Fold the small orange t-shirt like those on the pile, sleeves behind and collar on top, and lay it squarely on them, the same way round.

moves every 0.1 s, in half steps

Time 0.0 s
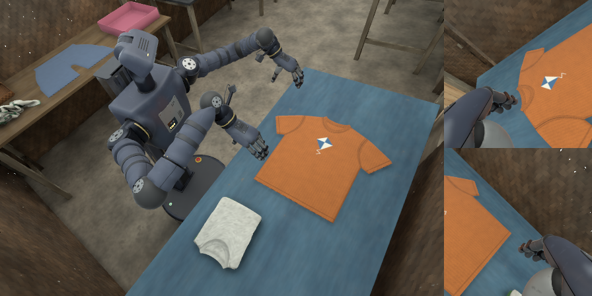C554 R503678372500600500589500455096t515488623i521606624m504606625r487607622l472604602e433650321 L548691464499600500411499545096t515512623i521394624m504394625r487393622l472396602e500689535

Rt500501500i500499500m500499500r500499500
R490498497500506500500t500503501r500498500l500499501
R479494490500514500500t500513503i500493502m500494500r500496500l500497502
R467488485500520500500t500504501i500497501m500499500e480480494
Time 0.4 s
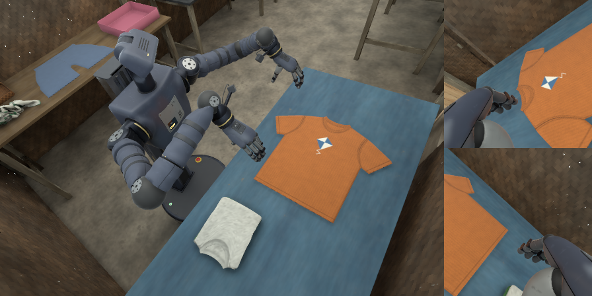C554 R500677371500600500586500449092t515495625i521601625m504603625r488603622l472602603e432649320 L548691464499600500411499545096t515512623i521394624m504394625r487393622l472396602e500689535

R457486482500524500500m500499500r500499500l500501500e472466496
R451484482500528500500t500497499i499500500m500499500r500496500l500497502e462454495
R447484480500530500500t500509502i500495501m500496500r500494500l500495502e456444500
R444484477500532502500t500503500i500496500r500497500l500497502e450440504
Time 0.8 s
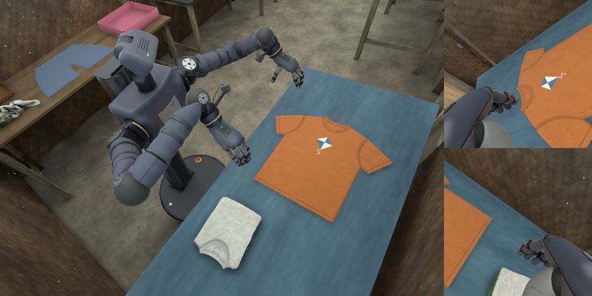C554 R489674367501600500573500432086t515498626i521598626m504601625r488598622l472598606e424640319 L548691464499600499411499545096t515512623i521394624m504394625r487393622l472396602e500689535

R442482477500534502500t500502499i500496499m500494500r500495500l500498501e447440508
R442480475500536500500r500495500l501496502e447442510
R440482477500536500500t500502499i500496500m500494500l500499501e445444514
R442482477500536502500t500505500i500494500m500495500r500495500l500498501e442446517
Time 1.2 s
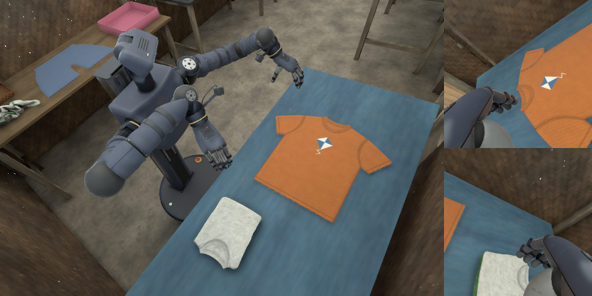C554 R476670362501600500552500415079t515500624i521593625m504594625r488593622l472595607e412627321 L548691464499600499411499545096t515512623i521394624m504394625r487393622l472396602e500688535

R444482477500534502500t500506500m500494500r500495500l500496502e444452519
R448484478500530502500t500506500i500495500m500495500r500495500l500495502e446458520
R451486480500528502500t500505500i500495500m500495500r500495500e450464518
R457486482500526500500t500505500i500495500m500495500r500495500l500494501e463476513
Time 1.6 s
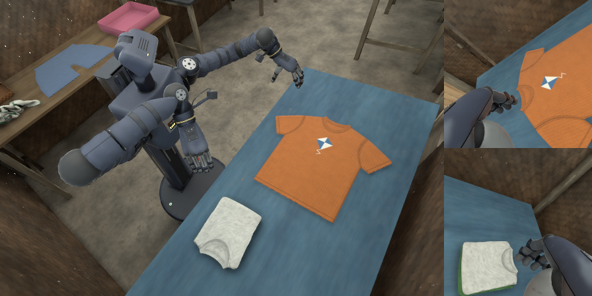C554 R465667357500600501531500405065t515506624i521586625m504587625r488586622l472590609e400618325 L548691464499600499411499545096t515512623i521394624m504394625r487393622l472396602e500689535

R465488485498522500500t500505500i500496500m500495500e473488506
R477494490500514502500t500508500i500496500m500498500
R490496495500506502500t501519498i500490499m500495499
Rt500506500i500496500m500498500
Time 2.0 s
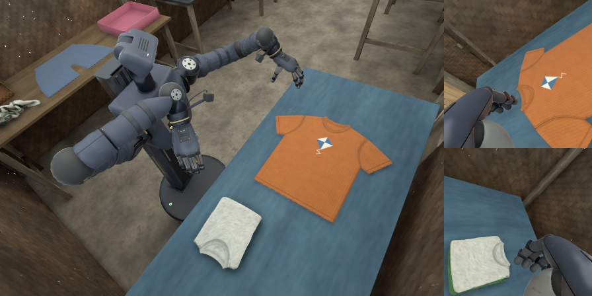C554 R461666355500600500523500403045t516520624i521578625m504582625r488584622l472586609e396617325 L548691464499600500411499545096t515512623i521394624m504394625r487393622l472396602e500689535

Rt500494500i500503500m500499500
Rm500501501
Rm500501500
R502506502 L500502500t500498500i500501500r500501500l500501500
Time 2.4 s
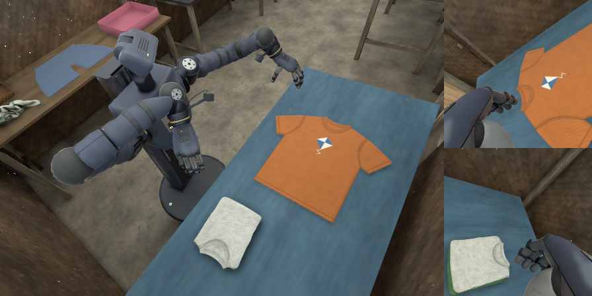C554 R461666355500600500523500403057t515511624i521583625m504583625r488584622l472586609e396616326 L548691464499600499411500545096t515512623i521394624m504394625r487393622l472396602e500689535

R512518505500496500500 L500510500t500494502i500503501m500502500
R521528508500492500500r500499500 L500518500t500498501i500502501m500503500r500503500l500501501
R527536510500490500500 L500524500r500502500l500502502
R529542512500488500500 L500528500t500499500i500501500m500499500r500503500
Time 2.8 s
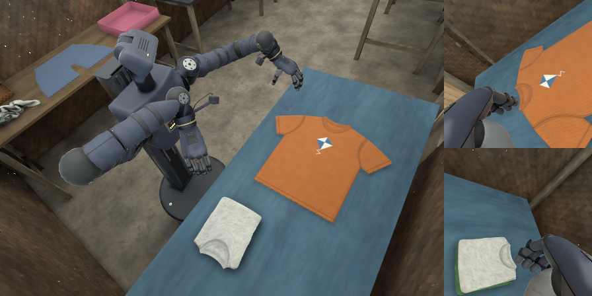C554 R466672357500600500528500404057t515511624i521583625m504583625r488583622l472586609e401618325 L548695464499600500411499545096t515509624i521398625m504396625r488396622l472398603e499689537

R531546515500486500500 L498530500500498500500t500494502i500503501m500501500l500502501
R535550515500486500500t500501500i500499500m500499500l500499500e536508505 L498532498t500497500i500502500m500504500r500504500l500501501
R539552515500486498500 L500536500t500491502i500501500m500503500
R541556517500484498500 L500538500t500502499i500497499m500501500r500501500l500501500
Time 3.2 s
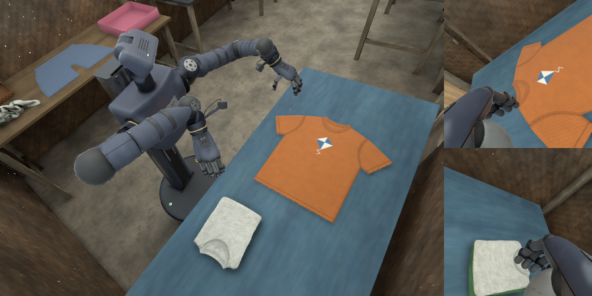C554 R474683361500600500539500408056t515511624i521582625m504582625r488583622l472585609e409620326 L548702464499600500410499544087t515502626i521401626m504399625r488400622l472401605e496691539

R541558517500484500500 L500538500t500499500i501500500m500501500r500503500l500502501
R543560518500482500500r500499500 L500540498500498498500t500489501i500506501m500504500r500504500l500503501
R545562520500482498500 L500542498t500497500i500504500m500505500r500504500l500499500
R545564520500482498500e550522508 L498542500t500500499i500502499m500505500r500505500l500500501
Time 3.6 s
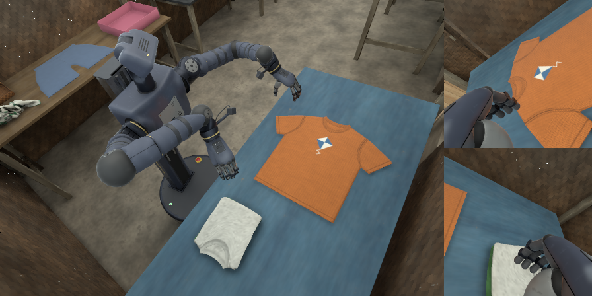C554 R483697365500600500550500414056t515511624i521582625m504582625r488582622l472585609e420625327 L548711463500600500410500543079t515498626i521405626m504403625r488404622l472402605e494692542

R545564520500482500500e549524510 L498542500t500503498i500501499m500505500l500503502
R545564520500482500500t500501500i500499500m500499500l500499500e549530510 L500542500500498500500t500499499i500503499m500505500r500505500l500503502
R545564518502482498500e545534510 L500542498t500497500i500505500m500505500l500504502
R545564518502482498500r500499500 L500542498t500495500i500505500m500505500r500504500l500504502
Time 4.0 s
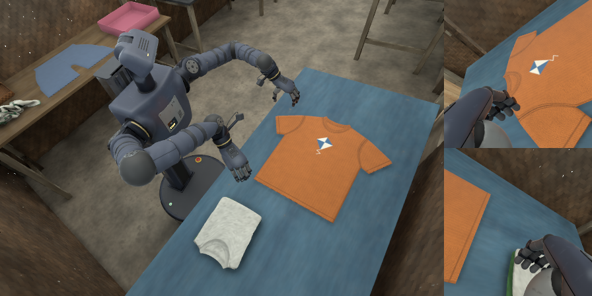C554 R493711369499600500562500421054t515512624i521581625m504581625r488582622l472584609e431631329 L548720463500600500410500543074t515497624i521409625m504409625r488410622l472406608e491693544

R545562518500484498500 L498540498500498500500t500494500m500501500r500503500l500504502
R543560518500484498500 L498540500t500485500i500507500m500503500r500504500l500505501
R541558517500484500500 L500538500t500497500i500504500m500504500
R539556517500484500500 L500536500t500492500i500505500r500504500l500504500
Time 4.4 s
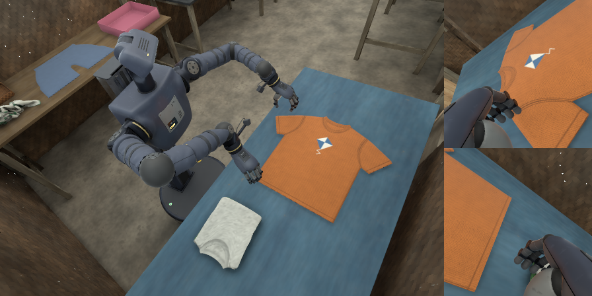C554 R503724373499600500571501430054t515512624i521581625m504581625r488582622l472584609e440639332 L548729463500600500409500542059t515488625i521415625m504414625r488414622l472413609e490695544

R537552515500484498500 L500534500t500503500i500501500m500501500r500501500l500501500
R535548515500486498500 L500534498500498500500t500499500i500502500m500501500r500504500l500503500
R533546513500488498500 L498530498t500492499i500505500m500503500
R529542512500490500500t500501500i500499500m500499500l500499500 L498526500t500499500i500504500m500505500r500503500l500503500
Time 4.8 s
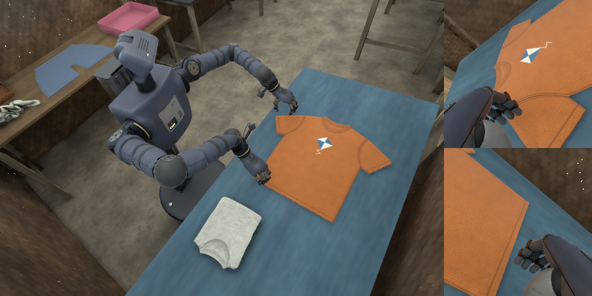C554 R510735376500600500578500437054t515512624i521581625m504581625r488582622l472584609e447647335 L548736463500600500409500541050t515483624i521419625m504416625r488418622l472416609e489697545

R525536512500490500500 L500524500t500498500m500502500
R519528508500492498500e512528501 L500520500t500504500m500503500
R510516503e504520496
hold
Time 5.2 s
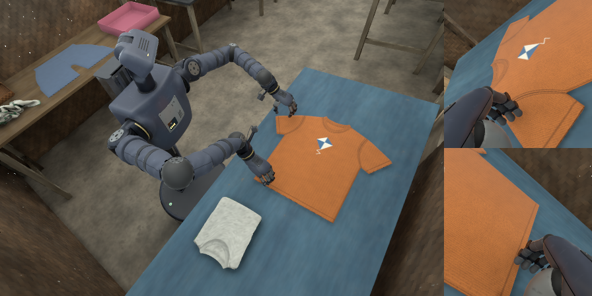C554 R514740377500600500581500441053t516513624i521580625m504580625r488582622l472583609e450653336 L548740463500600500409500541051t515486624i521420625m504420625r488418622l472417609e488698545

hold
hold
hold
R500514500t499502500i500498500m500498500r500498500l500499500 L500516500t500499500i500502500m500502500r500502500l500502500
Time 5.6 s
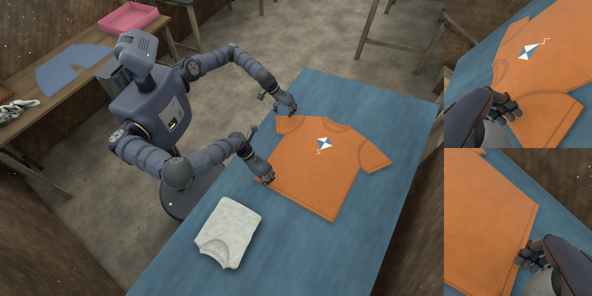C554 R514740377500600500581500441052t516513624i521580625m504580625r488581622l472582609e450653336 L548740463500600500409500541052t515486624i521420625m504420625r488419622l472417609e488698545

R500530500502498502500t500504500m500499500r500495500l500496500 L500532500t500496500m500501500r500505500l500505500
R500536500t501516498i500492499m500496499 L498536500502500502500t501484498i500508499m500504499l500504500
R500530500t500502500i500499500m500499500e504532494 L500528500t500498500i500502500m500501500
R500522500t501514498i500492499m500494499e503534492 L500522500t501486498i500509499m500506499
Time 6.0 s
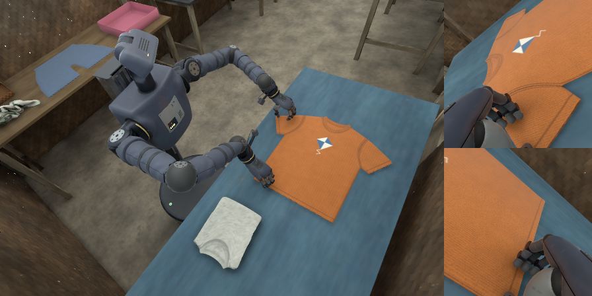C554 R514747377499600501581501442040t516522623i520576625m504577625r488577622l472579609e451658335 L548747463499600501409499541039t516478624i521425625m504423625r488423622l472422609e487700544

R500518500t499495501i501501501m500498501e502530494 L498516500t499505501i500499500m500501500
R500512500e502518498 L498510500
R500506500i500503501e500508498 L500508500i500496501
R498504500m500501500
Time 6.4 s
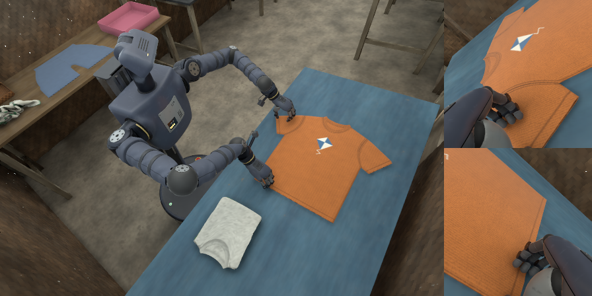C554 R514748378499600501581501442041t515519624i521575625m504575625r488577622l472579609e451662335 L547749463499600501409499541041t515481624i521426625m504424625r488423622l472422609e487701544

R498504498502500502500
R500504498m500501500
Ri500502500 Lt500501500i500498500
Rt500502500i500499500m500498501r500497500l500497500 Lt500499500i500501500m500503501r500503500l500503500
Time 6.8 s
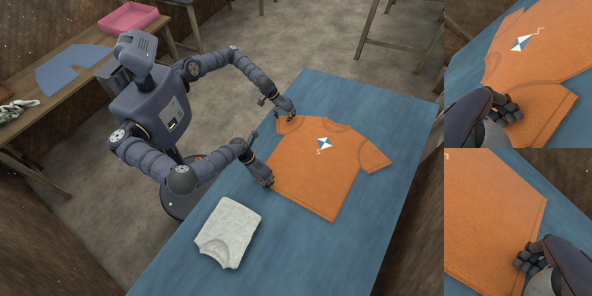C554 R514748377499600501581501442042t515518624i521575625m504575625r488577622l472579609e451662334 L547749463499600501409499541041t515481624i521426625m504424625r488423622l472422609e487701544

Rt501509499i500495499m500499500r500493500l500493500 Lt501492499i500504499m500501500r500507500l500506500
Rt502519496i500490498m500496499 Lt501484497i500508498m500503499
Rt502523494i500487497m500494498r500495500l500495500 Lt502479495i500511498m500505499r500504500l500504500
R498504500t501519494i500488498m500493499r500496500l501496500 Lt501482495i500511498m500505499r500503500l500503500
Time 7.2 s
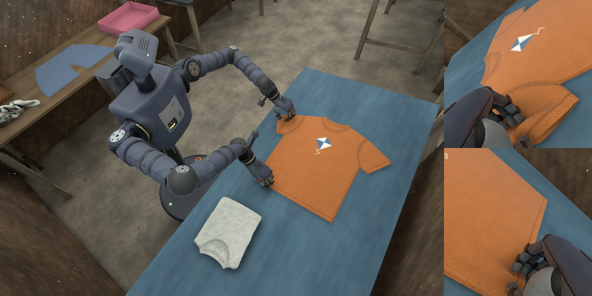C554 R514749377499600501581502442013t517539620i521564623m504569623r488569622l472571609e451662334 L548749463499600501409499541016t516463621i521435623m504429624r488430622l472428609e487701544

Rt500510497m500495500r500496500l501496500 Lt501485495i500510498m500506499r500503500l500504500
Rt500503500i500495500m500496500r500495500l500495500 Lt500492498m500505499r500505500l500505500
Rt500499502m500497501r500495500l500495500 Lt500497500i500504500m500505500r500505500l500505500
Rt500500501m500497500r500495500l500496500 Lt500497500i499505500m500504500r500504500l500504500
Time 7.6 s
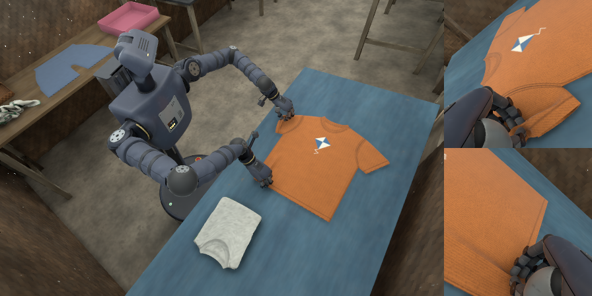C554 R514749377499600501581502442002t517544619i521558623m504564624r488563622l472565609e451662334 L548749463499600501409499541002t517455619i521440623m504435623r488436622l472434609e487701544

Ri500497500m500497501r500496500l500496500 Lt500495499i499507499m500504500r500504500l500504500
Rt500503499i500496499m500497500r500497500l500497500 Lt501491497i500509498m500504500r500504500l500504500
Rt500507498i500494499m500496500r500498500l500497500 L500502500t501490496i500510497m500504499r500504500l501504500
Rt501511496i499492497m500496499r500498500l500497500 Lt501487494i500512496m500505499
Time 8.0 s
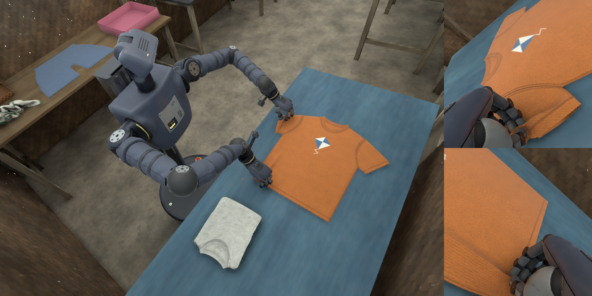C554 R514749377499600501581502442000t516546619i521557624m504560624r488559622l472561609e451662334 L548749463499600501409499541000t517455620i521441624m504440623r488441622l472439609e487701544

Rt502519491i499487495m500494498r500497500 Lt502483492i499514495m500505499r500503500l500503500
Rt502518491i499487495m500493498r500497500l500497500 Lt502480490i499516494m500505499
R500502500t503518490i499485494m500494498 Lt503477488i499518493m500505499r500502500l500502500
Rt504519490i499484494m500493498r500497500l500498500 Lt503476487i499520492m500505498r500502500l500502500
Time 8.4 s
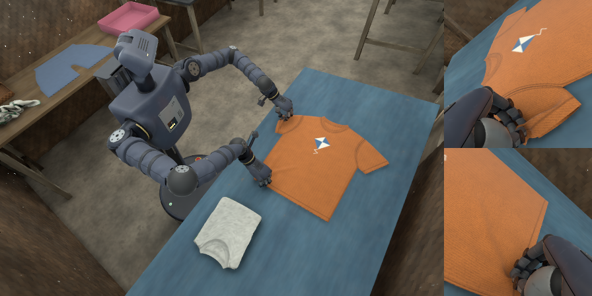C554 R514749378499600501581502442000t515550618i519556624m504557623r488556622l472558609e451662334 L547749463499600501409499541000t517453620i522440625m504444623r488443622l472442609e487701544

Rt504519489i500482492m500493497l500498500 L500502500500500502500t503476486i498521491m500505498r500502500l500502500
Rt505520489m501492497r500497500l500498500 Lt502475486i497522491m500505498r500503500l500502500
Ri501481492l500497500 Ll500502500
Rm501492497 Li501523491
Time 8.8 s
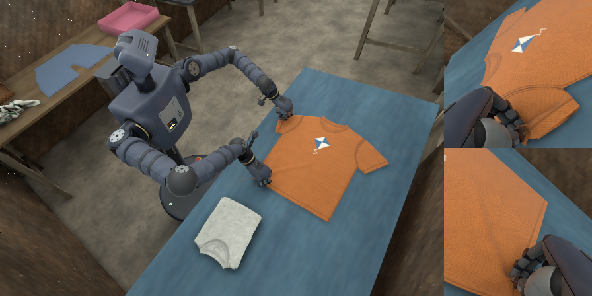C554 R514749377499600501581502442000t515550619i520556625m504556624r488553622l472555610e451662334 L547749463499600500409498541000t516453620i517440625m504445623r488446622l472444609e487701544

Rt504521488r500499500 Lm501505498
Ri500480491m500491496 Lt504475485l500501500
Rr500499500 Li503524490m501506498r500501500
Rt505522487
Rr500499500l500499500
Lt503474485
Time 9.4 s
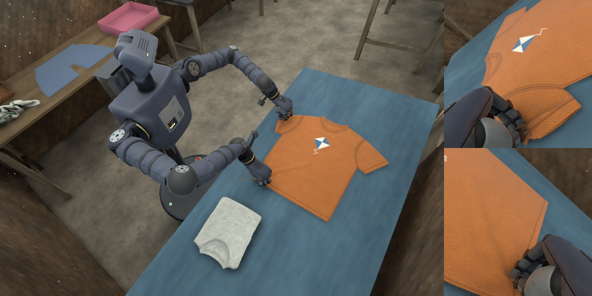C554 R514748378499600501581502442000t515550619i518556625m504555624r488552622l472553610e451662334 L547748463499600500409499541000t518453621i520440626m504446623r488447622l472445609e487701544

R500504498 Ll500501500
R500496498
R500490498t505521488 Lr500501500
R500484498t503513494i501485494m501495498r500503500l500503500
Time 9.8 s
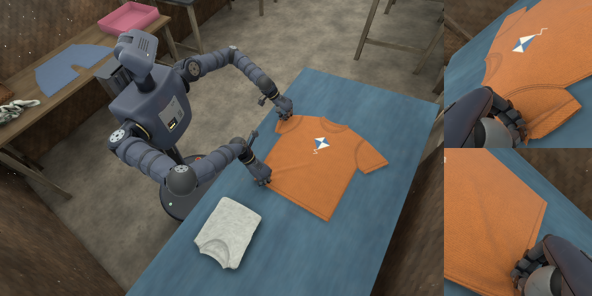C554 R514747377498600501581502442000t514551619i518556625m504555624r488551622l472553609e451661334 L548748463499600500409499541000t518453621i520440626m504446623r488448622l472446609e487701544

R500484500t502496501i502495498m500501500r500507500l500506500
R498488502498500498500t501475505i501512500m500514501r500515500l500515500 Li500525490
R496496504t500465505i501516500m500518501r500519500l500520500
R496498506498500498500t500473503i501518501m500516501r500513500 Lt502473484m500506497
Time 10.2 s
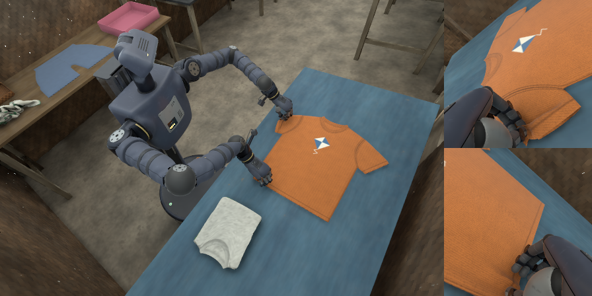C554 R513745378500600501581501441030t515524624i520569625m504569625r488569622l472571610e450660334 L547748463499600500409499541000t517453621i519441626m504447623r488448622l472446609e487701544

R494498505496500496500t500488501m500509501r500510500l501510499
R491498507496500496500 Ll500501500
R491498507496500496500m500502500 Li501525489r500501500
R494498505496500496500l500501500
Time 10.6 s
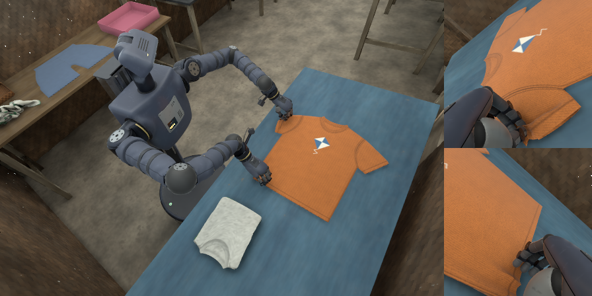C554 R511745379503600498581496442043t515518625i521575626m504575625r488576622l473578609e451659335 L547748463499600500409499541000t517453621i519441626m504447623r488449622l472447609e487701544

R492500505496500496500
R494500505498500496500
R496500504498500498500
R496500502
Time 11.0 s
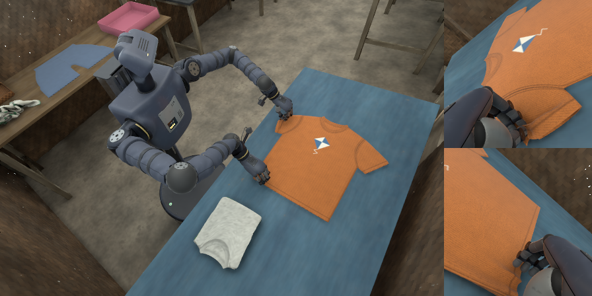C554 R510744380505600496581493442043t515518625i521575626m504576625r488576622l472578609e451659335 L548748463499600500409499541000t518453621i520441626m504447623r488449622l472447609e487701544

hold
hold
hold
R509504493
R517506487
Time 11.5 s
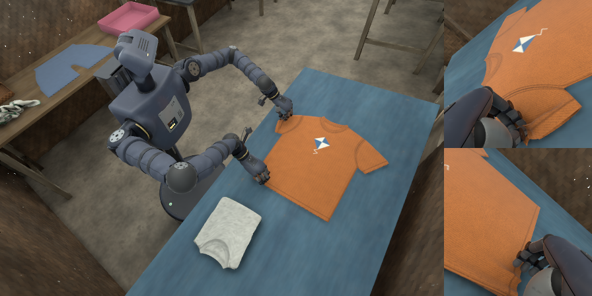C554 R511745379505600496581493442043t515518625i521575626m504576625r488576622l472578609e451659335 L548748463499600500409499541000t518453621i520441626m504447623r488449622l472447609e487701544

R515514487
R509518491
R502516496
R502512498
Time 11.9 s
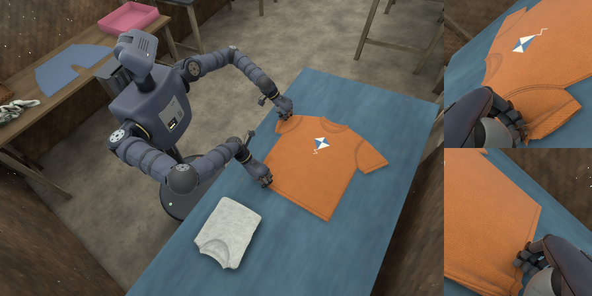C554 R513748377505600496581493442043t515518625i521575626m504576625r488576622l472578609e451661335 L548748463499600500409499541000t518453621i520441626m504447623r488449622l472447609e487701544

R500510500
R500510500
hold
Rt501503500i500498500m500497500r500498500l500497500
Rt501510498i500495499m500498499r500494500l500494500
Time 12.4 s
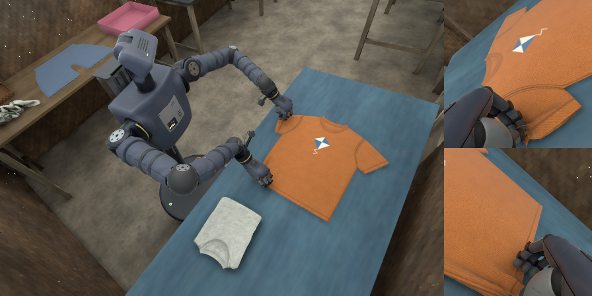C554 R513748378505600496581494442042t514518625i521575626m504575625r488575622l472578609e452662335 L547748463499600500409499541000t518453621i520441626m504447623r488449622l472447609e487701544

Rt502519496i500490498m500496499l500494500
Rt502524495i500488498m500495499r500495500l500496500
Rt501514497i500493499r500497500l500497500
Rt500502500m500496500r500496500l500496500
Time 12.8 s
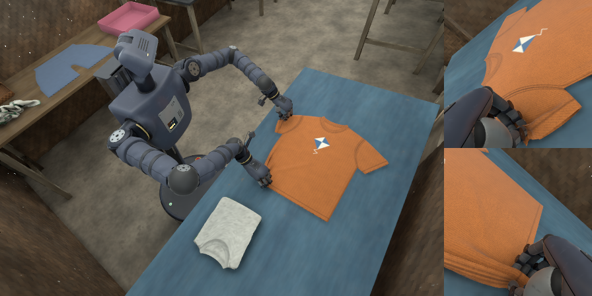C554 R513749377505600496581493442012t516540620i521563624m504570624r488569622l472571609e452662335 L548748463499600500409499541000t518453621i520441626m504447623r488449622l472447609e487701544

Rt500495502r500495500l500495500
Rt499493503i500501501m500498501l500495500
Rr500497500
Rt499493502i500502501m500500501r500501500l500501500
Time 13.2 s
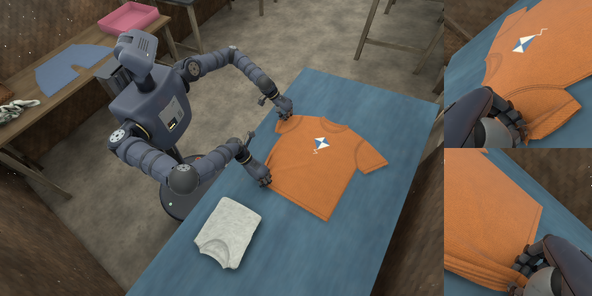C554 R513749377506600496581493442015t516536622i521564624m504568625r488564622l472565609e452662335 L547748463499600500409499541000t518453621i520441626m504447623r488449622l472447609e487701544

Rt499490502i500504501m500502500r500504500l500505500
Rt499488502i500506501r500507500l500507500
Rt500488502m500502500
Rt500488502
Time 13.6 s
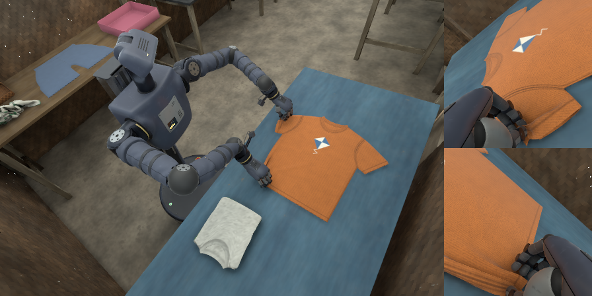C554 R513748377506600496581493442024t515530623i521569625m504569625r488570622l472572609e452662335 L547748463499600500409499541000t518453621i520441626m504447623r488449622l472447609e487701544

Rt500494502i500499500r500497500l500498500
Rt500502500i500496499m500499500r500494500l500494500
Rt501509498i500493498m500498499
Rt501514496i500492498m500496499
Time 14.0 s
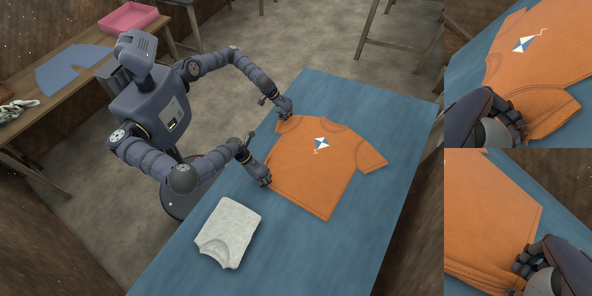C554 R513748378505600496581493442021t515531623i521566624m504569625r488565622l472567609e452662335 L547748463499600500409499541000t518453621i520441626m504447623r488449622l472447609e487701544

Rt502515496i500493498m500496499
Rt502521491i499489496m500493498r500499500l500499500
Rt502518493i499489497m500493499r500498500l500498500
R500502500t502519491i499487496m500493498r500497500l500497500
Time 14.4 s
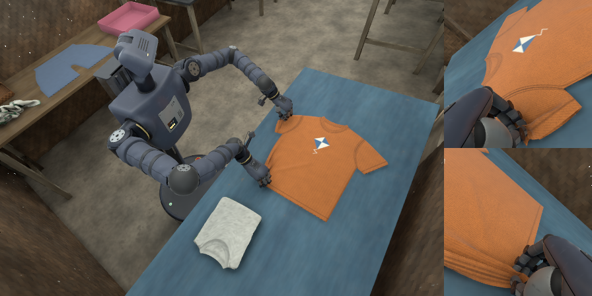C554 R513749377505600496581493442001t516546619i521560623m504562623r488564622l472566609e452662335 L548748463499600500409499541000t518453621i520441626m504447623r488449622l472447609e487701544

Rt503519490i500485495m500494498r500497500l501497500
Rt503521489i500483494m501493498r500496500l501496500
hold
Rt503522488m501493498r500497500
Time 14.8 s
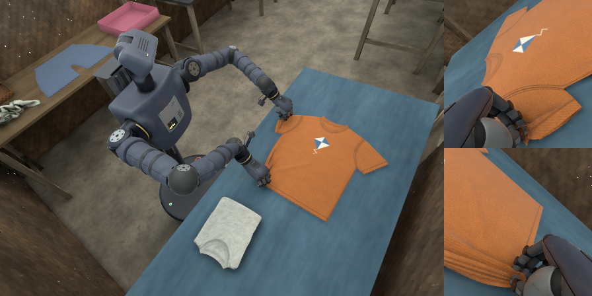C554 R513749377506600496581493442000t517546620i522560624m504560623r488559622l473561609e452662335 L547748463499600500409499541000t518453621i520441626m504447623r488449622l472447609e487701544

Rt503523487i498482493l500498500
Ri498481493m500492497r500498500
Rl500498500
Rt503524487
Ri499480492m500492497r500499500l500499500
Rr500498500l500499500
Rt503525486i499479492m501491497l500499500
Rl500499500
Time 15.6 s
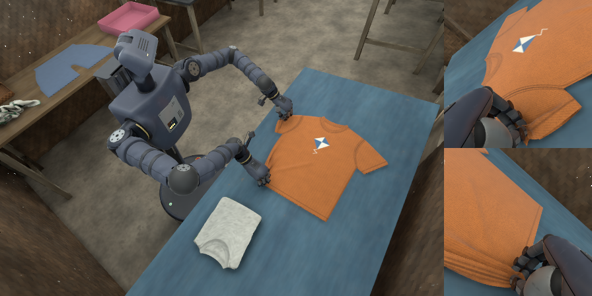C554 R513749377506600496581493442000t517547621i522560625m504558624r488555622l473557609e452662335 L547748463499600500409499541000t518453621i520441626m504447623r488449622l472447609e487701544

Rl500499500
Rt503526485i497479491m500491496r500499500l500498500
hold
Ri499478491
hold
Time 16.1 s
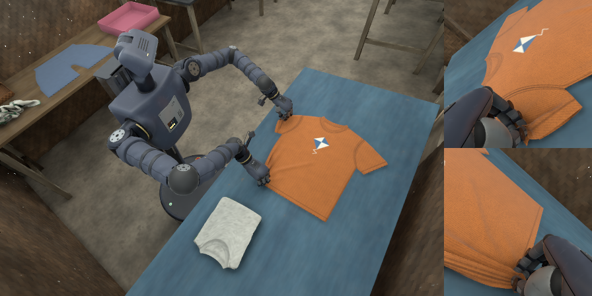C554 R513749378506600496581493442000t514547621i517560625m503558624r488554622l473555609e452662335 L547748463499600500409499541000t518453621i520441626m504447623r488449622l472447609e487701544

R498502498 L500498498
R500498498500500500500 L500490498500502498500
R500494500r500499500 L502478498
R498490500 L502470498498502496500
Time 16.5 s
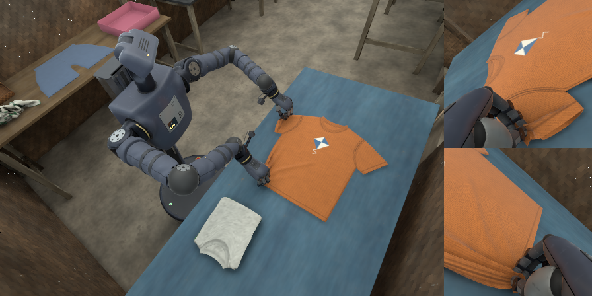C554 R513748378506600496581493442000t515547621i517560625m503558624r488554622l473555609e452662335 L548745463500600500409500542000t518453621i520441626m504447623r488449622l472447609e487700544

R496484500498500498500 L502464496498502496500
R496482502 L500460496498504496500
R496478502 L500456496496504496500
R496476502500500498500 L500452494497504494500
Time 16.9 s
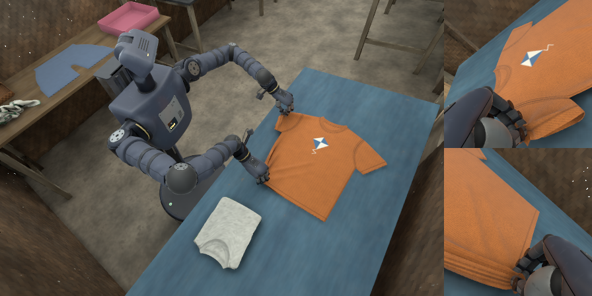C554 R512744378507600495581491442000t515547621i517560625m503558624r488553622l473555609e451659335 L548737462503600498410504544000t518453621i520441626m504447623r488449622l472447609e488697545

R494472502498502498500 L500446494497504494500
R490470501 L500444494497506494500
R490466501498500498500 L500442494497506494500
R488462501 L500440494497506492500
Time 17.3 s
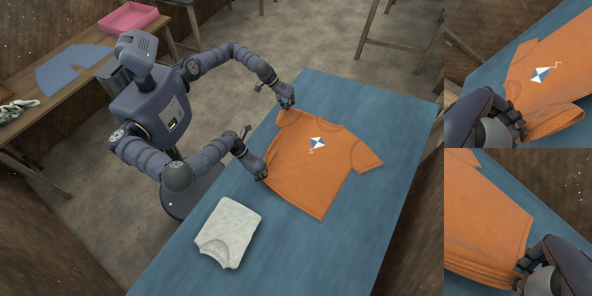C554 R510737378509599494580489441000t515547621i517560625m503558624r488553622l473555609e449655334 L549724460508600495412510547000t518453621i520441626m504447623r488449622l472447609e488694546

R486460503498500498500 L499438492497506492500
R484460503 L499438492497506494500
R484460503 L499438492497506494500
R484460503500500498500 L499440492495504494500
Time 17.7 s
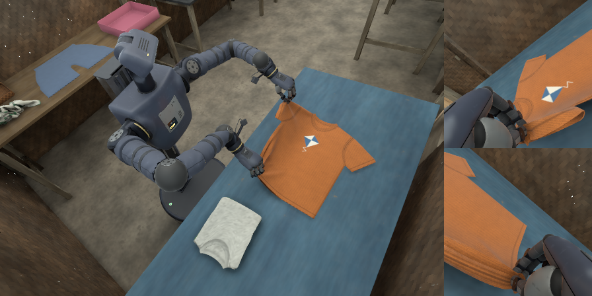C554 R507728379510599493580488441000t515547621i517560625m503558624r488553622l473555609e446650333 L549711458514599492415516551000t518453621i520441626m504447623r488449622l472447609e490692545

R484460503498500498500 L499442492496504496500
R484462503 L498446494496504496500
R488464503 L498452494496504496500
R488470503500500500500 L498458494498504496500
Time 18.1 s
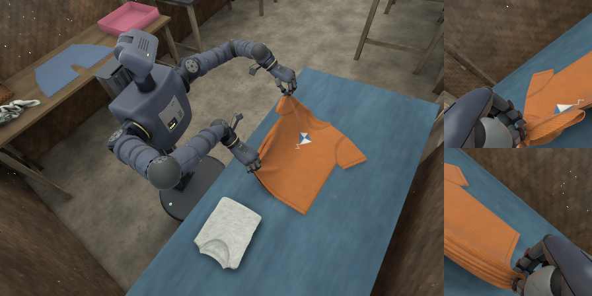C554 R504720379511599492580487442000t515547621i517560625m503558624r488553622l473555609e443644332 L548700457516598489417520553000t518453621i520441626m504447623r488449622l472447609e492691544

R492478501 L498472496
L500488498
hold
L500500500
hold
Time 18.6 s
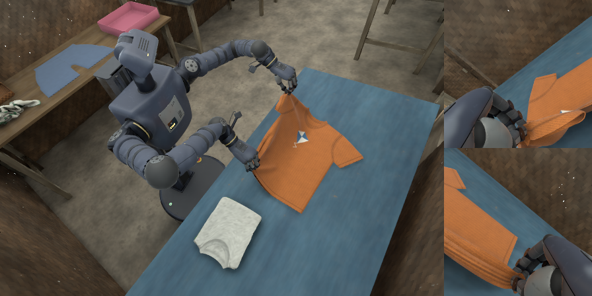C554 R503718379511599492580487442000t515547621i517560625m503558624r488553622l473555609e442643332 L548697457517598489418520553000t518453621i520441626m504447623r488449622l472447609e494691542

hold
hold
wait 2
R494482502498498498500 L496482500498500498500
R490464501e484474499 L494464500496500496500
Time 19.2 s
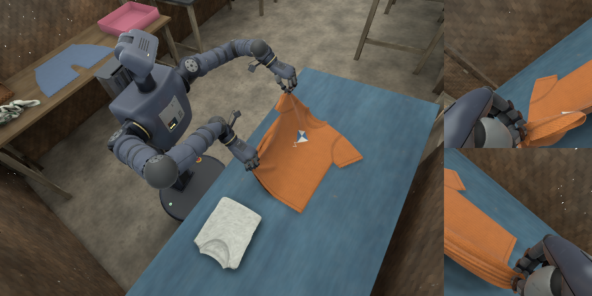C554 R503716379512599491581486442000t515547621i517560625m503558624r488553622l473555609e442642332 L548695456518598488418522553000t518453621i520441626m504447623r488449622l472447609e494691542

R486454501e478468498 L490452499497502494500
R484450503500498498500e476468498 L490446499497502494500e511486493
R484444503e474468496 L490442497496502496500e513484491
R484440503498498498500 L488440499496502496500e515486487
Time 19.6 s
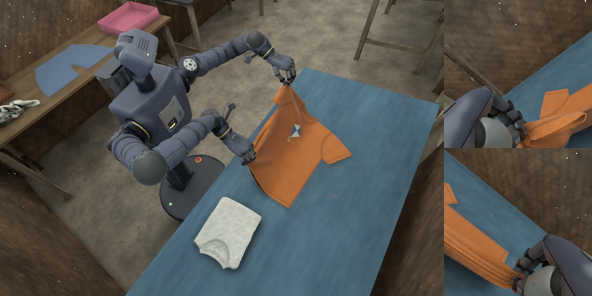C554 R499704380513599491581484443000t515547621i517560625m503558624r488553622l473555609e436635331 L546683456522596485420526554000t518452621i520441626m504447623r488449622l472447609e496688541

R482436503 L486436499497502494500
R480434504498498498500 L486432501495502494500
R480432504 L486428501495502492500
R478430504498496500500 L484428501495502492500
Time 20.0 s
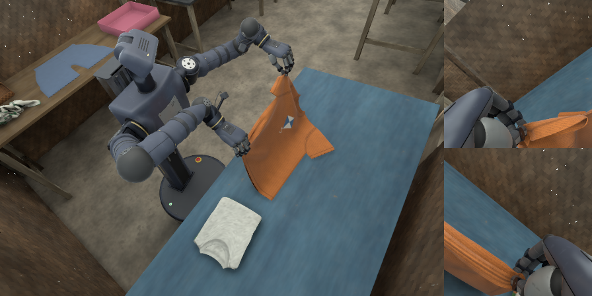C554 R495690381515598490581482445000t515547621i517560625m503558624r488553622l473555609e430628331 L543668456527594481422533554000t518452621i520441626m504447623r488449622l472447609e500685537

R477428506498496498500 L482428501495502494500
R475428508 L482428503495502494500
R475428506498498498500 L482428505497502492500t502473484
R477430508498496498500e464470503 L482428505495502492500
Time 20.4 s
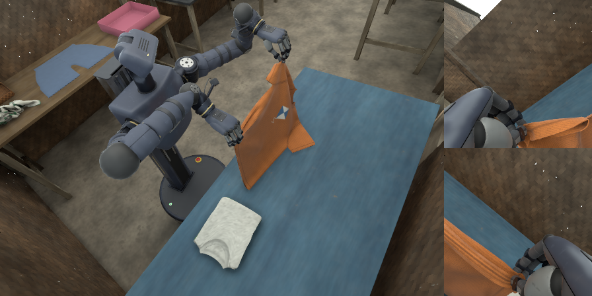C554 R490674382517598489583480447000t515547621i517560625m503558624r488553622l473555609e422622331 L539652457532592478425539554000t518452621i520440626m504447623r488449622l472447609e504680532

R475432508498496498500 L482430503495500492500
R475432508498496498500 L480432504495500492500
R475434508 L480434504495500494500m501506498
R475436508498498498500 L480436504495502494500
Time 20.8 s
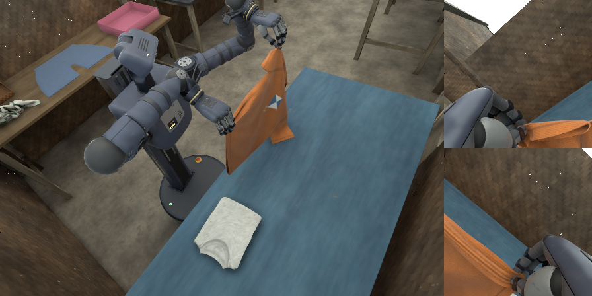C554 R485660384518598489583478449000t515547621i517560625m503558624r488553622l473555609e415617332 L535637457537589474428545552000t518452621i520440626m504447623r488449622l472447609e508673527

R475438510498496498500t505526485 L479438506495500494500i499526489e500458496
R475440510498496498500 L479442508495500492500m500506497e494456503
R475444510500496498500 L477444508495500492500e496460498
R477448508500496498500 L477448506495500494500t502472484l501501500e496464498
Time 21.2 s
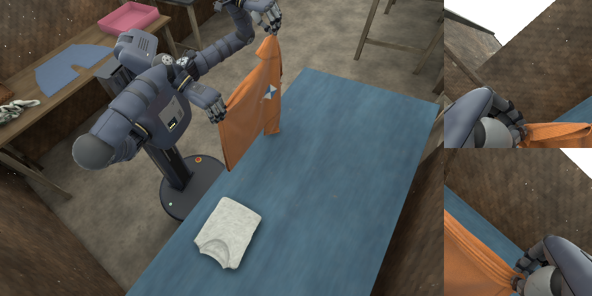C554 R479647386521597489584477452000t515547621i517560625m503558624r488553622l473555609e410613333 L531625459542586470430551550000t518452621i521441627m504448623r488449622l472447609e508664526

R479452506 L481452506496500496500m500506497r500501500e492464503
R479456508498498498500 L481456508497500494500e492468503
R479460508498498498500 L481460508495500494500t502472483e490470505
R481462508498498498500 L483464507494500496500i498527488e489474507
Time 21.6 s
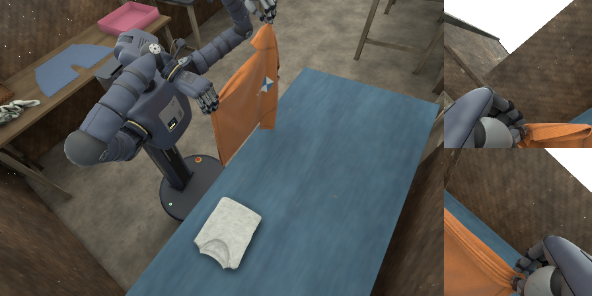C554 R475638388522597488585475453000t515547621i517560625m503558624r488553622l473555609e406611334 L527615460545583467432555549000t518452621i521440627m504448623r488450622l473448609e506657527

R485466507 L485468507496500496500m501506497e492478503
R488474505500498500500 L488474505498500496500
R492486503500498500500 L494484503
hold
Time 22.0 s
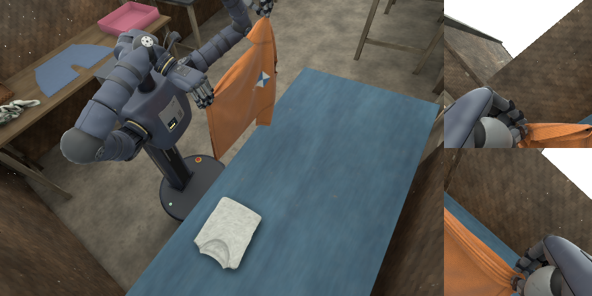C554 R473633389523597488585474454000t515547621i517560625m503558624r488553622l473555609e404609336 L525611461546582467433557548000t519452621i523440627m504449623r488450622l473448609e505654527

hold
hold
hold
hold
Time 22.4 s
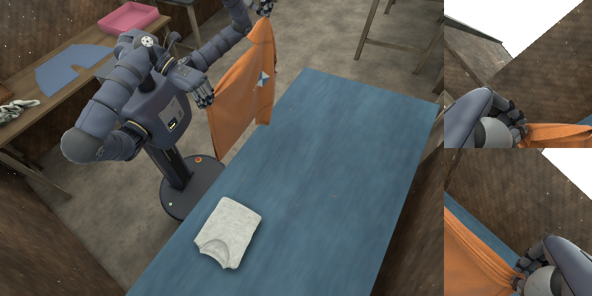C554 R473633389523597488585474455000t515547621i517560625m503558624r488553622l473555609e404609336 L525611461547582467434557548000t519452621i523440627m504449623r488450622l473448609e505654527

hold
hold
hold
hold
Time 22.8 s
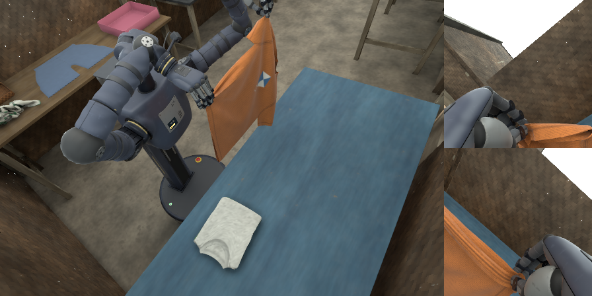C554 R473633389523597488585474455000t515547621i517560625m503558624r488553622l473555609e404609336 L525611461547582467434557548000t519452621i523440627m504449623r488450622l473448609e505654527

hold
hold
hold
hold
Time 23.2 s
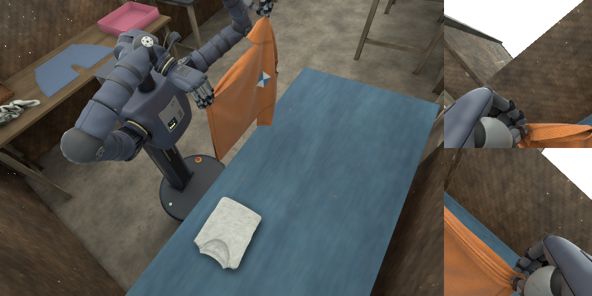C554 R473633389523597488585474455000t515547621i517560625m503558624r488553622l473555609e404609336 L525611461547582467434557548000t519452621i523440627m504449623r488450622l473448609e505654527

hold
hold
hold
hold
R502512498 L502510498
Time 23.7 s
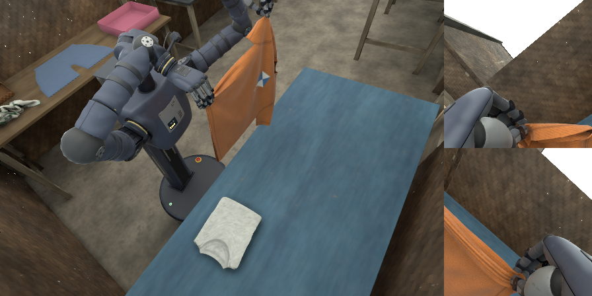C554 R473633389523597488585474455000t515547621i517560625m503558624r488553622l473555609e404609336 L525611461547582467434557548000t519452621i523440627m504449623r488450622l473448609e505654527

R506526497 L504520494
R509534493 L509526493
R511538493 L511528493
R511540491e503510490 L513530491
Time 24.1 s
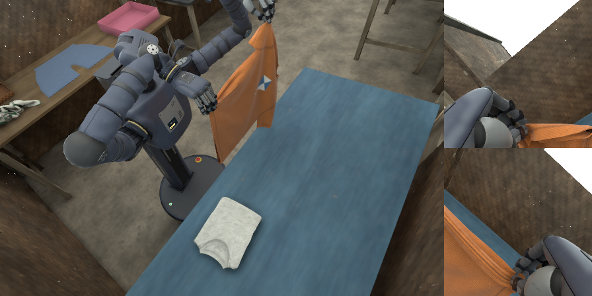C554 R475640388523597488585474455000t515547621i517560625m503558624r488553622l473555609e406611334 L527616460547582467434557548000t519452621i523440627m504449623r488450622l473448609e505657529

R513540489 L515532491
R517542487 L517534487
R521544484500502500500 L519536484502500502500
R526546480 L526540480
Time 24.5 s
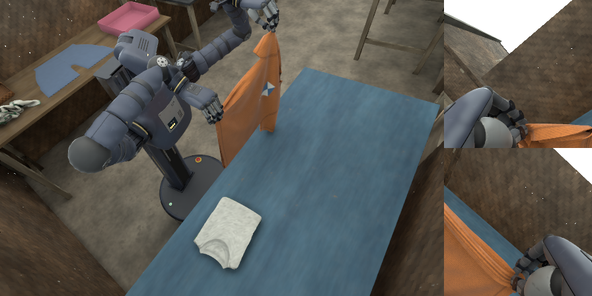C554 R478649385523597488585474454000t515547621i517560625m503558624r488553622l473555609e408614331 L530623457546582467433557548000t519452621i523441627m504449623r488450622l473448609e504662531

R530548478500502500500 L530542478502500502500
R532550477 L532544477
R536550475500502500500 L536544475500500502500
R540550473e519520488 L540546471502500502500
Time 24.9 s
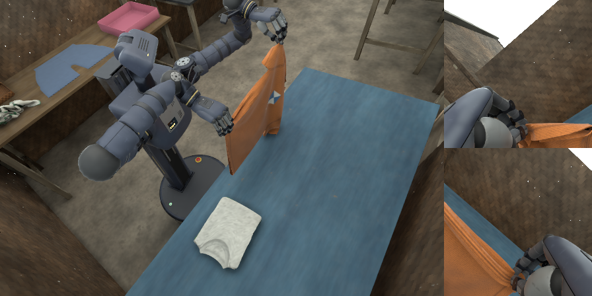C554 R485659381522597487585475453000t515547621i517560625m503558624r488553622l473555609e412619328 L537632453545583468432555549000t519452621i523441627m504449623r488450622l473448609e504668531

R543552469500502498500 L543546469502500502500
R545552468500504498500 L545548466
R547552466 L547550464502500502500
R549552464500502500500 L549550464
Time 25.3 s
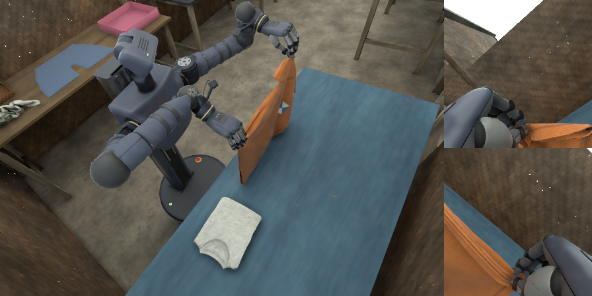C554 R495671373522597487583474451000t515547621i517560625m503558624r488553622l473555609e417625325 L547644445543585469431553550000t519452621i523441627m504449623r488450622l473448609e506672529

R551554462 L551550464502500502500
R551554464500502500500 L551552464e509516483
R551554464 L551552462500500502500
R549554464498502498500 L549552464500500502500
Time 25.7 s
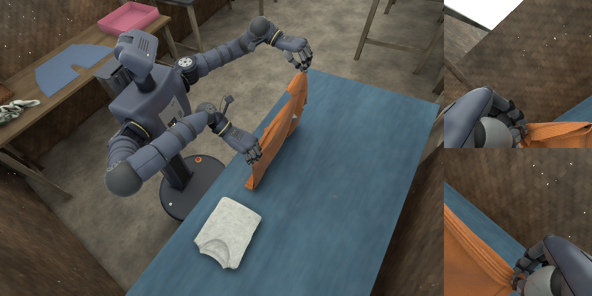C554 R507683365521597487583475450000t515547621i517560625m503558624r488553622l473555609e423633323 L559655437542586470430551550000t519452621i523441627m504449623r488450622l473448609e509677525

R549554464500504498500 L547552464502502502500
R547554466 L547552466
R545554468500502500500e524526500 L545552468
R545554470500502500500 L545552468500502500500
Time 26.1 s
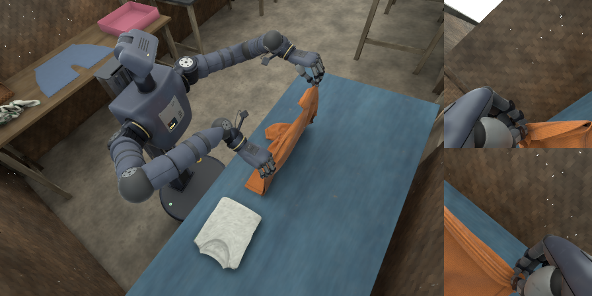C554 R517695357521597487582475449000t515547621i517560625m503558624r488553622l473555609e428640322 L569667429540587471430550551000t519452621i523441627m504449623r488450622l473448609e511682520

R545554470500502500500 L545552470
R543554469500502500500 L543552469500502500500
R543552467502504500500 L543552469500502500500
R543550469 L541552469500502500500
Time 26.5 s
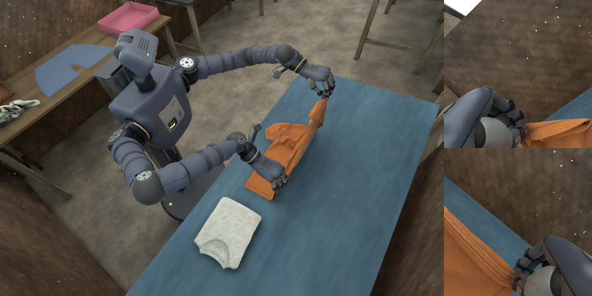C554 R527707351520597487581476447000t515547621i517560625m503558624r488553622l473555609e434647322 L579678422539587470430549553000t519452621i523441627m504449623r488450622l473448609e513687514

R540548471500502500500 L541548469500502500500
R539548471500502502500 L540548471502502500500
R539548471 L539546471502502500500
R538546473500502500500 L536544473500502500500
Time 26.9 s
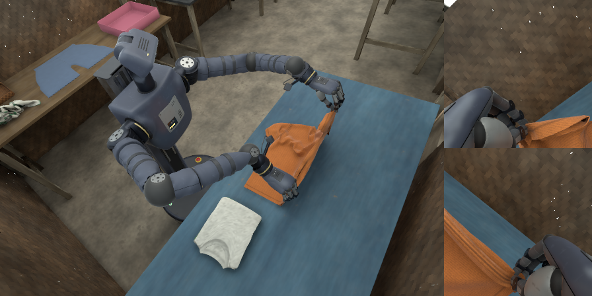C554 R536718344518597487581478445000t515547621i517560625m503558624r488553622l473555609e439654324 L587689416538588471431548554000t519452621i523441627m504449623r488450622l473448609e515691507

R536542473 L536544475
R534540475502502500500i502477491 L534542475500502500500
R534540477 L532540477
R532538479500502500500 L532538477500502500500
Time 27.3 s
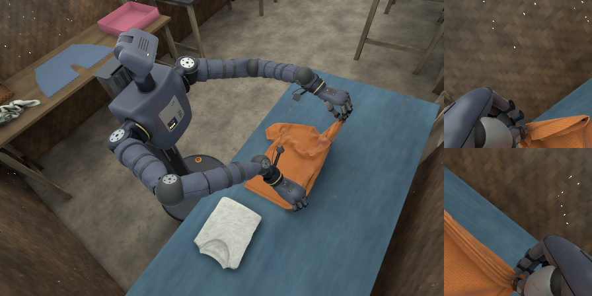C554 R544727339518598488580479444000t514547621i516560626m503558624r488553622l473555609e444661327 L595698410537588470432548555000t519452621i523441627m504449623r488450622l473448609e516693500

R530534478m501491496 L530536478
R528532480500502500500t505527484 L528532480
R524530480l500499500 L526530482500502500500
R521526484i503476490 L521528484
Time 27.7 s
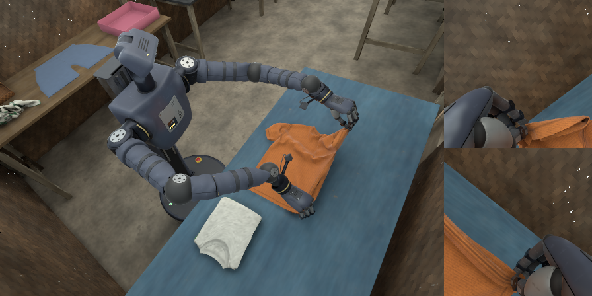C554 R550734334517598488580479443000t515547621i516560626m503557624r488553622l473555609e448667330 L601706406536588470432547556000t519452621i523441627m504449623r488450622l473448609e516695493

R519522486500502500500 L519524486
R513514493r500499500 L511514491
R504504498m501492496
Rt502526485i492479491l500499500
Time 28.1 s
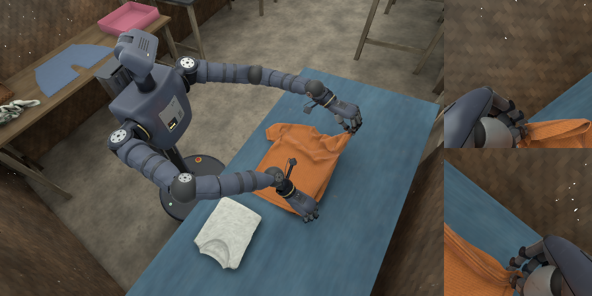C554 R553738332516598488579480442000t518548621i527558626m503556624r488552622l472554609e450670332 L604709404536588470432547557000t519452621i523441627m504449623r488450622l473448609e517695489

hold
Rm501491497r500499500
Rt503525485i489482492
Rm501490496
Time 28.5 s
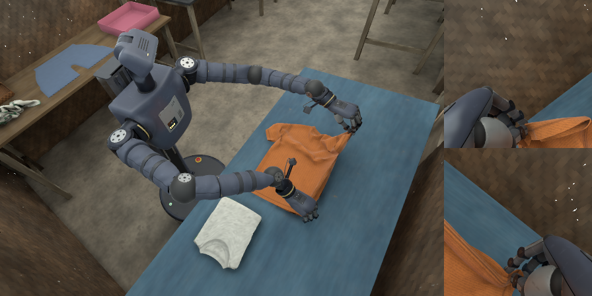C554 R552738332517598488579479442000t515550620i528556626m503557625r488552622l472554609e450670332 L604709404536588470432547556000t519452621i523441627m504449623r488450622l473448609e517695489

Ri491480491l500499500
Rt505525485i495476489
Rt505525485r500499500
Rm502489495
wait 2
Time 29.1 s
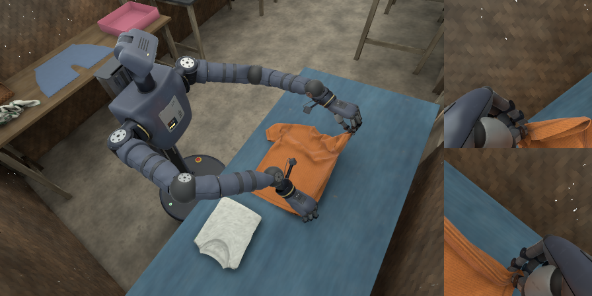C554 R552738332517598488579479442000t515550620i525559626m504557625r488550622l472553609e450670332 L604709404536588470432547556000t519452621i523441627m504449623r488450622l473448609e517695489

hold
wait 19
R498500500500500498500 L491502507e501496516
R498502502 L483504515502502500500e498500528
R496502502498500498500 L476506518
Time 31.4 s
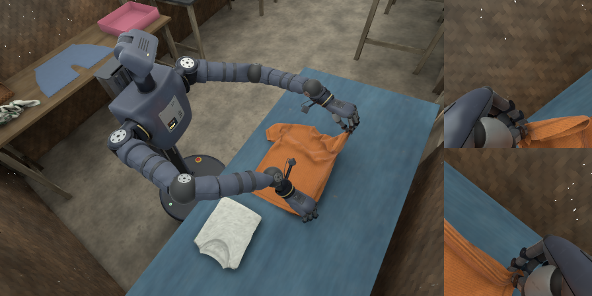C554 R552738333518598488579478442000t515550620i525559626m504557625r488550622l472553609e450670332 L602710406536588470433547557000t519452621i523441627m504449623r488450622l473448609e516695492

R496502504496500496500 L472510520500502500500
R494504503496500496500 L470512522
R494504505496500496500 L468514523500502502500
R494506505496500496500 L468518525500504502500
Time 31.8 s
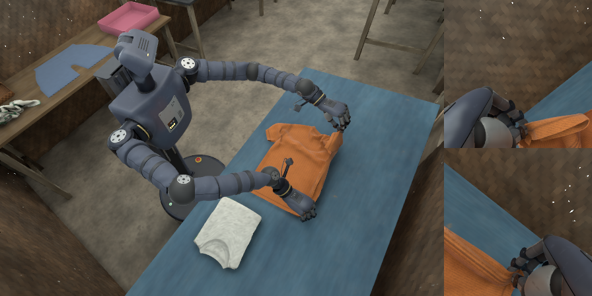C554 R551739333521597485578474443000t515550620i525559626m504557625r488550622l472553609e449670331 L595713411535588469433547558000t519452621i523441627m504449623r488450622l473448609e514699500

R494506505498500496500 L466520525500504500500
R492506505498500496500 L464526525500504500500
R492508505496500496500 L464530527500504500500
R492508505496500496500 L464534527500504500500
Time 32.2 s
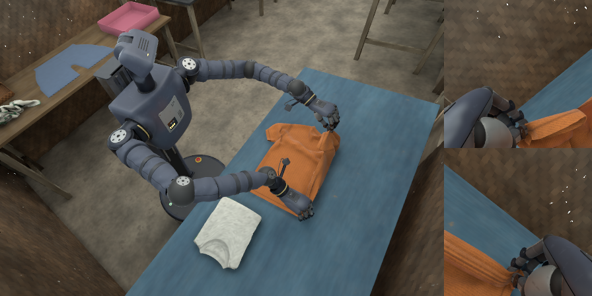C554 R550740335524596483577470444000t515550620i525559626m504557625r488550622l472553609e449671330 L587719416535588468435547560000t519452621i523441627m504449623r488450622l473448609e510702510

R492508505497500494500 L466538525500506500500
R492508505497500494500 L466542525
R492510505496500496500 L468544523500504502500
R492508505496500496500 L470546520500506502500
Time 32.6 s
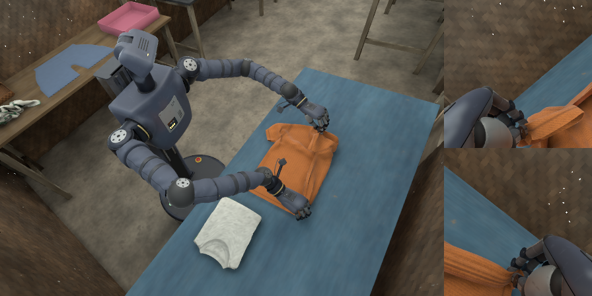C554 R548742336528594480576466445000t515550620i525559626m504557625r488550622l472553609e448672329 L580728422534588467437547562000t519452621i523441627m504449623r488450622l473448609e506705518

R491510507496500496500 L474544518500506500500
R491510507496500496500 L477542516500504500500
R491510507496500496500 L479542514500504500500
R494508505496500496500 L481540512500504500500
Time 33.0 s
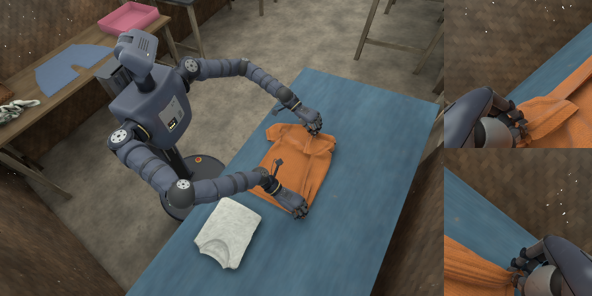C554 R546744337531592477575462446000t515550620i525559626m504557625r488550622l472553609e448674329 L575737425533588466439547564000t519452621i523441627m504449623r488450622l473448609e501708523

R494508505498500496500 L483538511500504500500
R494508503498500496500 L487534509500504502500
R496506504 L489528507e495498510
R498504502 L494516503500502500500
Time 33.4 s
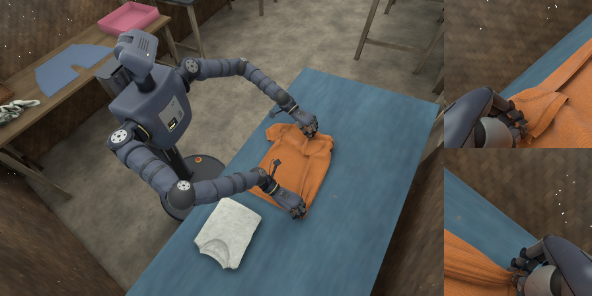C554 R546745338533591476574460446000t515551620i525559626m504557625r488550622l472553609e447675328 L573744427531588465440547565000t519452621i523441627m504449623r488450622l473448609e499709526

hold
hold
hold
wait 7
Rt504522487i494479490m501490495r500501500l500501500 Lt500476486i496524490m500503498r499499500l499499500
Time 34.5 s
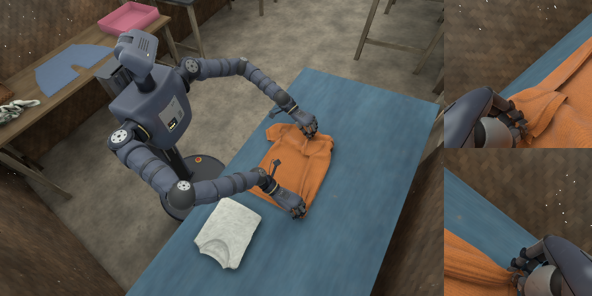C554 R545746338533592476574460446000t515551620i525559626m504557625r488550622l472553609e447675328 L573744427531588465441547566000t519452621i523441627m504449623r488450622l473448609e499708526

Rt502507496i496487495m501495498r500505500l500504500 Lt498490495i497515494m500498500r499495500l499495500
Rt501490503i498496498m501501500r500508500l499506500 Lt496508502i497503498m500493502r500492500l500493500
Rt501484504i501498499m501503500r500508500l500507500 Lt496515503i496499498m500492502r500492500l500493500
Rt499483504i499499499l500506500 Lt497517503i497500498m500492502r500494500l500494500
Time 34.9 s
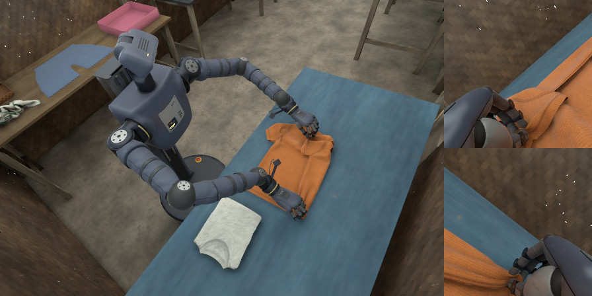C554 R545746338533591476574460446005t515539623i521559626m504559625r488559622l472560609e447675328 L573744427531588465441547566005t516461623i522442625m504442625r487442621l472441609e499708526

Rt499488502i500501499m500502500 Lt498511502m500496501l500496500
Rt500496500r500501500 Lt499503501i499499501m500499501
Rt500501500i500501500 Lt500499500
Rt500497500i500506501m500505500r500506500l500506500 Lt500504500i501494501m500495500r500494500l500494500
Li501495500
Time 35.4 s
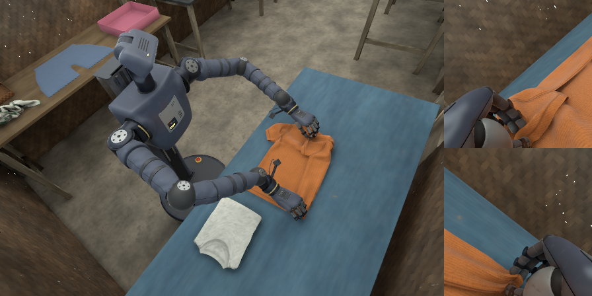C554 R545746338533591476574460446015t515532624i521561625m504562625r488562622l472563609e447675328 L573744427531588465441547566014t515468625i521439626m504438626r487438621l472436609e499708526

Ri500504500 Lt500504500
hold
hold
hold
R496498502t500494500i500506500m500506500r500506500l501506500 L498498502t500506500i500494500m500495500r500494500l500495500
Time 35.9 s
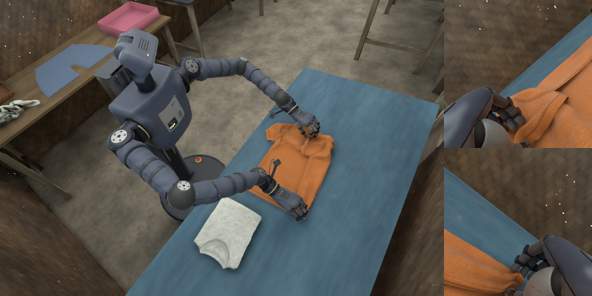C554 R545746338533592476574460446022t515528624i521565625m504566625r488566622l472568609e447675328 L573744427531588465441547566023t515472624i521435626m504434625r487434622l472432609e499708526

R494496505 L496494504
R489492507m500504500l500504500 L496492504r500496500
R489492507 L494492503
R490492505 L494492503
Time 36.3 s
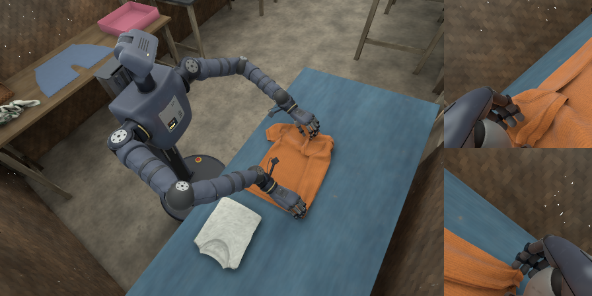C554 R543744339533591476574460446033t515523624i521571625m504571625r488572622l472573609e447674328 L571743428531588465441547566033t514477624i521429626m504429626r487429622l472427609e499708527

R489494507e500488500 L494492503
R489494507 L494490503
R489492509 L496492506
R492486505i500501500m500501500l500501500 L496486504502498500500i500499500m500499500r500499500l500499500
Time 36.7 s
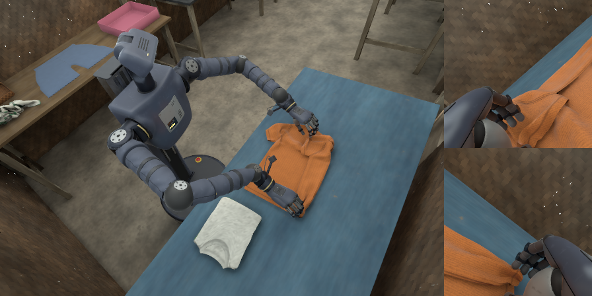C554 R541742341533591476574460446033t515523624i521571625m504571625r488572622l472573609e446672327 L570741429531588465441547566033t514477624i521429626m504429626r487429622l472427609e498707529

R496476506502500502500 L496474502502498502500
R496466506503500506500t500498500i500501500m500502500r500501500l500502500 L498462502504496504500t501501500i500499500m500498500r500499500l500498500
R491458507503500506500m500501500 L498456504506494504500
R487454509505500506500t500498500i500502500m500502500r500502500l500502500 L494452505506494504500t500502500i500498500m500498500r500498500l500498500
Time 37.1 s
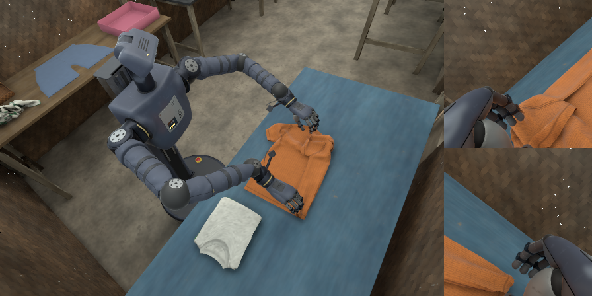C554 R540735342530593478575463445036t514521624i521572625m504573625r488573622l472575609e445667326 L570733429530590469437543565036t515478624i521428626m504427626r487427622l472425609e499704529

R485452511505500508500 L491452509507494507500t500502500
R483452515505500508500t501498500r500502500 L491450511507494509500t500502500l500498500
R480452518505500508500 L489452511507492509500m500499500
R474454522507500509500i500501500m500501500l500501500 L483454517509490511500t500501500i500499500r500499500
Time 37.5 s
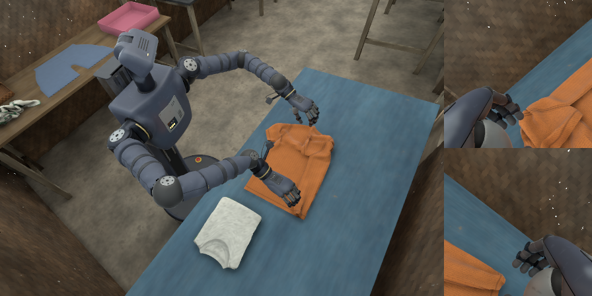C554 R535725346524596483577470444040t515519624i521574625m504574625r488575622l472576609e442660325 L567722432526593476431536563039t515480624i521426626m504426626r487426622l472423609e501699530

R468454525507500511500 L476454522509490511500
R461456531507500511500 L469454530509490511500t500501500
R459458537507500509500 L463456535509490513500
R453460540507500511500r500501500 L459458539509490513500m500499500
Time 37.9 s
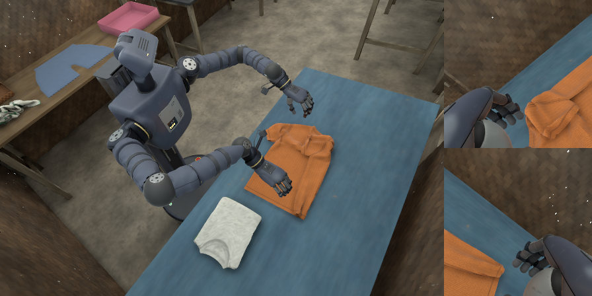C554 R527716353517598488579479442041t515519624i521575625m504575625r488575622l472577609e439653324 L560713439519597484424525560040t515481624i521426626m504426626r487425622l472423609e501694533

R448462544505500510500 L454460542509490511500
R446466546505500508500 L450466546509490511500
R446470548507500509500 L448470548509490511500
R446472548505500508500t500499500i500501500m500501500l500501500e490470505 L448474548507492511500t500501500i500499500r500499500l500499500
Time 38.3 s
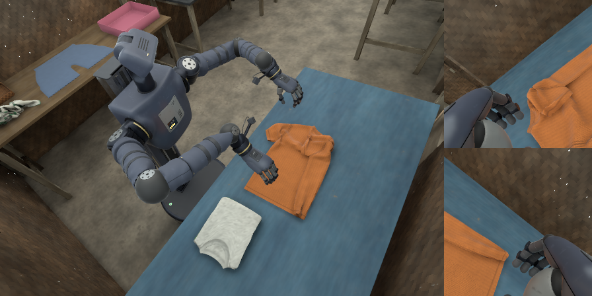C554 R515708364511599492580487442041t515519624i521575625m504575625r488576622l472577609e436647324 L549706449513599491418515555041t515481624i521425626m504425626r487425622l472423609e497687539

R446476546505500508500e491470507 L450478548507492511500
R450482542505500508500 L454482544507494511500
R457486537503500506500 L459486539505494508500
R470490526502500504500 L470490528503496506500
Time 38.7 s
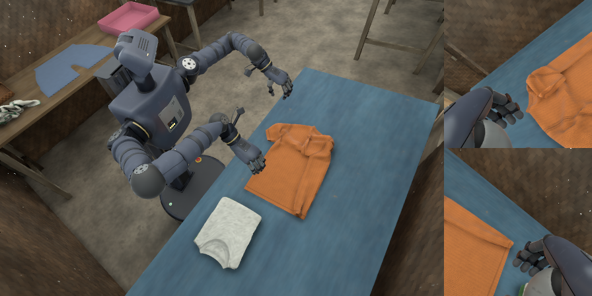C554 R504705372507600495580492441042t515518624i521576625m504576625r488576622l472578609e434642325 L539702459507600496415508551042t515482624i521425626m504425626r487424622l472422609e491682546

R485496513 L485496513
R498500502502500502500
hold
hold
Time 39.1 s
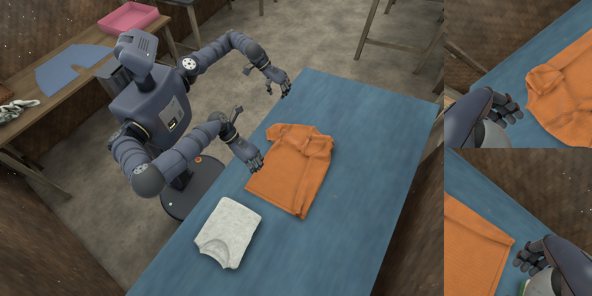C554 R503705373506600496580493441042t515518624i521576625m504576625r488576622l472578609e434641325 L538702459506600496415507551042t515482624i521425626m504425626r487424622l472422609e490680547

hold
R517510493 L515506493t500503500i500497500m500497500r500497500l500497500
R536522483 L529512486502504500500m500496500l500496500
R548530476 L540516481t500505500i500495500m500495500r500495500l500495500
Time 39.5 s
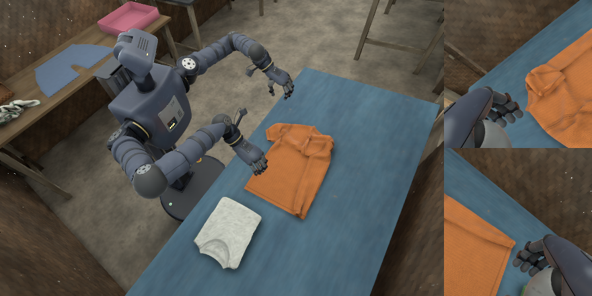C554 R508707371505600496581493441042t515518624i521576625m504576625r488576622l472578609e436643325 L542704458505600497415506553048t515484624i521422626m504421626r487421622l472419609e492682545

R552534474 L546518480500504500500t500503500i500497500r500497500
R552536474 L546520480500506500500t500507500i500494500m500494500r500494500l501494500
R554536474498500498500 L546522478500508500500t500503500i500497500m500497500r500497500l501498500e524512472
R556540475 L550524476500506500500t500508500i500492500m500492500r500492500l500494499
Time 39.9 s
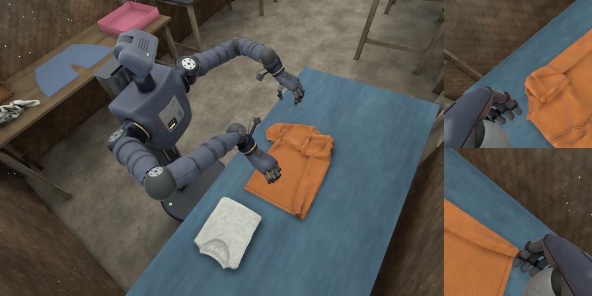C554 R520715365505600495580493441042t515518624i521576625m504576625r488576622l472578609e440649327 L552708453505600497418506557059t514490624i522416626m504416626r487416622l473414609e498686539

R558542473 L552524476500506500500t501503500i499497500m500497500r501497500l500497500
R556544473 L552526476502508500500t501510500i499491500m500491500r501491500l500492498
R554544474 L552528478502508500500t500504500i500496500m500496500r500496500l500497499
R550546478498500496500 L550530478500508500500t500511500i500490500m500490500r500489500l500492497
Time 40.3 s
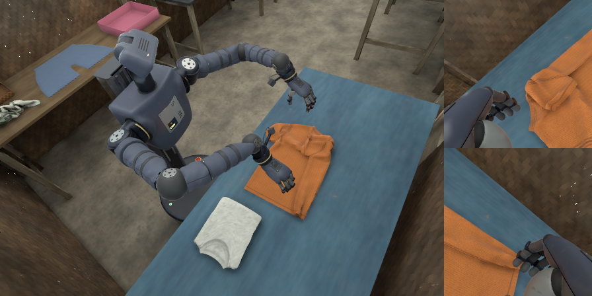C554 R531724360505600496581493441042t515518624i521576625m504576625r488576622l472578609e446657329 L562713448504600498421504561074t515498625i521408626m504408626r488408622l472407608e503690531

R546546480 L548530478500508500500t500505500i500495500m500495500r500495500l500496498
R542546481 L544532480500508500500t500510499i500491499m500490499r500491500l500492496
R540544483 L542530481500506500500i500493499r500493500
R535546487498500496500 L540532483502506500500i500495499
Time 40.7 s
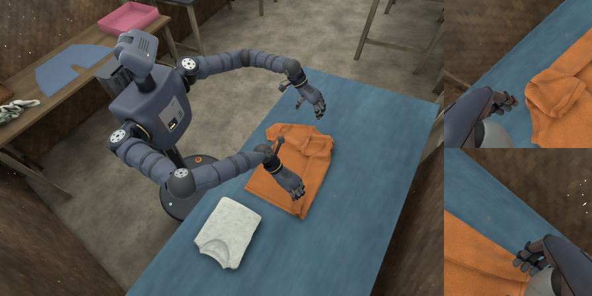C554 R542735356507600495580491441042t515518624i521576625m504576625r488576622l472578609e450664333 L573721443502600498425503566096t515509624i521397625m504397625r488397622l472398604e507694524

R531546489 L538532483502506500500
R527542490498500496500 L534532483500506500500
R523536492 L531530485500504500500
R512530495498500498500 L527530488500504500500
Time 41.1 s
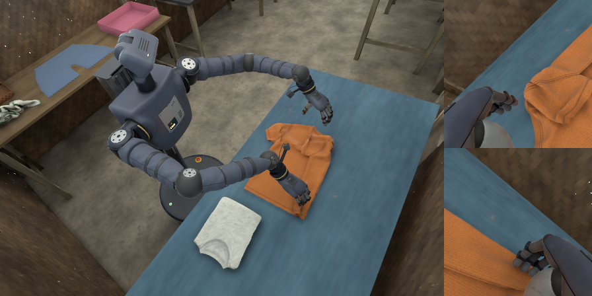C554 R547744353509599494580489441042t515518624i521576625m504576625r488576622l472578609e454671337 L581728440502600498427502569096t515510624i521397625m504397625r488396622l472398603e510696516

R506524498498500498500 L525528490500504500500
R502516502 L521526490500504500500
R500512500 L519524492500504500500
R498510498 L515522493500504500500
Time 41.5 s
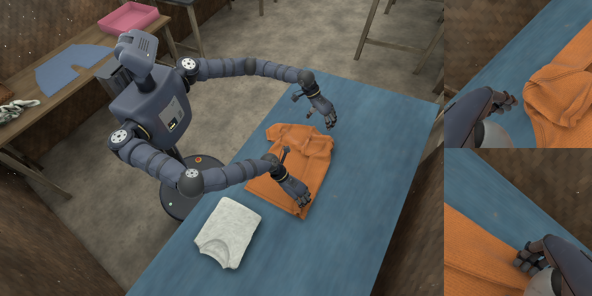C554 R548747353510599493580488442042t515518624i521576625m504576625r488576622l472578609e455674338 L585734438501600498430502571096t515510624i521397625m504397625r488396622l472398603e511698511

R500506500 L510518495
R500506500 L506510497
hold
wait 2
L502502498t500493501i500507501m500506501r500504500l500501501
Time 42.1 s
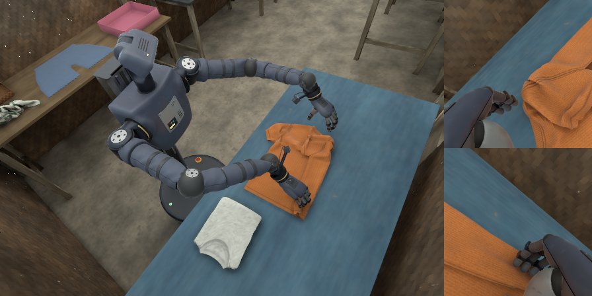C554 R548747354510599493580488442042t515518624i521576625m504576625r488576622l472578609e455674338 L586736438501600498430502572096t515510624i521397625m504397625r488396622l472398603e512699509

L504504496t500486501i500514501m500513501r500511500l500507503
L507506493500498498500t500487500i500513500m500512500r500511500
L507506491500496498500t500490500i500510500m500511500r500511500l500511504
L507506491498496498500t500490500i500510500m500512500r500511500l500513502
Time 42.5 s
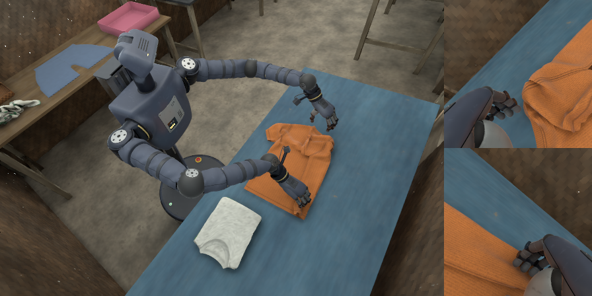C554 R548747354510599493580488442042t515518624i521576625m504576625r488576622l472578609e455674338 L587737436502600498429503570069t515495625i521412626m504411625r488408622l473409609e512700508

L509506491498496498500t500487500i500511500m500512500r500511500l499512501
L509508491498494500500t500489500i500510500m500512500r500511500l500508499
L509508491498494500500t500490500i500507500m500506500r500512500l500508499
L509506491500496498500t500498500i500506500m500506500r500505500l500504500
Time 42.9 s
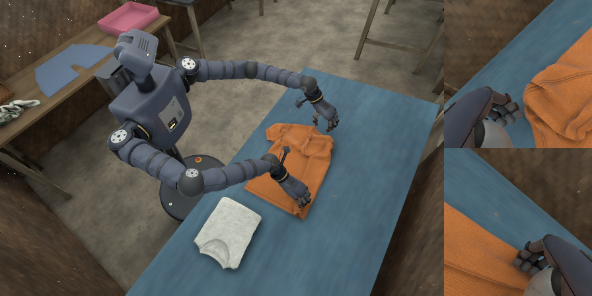C554 R548747354510599493580488441042t515518624i521576625m504576625r488576622l472578609e455674338 L589738434503600497426504568042t515481625i521425626m504425626r488423622l473423609e512700506

L509508489500496498500t500497500i500504500m500504500r500506499l500504500
L509508489498494498500t500498499m500502499
L509508491498494498500t501491498i500505499m500502499l500501500
L509506493t500498500i500502500m500501500
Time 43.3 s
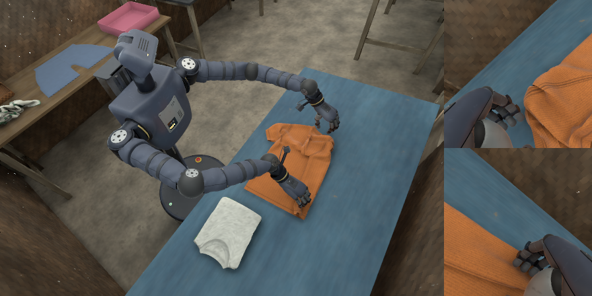C554 R548747354510599493580488441042t515518624i521576625m504576625r488576622l472578609e455674338 L591740432504600496424506565033t515477624i521430625m504429625r488429621l473427609e513701504

L507506491498496498500t500495499i500504499m500502500
L507504493t499503501i500498500m500500501
L504508494
L505518492500498500500t500503501m500499500
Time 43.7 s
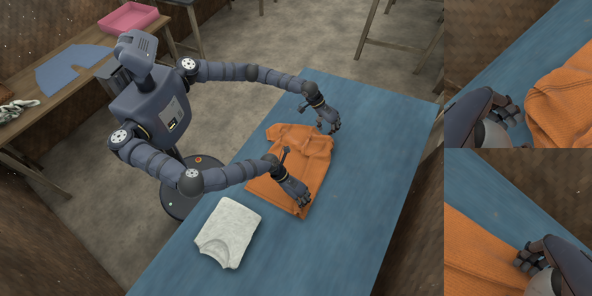C554 R548747354510599493580488441042t515518624i521576625m504576625r488576622l472578609e455674338 L592741431506600496423507563032t515476624i521430625m504429626r488429621l473426609e513702502

Rt500499501 L503532490
L501534492
L500530494
L500520496
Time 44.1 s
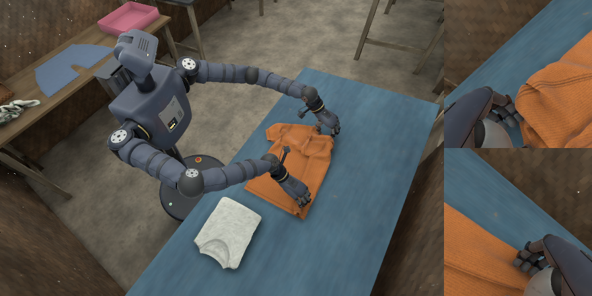C554 R548747354510599493580488441042t515518625i521576625m504576625r488576622l472578609e455674338 L592747429505600496422507563033t515477625i521429625m504429625r488429621l473426609e512704500

L498514498
Rt501499500 L498510498
L500510500
hold
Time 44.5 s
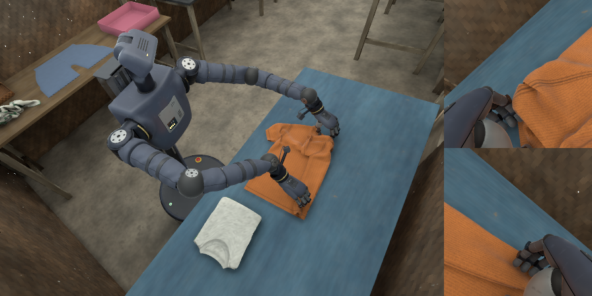C554 R548747354510599493580488441042t515519625i521576625m504576625r488576622l472578609e455674338 L592748429506600496422507563033t514477625i521429625m504429625r488429621l473426609e512705500

R500506500 Lt501500500
Rt500499499
hold
Rt500498500
Rt500498500 L500510500t501500500
Lt501498500i500502500m500503500r500502500l500502500
Lt501494499m500502500r500505500l500506500
Lt502487497i500506499m500503499
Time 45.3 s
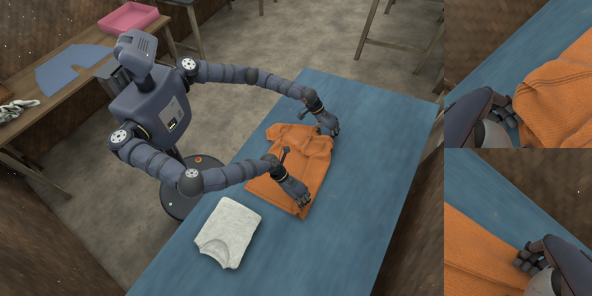C554 R548748354510599493580488442042t515518624i521576625m504576625r488576622l472578609e455674338 L592748429506600496422507563030t515476624i521431625m504431625r488431621l473429609e512705500

Lt502482496i500508498m500504499r500504500l500504500
Rt500498501 Lr500503500l500502500
L500504498t501492498i500505499m500504499r500503500l500502500
Li500503500r500503500l500503500
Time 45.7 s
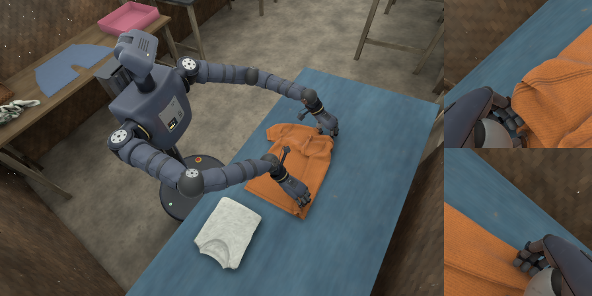C554 R548747354510599493580488442043t515518624i521576625m504576625r488576622l472578609e455674338 L592749429506600496422507563007t517459620i521439623m504435624r488436621l472433609e512705500

Rt500498501 Lt500497500i500503500m500503500r500503500l500503500
Lt500497500i500503500m500503500r500503500l500503500
Lt500497499i500503499l500503500
Lt500496499i500504499m500503500r500503500l500503500
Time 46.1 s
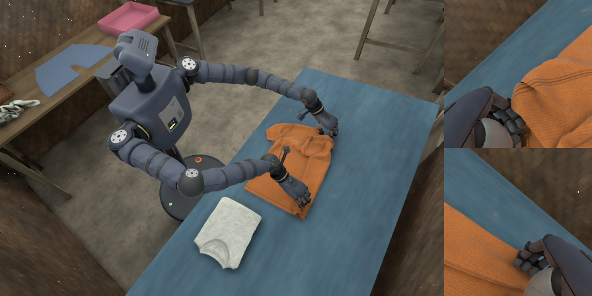C554 R548747354510599493580488441042t515518625i521576625m504576625r488576622l472578609e455674338 L592749429506600496422507563001t517456620i521441623m504439624r488439621l472437609e512705500

hold
Lm500502500l500502500
Rt499498500 Lt500496499i500505499m500502500r500502500l500502500
hold
Lt500495499m500502500
Li500506499r500501500l500501500
Rt500498499 Lt500494498m500502500r500502500l500502500
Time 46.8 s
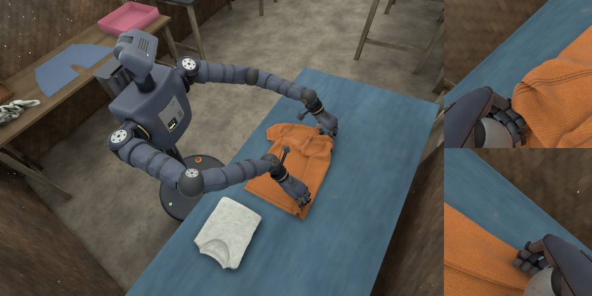C554 R548747354510599493580488441042t515518625i521576625m504576625r488576622l472578609e455674338 L592749429506600495422507563000t517456621i521442624m504442624r488443621l472441609e512705500

Li499507498
Lt500493497m500503499r500502500l500502500
hold
Lt500492497i500507498
Lr500501500
Rt499498501
L500500500i500508497l500501500
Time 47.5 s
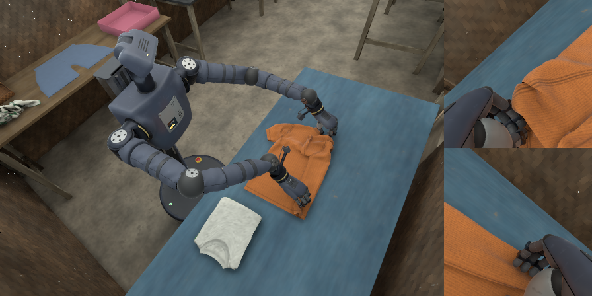C554 R548748354510599493580488442043t515518624i521576625m504576625r488576622l472578609e455674338 L592749429506600495422507563000t517456621i521442625m504445623r488446621l472444609e512705500

L502496502500498500500
L504490502
L504484504500496500500e504488504
L504482504500496500500e504486504
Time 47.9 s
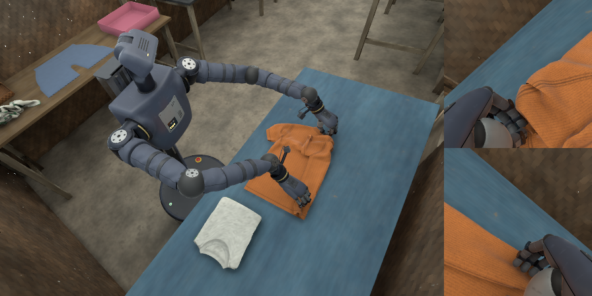C554 R548747354510599493580488441043t515518624i521576625m504576625r488576622l472578609e455674338 L593747430506600496421507561000t517455621i522443625m504445623r488446621l472445609e512704501

L505482506500496500500
Rt500499501 L505484508500496500500
L507486509500494500500
L509486509
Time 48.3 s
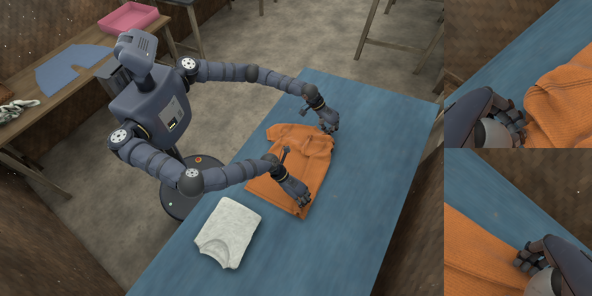C554 R548747354510599493580488441042t515519625i521576625m504576625r488576622l472578609e455674338 L594743432506600496419507558000t516455621i522443625m504445623r488446621l472445609e513702501

Rt500498500 L511486511500496500500
L513488513500496500500
L513490515500496500500
L513490515
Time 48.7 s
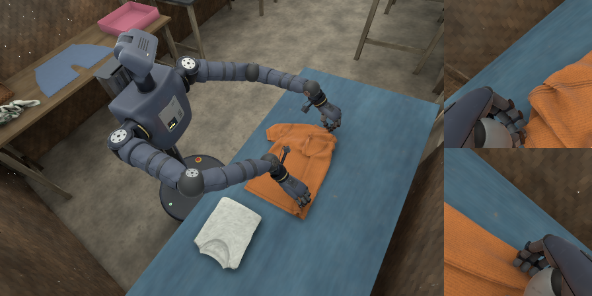C554 R548747354510599493580488441043t515518625i521576625m504576625r488576622l472578609e455674338 L597741435506600496417507556000t516455621i522443625m504445623r488446621l472445609e513701502

Rt500498500 L513492515502498500500
L511496513502496500500
L509496511
L507496509
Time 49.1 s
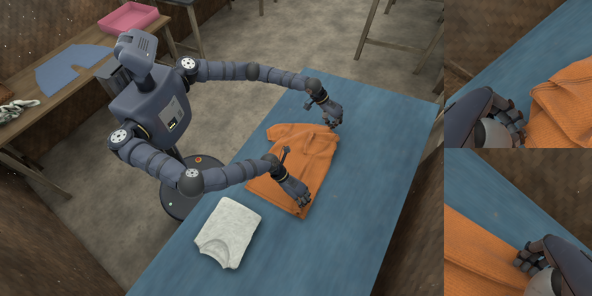C554 R548747354510599493580488441043t515518624i521576625m504576625r488576622l472578609e455674338 L599739437506600497416507554000t516455621i522443625m504445623r488446621l472445609e513700502

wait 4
Rt500498500
hold
hold
L504508502
L506516502
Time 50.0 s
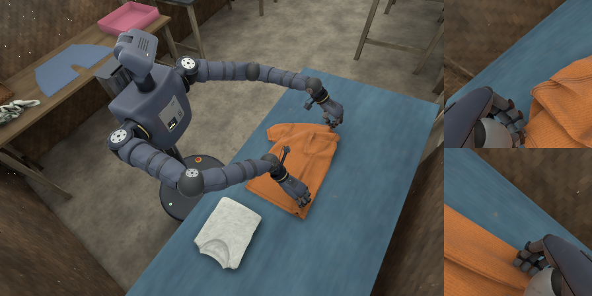C554 R548747354510599493580488441043t515518624i521576625m504576625r488576622l472578609e455674338 L599740438506600497416507554000t516455621i522443625m504445623r488446621l472445609e514700502

L504522500
L500522500
L498520498
L494518496
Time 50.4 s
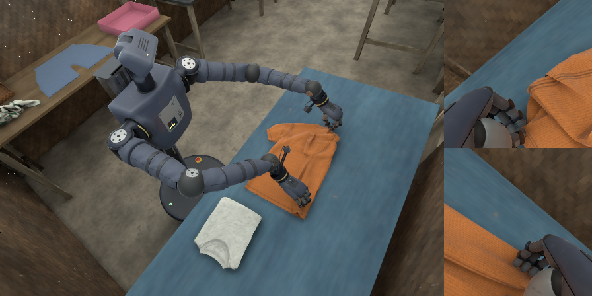C554 R548747354510599493580488442043t515518624i521576625m504576625r488576622l472578609e455674338 L599745438506600497416507554000t515454621i522443625m504445623r488446621l472445609e513702501

L491518493
L491516493i499507498
L494512496t501499500i499505499m500499501r500498500l500498500
Lt501508502i499499500m500495502r500494501l500494500
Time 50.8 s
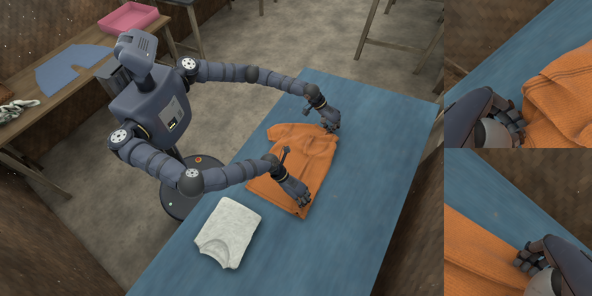C554 R548747354510599493580488442043t515518624i521576625m504576625r488576622l472578609e455674338 L598748437506600497416507554000t515455621i521443625m504445624r488445621l472443609e512703501

Rt500499500 Lt500520503i499489500m500486502r500489500l500487500
Lt500521503i500487500l500490500
Lt500514502i500490501r500490500l500491500
Lt500505500i500497500
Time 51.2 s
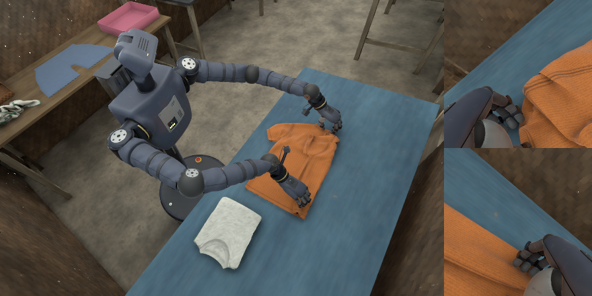C554 R548748354510599493580488442043t515518624i521576625m504576625r488576622l472578609e455674338 L598748437506600497416507554030t515475625i521431625m504431625r488433622l472431609e512703501

hold
Lt500501500i500499500m500499500r500498500l501498500
L502498500i500499500
L502496500t500502500i500498500m500498500r500498500l500498500
Rt500499501 L502492502t500501500r500499500l500498500
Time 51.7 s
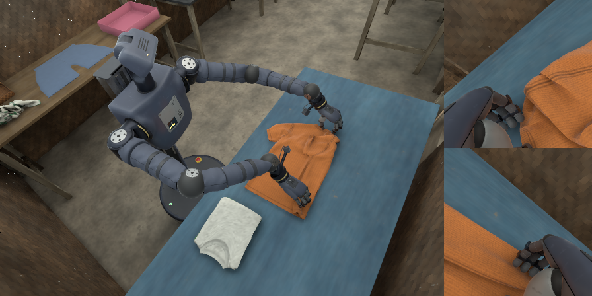C554 R548748354510599493580488442043t515518624i521576625m504576625r488576622l472578609e455674338 L598747437506600497416507554032t515477624i521430625m504430625r488429622l473428609e512703501

L502488502
L502490502
hold
Rt500498500
hold
R498504498 L502500500r500499500
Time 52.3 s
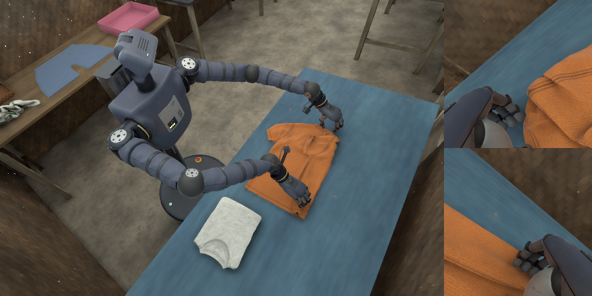C554 R548747354510599493580488442042t515518625i521576625m504576625r488576622l472578609e455674338 L598745437506600497416507554034t515477624i521429625m504429625r488429622l473426609e513702502

R498496500 L502488502
R498484500 L500474502t500501500i500499500m500499500l500499500
R496474502500500500500 L498464504
R494468502t500501500 L495462508m500499500r500499500l500499500
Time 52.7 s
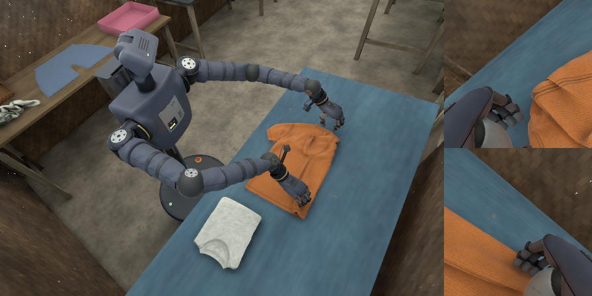C554 R547745354509599493580488441044t515517625i521576625m504576625r488576622l472578609e454672337 L598741438506600497416507554035t515478624i521428625m504428625r488428622l473426609e513701502

R492468503 L495460508t500501500m500499500
R490468505502500502500 L493460507t500502500i500499500m500499500r500499500l500499500
R481472506 L487460507m500499500
R471472510502500502500 L481462510500498500500i500498500m500498500r500499500l500498500e498484526
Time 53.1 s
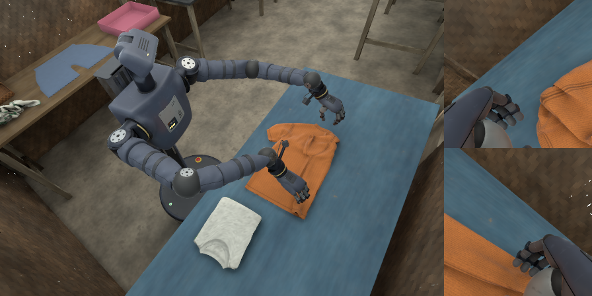C554 R545738355509599494580489441043t515518625i521576625m504576625r488576622l472578609e452668335 L597732439506600497416507555037t515479624i521427625m504427625r488427622l473425609e513698505

R453474516 L467464515500496500500e493484540
R436474521502500502500 L450464522498494500500t500501500r500498500l500498500
R424478526502500504500e468462471 L433468529500494500500i500499500
R419480527 L421470534500494502500t500502500i500499500m500499500l500499500
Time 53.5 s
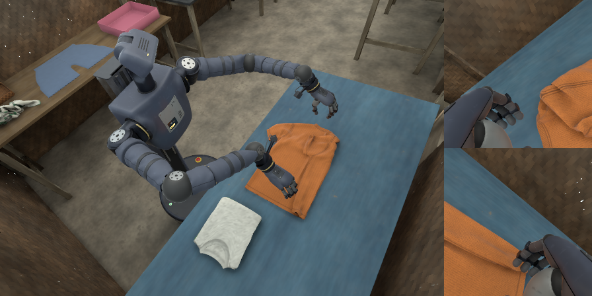C554 R532733359507600495580491441043t515518625i521576625m504576625r488576622l472578609e447661329 L587725444507600497414508551040t515480624i521426625m504426625r488425622l473423609e510695517

R422486526502500504500 L415476535500494502500r500499500
R428494522 L417482533500492502500
R438500519 L423492528500494502500
R447504516 L432496524500494502500
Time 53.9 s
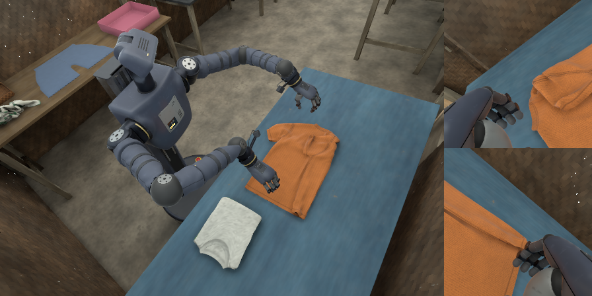C554 R516731364506600496581492441043t515518625i521576625m504576625r488576622l472578609e441657325 L569721451507600497412508547042t514482624i521425625m504425625r488424622l473423609e503693531

R453506514 L438500523500494502500
R455508514 L442502521500494500500
R461510513 L446504518500496500500
R465510511 L451504514500496502500
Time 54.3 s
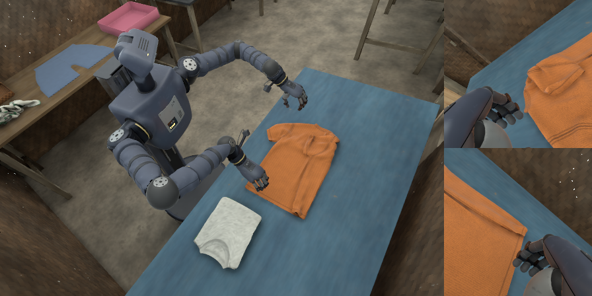C554 R507732367506600496581493441043t515518625i521576625m504576625r488576622l472578609e439657323 L556721456507600497410508543042t514482624i521425625m504425625r488424622l473423609e496690539

R471512510 L459504513500496502500
R477512508 L467504509
R486508505 L479504506500498502500
hold
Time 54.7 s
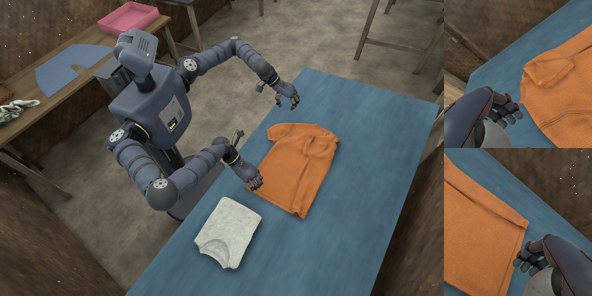C554 R502734369506600496581493441043t515518625i521576625m504576625r488576622l472578609e438658322 L549722458507600497409507541042t514482624i521425625m504425625r488424622l473423609e493688544

hold
hold
R500506498 L495512494500498500500
R500512498 L487524487
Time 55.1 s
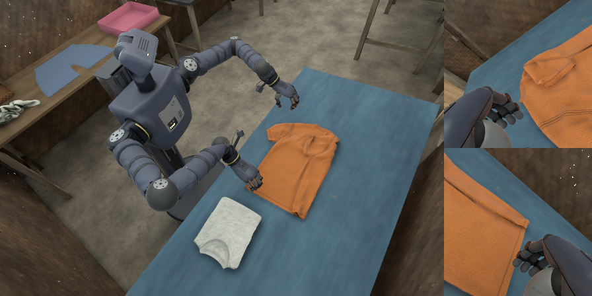C554 R502735369506600496581493441043t515518625i521576625m504576625r488576622l472578609e438658322 L549723457506600497409507540042t514482624i521425625m504425625r488424622l473422609e493688543

R500516498 L483532483500496500500
R500518498t500501500i500499500m500499500 L483536483500494500500t501499500r500501500
R500520498 L482540480500494500500e507514491
R500520498t500502500r500499500l501499500 L481540482500492500500m500501500l500501500
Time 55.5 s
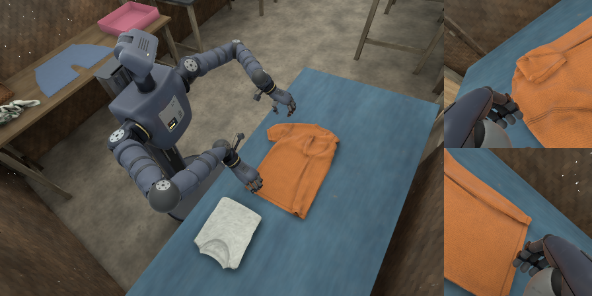C554 R502739368506600496581493441042t515518625i521575625m504575625r488576622l472578609e439661322 L545731454506600497407507536041t515481624i521425625m504425625r488425622l473422609e494692541

R500520498t500501500 L485538485500492498500i500501500
R500522498t500502500i500499500m500499500 L485542485500492500500i500500501
R500522498t499500500 L489538489500492500500i500501500
R500520498 L493536493500494500500
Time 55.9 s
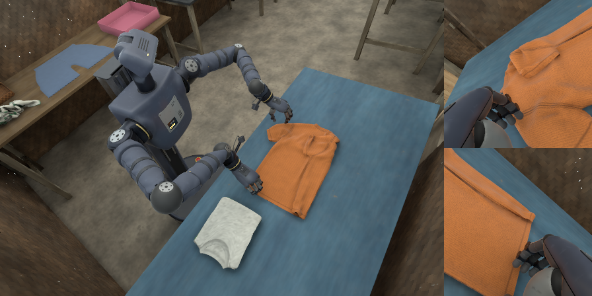C554 R502744368506600496581493441039t515520625i521574625m504574625r488575622l473577609e440664322 L542739451507600498405507531041t515481624i521425626m504426625r488425622l472423609e495697538

R500518500 L494534498500496500500
R500518500 L496530498
R500516500 L498524498500498500500
R500514500 L498522498
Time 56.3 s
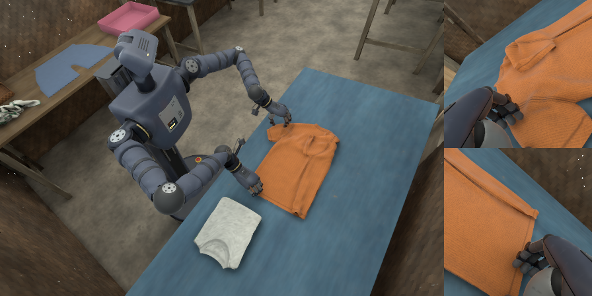C554 R502747368506600496581493441039t515519625i521574625m504574625r488575622l473577609e441666322 L541746450507600498404507528040t515481624i521426625m504426625r488425622l472423609e495700537

R500512500 L498518500500498500500
R498510500t501500500 L500514500
L500510500
hold
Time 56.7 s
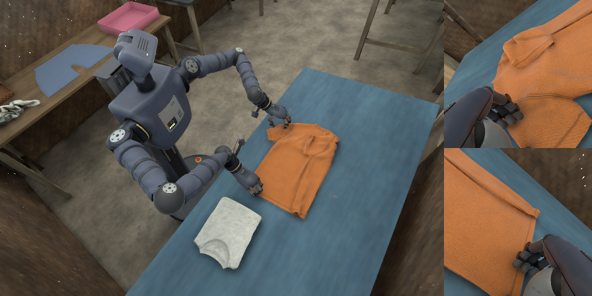C554 R502748368506600496581493441039t514520624i521574625m504574625r488575622l473577609e441667322 L541748450507600498404507528040t515481624i521426625m504426625r488425622l472423609e495701537

hold
R500510498t501500500r500496500l500496500 Lt500498500i500502500m500503500r500503500l500502500
R500510498500500502500t501508498i500496499m500498499r500493500l500493500 L502504500502500502500t501493499i500504499m500502499r500506500l500506500
Rt502516497i499492499m500495499 Lt501485497i500508499m500504499r500506500
R500508498500500502500t502521495i499489498m500494499 L502504498t502479495i500510498m500505498r500505500l500504500
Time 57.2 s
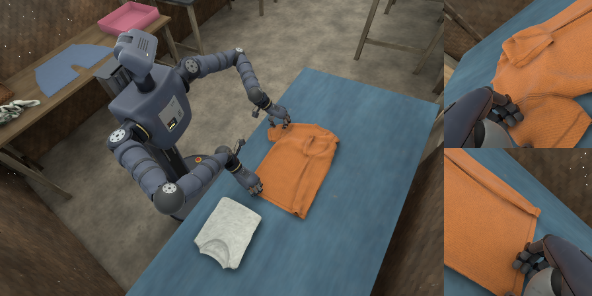C554 R502749368505600497581494441029t515527623i521570625m504572625r488569622l473571609e441667322 L541749450506600499404506528029t516474623i521430624m504428625r488430622l472428609e495701537

R500506498t502517496i500491498m500495499r500498500l500498500 L500502498500500502500t501483496i500509498m500506499r500503500l500503500
R500504498500500500500i500493498m500495499r500497500l500497500 L500500500i500507499m500505500r500504500l500504500
Rt500501501i500497500r500496500l500496500 Lt500498500i500504500m500504500r500504500l500505500
R498502500t500500501i500497500m500497500r500496500l500496500 L500500500t500501501m500503500r500505500l500505500
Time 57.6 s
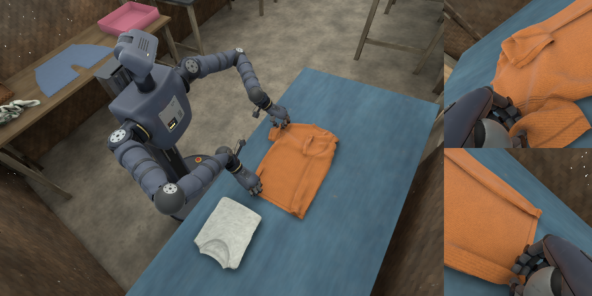C554 R502749368504600497581494442007t517542620i521562623m504566623r488565622l473567609e441667322 L541749450505600498404505528006t517458620i521439623m504435624r488435622l472433609e495701537

Rm500498501r500497500l500497500 Lt499503502i500501500r500504500l500504500
Rt499498501i500499500m500498501r500497500l500497500 Lt499505502r500503500l500503500
Rt499499501i500499501r500497500l500497500 Lt499502501m500502500r500503500l500503500
Rt500502500i500497500m500497500 Lt500499500i500502500
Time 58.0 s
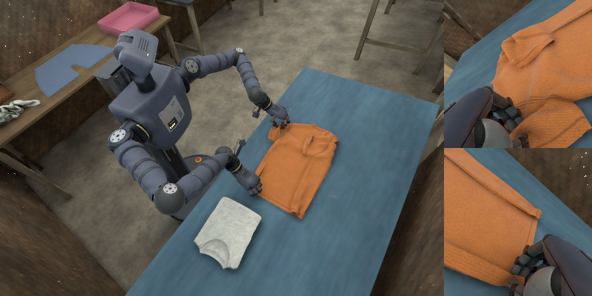C554 R502749368505600497581494441007t516540621i521561624m504564624r488561622l472563609e441667322 L541749450505600498404505528010t516463622i521439624m504437624r488440622l472438609e495701537

Rt501506498i500495499m500497499r500498500l500498500 Lt500495499i500503500m500502500
Rt501510496i500493498m500495499r500498500l500498500 Lt501489496i500507498m500504499
Rt501509497i500493498r500498500l500498500 Lt501489496i500507498m500505499r500501500l500501500
Rt501508497 Lt501490496i499507498r500502500l500502500
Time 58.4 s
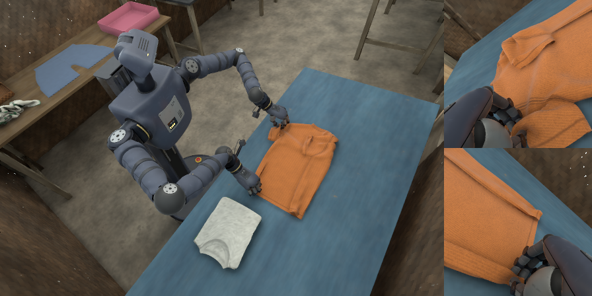C554 R502749368505600497581494441001t516543620i521559624m504560624r488559622l472561609e441667322 L541749450505600498404505528002t516458621i521442624m504440623r488441622l472439609e495701537

Rt501509497i499493498m500497499r500498500l500498500
Ri499492498m500496499 Lm501503500r500502500l500502500
Lt501490497i500508498
Rt501510496i500491497m500496499r500499500l500499500 Lm500504499r500502500
Rm500496499r500498500l500499500 Lt501489496i500509497l500501500
Rl500499500 L500502500t501488495i500510497m500505499r500502500l500502500
Rm501496499l500499500
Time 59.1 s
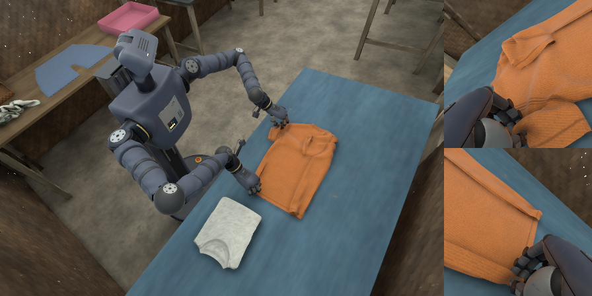C554 R502749368505600497581494441000t516543621i521558624m504559624r488555622l472558609e441667322 L541749450505600498404505528001t516458622i521442625m504443625r488445622l472443609e495701537

Rt501511496i499491497
Rm500496499 Lt501487495i499511496r500501500l501501500
Ri500490497m500495499l500499500 Lm500505498r500501500l501501500
Rr500499500 Lt501486495
Rt501512495 Lr500501500l500501500
Ri499489496m500495498l500499500
Lt501486494i499512496l500501500
R498504500 L500500502r500501500
R492502503502500502500r500499500 L496494506502500502500
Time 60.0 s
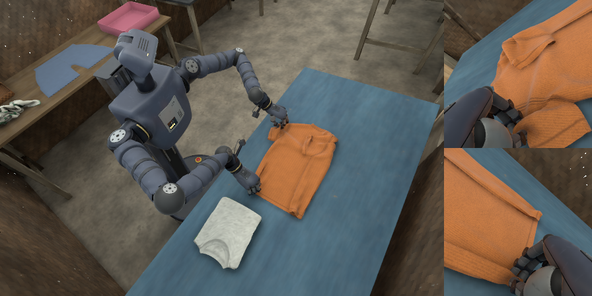C554 R502749368505600497581494442000t516543622i521558625m504558625r488554622l472556609e441667322 L541749450505600498404505528000t516458622i521442625m504443625r488447622l473445609e495701537

R487498507504500504500 L491486509502502504500m501505498
R483492511 L489478511502504506500l500501500
R481490514502500504500 L487476513503504508500t501485494m500505498
R479490516504500504500 L485476515503502508500
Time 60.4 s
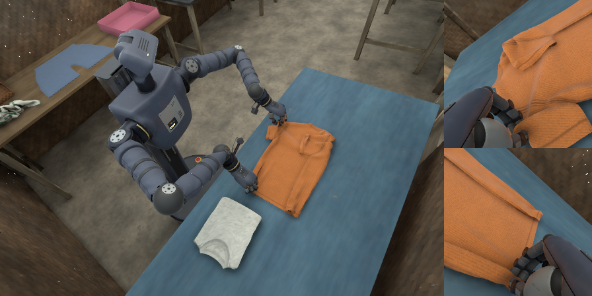C554 R499747370502600498581497441000t516543622i521558625m504558625r488553622l472556609e440666322 L538745452500600500405500530000t516458622i521442625m504444625r488448622l473446609e494698539

R477490516504500504500t501513495 L482478519503502508500
R475492516503500506500 L480480520503504510500i499513496m501506498r500501500
R474494518503500506500 L476482522503504510500
R474496520505500506500m501495498l500499500e503492506 L476482522503502510500
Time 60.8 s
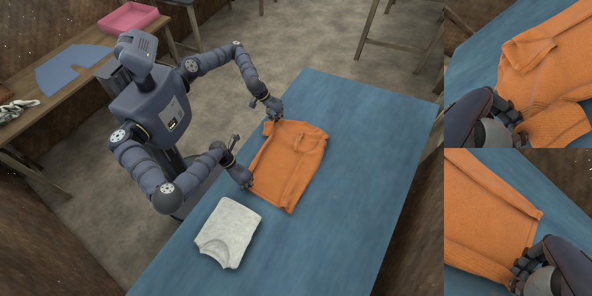C554 R493746374498600501581502441000t516544622i521559625m504558625r488553622l472556609e440665322 L534741457494600502405493532000t516458623i521442626m504444625r488449622l473447609e493693542

R472496520505500506500 L474484524503502510500t501483493i499513495l500501500
R472498520503500506500 L472486524505504510500r500501500
R472498520503500506500m500494498 L472488524505502510500
R472498520503500506500 L474488522503502510500
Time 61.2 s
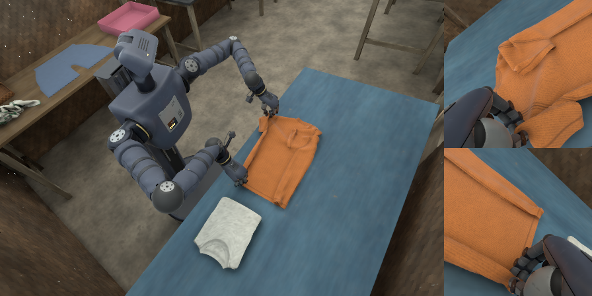C554 R487745378494600504581508441000t516544622i521559625m504558625r488553622l472555609e440664323 L528737462486599506407485533000t516458623i521443626m504445625r488450622l473447609e490688546

R472498518503500506500 L474490522503502510500m500506498
R475500516504500504500t501514494i499488496r500499500 L474494522503502510500
R477500514504500504500 L474496520503502508500
R481500512504500504500 L479498516502502506500
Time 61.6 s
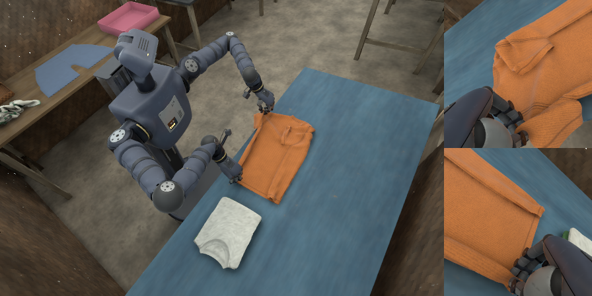C554 R482745382490599507580512442000t516543622i520558625m504557625r488552622l472555609e441664323 L522736467480598508409478534000t516459623i521443626m504445625r488450622l473447609e486684550

R485500511 L483498513502502506500l500501500
R492500505502500502500i500488496l501499500 L491500507
hold
L500500500
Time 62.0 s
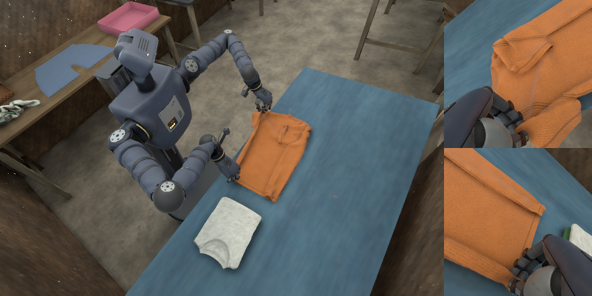C554 R480745384489599508580514442000t516543622i521558626m504557625r488552622l473554609e441664323 L520736469477597509409476535000t516459623i521443626m504445625r488450622l473448609e485682551

Rm500494498
hold
Rt501515494r500499500
Ri499487496
L502498498
R502496498l500499500 L506492495500502498500
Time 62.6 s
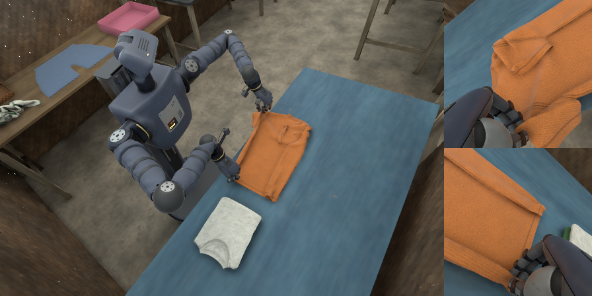C554 R480745384489599508580514442000t516543623i520557626m504556625r488551622l473554609e441664323 L520735468477597509409476535000t516459623i521443626m504445625r488450622l473448609e485682551

R504494496498500498500t501516493i500487495m500494497r500499500 L511486491498506496500
R506492495 L515482489498508494500
R506492495 L519482488497508494500
R508492495t501517493 L521482486497508494500
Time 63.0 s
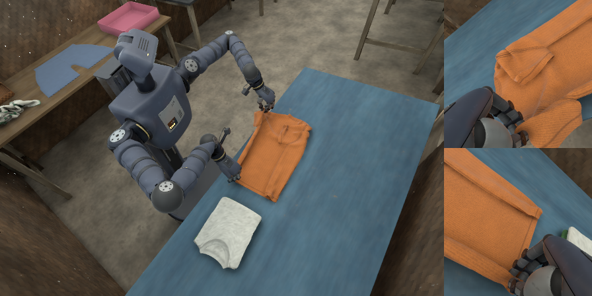C554 R481743382489599508580513442000t516542623i521557626m503556625r488550622l473553609e440663322 L524732466482598508411480540000t516459623i521443626m504445625r488450622l473448609e486683550

R508492495498500498500 L523482484497508494500
R511492493 L526484482497508492500
R511494493498500498500 L528486480497510492500
R511496491 L530488478497512492500
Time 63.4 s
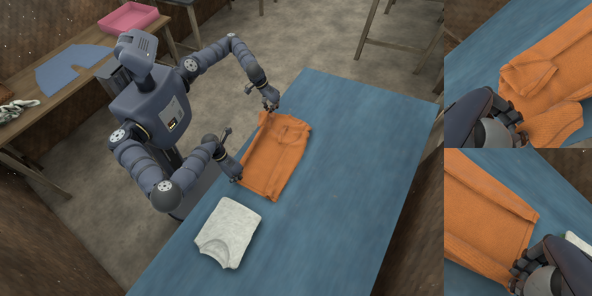C554 R483742381491599507580511442000t516543623i522557626m503556625r488550622l473553609e440662322 L530728462488599507413486547000t516459623i521443626m504445625r488450622l473448609e489685547

R511498491 L532492477497514494500
R513498489 L534494475497514494500
R515500489 L536496475495514494500
R515500489502500502500 L536498475497516494500e518508481
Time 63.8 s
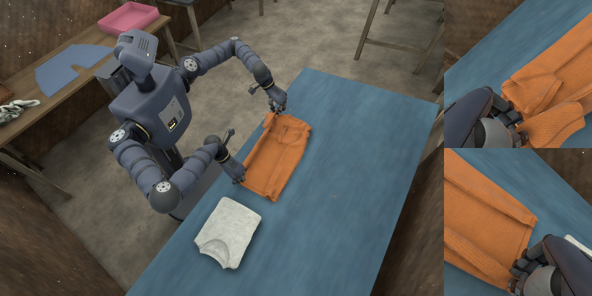C554 R487742379491599506580511442000t516543623i522557626m503556625r488550622l473553609e439662322 L537727456493600505418492557000t517458623i521443626m504446625r488450622l473448609e493689544

R515500489 L534502477498516496500
R515500489502500502500 L532508477498514498500
R515502489 L532516477498514500500
R515502491502500502500 L530520478500514500500
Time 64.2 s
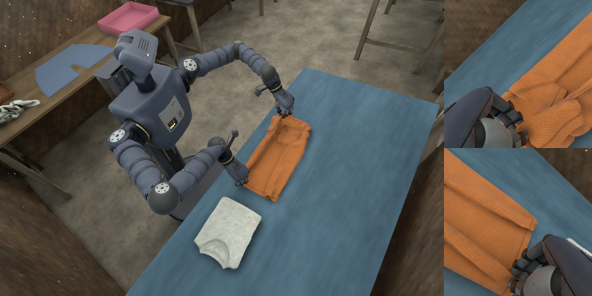C554 R490742377489599508580513442000t516543623i522557626m503556625r488550622l473553609e438662321 L545730451495600505425493566000t517458623i521443626m504446625r488450622l473448609e497692539

R515502491504500504500 L528522480500512500500
R513504491504500504500 L524522482502512500500
R511506491504500504500 L521522484504510502500
R509506491503500506500 L519522486504510502500
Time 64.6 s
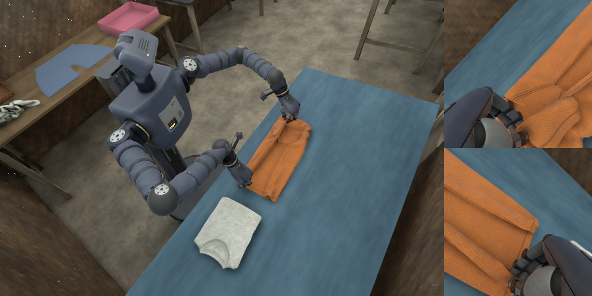C554 R492743375485598511580518442000t516543623i522557626m503556625r488550622l473553609e438663320 L550735447494600507431491572000t517458623i521443626m504446625r488450622l473448609e500695533

R511508491503500506500 L517524487504510502500
R508508495504500504500 L515524489504508502500
R508508495504500504500 L511522491504508502500
R506508495504500504500 L509520493502506502500
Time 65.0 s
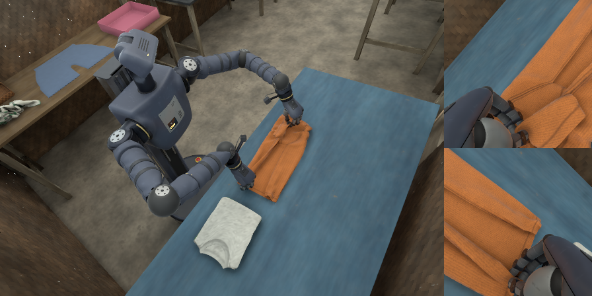C554 R494745373481597513579523443000t516543623i522557626m503556625r488550622l473553609e438664320 L553740445492599510436487576000t517458623i521443626m504446625r488450622l473448609e502698529

R504508496 L506518495502504502500
L504510496
L502502498500502500500
hold
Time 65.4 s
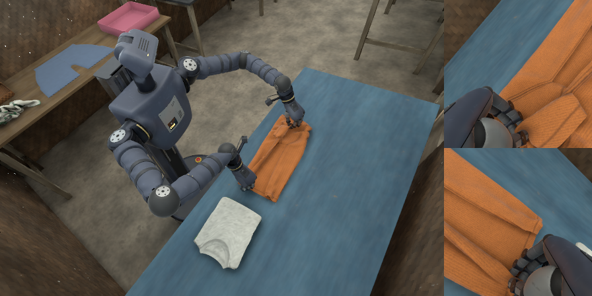C554 R495745373481597514579524443000t516543623i522557626m503556625r488550622l473553609e438665320 L554741444492599511438487577000t517458623i521443626m504446625r488450622l473448609e503699527

hold
hold
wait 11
R498502502t501514495i499489496m501495498r500501500 L498504500t500486494i500512496m500504498r500499500l500499500
R496504504t500504498i499495497m501499499r500505500l499504500 L498506500t499495498i500506498m500500499r500495500l499495500
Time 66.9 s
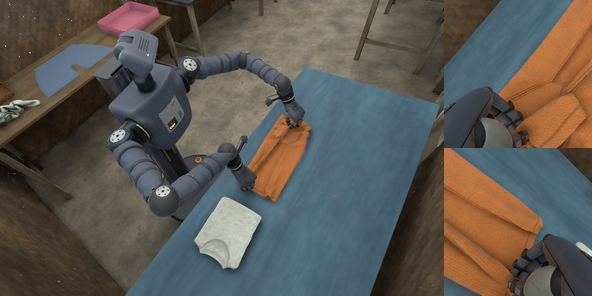C554 R494746373481597514579524443000t516543623i522558626m504556625r488551622l473553609e438665320 L553742445492599511438487577000t517458623i521443626m504446625r488449622l473448609e503699527

Rt499489501i499506499m501508500r500514501l500509500 L500506500t498510501i500494500m500490500r500486501l499486500
R498502502t499491502i500502500m500503500r500508500l499508500 Lt498508501i500497499m500495500r500492500l500492500
R498500500t499482501i500511500m500511500r500512499l500512500 Lt498517501i500488499m500488500r500488499l499489500
R500498500t499488500r500509499l499511500 L500498500t499512501i500491500r500491499l500492500
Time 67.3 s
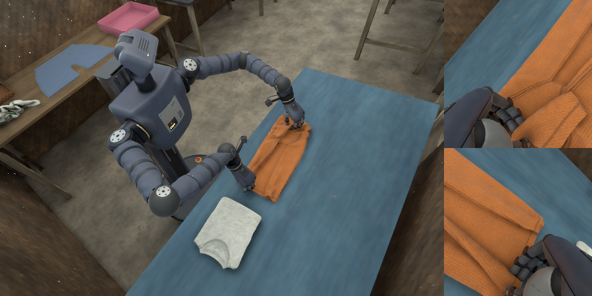C554 R494746374481597514579524443021t515529624i521565625m504565625r488565622l472565609e438665320 L554743445492599511438487577021t515471624i521435625m504435625r488436621l471435610e503699527

R502494498t500493500r500507500l501508500 L500494498t500508500l501492500
R504490496l501504500 L502490498
R506486495 L504486498
R506482495t500499500i500501500m500501500r500501500l500501500 L504482498i500499500m500499500r500499500l500498500
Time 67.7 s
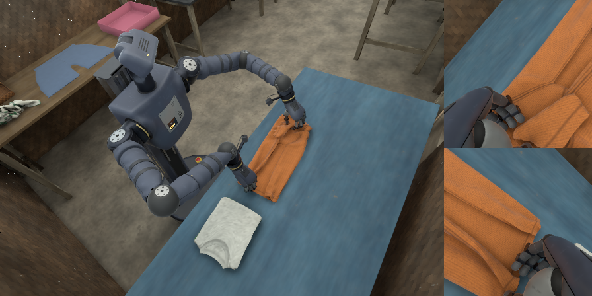C554 R495744373481597514579524443029t515525624i521569625m504569625r488569622l473571609e437664320 L554740444492599511438487577030t515476624i521431625m504431625r488430621l473429610e503699527

R502476498l500501500 L502474498
R498470500498500498500t500498500i500502500m500502500r500502500l500502500 L500466500498498500500t500502500i500498500m500498500r500498500l500498500
R496462502496500496500e494470502 L496456502498498498500
R494456502497500494500t500497500i500502500m500502500r500503500l500503500 L496450504498498498500t500503500i500498500m500498500r500498500l500498500
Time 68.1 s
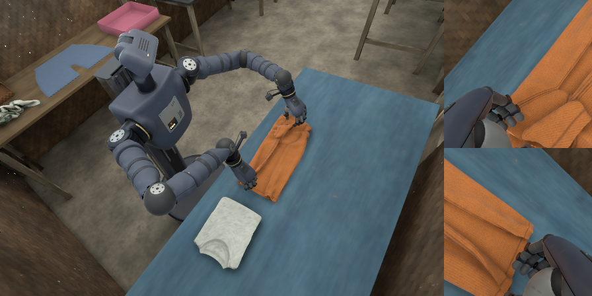C554 R495736373483598512579521443033t515523624i521571625m504571625r488571622l473573609e436660320 L554732444493599509437488577033t515477624i521429625m504429625r488428621l473427610e504697527

R494452503495500494500t500498500r500502500l500502500 L496444504496498498500
R494450503495500494500t500498500i500502500m500502500r500502500l500502500 L494444503t500502500i500498500m500498500r500498500l500498500
R492446503495500494500 L490444505498498498500
R490446501497500494500t500498500i500502500m500502500r500502500l500502500 L486442505498498498500t500502500i500498500m500498500r500498500l500498500
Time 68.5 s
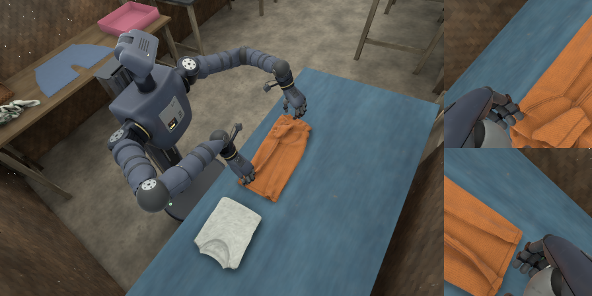C554 R493725373488599508580514442037t515521624i521573625m504573625r488574622l473576609e434653320 L552720445494600507435491576037t515479624i521427625m504427625r487426621l472425610e505693528

R490448501497500494500 L483444509498498498500
R490450503496500496500t500498500i500502500m500502500l500502500 L479448508498496500500t500502500i500498500m500498500r500498500l500498500e497474514
R490452501496500496500r500501500 L479454508r500499500e497476512
R490456501496500496500t500498500r500501500 L479460508500498500500r500499500
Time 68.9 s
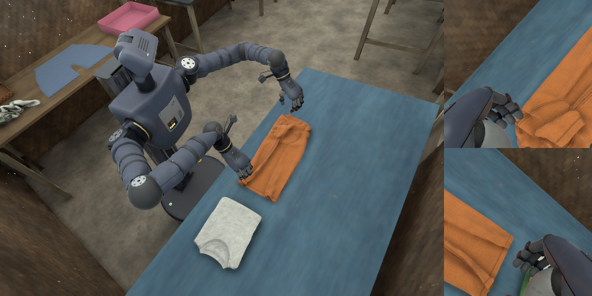C554 R491715374492600506581510442041t515519624i521575625m504575625r488575622l472578609e431647320 L548709447495600506434492575041t514481624i521425625m504425625r487425622l472423610e504688530

R490464501496500496500 L481466508498498498500
R492470501 L483472507
R494482502498500498500 L490484505
L496494502
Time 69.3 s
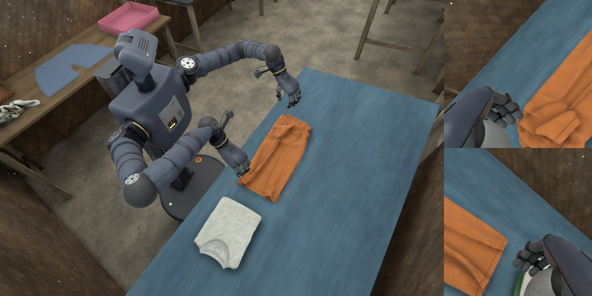C554 R490709374495600504581507441042t515518624i521575625m504575625r488576622l472578609e428644320 L545704448496600505433493574042t514481624i521425625m504425625r487424622l472422610e503686532

hold
hold
B501500497
B502500488
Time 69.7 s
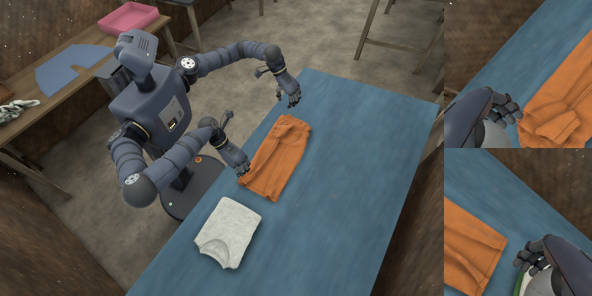C554 R490709373495600504580507441042t515518624i521575625m504575625r488576622l472578609e428644320 L545704447496600505434493575042t514481624i521425625m504425625r487424622l472422610e504686532

B504500474
L500500496 B507500460
R498502494 L500500494 B509500449
L500500494 B510499439
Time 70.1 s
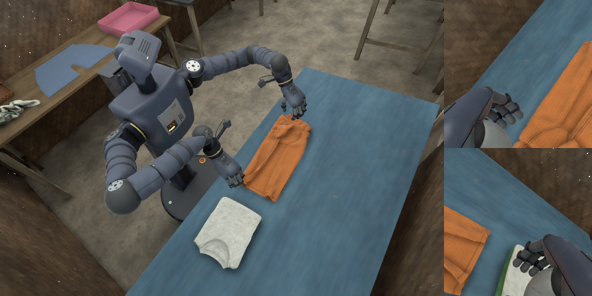C554 R483710360495600505572507431042t515518624i521575625m504575625r488576622l472578609e417644315 L548705426496600506444493582042t514481624i521425625m504425625r487424622l472422610e515686518

B512499432
B513499428
B513499426
B513499425
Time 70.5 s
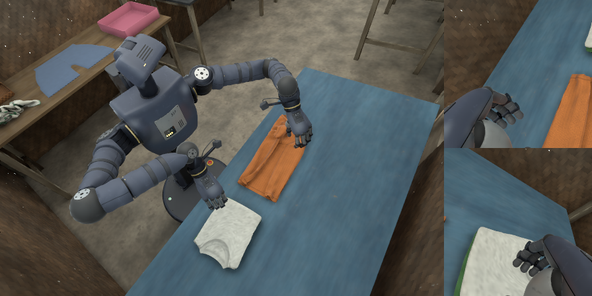C554 R467710340496600506555507417042t515518624i521575625m504575625r488576622l472578609e394644311 L545705390497600506463493593042t514481624i521425625m504425625r487424622l472422610e533687488

B513499428
B512499434
B510499442
B508499452
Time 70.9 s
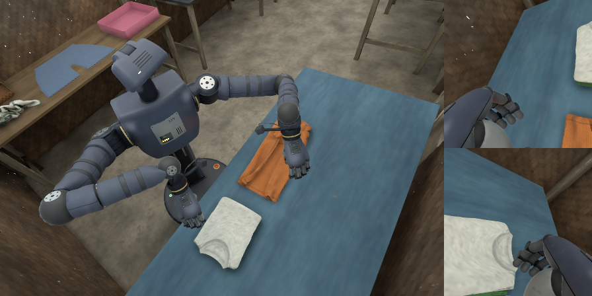C554 R451710325498600506538507408042t515518624i521575625m504575625r488576622l472578609e372644311 L537705360499600507481493598042t514481624i521425625m504425625r487424622l472422610e544687456

B506500464
B504500477
R502498502 L502500504 B502500490
R504498502
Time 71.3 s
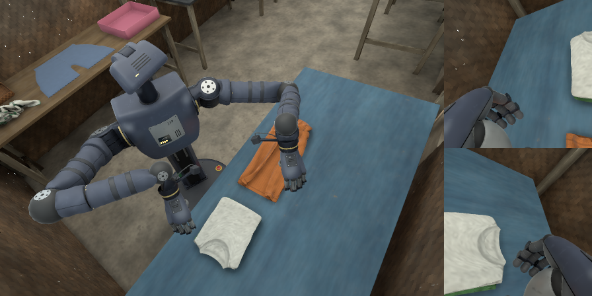C554 R445710322498600507533507406042t515518624i521575625m504575625r488576622l472578609e364644312 L533705351499600507487493599042t514481624i521425625m504425625r487424622l472422610e546686444

L502500504
hold
hold
hold
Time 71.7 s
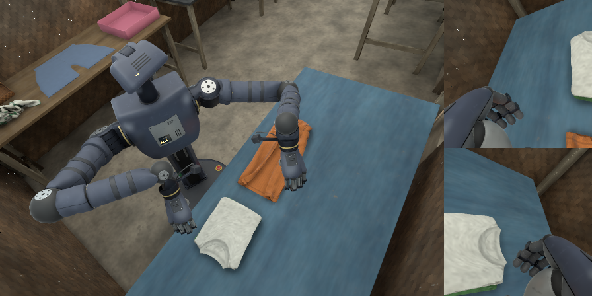C554 R445709322498600506533507406042t515518624i521575625m504575625r488576622l472578609e364644312 L533705352499600507487493599042t514481624i521425625m504425625r487424622l472422610e546686445

L496512502500506500500
L492526503498514500500
L490536505498518500500
L490542505498520500500t501500500
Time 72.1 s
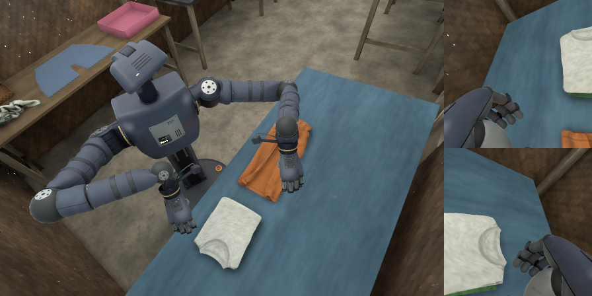C554 R445709322498600506533507406042t515518624i521575625m504575625r488576622l472578609e364644312 L532710353500600506497494600042t514481624i521425625m504425625r487424622l472422610e546688447

L486548505498524502500
L485550507496526502500r500501500l500501500
L485552507496526500500t500495500i500502500m500501500
L485554507496526500500t500501500i499500500m500499500
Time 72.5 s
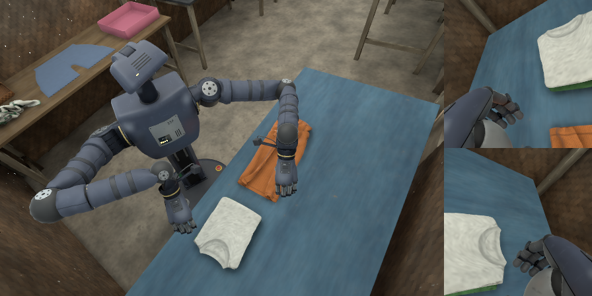C554 R445709322498600506533507406042t515518624i521575625m504575625r488576622l472578609e364644312 L528722354501600503516497599039t515479624i521426625m504425625r487425622l472423610e545690452

L485554507498526502500t500495500i500503500m500501500
L485552507498526502500t500501500i500500501m500499500r500501500
L486550505498524500500t500496500i500502500m500501500
L488546505496522500500t500502500i500499500m500501500
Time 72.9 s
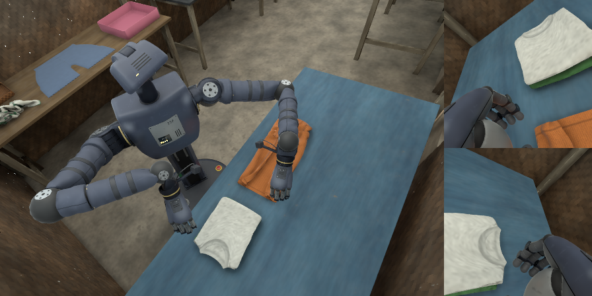C554 R445709322498600506533507406042t515518624i521575625m504575625r488576622l472578609e364644312 L525733355501600501535498594037t515478624i521427626m504425625r487426622l472423610e544693454

L490538505498520502500
L492530505498516500500i500499500
L494516502
L498506500500502500500
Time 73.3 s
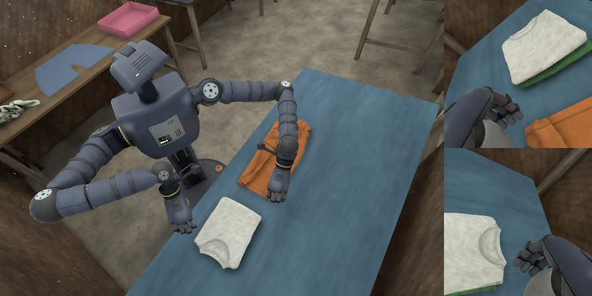C554 R445709322498600506533507406042t515518624i521575625m504575625r488576622l472578609e364644312 L524738356500600500543500590039t515480624i521426626m504426625r487426622l472423610e543695455

L500500500
hold
hold
R502502504502500498500
R503506512508502497500
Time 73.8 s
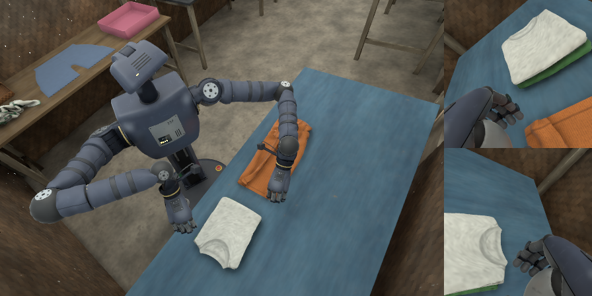C554 R446710323499600508533508406042t515518624i521575625m504575625r488576622l472578609e364644312 L524738356500600500543500590039t515480624i521426626m504426625r487426622l472423610e543695455

R506510525516504495500
R511514539525506492500e502510496
R516518553533508487500e500512496
R518518570541512485500e500518494
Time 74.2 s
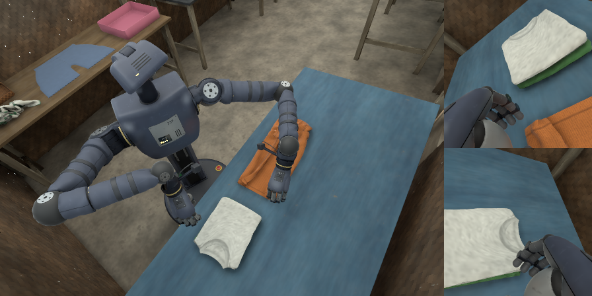C554 R449713333507596528529525408042t515518624i521575625m504575625r488576622l472578609e364646311 L524738356500600500543500590039t515480624i521426626m504426625r487426622l472423610e543695455

R519514582551516484500e501526492
R523508592560520483500e497530490
R526498600570526484500e497534490
R527484609577530486500e499538490
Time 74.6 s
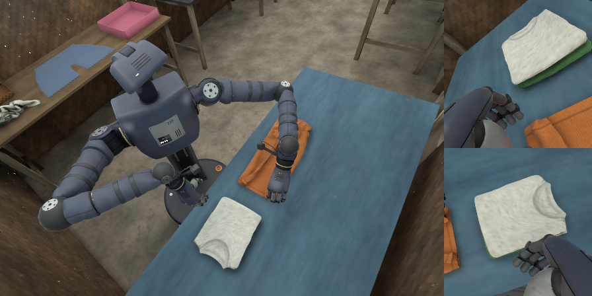C554 R455713355525572565520562424043t515518624i521575625m504575625r488576622l472578609e365652310 L524738356500600500543500590039t515480624i521426626m504426625r487426622l472423610e543695455

R529466609585536489500e495542490
R529448605595542494500e497548492
R532432595602546500500e497550492
R534418577608550507500e497552494
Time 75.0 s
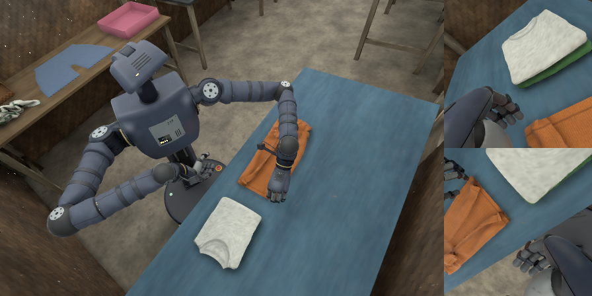C554 R463699378552515584505598479043t515518624i521575625m504575625r488576622l472578609e365662308 L524738356500600500543500590039t515480624i521426626m504426625r487426622l472423610e543695455

R536406555613552515500e493558493
R538400529621552522500e490560495 Le500500498
R538402499626552528500
R539414471629552537500
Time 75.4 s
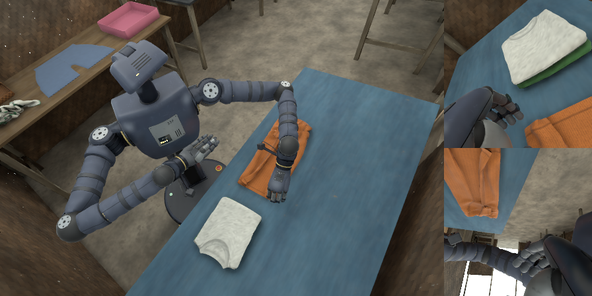C554 R472676380583466545497577564043t515518624i521575625m504575625r488576622l472578609e363673307 L524738356500600500543500590039t515480624i521426626m504426625r487426622l472423610e543695455

R536432447631548543500
R534454429633546545500
R529480414635544547500
R528502408625542546500
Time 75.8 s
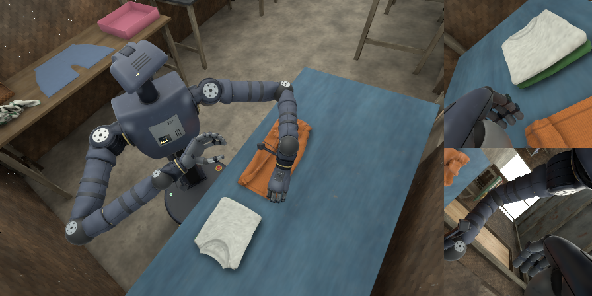C554 R480669362598486485514490599043t515518624i521575625m504575625r488576622l472578609e361685308 L524738356500600500543500590039t515480624i521426626m504426625r487426622l472423610e543695455

R529516410605540543500e502536506
R529524418585540539500e512520503
R526534428571538540500e520506502
R519544439561536541500e520500500
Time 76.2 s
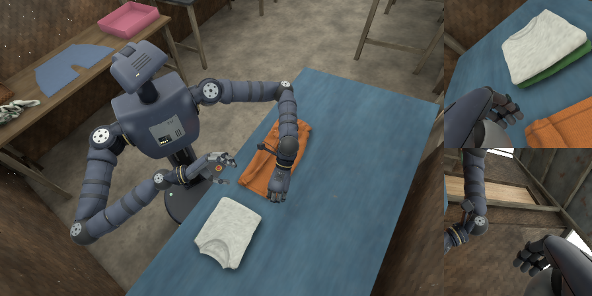C554 R486677345587532463549446568043t515518624i521575625m504575625r488576622l472578609e362689308 L524738356500600500543500590039t515480624i521426626m504426625r487426622l472423610e543695455

R508554452557534545500e522500500
R497560466552530546500e520498500
R488562479548526546500e518498499
R479560490542522546500e516494499
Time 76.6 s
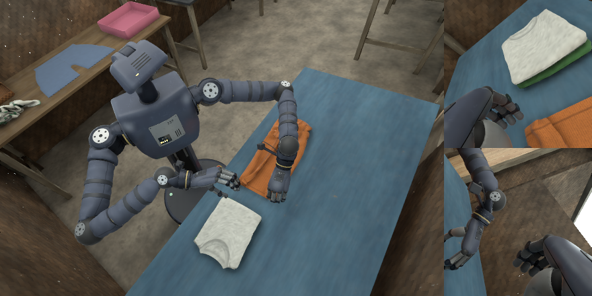C554 R483692338561572467579449533043t515518624i521575625m504575625r488576622l472578609e367689308 L524738356500600500543500590039t515480624i521426626m504426625r487426622l472423610e543695455

R474556502538518545500e518492499
R467550509534516545500e518492499
R465544515531512543500e514496499
R462538519527508540500e512494499
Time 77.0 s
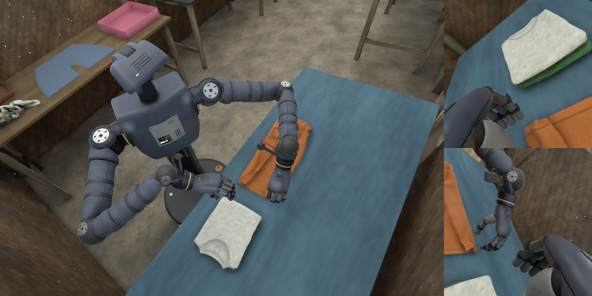C554 R475703341531594483595472514043t515518624i521575625m504575625r488576622l472578609e370688308 L524738356500600500543500590039t515480624i521426626m504426625r487426622l472423610e543695455

R462530519523506536500e514494501
R464522519517506532500e514498501
R468518517514504527500
R473514516512502523500
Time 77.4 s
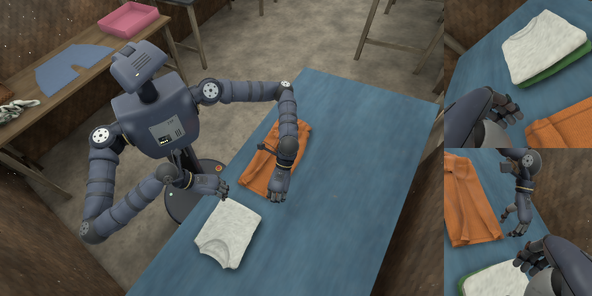C554 R467708345508600495599492508043t515518624i521575625m504575625r488576622l472578609e372687308 L524738356500600500543500590039t515480624i521426626m504426625r487426622l472423610e543695455

R479508512510502519500
R485504509507500513500
R490502505503500506500
hold
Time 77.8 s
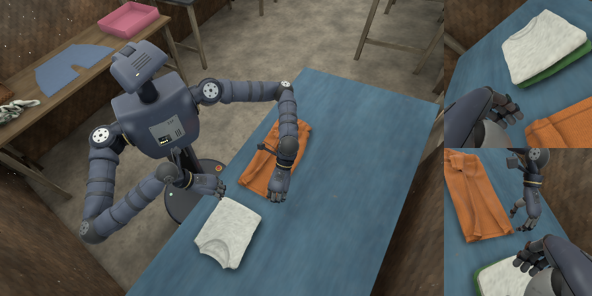C554 R464709347500600500600500507043t515518624i521575625m504575625r488576622l472578609e373686308 L524738356500600500543500590039t515480624i521426626m504426625r487426622l472423610e543695455

hold
hold
R513504513500494500500
R526510528500488498500t500501500
R535514537500486496500
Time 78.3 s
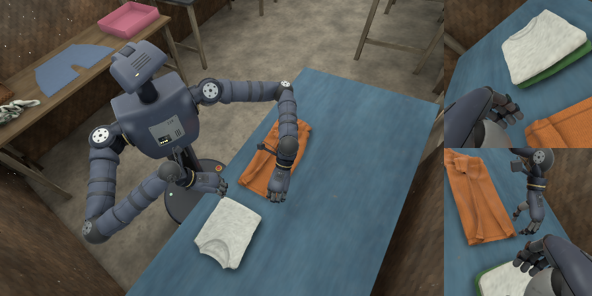C554 R466710350501600500599499512042t515518624i521575625m504575625r488576622l472578609e376687308 L524738356500600500543500590039t515480624i521426626m504426625r487426622l472423610e543695455

R537516539502484496500r500499500l500499500
R539520543502482496500i500499500m500499500
R538524545500480496500i500501500m500500501
R541528543500478494500t501505500i500498500m500499500
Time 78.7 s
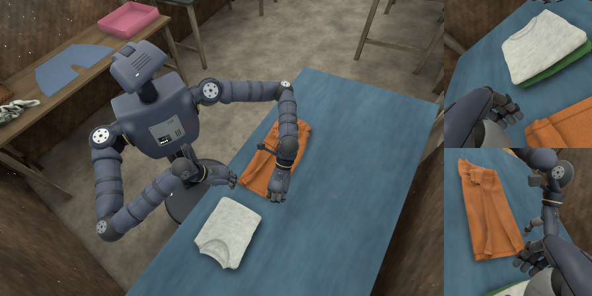C554 R475715359503600501597497525041t515519624i521575625m504575625r488575622l472577609e385691311 L524738356500600500543500590039t515480624i521426626m504426625r487426622l472423610e543695455

R539530541502478494500t500501500m500499500r500499500l500499500
R535532541502476494500t500505499m500498499
R531534537502476494500t500499500m500499500
R527536532502480494500
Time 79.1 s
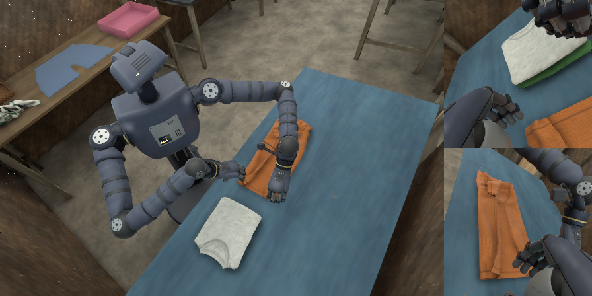C554 R483722368507600504591493542036t515523624i521573625m504574625r488574622l472576609e393696315 L524738356500600500543500590039t515480624i521426626m504426625r487426622l472423610e543695455

R524538530502484494500
R522538526502484494500
R518540522502486494500t500499500
R515540517502488494500
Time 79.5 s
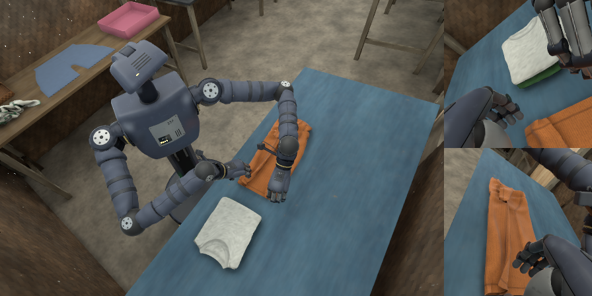C554 R488730374510599506585488552038t515521624i521573625m504574625r488574622l472576609e396702318 L524738356500600500543500590039t515480624i521426626m504426625r487426622l472423610e543695455

R511538515502488494500
R509534511502490496500
R507528509502492496500
R504516504502494498500
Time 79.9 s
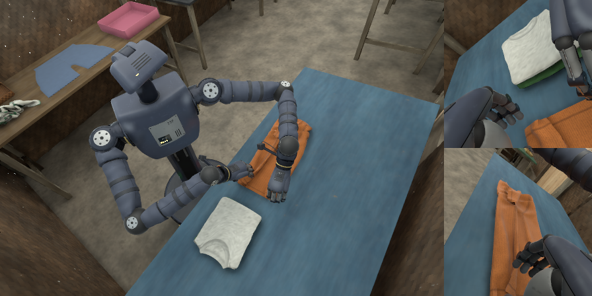C554 R490738376512599509580485558039t515520624i521573625m504574625r488574622l472576609e397707321 L524738356500600500543500590039t515480624i521426626m504426625r487426622l472423610e543695455

hold
hold
R500514500 L498514500502500500500
R500530498498500502500 L496530498504500498500
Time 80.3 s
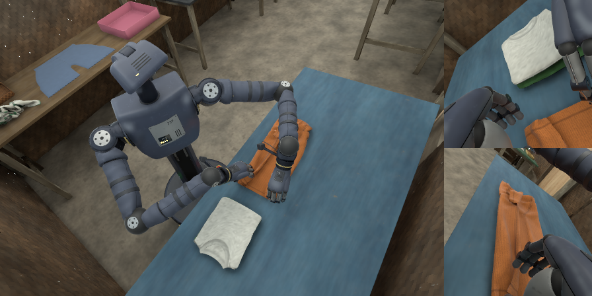C554 R490739377512599510579484559039t515520624i521573625m504574625r488574622l472576609e397709321 L524739356500600501543499590039t515480624i521426626m504426625r487426622l472423610e543696455

R500534498 L496534498504500498500
R500528498498500502500 L498530498504500498500
R500524500 L498526500504500498500
R500522500498500502500 L496522500504500498500
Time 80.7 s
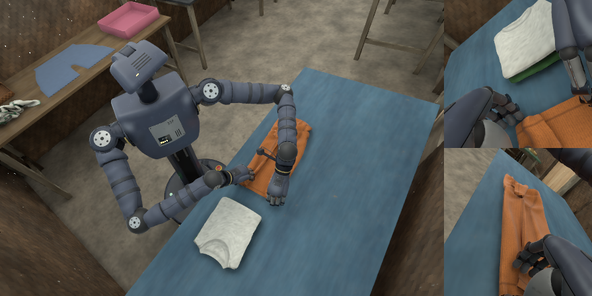C554 R490746376511599508579486559039t515520624i521573625m504574625r488574622l472576609e396711322 L523746355502600504543496590039t515480624i521426626m504426625r487426622l472423610e543698453

R500516498 L498516500502500498500
R500512498 L498512498
R500508498 L498508498
R498510498500502502500 L500506500
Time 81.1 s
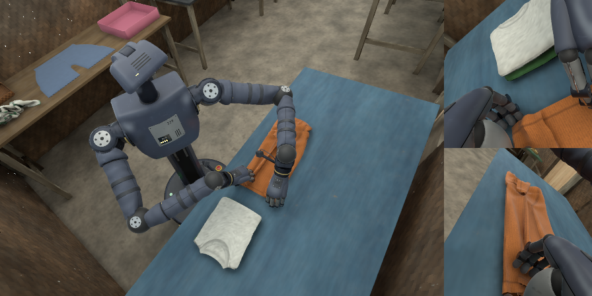C554 R490748376510599507579487559038t515520624i521573625m504573625r488574622l472576609e396712323 L523748355502600505543495590039t515480624i521427625m504426625r487426622l472423610e543699452

L500506500502500500500
hold
hold
hold
Rt501503500i500499500m500499500r500494500l500494500 L500506502500500500500t500497500i500501500r500505500l500506500
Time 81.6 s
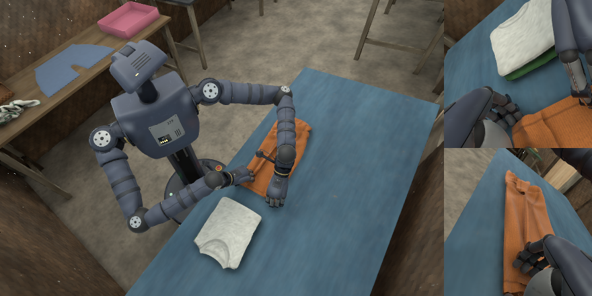C554 R490748376510599507580488559038t514521624i521573625m504574625r488574622l472576609e397712323 L523748355502600505543494590039t515481624i521427625m504426625r487426622l472424610e543700452

R500508500498500502500t501511498i500495499m500497499 L500506502498500500500t501489498i500505499m500502499
Rt502519496i500491499m500495499 L502506502498500502500t501481496i500510498m500505499r500504500
R502508500500500502500t502520495i500490498m500494499 Lt502480495i500511498m500506499r500502500l500502500
Rt501513496i500492498m500493499r500497500l500498500 L500504500t501485496i500508498m500505499r500503500l500502500
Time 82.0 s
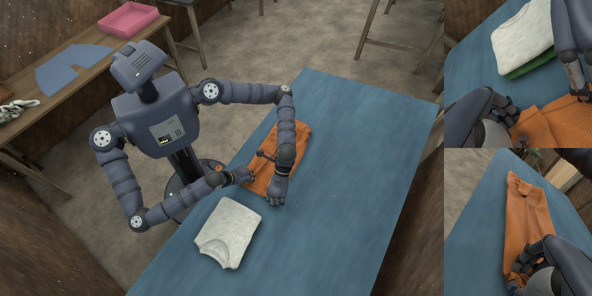C554 R491748377509599507580489559012t516540620i521564623m504570624r488568622l472570609e397712323 L523749355502600504543496590014t516463620i521437623m504431624r487431621l472430610e542699453

Ri500494499m500493500r500496500l500496500 Lt501490498i500506499m500505500r500504500l500504500
Rt500503500r500496500l500496500 Li500505499m500504500r500505500l500505500
Rt500504500i500496500m500495500r500497500l500496500 L500500500498500500500t500494499i500505500m500504500r500504500
Rm500495500r500497500l500497500 Lt500494498i500506499m500504499r500504500l500504500
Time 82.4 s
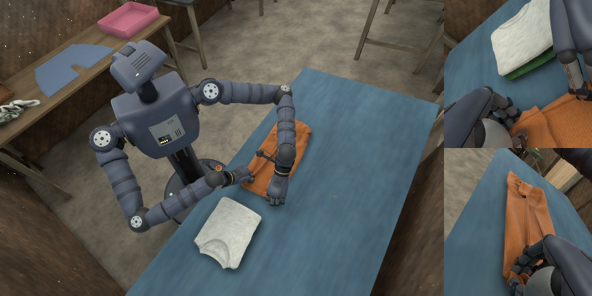C554 R491748377509599507580488559003t516543620i521559623m504565624r488563622l472565609e397712323 L523749355502600503543496590006t516459620i521439624m504436624r488437622l472435610e542699453

Rt501505498i499496499m500495499r500496500l500496500 Lt501492498i500507499m500504500r500503500l500504500
Rt501504499m500495500 Lt500493498r500503500
Rt501506498i500495499r500497500l500497500 Lt501492497i499507498m500503499r500503500l500502500
Rm500496500 Lt501490497i499509498m500504499r500503500l500503500
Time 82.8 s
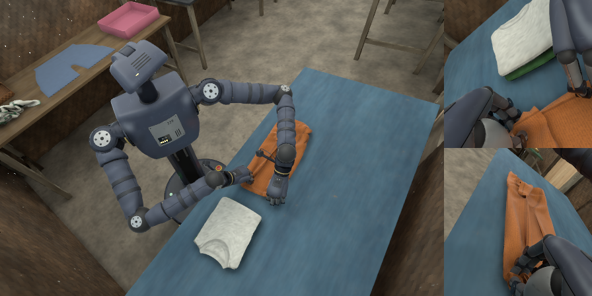C554 R491748377509599507580488559001t516544620i521558623m504562624r488560622l472561609e397712323 L523749355502600503543497590005t516459621i521440624m504438624r488441622l472439610e542699453

Rt501507498i500494499m500496500r500498500l501498500
Rm500496499r500498500 Lt501490496i500509497m501504499
Rt501508497i499493498m500495499r500498500l500498500 Lt501488496i500510497m501505499r500502500l501502500
Rt501509497r500498500l500498500
Lr500502500
Ri500492498m501496500 Lt501487495i499511496m500505498r500502500l500501500
Rt501509496i500491497m501495499r500498500l500499500 Li499512496l500501500
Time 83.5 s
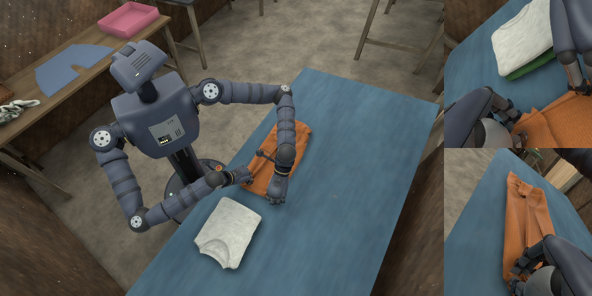C554 R491748377509599507580488559000t516544621i521558625m504559624r488556622l473558609e397712323 L523749355502600503543497590003t517458622i520440625m504440625r488445622l473443610e542699453

Rt501510496
Rm500495499l500499500 Li500512496m500505498
Rl500499500 Ll500501500
Ri500491497
Rm500495499l500499500 Lm500505498
hold
Rr500499500
Ri499490497 Lr500501500
Rt501511496
R496502496 L500498500500500502500
R495492494502500498500t501512495m501494499r500499499l500499500 L500488498496500502500
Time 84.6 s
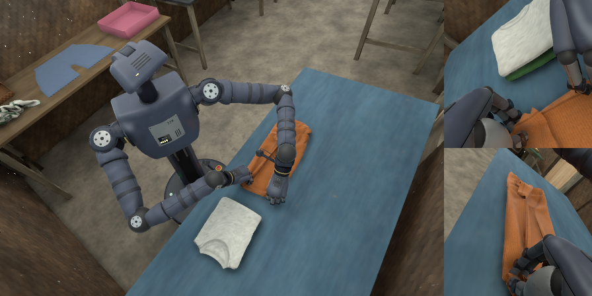C554 R491748376509599507580489559000t516544622i521558625m504558624r488554622l472556609e397711323 L523748355501600503543497590003t517459622i521441625m504440625r488446622l473444610e542699453

R495480494504500494500i499490496r500498499 L500476496494500503500m500505498
R493472493507500493500t501513495i499489496l500499500 L496468496492500503500t501486494
R493466493507500491500m500495498l500499500 L495466494490500505500i499512496
R491466489509500489500 L495466492490500505500
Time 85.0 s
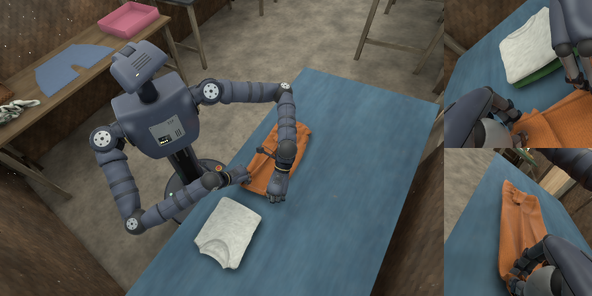C554 R489742375515598511579482559000t516544622i521558625m504557625r488553621l472555609e393711321 L522742354499600497543504590003t517458622i521440625m504441625r488446622l473444610e543697455

R489466485507500491500t501513494i500488496m500494498r500499500l500499500 L493464489492500505500
R485464483504500496500 L489462483m501505498
R484460479502500498500 L486460477498500502500
R480458470t501514494r500499500l500499500 L480458470
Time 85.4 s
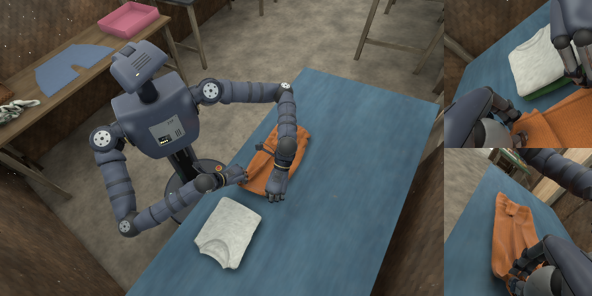C554 R487734372519597514578476558000t516544622i522557625m504556625r488552621l472554609e389710318 L520734351496600492543508590003t517458622i520440626m504441625r488446622l473444610e543697453

R477460464 L477460464e504500456
R473460458 L471460458
R470466453 L470466453
R468474451 L468474451
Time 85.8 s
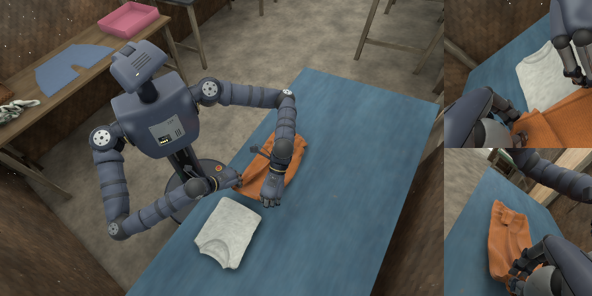C554 R481726363520597514578476558000t517544622i522557626m504556625r488551621l472553609e382705315 L514726342496600493543509590003t517458622i520440626m504441625r488446622l473444610e543698442

R466482449 L466480449
R466486447 L464486447
R464490445e455486488 L464490445498500498500
R463492443 L463492443
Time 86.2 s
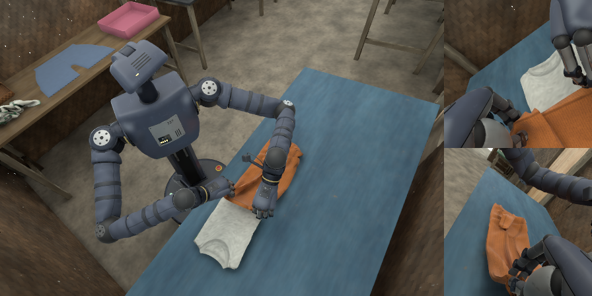C554 R474723351519597514578476558000t517544622i522557626m504556625r488551621l472553609e373703312 L507723330496600492543508590003t517458622i520440626m504441625r488446622l473444610e541700428

R461492441 L461492443
R461496441 L461494443
R463500443 L463498443
R464502445 L464500445
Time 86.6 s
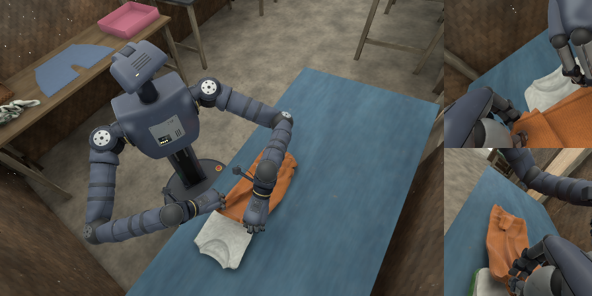C554 R465722339520597515578476558000t517544622i522557626m504556625r488551621l472553609e363702312 L498722318497600492543508590003t517458622i520440626m504441625r488446622l473444610e537701413

R464508447 L464508447l500501500
R466518449 L464518449
R468526451 L468524451e475502458
R470528453 L472528454
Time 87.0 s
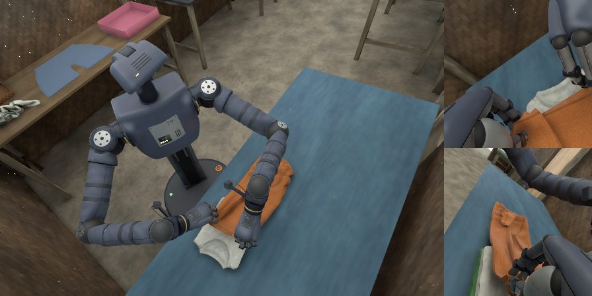C554 R458725327520597514578476558000t517544622i522557626m504556625r488551621l472553609e356703313 L491725306497600492543508590003t517458622i520440626m504441625r488446622l473445610e531702402

R473530460 L473528460
R479528466 L477528468
R482524472 L482524472
R484524477 L484524477
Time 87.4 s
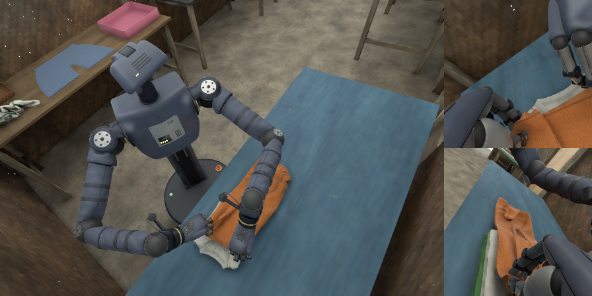C554 R453731320519597515578476558000t517544622i522557626m504556625r488551621l472553609e352705314 L486731299497600492543508590003t517458622i520440626m504441625r488446622l473445610e526703396

R486522481 L486524481
R489522483 L489522485
R491520487 L491518487
R493518491 L493516489
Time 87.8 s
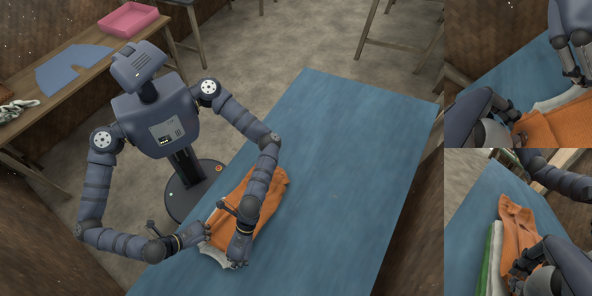C554 R450736316519597515578476558000t517544622i522557626m504556625r488551621l472553609e350706315 L484736295497600492543508590003t517458622i520440626m504441625r488446622l473445610e522705393

R495512494 L495512494
R498506496
hold
R500502500 L500500500500500502500
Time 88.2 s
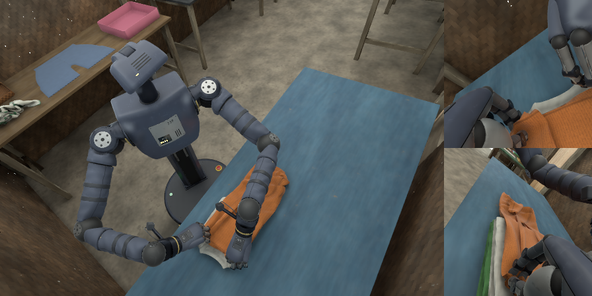C554 R450737315519597514578476558000t517544622i522557626m504556625r488551621l472553609e350707315 L483737294497600492543509590003t517458622i520440626m504441625r488446622l473445610e522706393

hold
hold
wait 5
R492504497e492494499 L494502496
R486506495 L489506491
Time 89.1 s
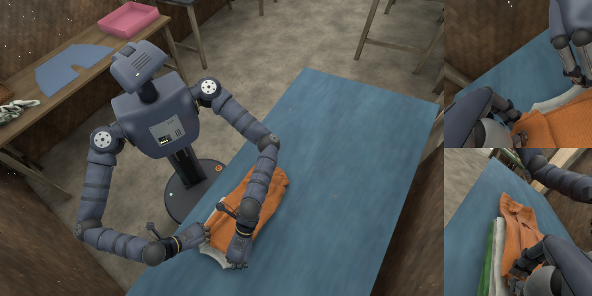C554 R449737315519597514578476558000t517544622i522557626m504556625r488551621l472553609e349706315 L483737294496600492543509590003t517458622i520440626m504441625r488446622l473445610e521706393

R485508493 L487508491
R485512493 L489510493m500506498
R488514495 L492510495
R492514495 L494512498m500506498
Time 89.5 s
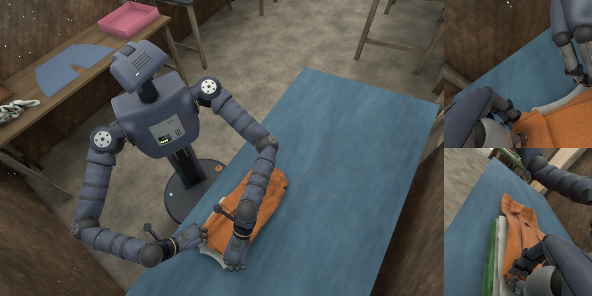C554 R447738314520597514578475558000t517544622i522557626m504557625r488551621l472553609e347706316 L481738293496600492543509590003t516458622i520440626m504441625r488446622l473445610e520706391

R494514496t500508497i499492497m500496499r500502500l500502500 Lt500492497i500510497m500504498r500498500l500498500
Rt499497501i499498499m500500499r500506500l500507500 Lt499501501i500504499m500501499r500495500l500495500
R492514497t499490502i499503500m500503500r500509500l499508500 L496510496t499508503i501500500m500499500r500493500l500495499
R494514498t499489502r500508500l501507500 Lt499508502i501499499l500494500
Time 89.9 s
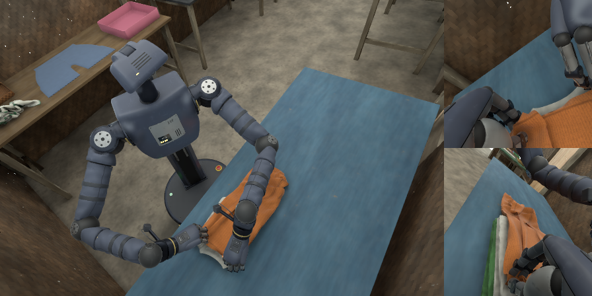C554 R447738314521597514578475558003t516541623i521557625m504560625r488557621l472559609e346707316 L480738293496600491543509590006t515461623i521441626m504440625r488442621l473441609e520706391

Rt499491502i500504500m500501501r500506500l501504500 L500512498t500508502l500496500
Rt499488502i500504500m500503501r500505500l501505500 Lt500510502i500496500m500497500r500497500l500495500
Rt499484501i500507500m501507501r500506500l500507500 Lt501515502i500493501m500494500r500493500l500493500
Rt499483501m501508501 Lt501517501r500494500
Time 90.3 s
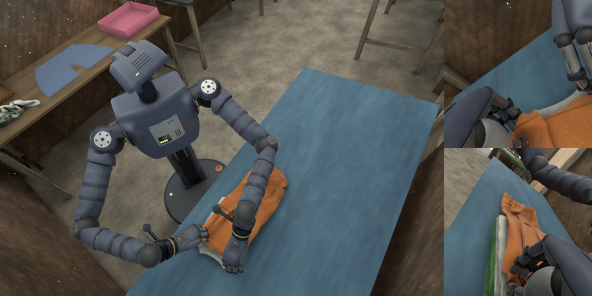C554 R446738314520597514578475558014t515534623i521564625m504563625r487565621l473566609e346707316 L480738292496600491543509590014t515465624i521436625m504437625r488436622l473434609e519707391

Rt499483501i500503500m501508501 Lt501517501i500497500
Rt500485501m500506501 Lt501515501
hold
Rt500485502i500503500m499505501r500503500l500503500 Lt501514501i500497500m500496500r500497500l500497500
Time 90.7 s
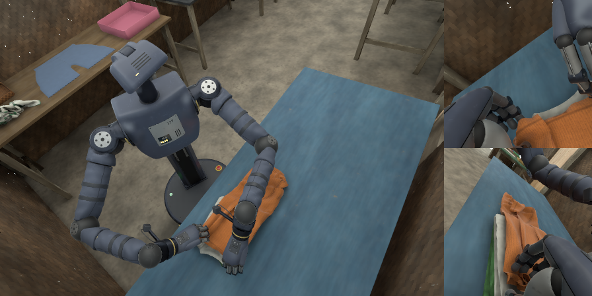C554 R446739314520597514578476558027t515526623i521567625m505570625r487567621l472569609e346706316 L480738292496600491543509590026t515474623i521433625m504434625r487433622l473431609e519707391

R498510496 L502510500
R495508494t500486502 L500510498
R491508487l500501500 L495510492t500510502
R488506481 L491506485
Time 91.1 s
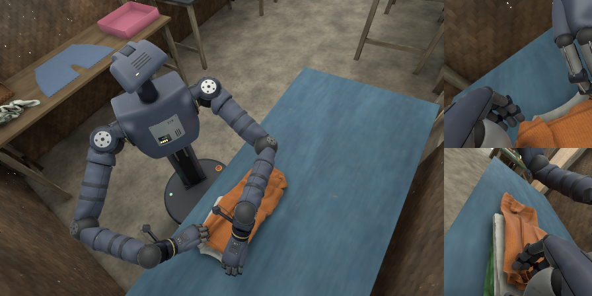C554 R446738313519597514578476558034t515523624i521570625m504574626r487570621l472572609e346706316 L479738291496600492543509590036t515481624i521431626m504430626r487430622l473428609e519706390

R488502479m500499500 L489502483t500506502
R489490483t500504500m500497499 L491498485t501501501
R493476487t500510500m500495499 L495486490t501496500
R497468494t500510499m500496499 L497474494t501492500
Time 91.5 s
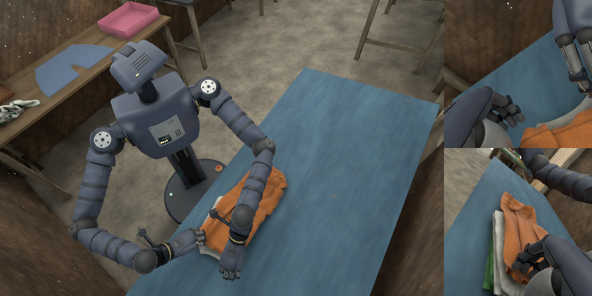C554 R443736310519597514578476558039t515518625i521570625m504572625r487570621l472572609e345705316 L477736288496600493543508590042t515487626i521431626m504430626r487430622l473428609e516705387

R498476498 L496476498t501492499
Lt500493499
Rt500501500 Lt500495499
hold
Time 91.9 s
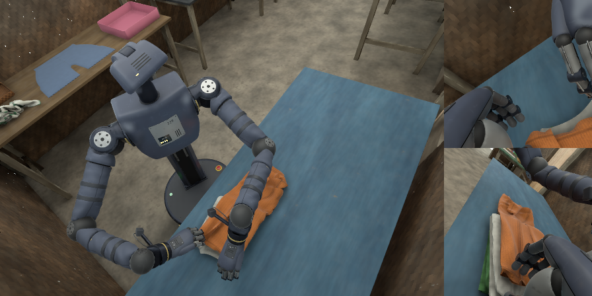C554 R443733309519597514578476558032t515523624i521570625m504570625r487570621l472572609e345704315 L477733288496600492543509590033t515478625i521431626m504430626r487430622l473428609e516703386

hold
R502486502 L502486502
R504472504498500502500i500501500r500501500l500501500 L504472504502500498500i500499500r500499500l500499500
R505462508498500504500 L505464506
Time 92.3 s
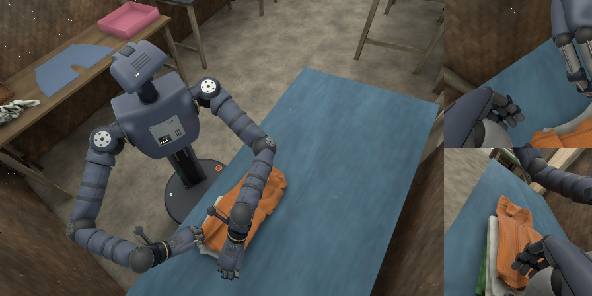C554 R443730310518597514578477558032t515524624i521570625m504570625r487571621l472573609e346703315 L477729288497600493543508590032t516477624i521430626m504430626r487429622l473428609e517702386

R507462511498500504500t500499500 L505460510
R511460513498500504500 L509458515502500500500
R513458517498500504500m500501500e511474489 L511458517
R514458519498500504500 L514458519502500498500
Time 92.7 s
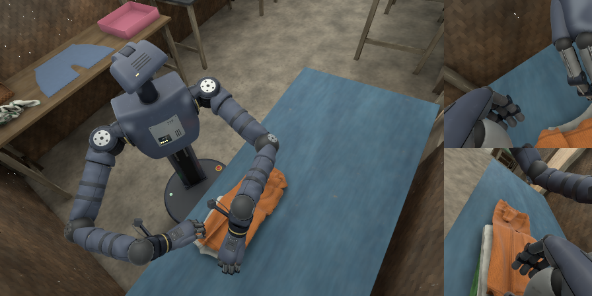C554 R446721313515598512579480558033t515523624i521571625m504571625r487571621l472573609e348698312 L479720292497600494543507590032t516477624i521430626m504430626r487429622l473427609e519698386

R516458523496500504500l500501500 L514458523504500498500t499501500i500499500m500499500l500499500
R520460530496500504500 L518460530504500498500
R523460536496498504500i500501500r500501500 L521460536r500499500
R528460544498498506500 L526460546504500498500e532480529
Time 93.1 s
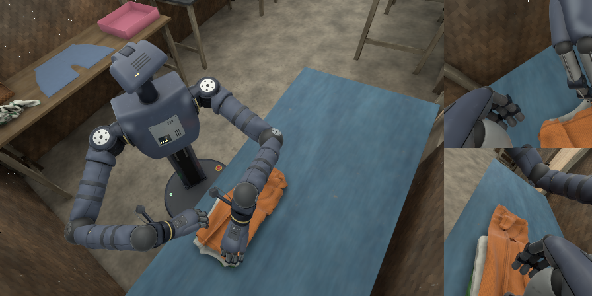C554 R450712319512599509579485559034t515523624i521571625m504571625r487572621l472574609e353694310 L483712299498600496543504590034t515478624i521429626m504429626r487428622l473426609e524694389

R534458555498498506500t500499500 L534460555e537476535
R539462563496496506500 L539462563504500498500
R542468570496496504500m500501500l500501500 L540468570504500498500t500501500m500499500l500499500
R544476572496498504500 L540478570504500498500
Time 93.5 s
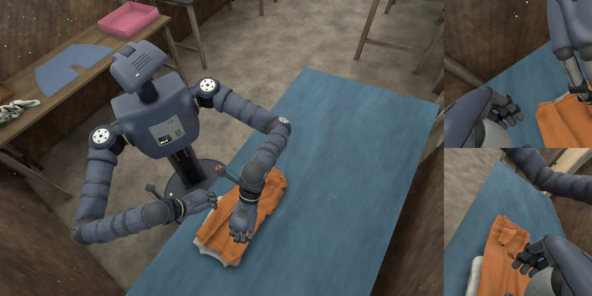C554 R459704333508599506578490561035t515522624i521572625m504572625r487572621l472574609e363689308 L492704313500600498543502590035t515478624i521429626m504428626r487428622l472426609e532690398

R544486572498498504500 L540488570504500498500
R544494570498498504500e560482501 L540494570
R543500568498498504500e556482503 L541500568
R542500570498498502500 L543502568
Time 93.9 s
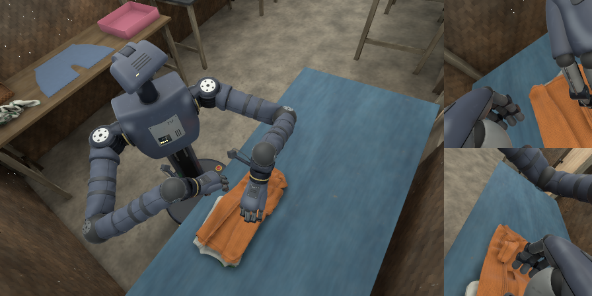C554 R468703348505600504578494563035t515522624i521572625m504572625r487572621l472574609e376685308 L501703328500600499543500590035t515478624i521429626m504428626r487428622l472426609e539691412

R542502570498498502500 L541502568
R543502568498498502500 L541502568
R543504568 L541504566
R543506568498496500500 L541506566
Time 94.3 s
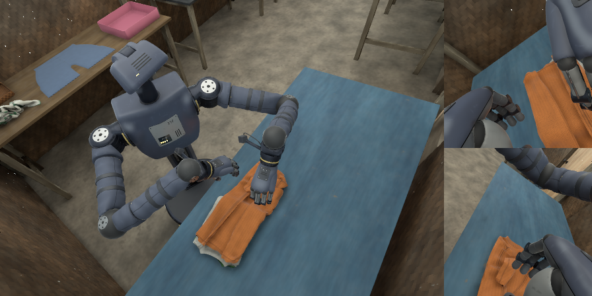C554 R477704363503600503577496564035t515522624i521572625m504572625r487572621l472574609e390683311 L510704342500600499543501590035t515478624i521429626m504428626r487428622l472426609e544691428

R543508568498496502500 L541510564
R543510568 L541512564
R541512566500498502500e558490527 L539512561502500500500
R539514561 L537514559
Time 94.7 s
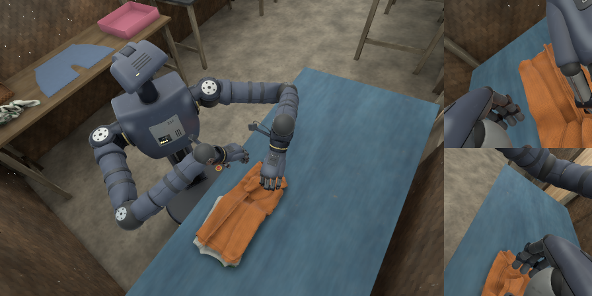C554 R487707377501600502575498566035t515522624i521572625m504572625r487572621l472574609e404681316 L519706356500600500543500590035t515478624i521429626m504428626r487428622l472426609e546690446

R537516559498498500500 L535516557
R535518557498498500500e550474530 L534518555
R534518555e544452528 L534518551
R532518551498498500500e538444527 L530520547
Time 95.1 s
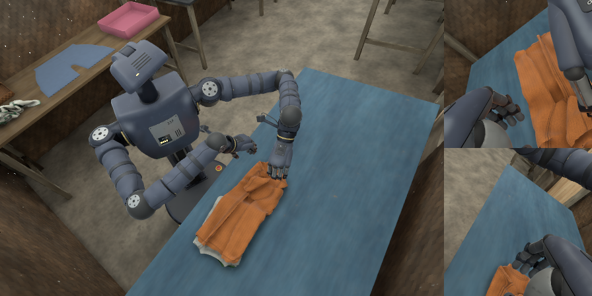C554 R495711390501600501574499567035t515522624i521572625m504572625r487572621l472574609e414675323 L526710367500600500543500590035t515478624i521429626m504428626r487428622l472426609e544685462

R528518546e536454529 L526520544
R527518540500500500500e536474531 L525518540
R521516536500500502500e532494529 L521516534
R512510521e519500518 L512510519
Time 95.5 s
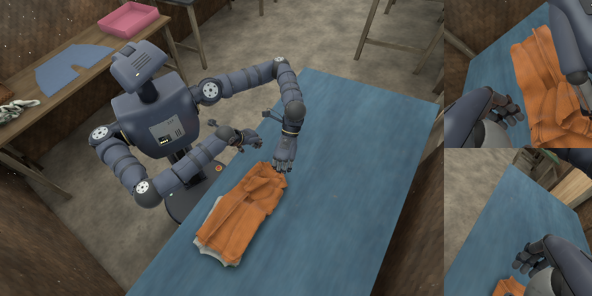C554 R500714398499600500574501567035t515522624i521572625m504572625r487572621l472574609e422669329 L531714375500600500543500590035t515478624i521429626m504428626r487428622l472426609e541678473

L505504506
hold
hold
hold
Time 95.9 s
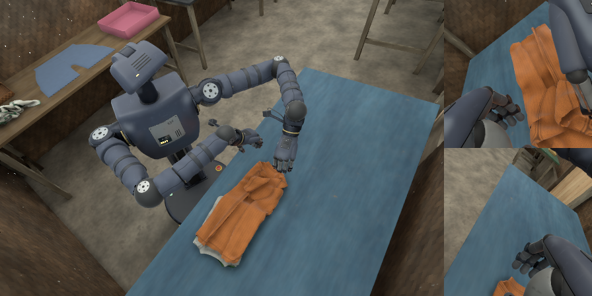C554 R500714398499600500574501567035t515522624i521572625m504572625r487572621l472574609e423669330 L532714375500600500543500590035t515478624i521429626m504428626r487428622l472426609e541677474

hold
R493500485t501503500i500498500r500499500l500499500 L502502498500502500500
R485500469500504500500t501507499i500496499m500498500r500498500l500497500 L506504498m500501500
R482502456500506500500t500502500i500498500m500499500 L508506499498502502500
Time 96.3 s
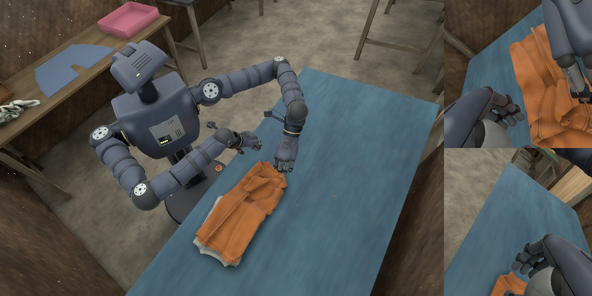C554 R498714394499600500575500566029t515526624i521569625m504571625r487571621l472573609e420670328 L533715375500600499544501590035t515478624i521429626m504428626r487428622l472426609e541678474

R482502452500506500500t500508498i500496499m500497499r500497500l500497500 L510506499t500499500l500501500
R484504451500506500500t500499500i500501500m501500500 L510508499
R486506447500506500500t500505499i500498500m500498500r500496500l500497500 L510510497498502502500
R488508445500506500500t500498502m500498501 L512512497
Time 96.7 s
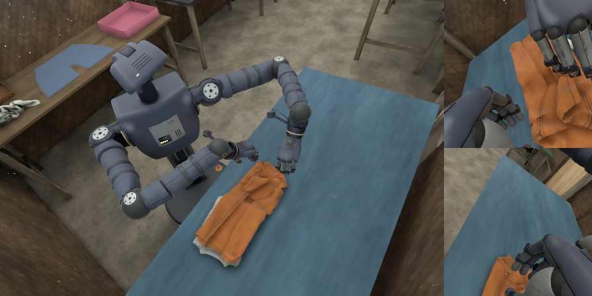C554 R495716383500600500578500562024t515529623i521568625m504570625r487567621l472569609e413671322 L535717375498600498545503589034t515478624i521429626m504429626r487428622l472426609e541678474

R492508445500508500500t500501501i500497500m500496500r500497500l500497500 L512512497498502502500i500501500r500501500
R499510444500508500500i500497500m500495500e475506484 L510512497496502502500
R507514440500510500500t500504499i500498500m500499500r500498500l500497500e477504486 L510514497t500499500m500501500
R519520435500512500500t501511497i500495499m500498499 L510514497496502500500
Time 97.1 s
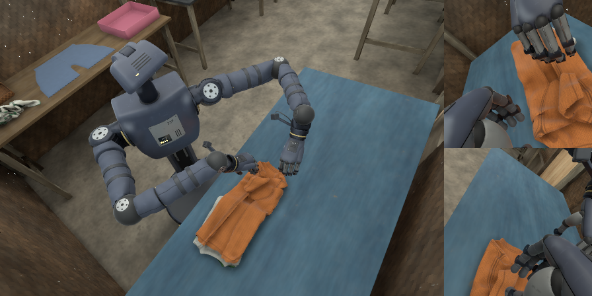C554 R495718370500600500582500557019t515531624i521564625m504566625r487564621l472566609e407673318 L537720374498600496546505589033t515477624i521430626m504429626r487429622l472426609e541678474

R534524429500512500500t499500500i500501500m500499500r500498500l501497500 L508516497496502502500i500501500r500501500l500501500
R544530427500512500500t500503500i500499500m500498500 L508516497498502502500
R550534430500512500500t499497502i500500501m500498501r500498500l500498500 L506518498498502502500
R549538440498512500500t501500500i500500501m499500500l500499500 L504518498496502502500
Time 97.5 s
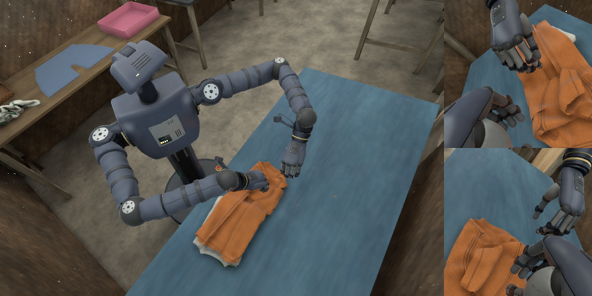C554 R505725354499600501587500549015t515533624i521563625m504564625r487562621l472564609e408678319 L539724373496600493547508588032t515477624i521430626m504430626r487430622l472427609e541679474

R544538451498512500500t501508498i500495499m500497499e527516518 L504516498496502502500
R537542467500510498500t500502500i500498500m500499500e521518516 L500516496498502502500
R530546474500508496500t500508498i500495499m501497500 L498518494498502502500
R524552482500504496500t499495502i500500501m500499501 L497520490498502502500
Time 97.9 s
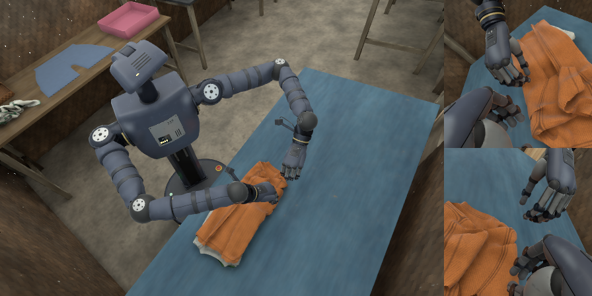C554 R513735347500600501590499543006t516539623i521559625m504561625r487562621l473563609e413683322 L539727372495599491548510587032t515477624i521430626m504430626r487430622l472427609e541680473

R519550486500504496500m500499500 L497518488496502500500
R513546493500504496500 L497518488496502500500
R506538495500502496500t500498500i500501500 L497518490498502502500
R502530498 L495516490498502502500
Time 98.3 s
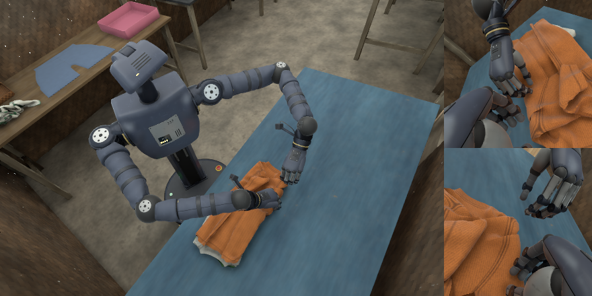C554 R515744346503600502591497542012t515533625i521560626m504561625r487562621l473563609e415690325 L538731370494599489550513586032t515477624i521430626m504430626r487430622l472427609e542683471

R500526500 L495516490
R500520500 L495514490498502500500
R500514500 L495512492
R500508500
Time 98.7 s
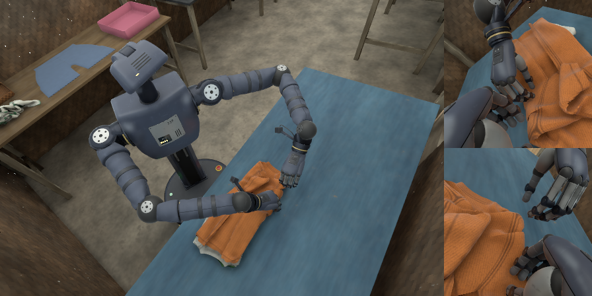C554 R515748346503600502591496542013t515533624i521561626m504561625r487562621l473563609e415692325 L537734367493599488551514585032t515477624i521430626m504430626r487430622l472427609e542685470

hold
L500500500
hold
L500502500t500501500i500499500m500499500r500499500l500499500
Rm500500501 L498514502502500500500
L496526504
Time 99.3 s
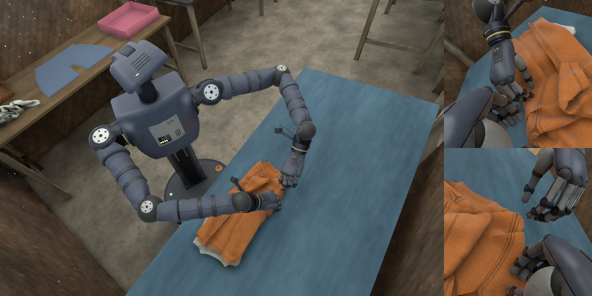C554 R515748346503600501591496542013t515533624i521561626m504561625r487562621l473563609e415693326 L537735368493599489550513585033t515477624i521430626m504429626r487429622l472427609e542685470

L496534504502500498500
L498534502
Ri500500499m500501500 L498534500
Rt501499500 L500532500
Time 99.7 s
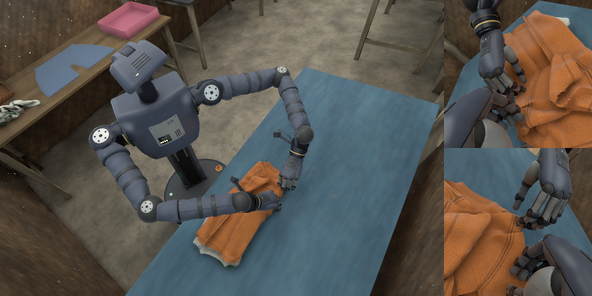C554 R515748346503600501591496542012t515533624i521560625m504560625r487562621l473563609e415693326 L536743368494599490551512585034t515478624i521430626m504429626r487429622l472426609e542687469

L500528500
L500524500
L500518500
Rt500503500m500499500r500495500l500495500 L500512500
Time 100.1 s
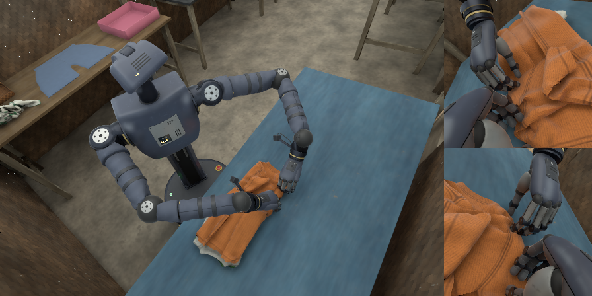C554 R515748346503600501591496542013t515533624i521561625m504560625r487562621l473563609e415693326 L536748368494599489550512585034t515478624i521430626m504429625r487429622l472426609e541689469

Rt501507498i500499499m500498499 L500508500
Rt501512497i500496499m500497499 Li499499500
Rt501509497r500498500
R500502500t500504499i500498500
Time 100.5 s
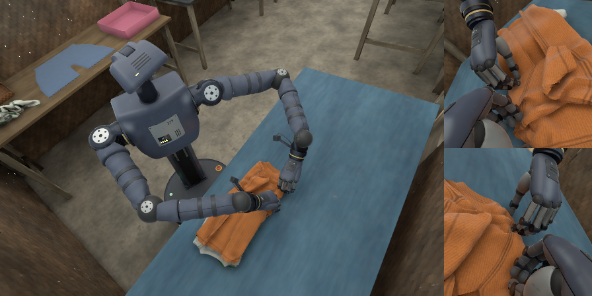C554 R515748346503600501591496542001t516542622i521558624m504558624r487557621l472558609e415693326 L537748368494599489550512586034t515477624i521429625m504429625r487429622l472426609e541689469

Rt500499500r500498500l500499500
Rt500497501i500501500 Lt500499500i500502500m500502500r500502500l500501500
Rt500496502i500502501m500500501l500499500 Lt500495499i500503499r500506500l500506500
Rt499496502 L500508500502500500500t501487498i500507499m500504499
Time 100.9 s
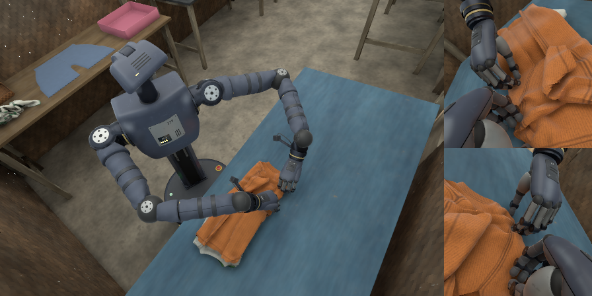C554 R515748346503600501591496542003t516540623i521559624m504557625r487555621l472557609e415693326 L537748368495599490550512586030t515476624i520431625m504430625r487433622l472430609e541689469

Rt499496502l500499500 Lt502479495i500511498m500505498l500505500
Rr500499500l500498500 L500504500502500500500t502481495i500510498m500505498r500502500l500503500
Lt501488496i500510498m500505499r500503500l500504500
Rm500499500r500498500 Lt500496499i500506499r500504500l500504500
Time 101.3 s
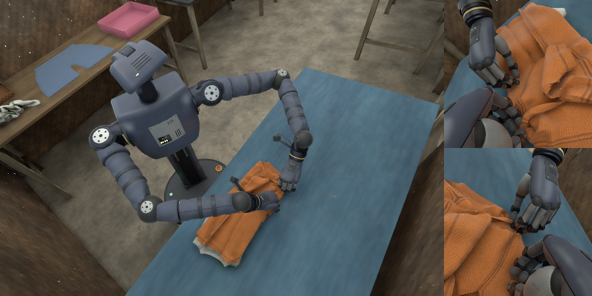C554 R515748346503600502591496542004t515539624i521559625m504557625r487554621l472555609e415693325 L537749368495599491550511586003t517456619i520440624m504437623r487436622l472435609e542689468

Lt500501501i500503499m500503500r500504500
L500502502t500499500i500504499m500503500r500504500l500503500
Lt500498500i500504499
L502502502t500494498i500506499m500503500r500502500l500502500
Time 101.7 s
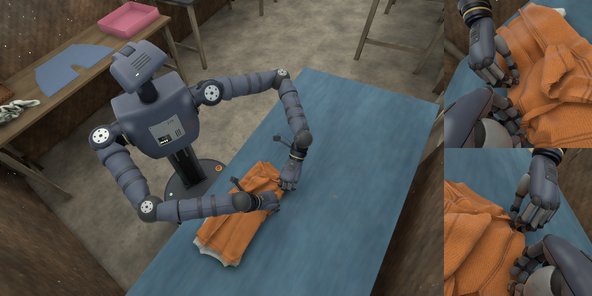C554 R515748346503600502591496542004t515539624i521559625m504557625r487553621l472555609e415693325 L537749369494599491550511586001t517457620i521441624m504440623r487441622l472439609e542689469

Lt500493498i500507499m500503500r500502500l500502500
L502502502t500493498i500508498
Lt501492497i500509497m500503499r500502500l500503500
L502504502t501491497i500510497m500503499r500503500
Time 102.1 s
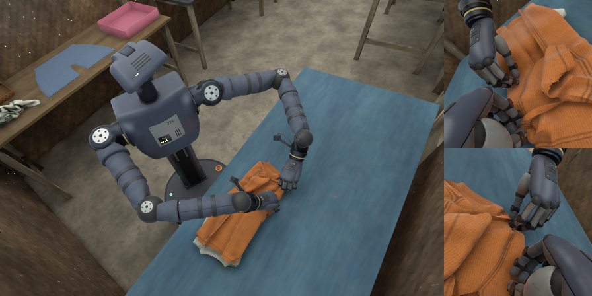C554 R515748346503600502591496542004t515539624i521559625m504557625r487553621l472555609e415693325 L537748369494599491550511586000t517456621i521441624m504443623r487443622l472441609e541689469

hold
L502504502i499510497l501501500
L502504504t500490496i499511497m500503500r500501500l501502500
Lr500501500
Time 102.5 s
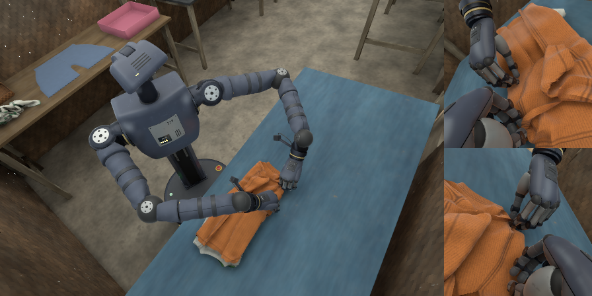C554 R515748346503600502591496542004t515539624i521559625m504557625r487553621l472555609e415693325 L537748369494599491550511586000t517456621i521441625m504444624r487445622l473443609e541689469

L502504502i499512496m500503499r500502500l500502500
Lt501489496m500503499
Ll500501500
Lt501488495i500512496r500501500l500501500
Li500513496m501503499
Lr500501500l500501500
Lm500504499
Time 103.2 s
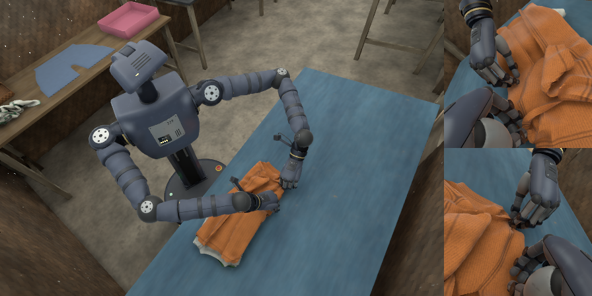C554 R515748346503600502591496542004t515539624i521559625m504557625r487553621l472555609e415693325 L537748369494599491550511586000t517455621i521441626m505446624r487448622l473446609e541689469

Li499513495r500501500l500501500
Lt501487495
L502502502i499514495
L504498502r500501500l500501500
L506496504
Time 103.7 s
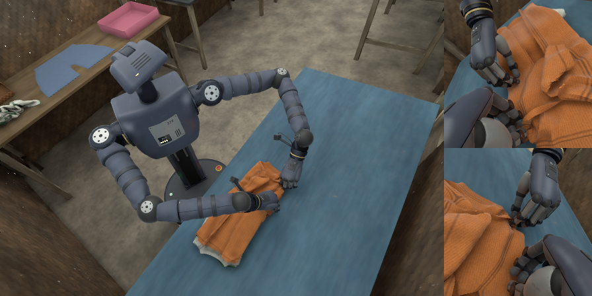C554 R515748346503600502591496542004t515539624i521559625m504557625r487553621l472555609e415693325 L537748370494599491550511586000t516454622i522441626m504448623r487449622l472447609e541688469

L506492504m500502500
L506490504
L508490505t501487494m500502499r500501500l500501500
L509492507498500500500i498515495
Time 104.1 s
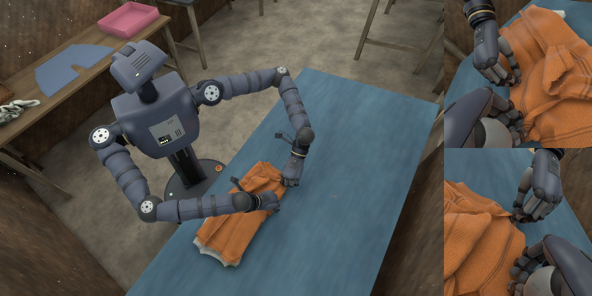C554 R515748346503600502591496542004t515539624i521559625m504557625r487553621l472555609e415693325 L539746371494599491550511586000t516454622i522441626m504449623r487450622l472448609e541687470

L509494509
L509496509498500502500
L511496509498500502500
L509498509498500502500i500516494
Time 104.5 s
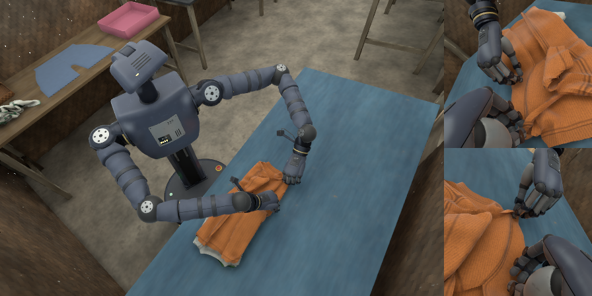C554 R515748346503600502591496542004t515539624i521559625m504557625r487553621l472555609e415693325 L541745372494599489550513586000t515454622i520441627m504450623r487450622l472448609e541685472

L509498507498500502500
hold
L502500502
hold
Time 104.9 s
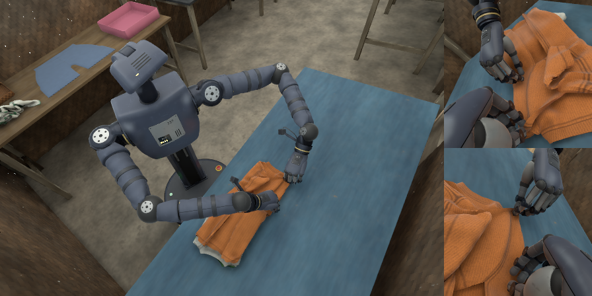C554 R515748346503600502591496542004t515539624i521560625m504557625r487553621l472555609e415693325 L542745373493599488550514585000t516454621i522442626m504450623r487450622l472448609e541684473

L500500502
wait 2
R500498498t500496500m500502500r500503500l500502500
R500492498t500493500i500502500m500505500r500508500l500507500
R500482500t500491500i500505500m500508500r500512500l500508500
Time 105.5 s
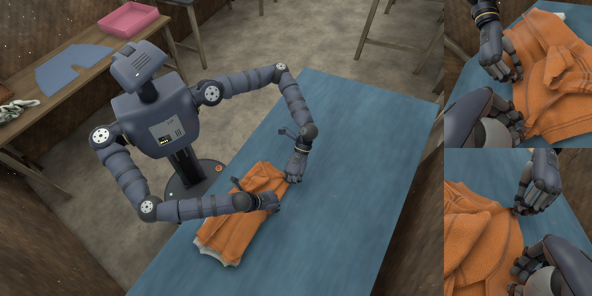C554 R515747346503600502591497542008t515536624i521560625m504559625r487556621l472558609e415692325 L542745373493599488550514585000t516454621i522442626m504450623r487450622l472448609e541684473

R498472502t500493501r500509500l500507500e499476492
R498466502t500494501r500506500l500507500
R496466502500498500500i500502500m500502500
R494464505500494500500
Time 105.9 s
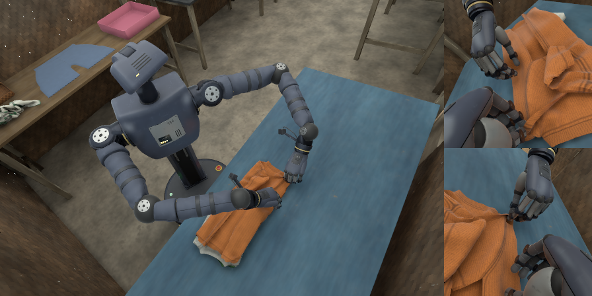C554 R515741346503600502591497542022t515528625i521565625m504565625r487566621l472567609e414688324 L542745374493599488550514585000t516454621i522442626m504450623r487450622l472448609e541684473

R491462507500494500500t500498500i500502501m500502501r500502500l500503500
R489462511500494500500l500502500
R487464517500494500500t500498500i500502500m500502500r500502500l500502500
R484470523500494502500
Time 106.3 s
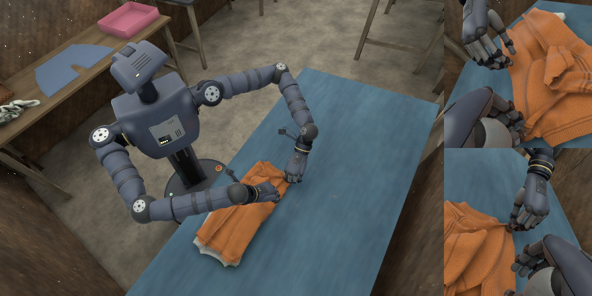C554 R513733349503600501589497546026t515526624i521567626m504567626r487568621l472570609e413684322 L542745374493599488550514585000t516454621i522442626m504450623r487450622l472448609e541684473

R481476531500492502500i500502500m500502500r500502500l500502500
R478478546500490502500t500499500
R475480562500490502500t500498500i500502500m500502500e496478496
R475484578500490502500i500501500
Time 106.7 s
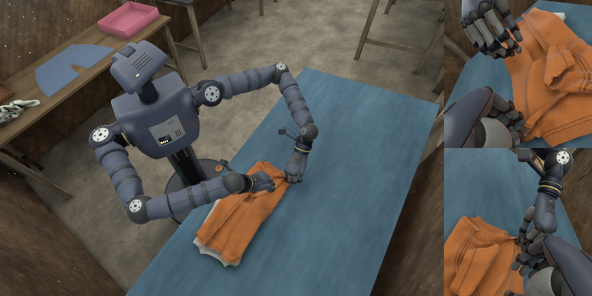C554 R508728358502600501585498552029t515525624i521569626m504569626r487570621l472572609e412680321 L542745373493599488550514585000t516454621i522442626m504450623r487450622l472448609e541684473

R479486589500488502500t500498500i500501500r500501500l500501500
R489490587498488504500m500501500
R499496580498490504500
R512504579496488502500
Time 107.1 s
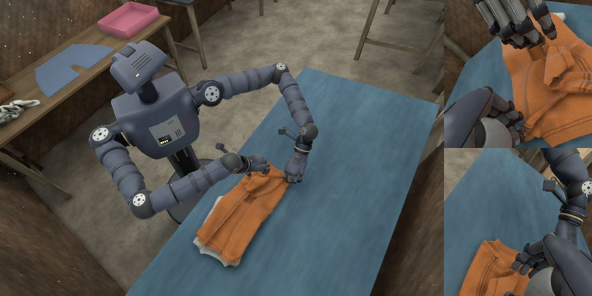C554 R505726376500600500581501559032t515523624i521570626m504570625r487571621l472572609e417678325 L542745374493599488550514585000t516454621i522442626m504450623r487450622l472448609e541684473

R522510578494486500500e547496542
R526516572494488498500e547494544
R523522564494488498500
R516526547496490500500
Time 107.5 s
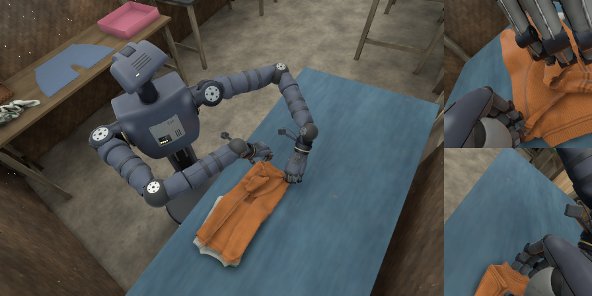C554 R510729392500600495575503566032t515523624i521570626m504571625r487571621l472572609e427677334 L542745374493599488550514585000t516454621i522442626m504450623r487450622l472448609e541685473

R511528531498494500500
R506534519498496500500e512532519
R505536512e503544512
R503536506500500498500e498540506
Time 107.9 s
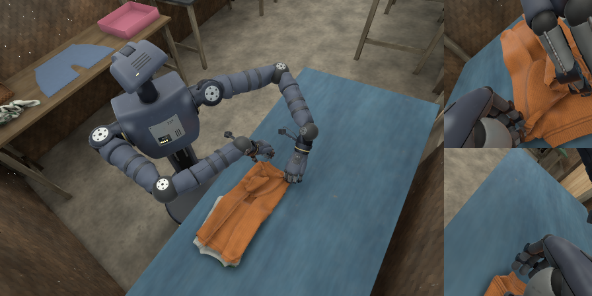C554 R512736397500600494572504569032t515523624i521570626m504571625r487571621l472572609e430684339 L542745374493599488550514585000t516454621i522442626m504450623r487450622l472448609e541684473

R502532502e496536504
R500518500e500522504
hold
hold
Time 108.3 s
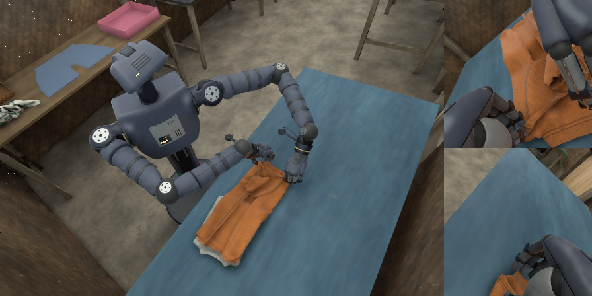C554 R513741397501600494572504569032t515523624i521570626m504571625r487571621l472572609e430688339 L542745374493599488550514585000t516454621i522442626m504450623r487450622l472448609e541684473

R500502502
R498514502
R498526502e496526504
R498530500e494536505
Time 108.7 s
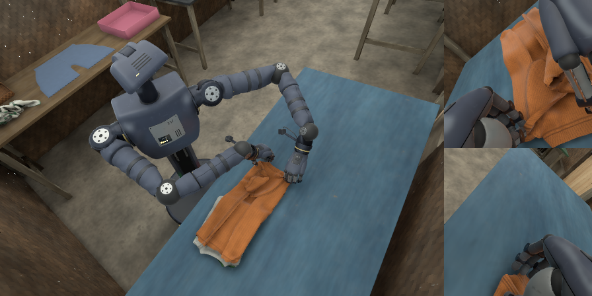C554 R513744398501600494572504569032t515523624i521570626m504571625r487571621l472572609e429691340 L542745374493599488550514585000t516454621i522442626m504450623r487450622l472448609e541684473

R498526500e496530506
R498520502e496520504
R498516502
R498510500
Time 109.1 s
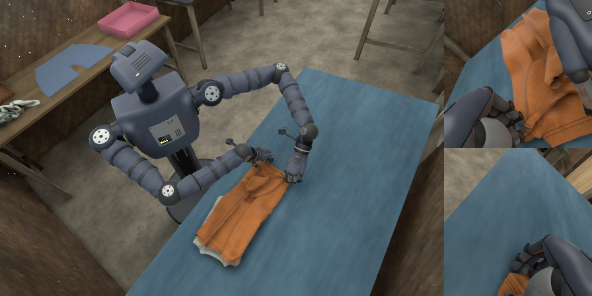C554 R512748398501600494572503569032t514523624i521570626m504571625r487571621l472572609e429696341 L542745374493599488550514585000t516454621i522442626m504450623r487450622l472448609e541684473

R498508500
hold
Rt501500500
Ri500501500
hold
Ri500499500r500497500l500497500
Rt502508499i500496499m500498499r500494500l500494500
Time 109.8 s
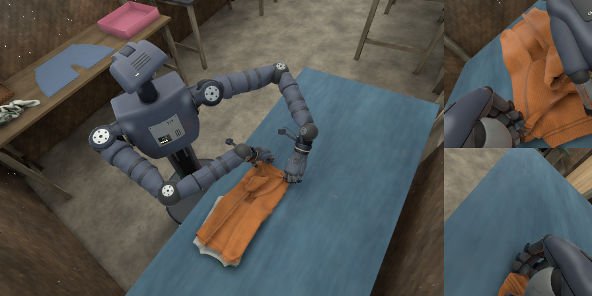C554 R512748398501600494572504569032t514523624i521570625m504571625r487569621l472571609e429696341 L542745374493599488550514585000t516454621i522442626m504450623r487450622l472448609e541684473

Rt502516496i500491498m500495498
Rt503522494i500489497m500494498
Rm500495499r500498500l501498500
Ri499495499m500496500r500498500l501498500
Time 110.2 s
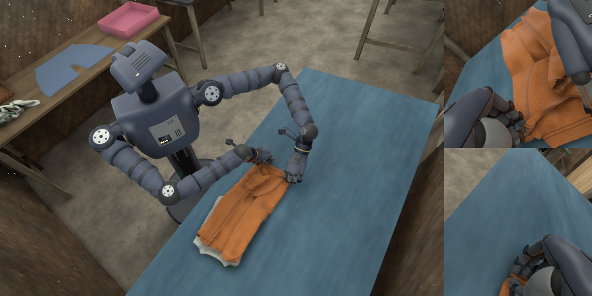C554 R512749398501600494572504569005t516542619i521560623m504564623r487564621l472566609e429696341 L542745374493599488550514585000t516454621i522442626m504450623r487450622l472448609e541684473

R500502498t500505499i499496500m500497500r500497500l500497500
Rm500497500r500497500l500497500
Rt501506499i500494499m500496500r500497500l500497500
R498502498t501507498r500497500l500497500
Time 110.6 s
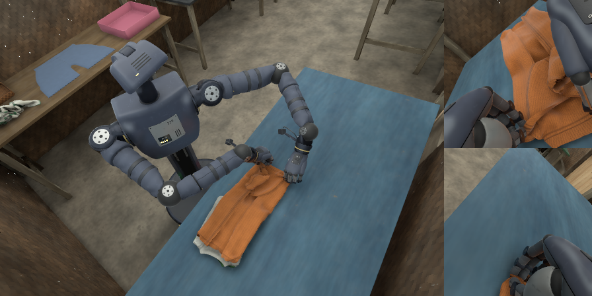C554 R512749398501600494572503569002t516543620i520559624m504561624r487560621l472562609e428696341 L542745374493599488550514585000t516454621i522442626m504450623r487450622l472448609e541684473

Rt501508497i500493498m500496499r500497500l500497500
Rt501508497i500492498r500497500l500497500
Rm500497499
Rt501509497r500498500
Ri500492498m500497500r500498500l500499500
R498504496t501510496i500491497m500496499l500498500
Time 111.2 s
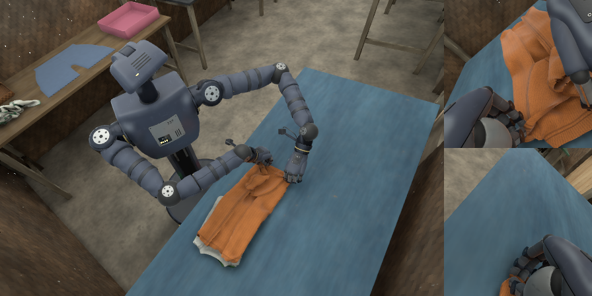C554 R512749398501600494572503569000t516543621i521558624m504559624r487556621l472559609e428696340 L542745374493599488550514585000t516454621i522442626m504450623r487450622l472448609e541684473

hold
Rt501511496i499490497r500499500
hold
Rm501496499r500499500l500499500
Rt501512495i499490496r500498500
Rm500496499l500499500
Ri499489496l500499500
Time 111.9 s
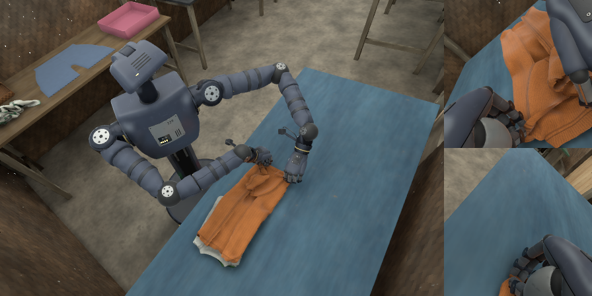C554 R512749398501600494572503569000t516543621i521558625m504557624r487553621l472556609e428696340 L542745374493599488550514585000t516454621i522442626m504450623r487450622l472448609e541684473

hold
hold
R498494496500500500500 L500494498
R497484494502500500500m501496498 L500486498502500498500
R497474494504500498500t501513495 L498480496
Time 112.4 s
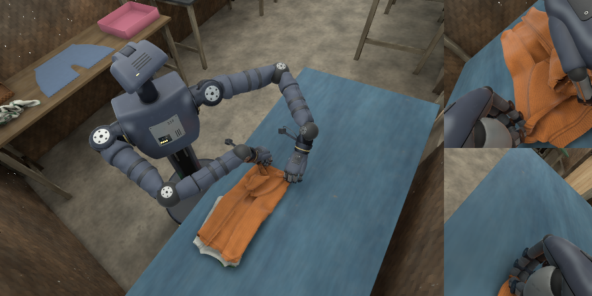C554 R512747397501600495572502569000t516543621i520558625m504556624r487553621l472555609e428696340 L542743373494599489550513586000t516454621i522442626m504450623r487450622l472448609e541684473

R495470494 L496478496502500498500
R493466493504500498500 L495476494502500498500
R489464491504500498500i500488496r500499500l500499500 L493474491502500498500
R485462485506500497500m500496499 L491470487504500498500
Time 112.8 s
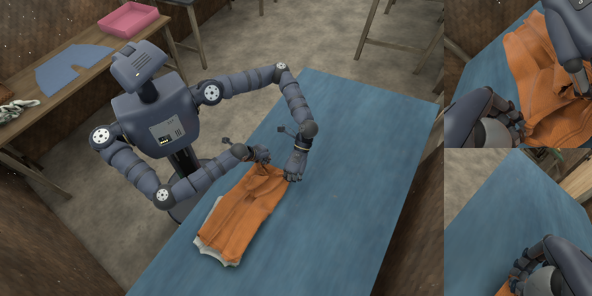C554 R510739395503600498572499569000t516543622i521558625m505556624r487553621l472555609e426694336 L541738372495599491550511586000t516454621i522442626m504450623r487450622l472448609e541684472

R482458480508500495500 L485466483506500497500
R476456470508498495500e469482461 L480462472506500495500e506512472
R469454463508498495500t501513495e462466455 L473460466508500495500e511514461
R463454457510498495500i499488496e454480454 L469458459508500495500
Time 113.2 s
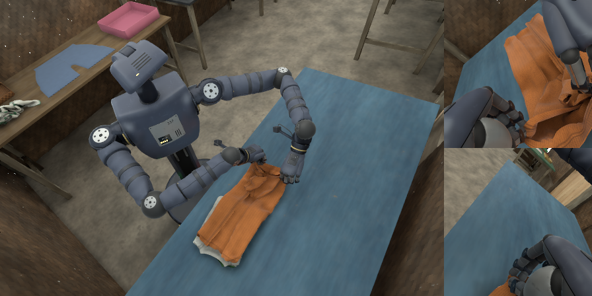C554 R504729389508600504572491569000t516543622i521558626m505556624r487552621l472554609e419690328 L536729366498600496551504586000t516454621i522442626m504450623r487450622l472448609e543686466

R460458453512498495500m500496498r500499500l500499500e447506460 L466460455508500495500
R458466452510498495500t501514494i499487495 L464468453508500495500
R458472452508498495500m500495498 L462474453510500495500
R458478450508498495500 L460478451510502495500
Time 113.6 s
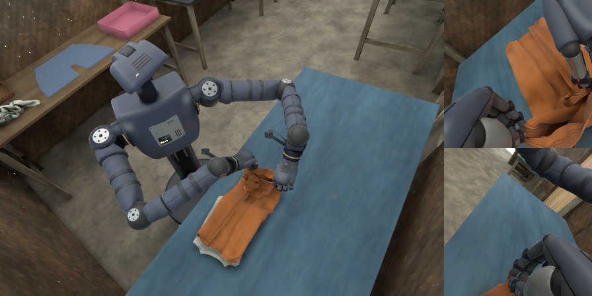C554 R495722379512599512570483569000t516543622i521558626m504555624r487551621l472553609e407691320 L528723356502600504551496586000t516454621i522443626m504450623r487450622l472448609e545691452

R456480448509496493500 L460478449508502495500
R454482446509496493500 L458482446509500493500
R454486446507498493500 L456486446511500493500
R456492446507498493500 L456490446511502493500
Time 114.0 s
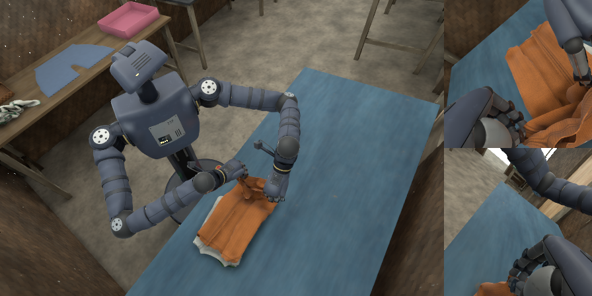C554 R486718367518597518567475570000t516543622i521558626m504555624r487551621l472553609e392695314 L519719345507599511552487585000t515453621i522443626m504450623r487450622l472448609e544694434

R456496446508496495500 L458494446508502495500
R456500446508496495500e439516489 L460498447508500495500
R458502446508498495500 L460502447508500495500
R458502446509498493500 L460502447508500495500
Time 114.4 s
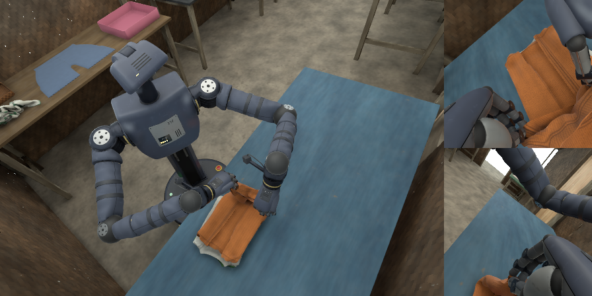C554 R477718356522594524564467569000t516543622i521558626m504555624r487551621l472553609e379699312 L511719333511598518551479583000t515453621i522443626m504450623r487450622l472448609e540694417

R458502448507496493500 L460502449508500495500
R460504449506496495500 L462502451508500495500
R464504451506498495500 L464502451508500495500
R464504453506498495500 L466502453506500495500
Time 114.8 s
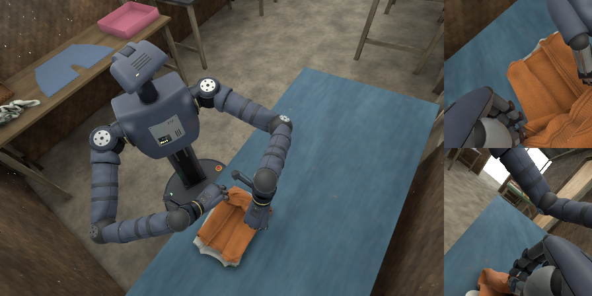C554 R468719345527592529561460569000t516543622i521558626m504555624r487551621l472553609e368704312 L503719323514596525550471581000t515453621i522443626m504450623r487450622l472448609e534692402

R464504453506498495500 L466504453506500495500
R468506453506498497500e468504503 L468506455506502495500e468484449
R470510455506498497500e472502502 L469508457504502494500
R469510457504498496500 L471510460504500496500
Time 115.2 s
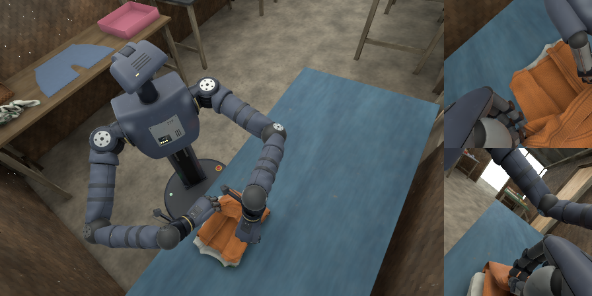C554 R461720335530589534558455568000t516543622i521558626m504555624r487551621l472553609e361705313 L496721313518594529550465580000t515453621i522443626m504450623r487450622l472448609e526689390

R471512460504498496500 L471510461506500497500
R473512462504498496500 L473510464504502496500
R475514466504498496500 L475512464504502496500
R477512468504500498500 L479512466504500496500
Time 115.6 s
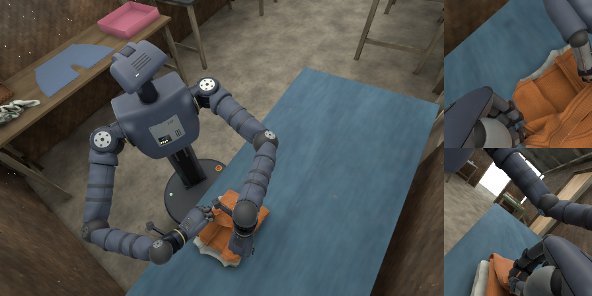C554 R456723328532587537556451567000t516543622i521558626m504555624r487551621l472553609e356707314 L491723305521592533549461578000t515453621i522443626m504450623r487450622l472448609e518687381

R479512468504500498500 L478512470504500496500
R480512470504498498500 L480512472504500496500
R482512472502498496500 L482510474
R484512477502498496500 L484510477502502498500
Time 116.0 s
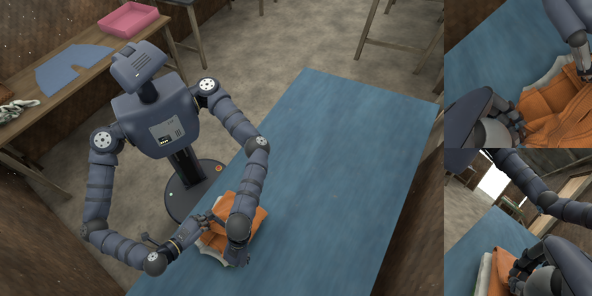C554 R451726321534585540554448566000t516543622i521558626m504555624r487551621l472553609e355709315 L487726300523590536549457576000t515453621i522443626m504450623r487450622l472448609e510686375

R486510481 L488508479502502498500
R493504487502500500500 L491504487502500498500
hold
R500500502
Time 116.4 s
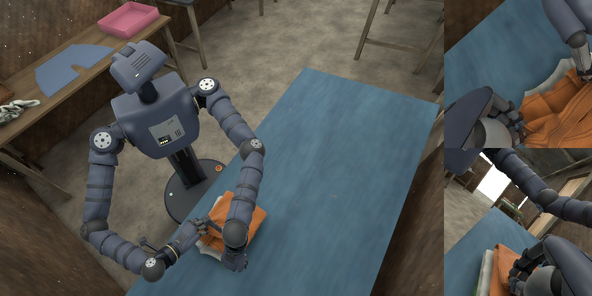C554 R450726319534585541554447565000t516544622i521558626m504555624r487551621l472553609e354709315 L485727297524590537548456576000t515453621i522443626m504450623r487450622l472448609e505685372

hold
R500500500
hold
hold
hold
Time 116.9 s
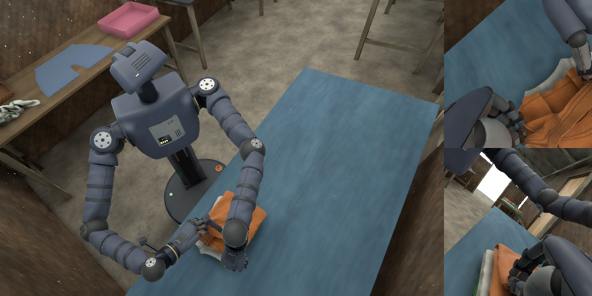C554 R450727319534585541554447565000t516544622i521558626m504555624r487551621l472553609e354709316 L485727297524590537548456576000t515453621i522443626m504450623r487450622l472448609e505685372

R496502496502500498500 L496502496
R491504489504500496500 L493504489
R487506483506500495500 L489506483502500498500
R487508483509498493500 L487508483
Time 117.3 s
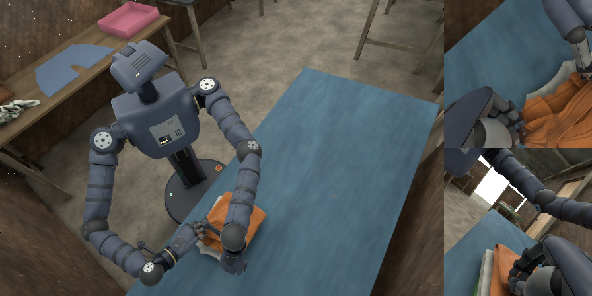C554 R448727317536582544552443563000t516544622i521558626m504555624r487551621l472553609e354710316 L484728295524589538548455575000t515453621i522443626m504450623r487450622l472448609e502684370

R487510483509498493500 L485510483502500498500
R487512483511498491500e500506504 L487510483e469484483
R487514483511498491500 L487510483502500498500e467480483
R487516485511498493500 L489512483e467488485
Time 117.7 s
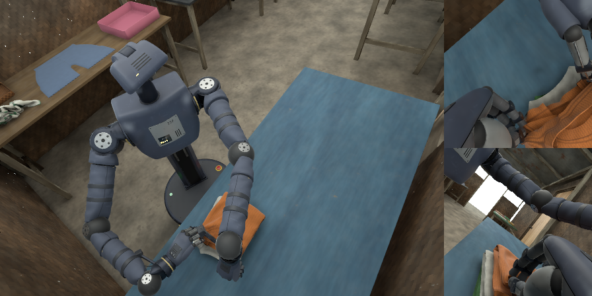C554 R445730313541576551547435559000t516544622i521558626m504555624r487551621l472553609e354712317 L481730291525588540547453574000t515453621i522443626m504450623r487450622l472448609e495681367

R491516485509500493500 L491516485502502498500e463494487
R491516487509500493500 L493514487502500498500e463492487
R493516489509500493500 L493514489502500498500e461492487
R495516492508500495500 L495514492502500498500e461492487
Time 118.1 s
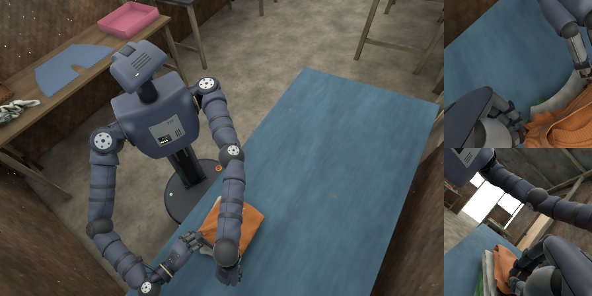C554 R444733311545570556543428555000t516544622i521558626m504555624r487551621l472553609e355715318 L479733289526587541547451573000t515453621i522443626m504450623r487450622l472448609e487680364

R495514494506500497500 L495514492502500498500
R496512496504500496500 L497512494502500498500
hold
hold
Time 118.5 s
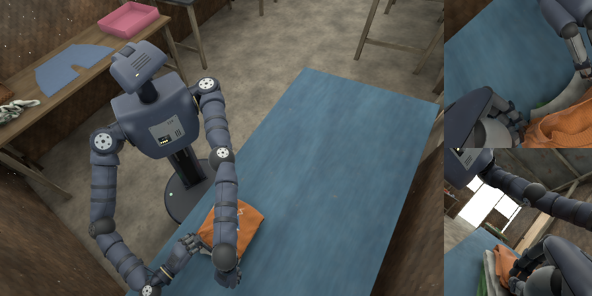C554 R443735310546567558542426553000t516544622i521558626m504555624r487551621l472553609e357716319 L479735288527586542547450573000t515453621i522443626m504450623r487450622l472448609e478679362

R500500500500500500500
hold
hold
L500500500t502488495
Rt500508497i500490497m500498499r500502500l500502500 Lt501494497i499510496m500498500r500498500l500498500
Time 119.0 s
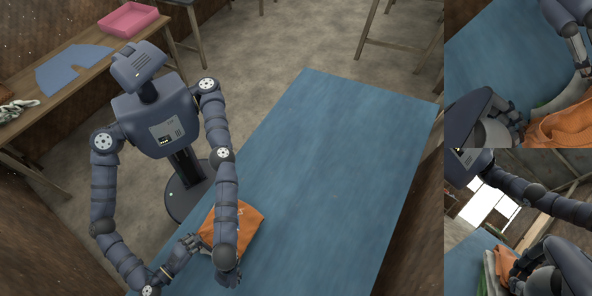C554 R443735310546567558541426553000t516544622i521558626m504555624r487551621l472553609e357716319 L479735288527587542547450573000t515453621i522443626m504450623r487450622l472448609e479679362

Rt499498500i500497498m500502500r500506500l500505500 Lt500505501i499503498m500494502r500493500l500495500
Rt499491502i500501499m500504500r500508500l500506500 Lt500512503i499498499m500492502r500490500l500490500
Rt499491503i500502500m500504501l500506500 Lt500513503m500493502l500493500
Rt499492502i500503501l501504500 Lt500510503i500497501l500495500
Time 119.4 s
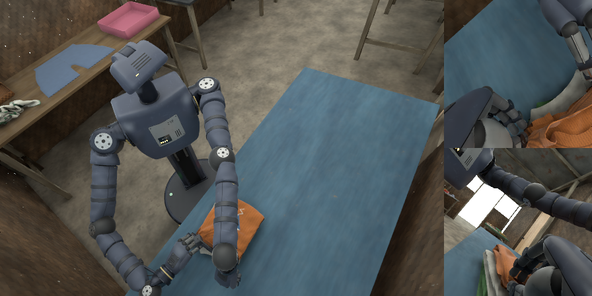C554 R443735310546567558542426553007t515536624i521558625m504559625r487559621l472560609e357716319 L479735288527587542547450573006t515463624i521442625m504442625r487441622l472440609e478679362

Rt500493501i500505501m500505501r500505500l501506500 L500500500498500500500t500507501i500495500m500495500r500496500l500495500
Ri500504500r500505500l500505500 L500500500494500503500t500506500i500494500m500494500r500494500l500494500
Rt500498500r500503500 L502500502492500505500t500502500i500497500m500497500r500497500l500497500
R500498498498500502500t500498500i500502500m500502500r500502500l500503500 L504498500487500509500t500504500i500496500m500496500r500495500l500495500
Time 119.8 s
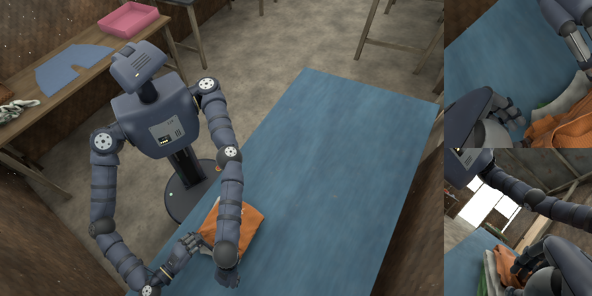C554 R443735310546567558542426553018t515530625i521563626m504563626r487564621l472566609e357716319 L479735288525588539548453575019t515470624i521436625m504436625r487436622l472434609e486681364

R498498496494500505500 L500498498483500511500i500497500m500497500e564512521
R493498489491500507500i500501500 L494498496481500512500
R487500483489500509500r500501500 L489498489479500514500e547510520
R482500476489500509500 L486498481477500516500e535510515
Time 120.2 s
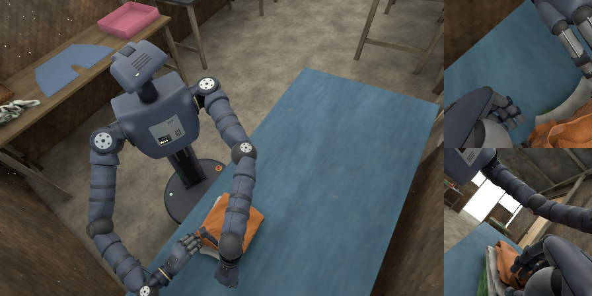C554 R442735307543573554545431557021t515529625i521564626m504565626r487565621l473567609e356714318 L477735286517595526551469580024t515473624i521433625m504433625r487433622l472431609e498683368

R480498472489500509500 L482496476477500516500
R480490472487500509500 L482490476477500516500
R482484476487500511500i500501500m500501500r500501500l500501500 L486484479477500514500t500501500m500499500
R487474485487504509500 L491480489485498511500
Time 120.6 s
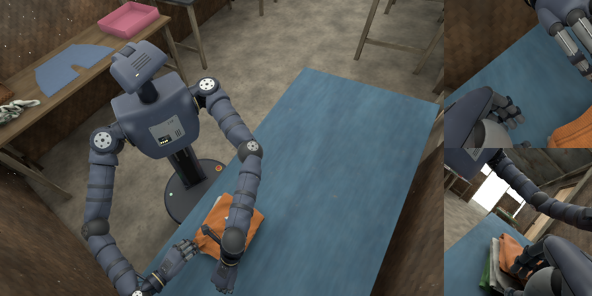C554 R437734301537580547550440562021t515529625i521565626m504565626r487566621l473568609e355709316 L473734280506599509554489584025t515473624i521433625m504433625r487432622l472431609e504686371

R490468495489508509500t500498500i500502500m500502500r500502500l500502500 L498472498492498505500i500499500r500499500l500499500
R492460499491512509500 L502466502494496503500t500501500
R492456501489514511500t500497500i500503500m500503500r500502500l500502500 L504462504494496503500t500502500i500498500m500499500r500499500l500498500
R492454503487516511500e458466497 L506458504494496503500i500499500r500499500l500499500
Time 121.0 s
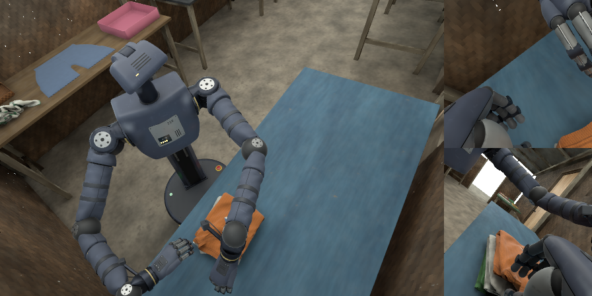C554 R435726300534586537559449563025t515527625i521567626m504567626r487568621l473570609e348705315 L473727280503600504552495585027t515474624i521432625m504432625r487432622l472430609e507685373

R494452503487518513500t500498500i500502500m500502500r500502500l500502500 L509456507494496503500i500499500m500498500r500499500l500499500
R494454505487520515500 L511458509496496504500r500499500l500499500
R493456507489522515500t500498500i500502500m500502500r500502500l500502500 L513458511498496502500t500501500i500499500r500498500l500498500
R495458512491524515500 L519458514498496502500i500499500
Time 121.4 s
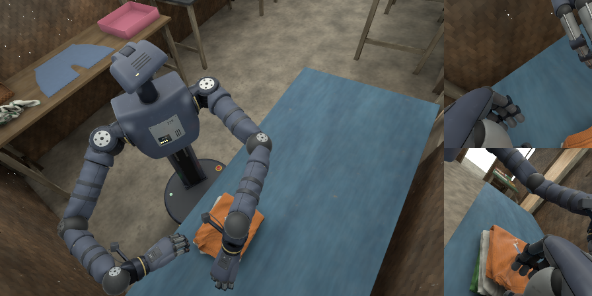C554 R434716301529593524573462557030t515525625i521569626m504569626r487570621l472572609e340697314 L476717281500600500549500587030t515475624i521431625m504430625r487430622l472428609e512682376

R499460516491524517500t500498500r500502500l500502500 L524458520500496500500t500502500i500498500m500499500
R502462520491524517500 L532460527500496500500e532476523
R504464522491524515500i500501500m500501500 L538462531500496500500t501502500m500498500r500499500l500499500
R506468525493524515500t500499500l500501500 L541466536500496500500i500499500
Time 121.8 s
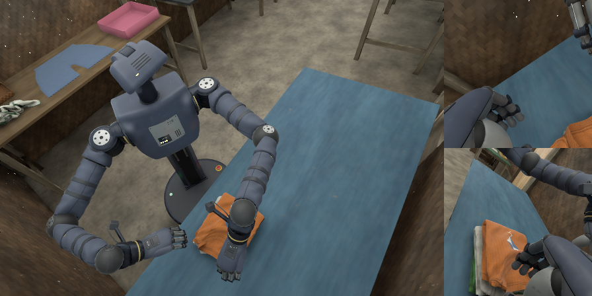C554 R433709304520597512586476544033t515523625i521571626m504571626r487572621l472573609e335690314 L482709287500600500547500589033t515477624i521429625m504429625r487429622l472427609e519678381

R506472525493522515500t500499500i500501500m500501500r500501500l500501500 L543468536500496500500i500499500r500499500l500498500
R508476525493520513500i500501500 L543472536502496500500t500501500r500499500
R508482525493520513500t500499500i500501500m500501500r500501500l500501500 L541476534i500499500m500499500r500499500
R508486525495516512500 L538480531500498500500
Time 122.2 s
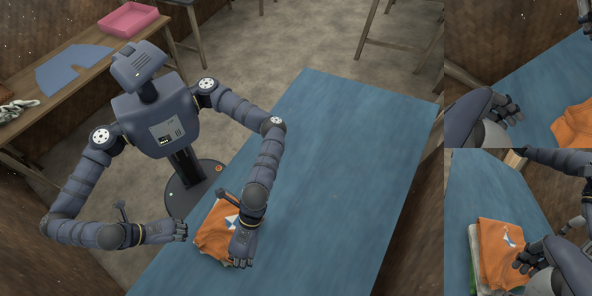C554 R435703309511599505594488531035t514522625i521572626m504572626r487573621l472574609e335685313 L491703294500600500544500590035t515478624i521428625m504428625r487427622l472425609e526676388

R506488521495512510500 L534486527500498500500
R503494512498508506500 L521492516
hold
L498500500
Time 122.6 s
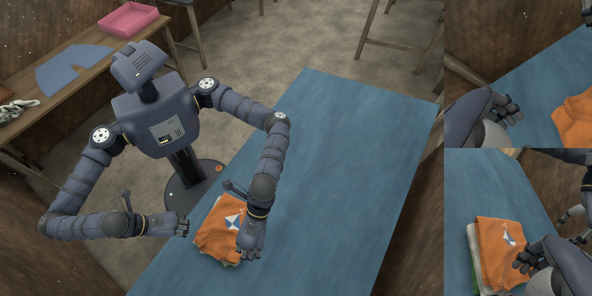C554 R435702312506600502597493525036t514522625i521572626m504572626r487573621l472575609e336683313 L496701298500600500544500590036t515478624i521428625m504427625r487427622l472425609e529676391

hold
hold
hold
Rt505501500i500504500m500501500
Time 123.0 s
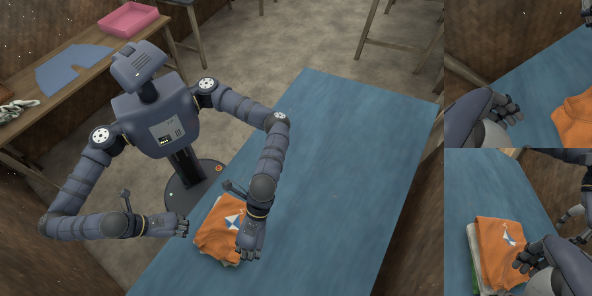C554 R435702312507600502597493525036t514522625i521572626m504572626r487573621l472575609e336683313 L496701298500600500544500590036t515478624i521428625m504427625r487427622l472425609e529676391

Rt529515497i501523499m500512502r500505501l500501500
Rt548536485i503544492m500541501r499522501l497509499
Rt546554469i505559475m500561490r497543496l494521495
Rt519561457m500557480r496555483l490535486
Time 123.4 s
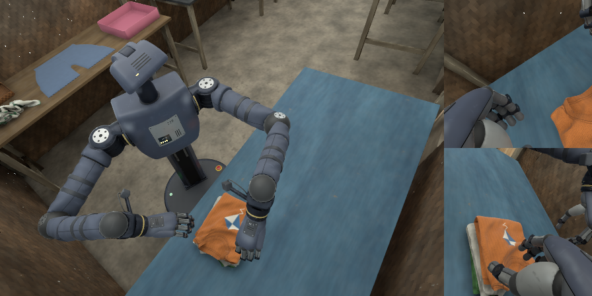C554 R435702312507600502597493525046t564555611i524618617m504614627r486597623l469585608e336683313 L496701298500600500544500590036t515478624i521428625m504427625r487427622l472425609e529676391

Rt493549463i502521485m501538477r497542481l492533482
Rt486527480i501509491
Rt490510493i501505494m500508492r499510491
Rt494503499m500503496r500507492l498506494
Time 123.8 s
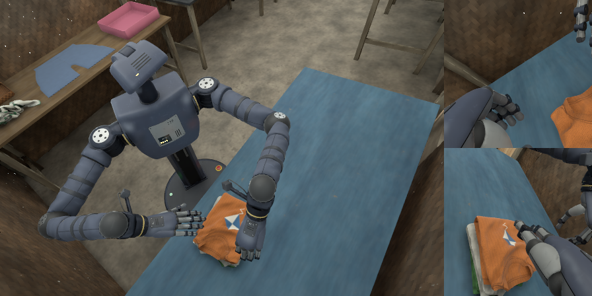C554 R435702312507600502597493525030t559602575i527642598m505652604r483640603l461618590e336683313 L496701298500600500544500590036t515478624i521428625m504427625r487427622l472425609e529676391

R510502505500502498500r500505494l499505495
R525510512500504494500t498501500i500501500l499504496e504504498
R539518517501506490500e510508497
R547524520501506486500
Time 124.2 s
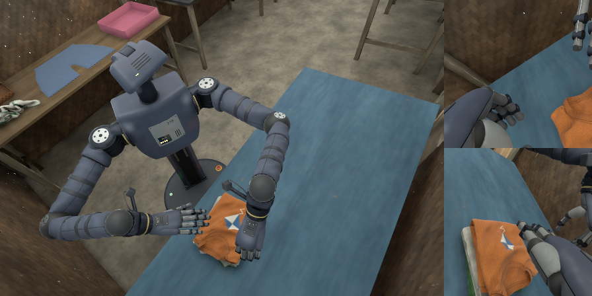C554 R440704314511599502597489522030t556604575i527644596m504653602r483644597l460623585e338684312 L496701298500600500544500590036t515478624i521428625m504427625r487427622l472425609e529676391

R550528522501508484500
R554530523501510484500t501500500
R554534525501510482500
R554536525502510480500t499500500
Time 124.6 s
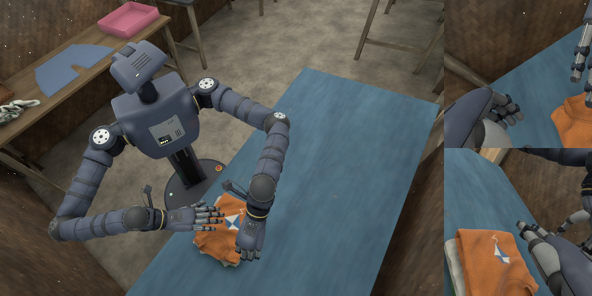C554 R452711319523597502596477516030t557603574i527644597m504653602r483645597l460623585e342690312 L496701298500600500544500590036t515478624i521428625m504427625r487427622l472425609e529676391

R550542522502510480500t497501500
R548546522502510480500
R543548520502512478500t499501500
R539550517504512476500t501500500
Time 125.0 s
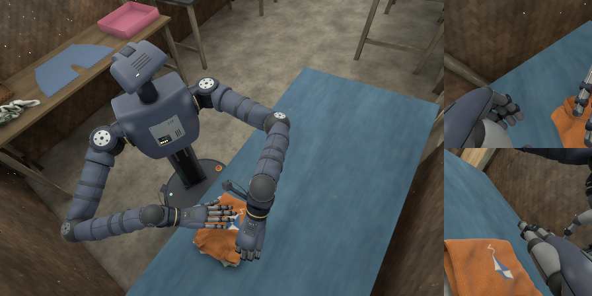C554 R464720323537593501593463507029t554604575i527644597m504653602r483645597l460623585e345699313 L496701298500600500544500590036t515478624i521428625m504427625r487427622l472425609e529676391

R531552517502510480500
R525554512501508484500t499500500
R523558510501506490500t500500499
R519564508t501500500
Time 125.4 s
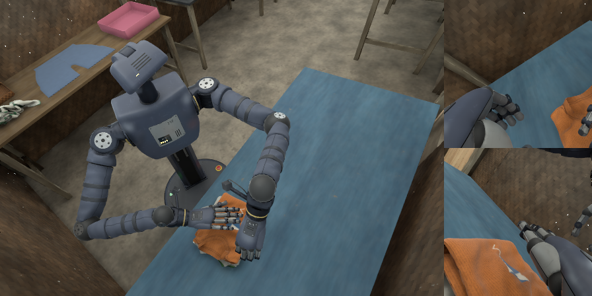C554 R470732326548588500588452501029t555604574i527644597m504653602r483645597l460623585e347711318 L496701298500600500544500590036t515478624i521428625m504427625r487427622l472425609e529676391

R517566507
R512560505
R506552502e503518510
R502542500e501512508
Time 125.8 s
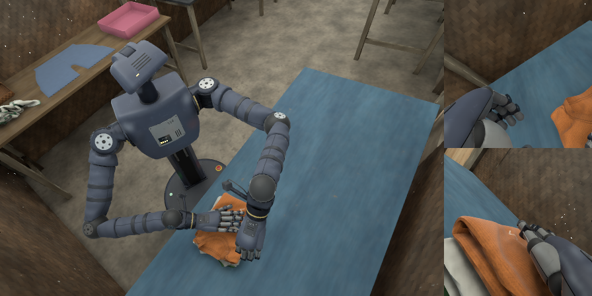C554 R473745327548588500588452501030t556604574i527644597m504653602r483645597l460623585e349717321 L496701298500600500544500590036t515478624i521428625m504427625r487427622l472425609e529676391

R502534500e499512508
R500530502e499510508
R500524500e500508506
R500520500e500508504
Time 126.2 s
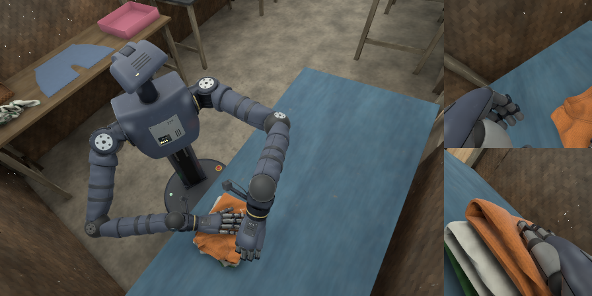C554 R473751327548588500588452501030t556604574i527644597m504653602r483645597l460623585e349719323 L496701298500600500544500590036t515478624i521428625m504427625r487427622l472425609e529676391

R500516500e500506504
R500514500t499500500e500504504
R500510500e500502502
Re500502500
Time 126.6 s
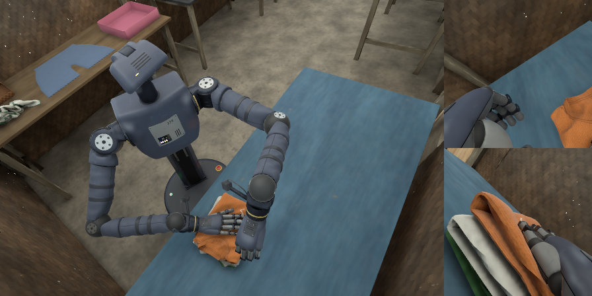C554 R473753327548588500588452501029t554604574i527644597m504653602r483645597l460623585e349720323 L496701298500600500544500590036t515478624i521428625m504427625r487427622l472425609e529676391

hold
Rt502499501
hold
R498502500
R498496500
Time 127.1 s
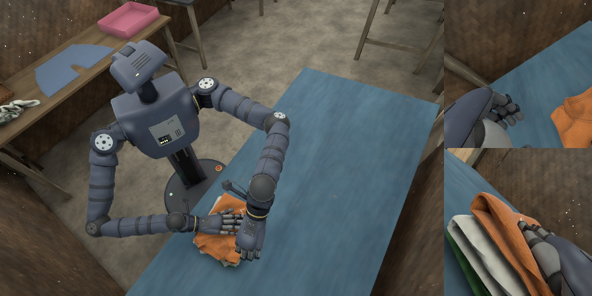C554 R473753327548588500588452501030t556604574i527644597m504653602r483645597l460623585e349720323 L496701298500600500543500590036t515478624i521428625m504427625r487427622l472425609e529676391

R500488498
R500480498
R500472500
R500468502
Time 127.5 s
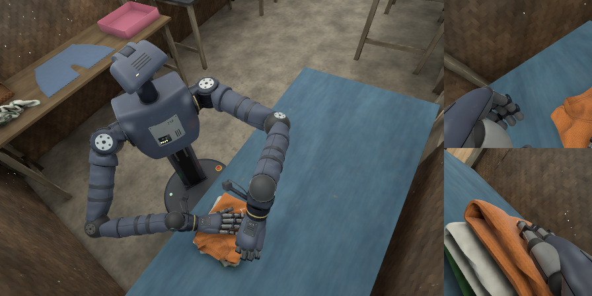C554 R473749327548588500588452501030t556604575i527644597m504653602r483645597l460623585e349719322 L496701298500600500543500590036t515478624i521428625m504427625r487427622l472425609e529676391

R500466500
R500462500
R500460500
R500456500500498504500
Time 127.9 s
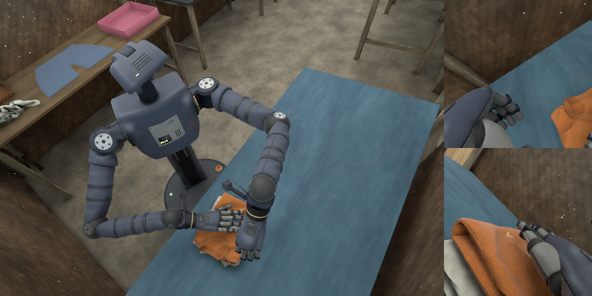C554 R473742327548588500588452501030t556604575i527644597m504653602r483645597l460623585e349716320 L496701298500600500544500590036t515478624i521428625m504427625r487427622l472425609e529676391

R494452496499496510500
R487450493499492516500
R477448490498490520500
R465444485496492520500
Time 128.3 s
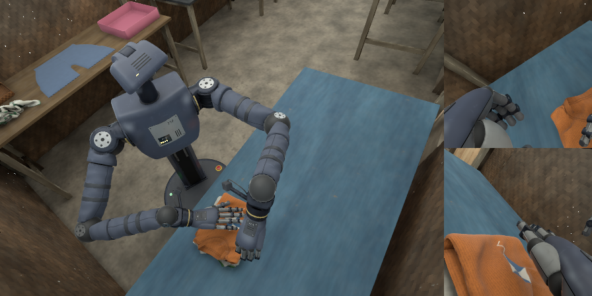C554 R470731326538592501592462506030t556604575i527644597m504653602r483645597l460623585e350706315 L496701298500600500544500590036t515478624i521428625m504427625r487427622l472425609e529676391

R455444482496492520500
R448444478498492520500
R442442475498492520500
R436442473498492520500
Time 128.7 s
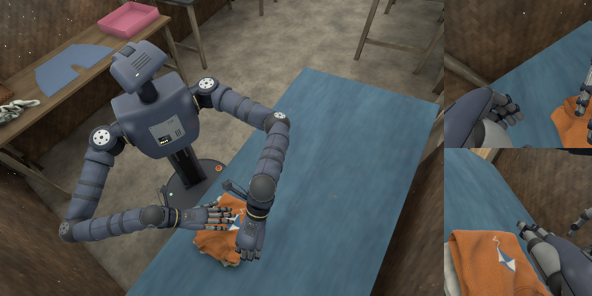C554 R458719321525597501596476512030t556604575i527644597m504653602r483645597l460623585e345693312 L496701298500600500544500590036t515478624i521428625m504427625r487427622l472425609e529676391

R432444472499492518500
R432446472499492516500
R434450472499492516500e470456504
R436454473501494516500
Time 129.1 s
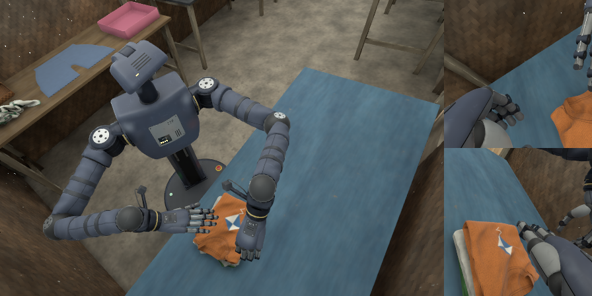C554 R443707315513599500598488518030t556604575i527644597m504653602r483645597l460623585e338684312 L496701298500600500544500590036t515478624i521428625m504427625r487427622l472425609e529676391

R442458475501496514500
R448460478499496512500
R461472483499496510500
R483488493
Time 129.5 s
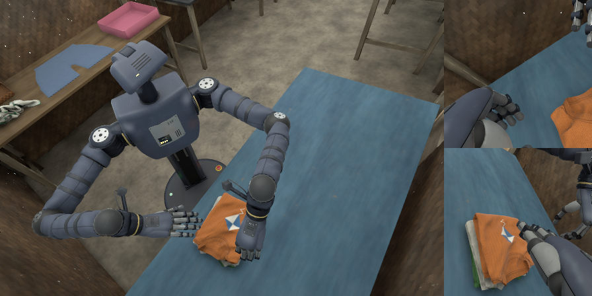C554 R431699311504600500598496521030t556604575i527644597m504653602r483645597l460623585e333679313 L496701298500600500543500590036t515478624i521428625m504427625r487427622l472425609e529676391

hold
hold
hold
L505498514500498500500t500509500i500492500m500492500r500492500l500492500
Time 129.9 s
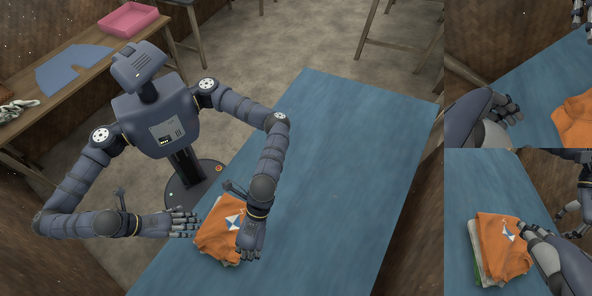C554 R431699311503600501598497522030t556604575i527644597m504653602r483645597l460623585e333679313 L496701298500600500544500590036t515478624i521428625m504427625r487427622l472425609e529676391

L512496529500496500500t500517500i500483500m500484500r500483500l501486500
L519494540500494500500t500523500i500477500m500477500r500479500l501482497
L520492546500494500500t500525499i500475499m500475500r500479500l501483495e529496542
L520492550500492500500t500518498r500482499l499486493e530496549
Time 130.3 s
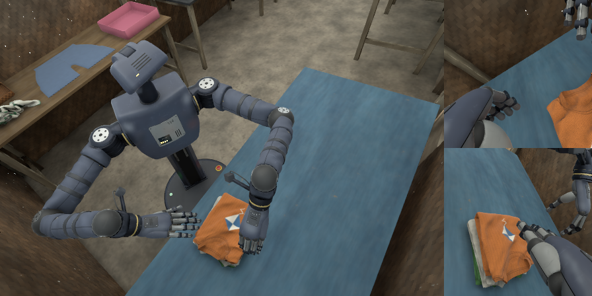C554 R431699311503600501598497522030t556604575i527644597m504653602r483645597l460623585e333679313 L499699306500600500540500592086t515503625i521401626m503403626r487404622l473407608e534676399

L520492552500492500500m501491499e528496548
L523492556502492500500
L525492558502492500500m500499500
L525492562500492502500
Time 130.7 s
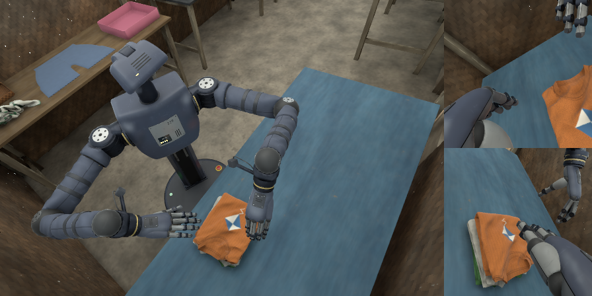C554 R431699311503600501598497522030t556604575i527644597m504653602r483645597l460623585e333679313 L504698317501600500534500594096t515512623i521396625m504394625r487393621l472399604e540676410

R500498500 L527492564500492500500
L527490564502490500500
L527490564502490500500
L527490564500492500500
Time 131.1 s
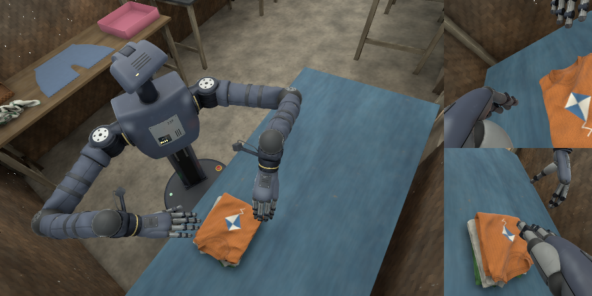C554 R431699311503600501598497522030t556604575i527644597m504653602r483645597l460623585e333679313 L510696331500600500527500596096t515512623i521396625m504394625r487393621l472399604e545676424

L527490564500492500500
L527492562502490500500
L525492560502490500500
L523492558502492500500
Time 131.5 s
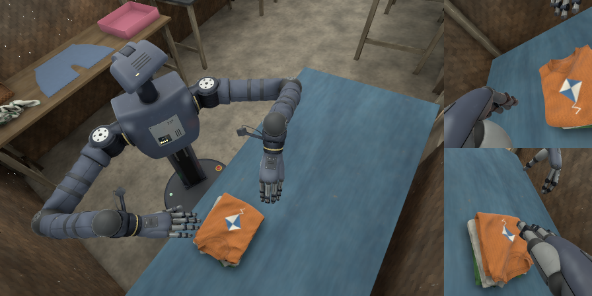C554 R431699311503600501598497522030t556604575i527644597m504653602r483645597l460623585e333679313 L516694345500600500520500598096t515512623i521396625m504394625r487393621l472399604e547675438

L522492554500494500500
L520492550500494500500
L518494546500494500500
L517494540502494500500
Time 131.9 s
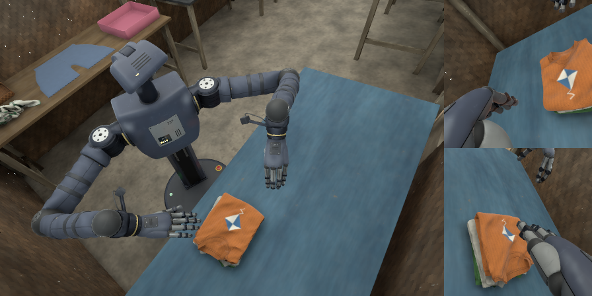C554 R431699311503600501598497522030t556604575i527644597m504653602r483645597l460623585e333679313 L520693356501600499516500599096t515512623i521396625m504394625r487393621l472399604e547675450

L513494531502496500500
L508496519
hold
hold
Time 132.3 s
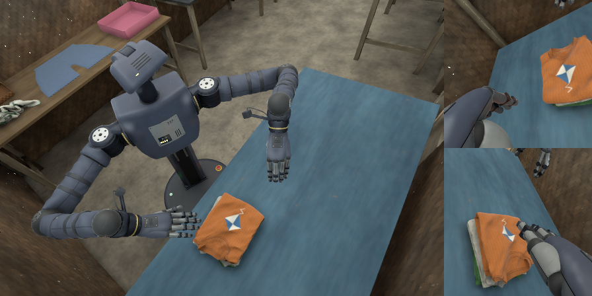C554 R431699311503600501598497522030t556604575i527644597m504653602r483645597l460623585e333679313 L522692361500600500514500599096t515512623i521396625m504394625r487393621l472399604e546674455

L500500498500498500500
hold
hold
hold
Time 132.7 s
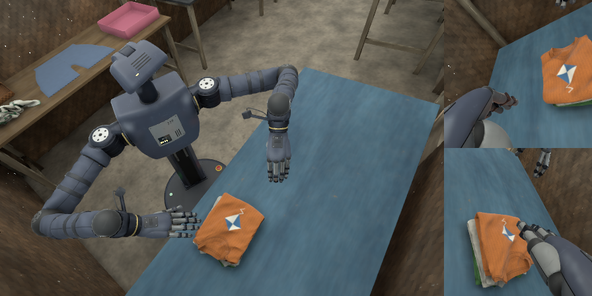C554 R431699311503600501598497522030t556604575i527644597m504653602r483645597l460623585e333679313 L522692360500600500513500599096t515512623i521396625m504394625r487393621l472398604e546674455

hold
hold
hold
hold
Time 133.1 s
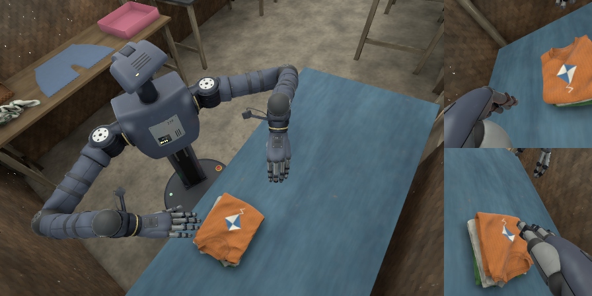C554 R431699311503600501598497522030t556604575i527644597m504653602r483645597l460623585e333679313 L522692360500600500513500599096t515512623i521396625m504394625r487393621l472398604e546674455

hold
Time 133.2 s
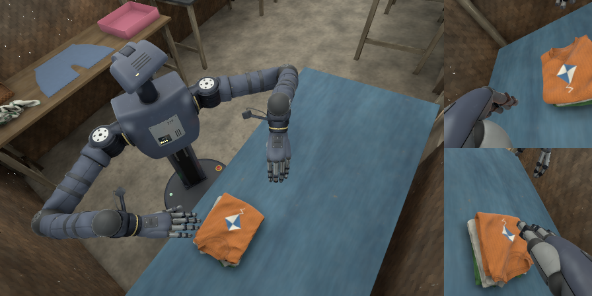C554 R431699311503600501598497522030t556604575i527644597m504653602r483645597l460623585e333679313 L522692360500600500513500599096t515512623i521396625m504394625r487393621l472398604e546674455

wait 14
Ll500498499
done
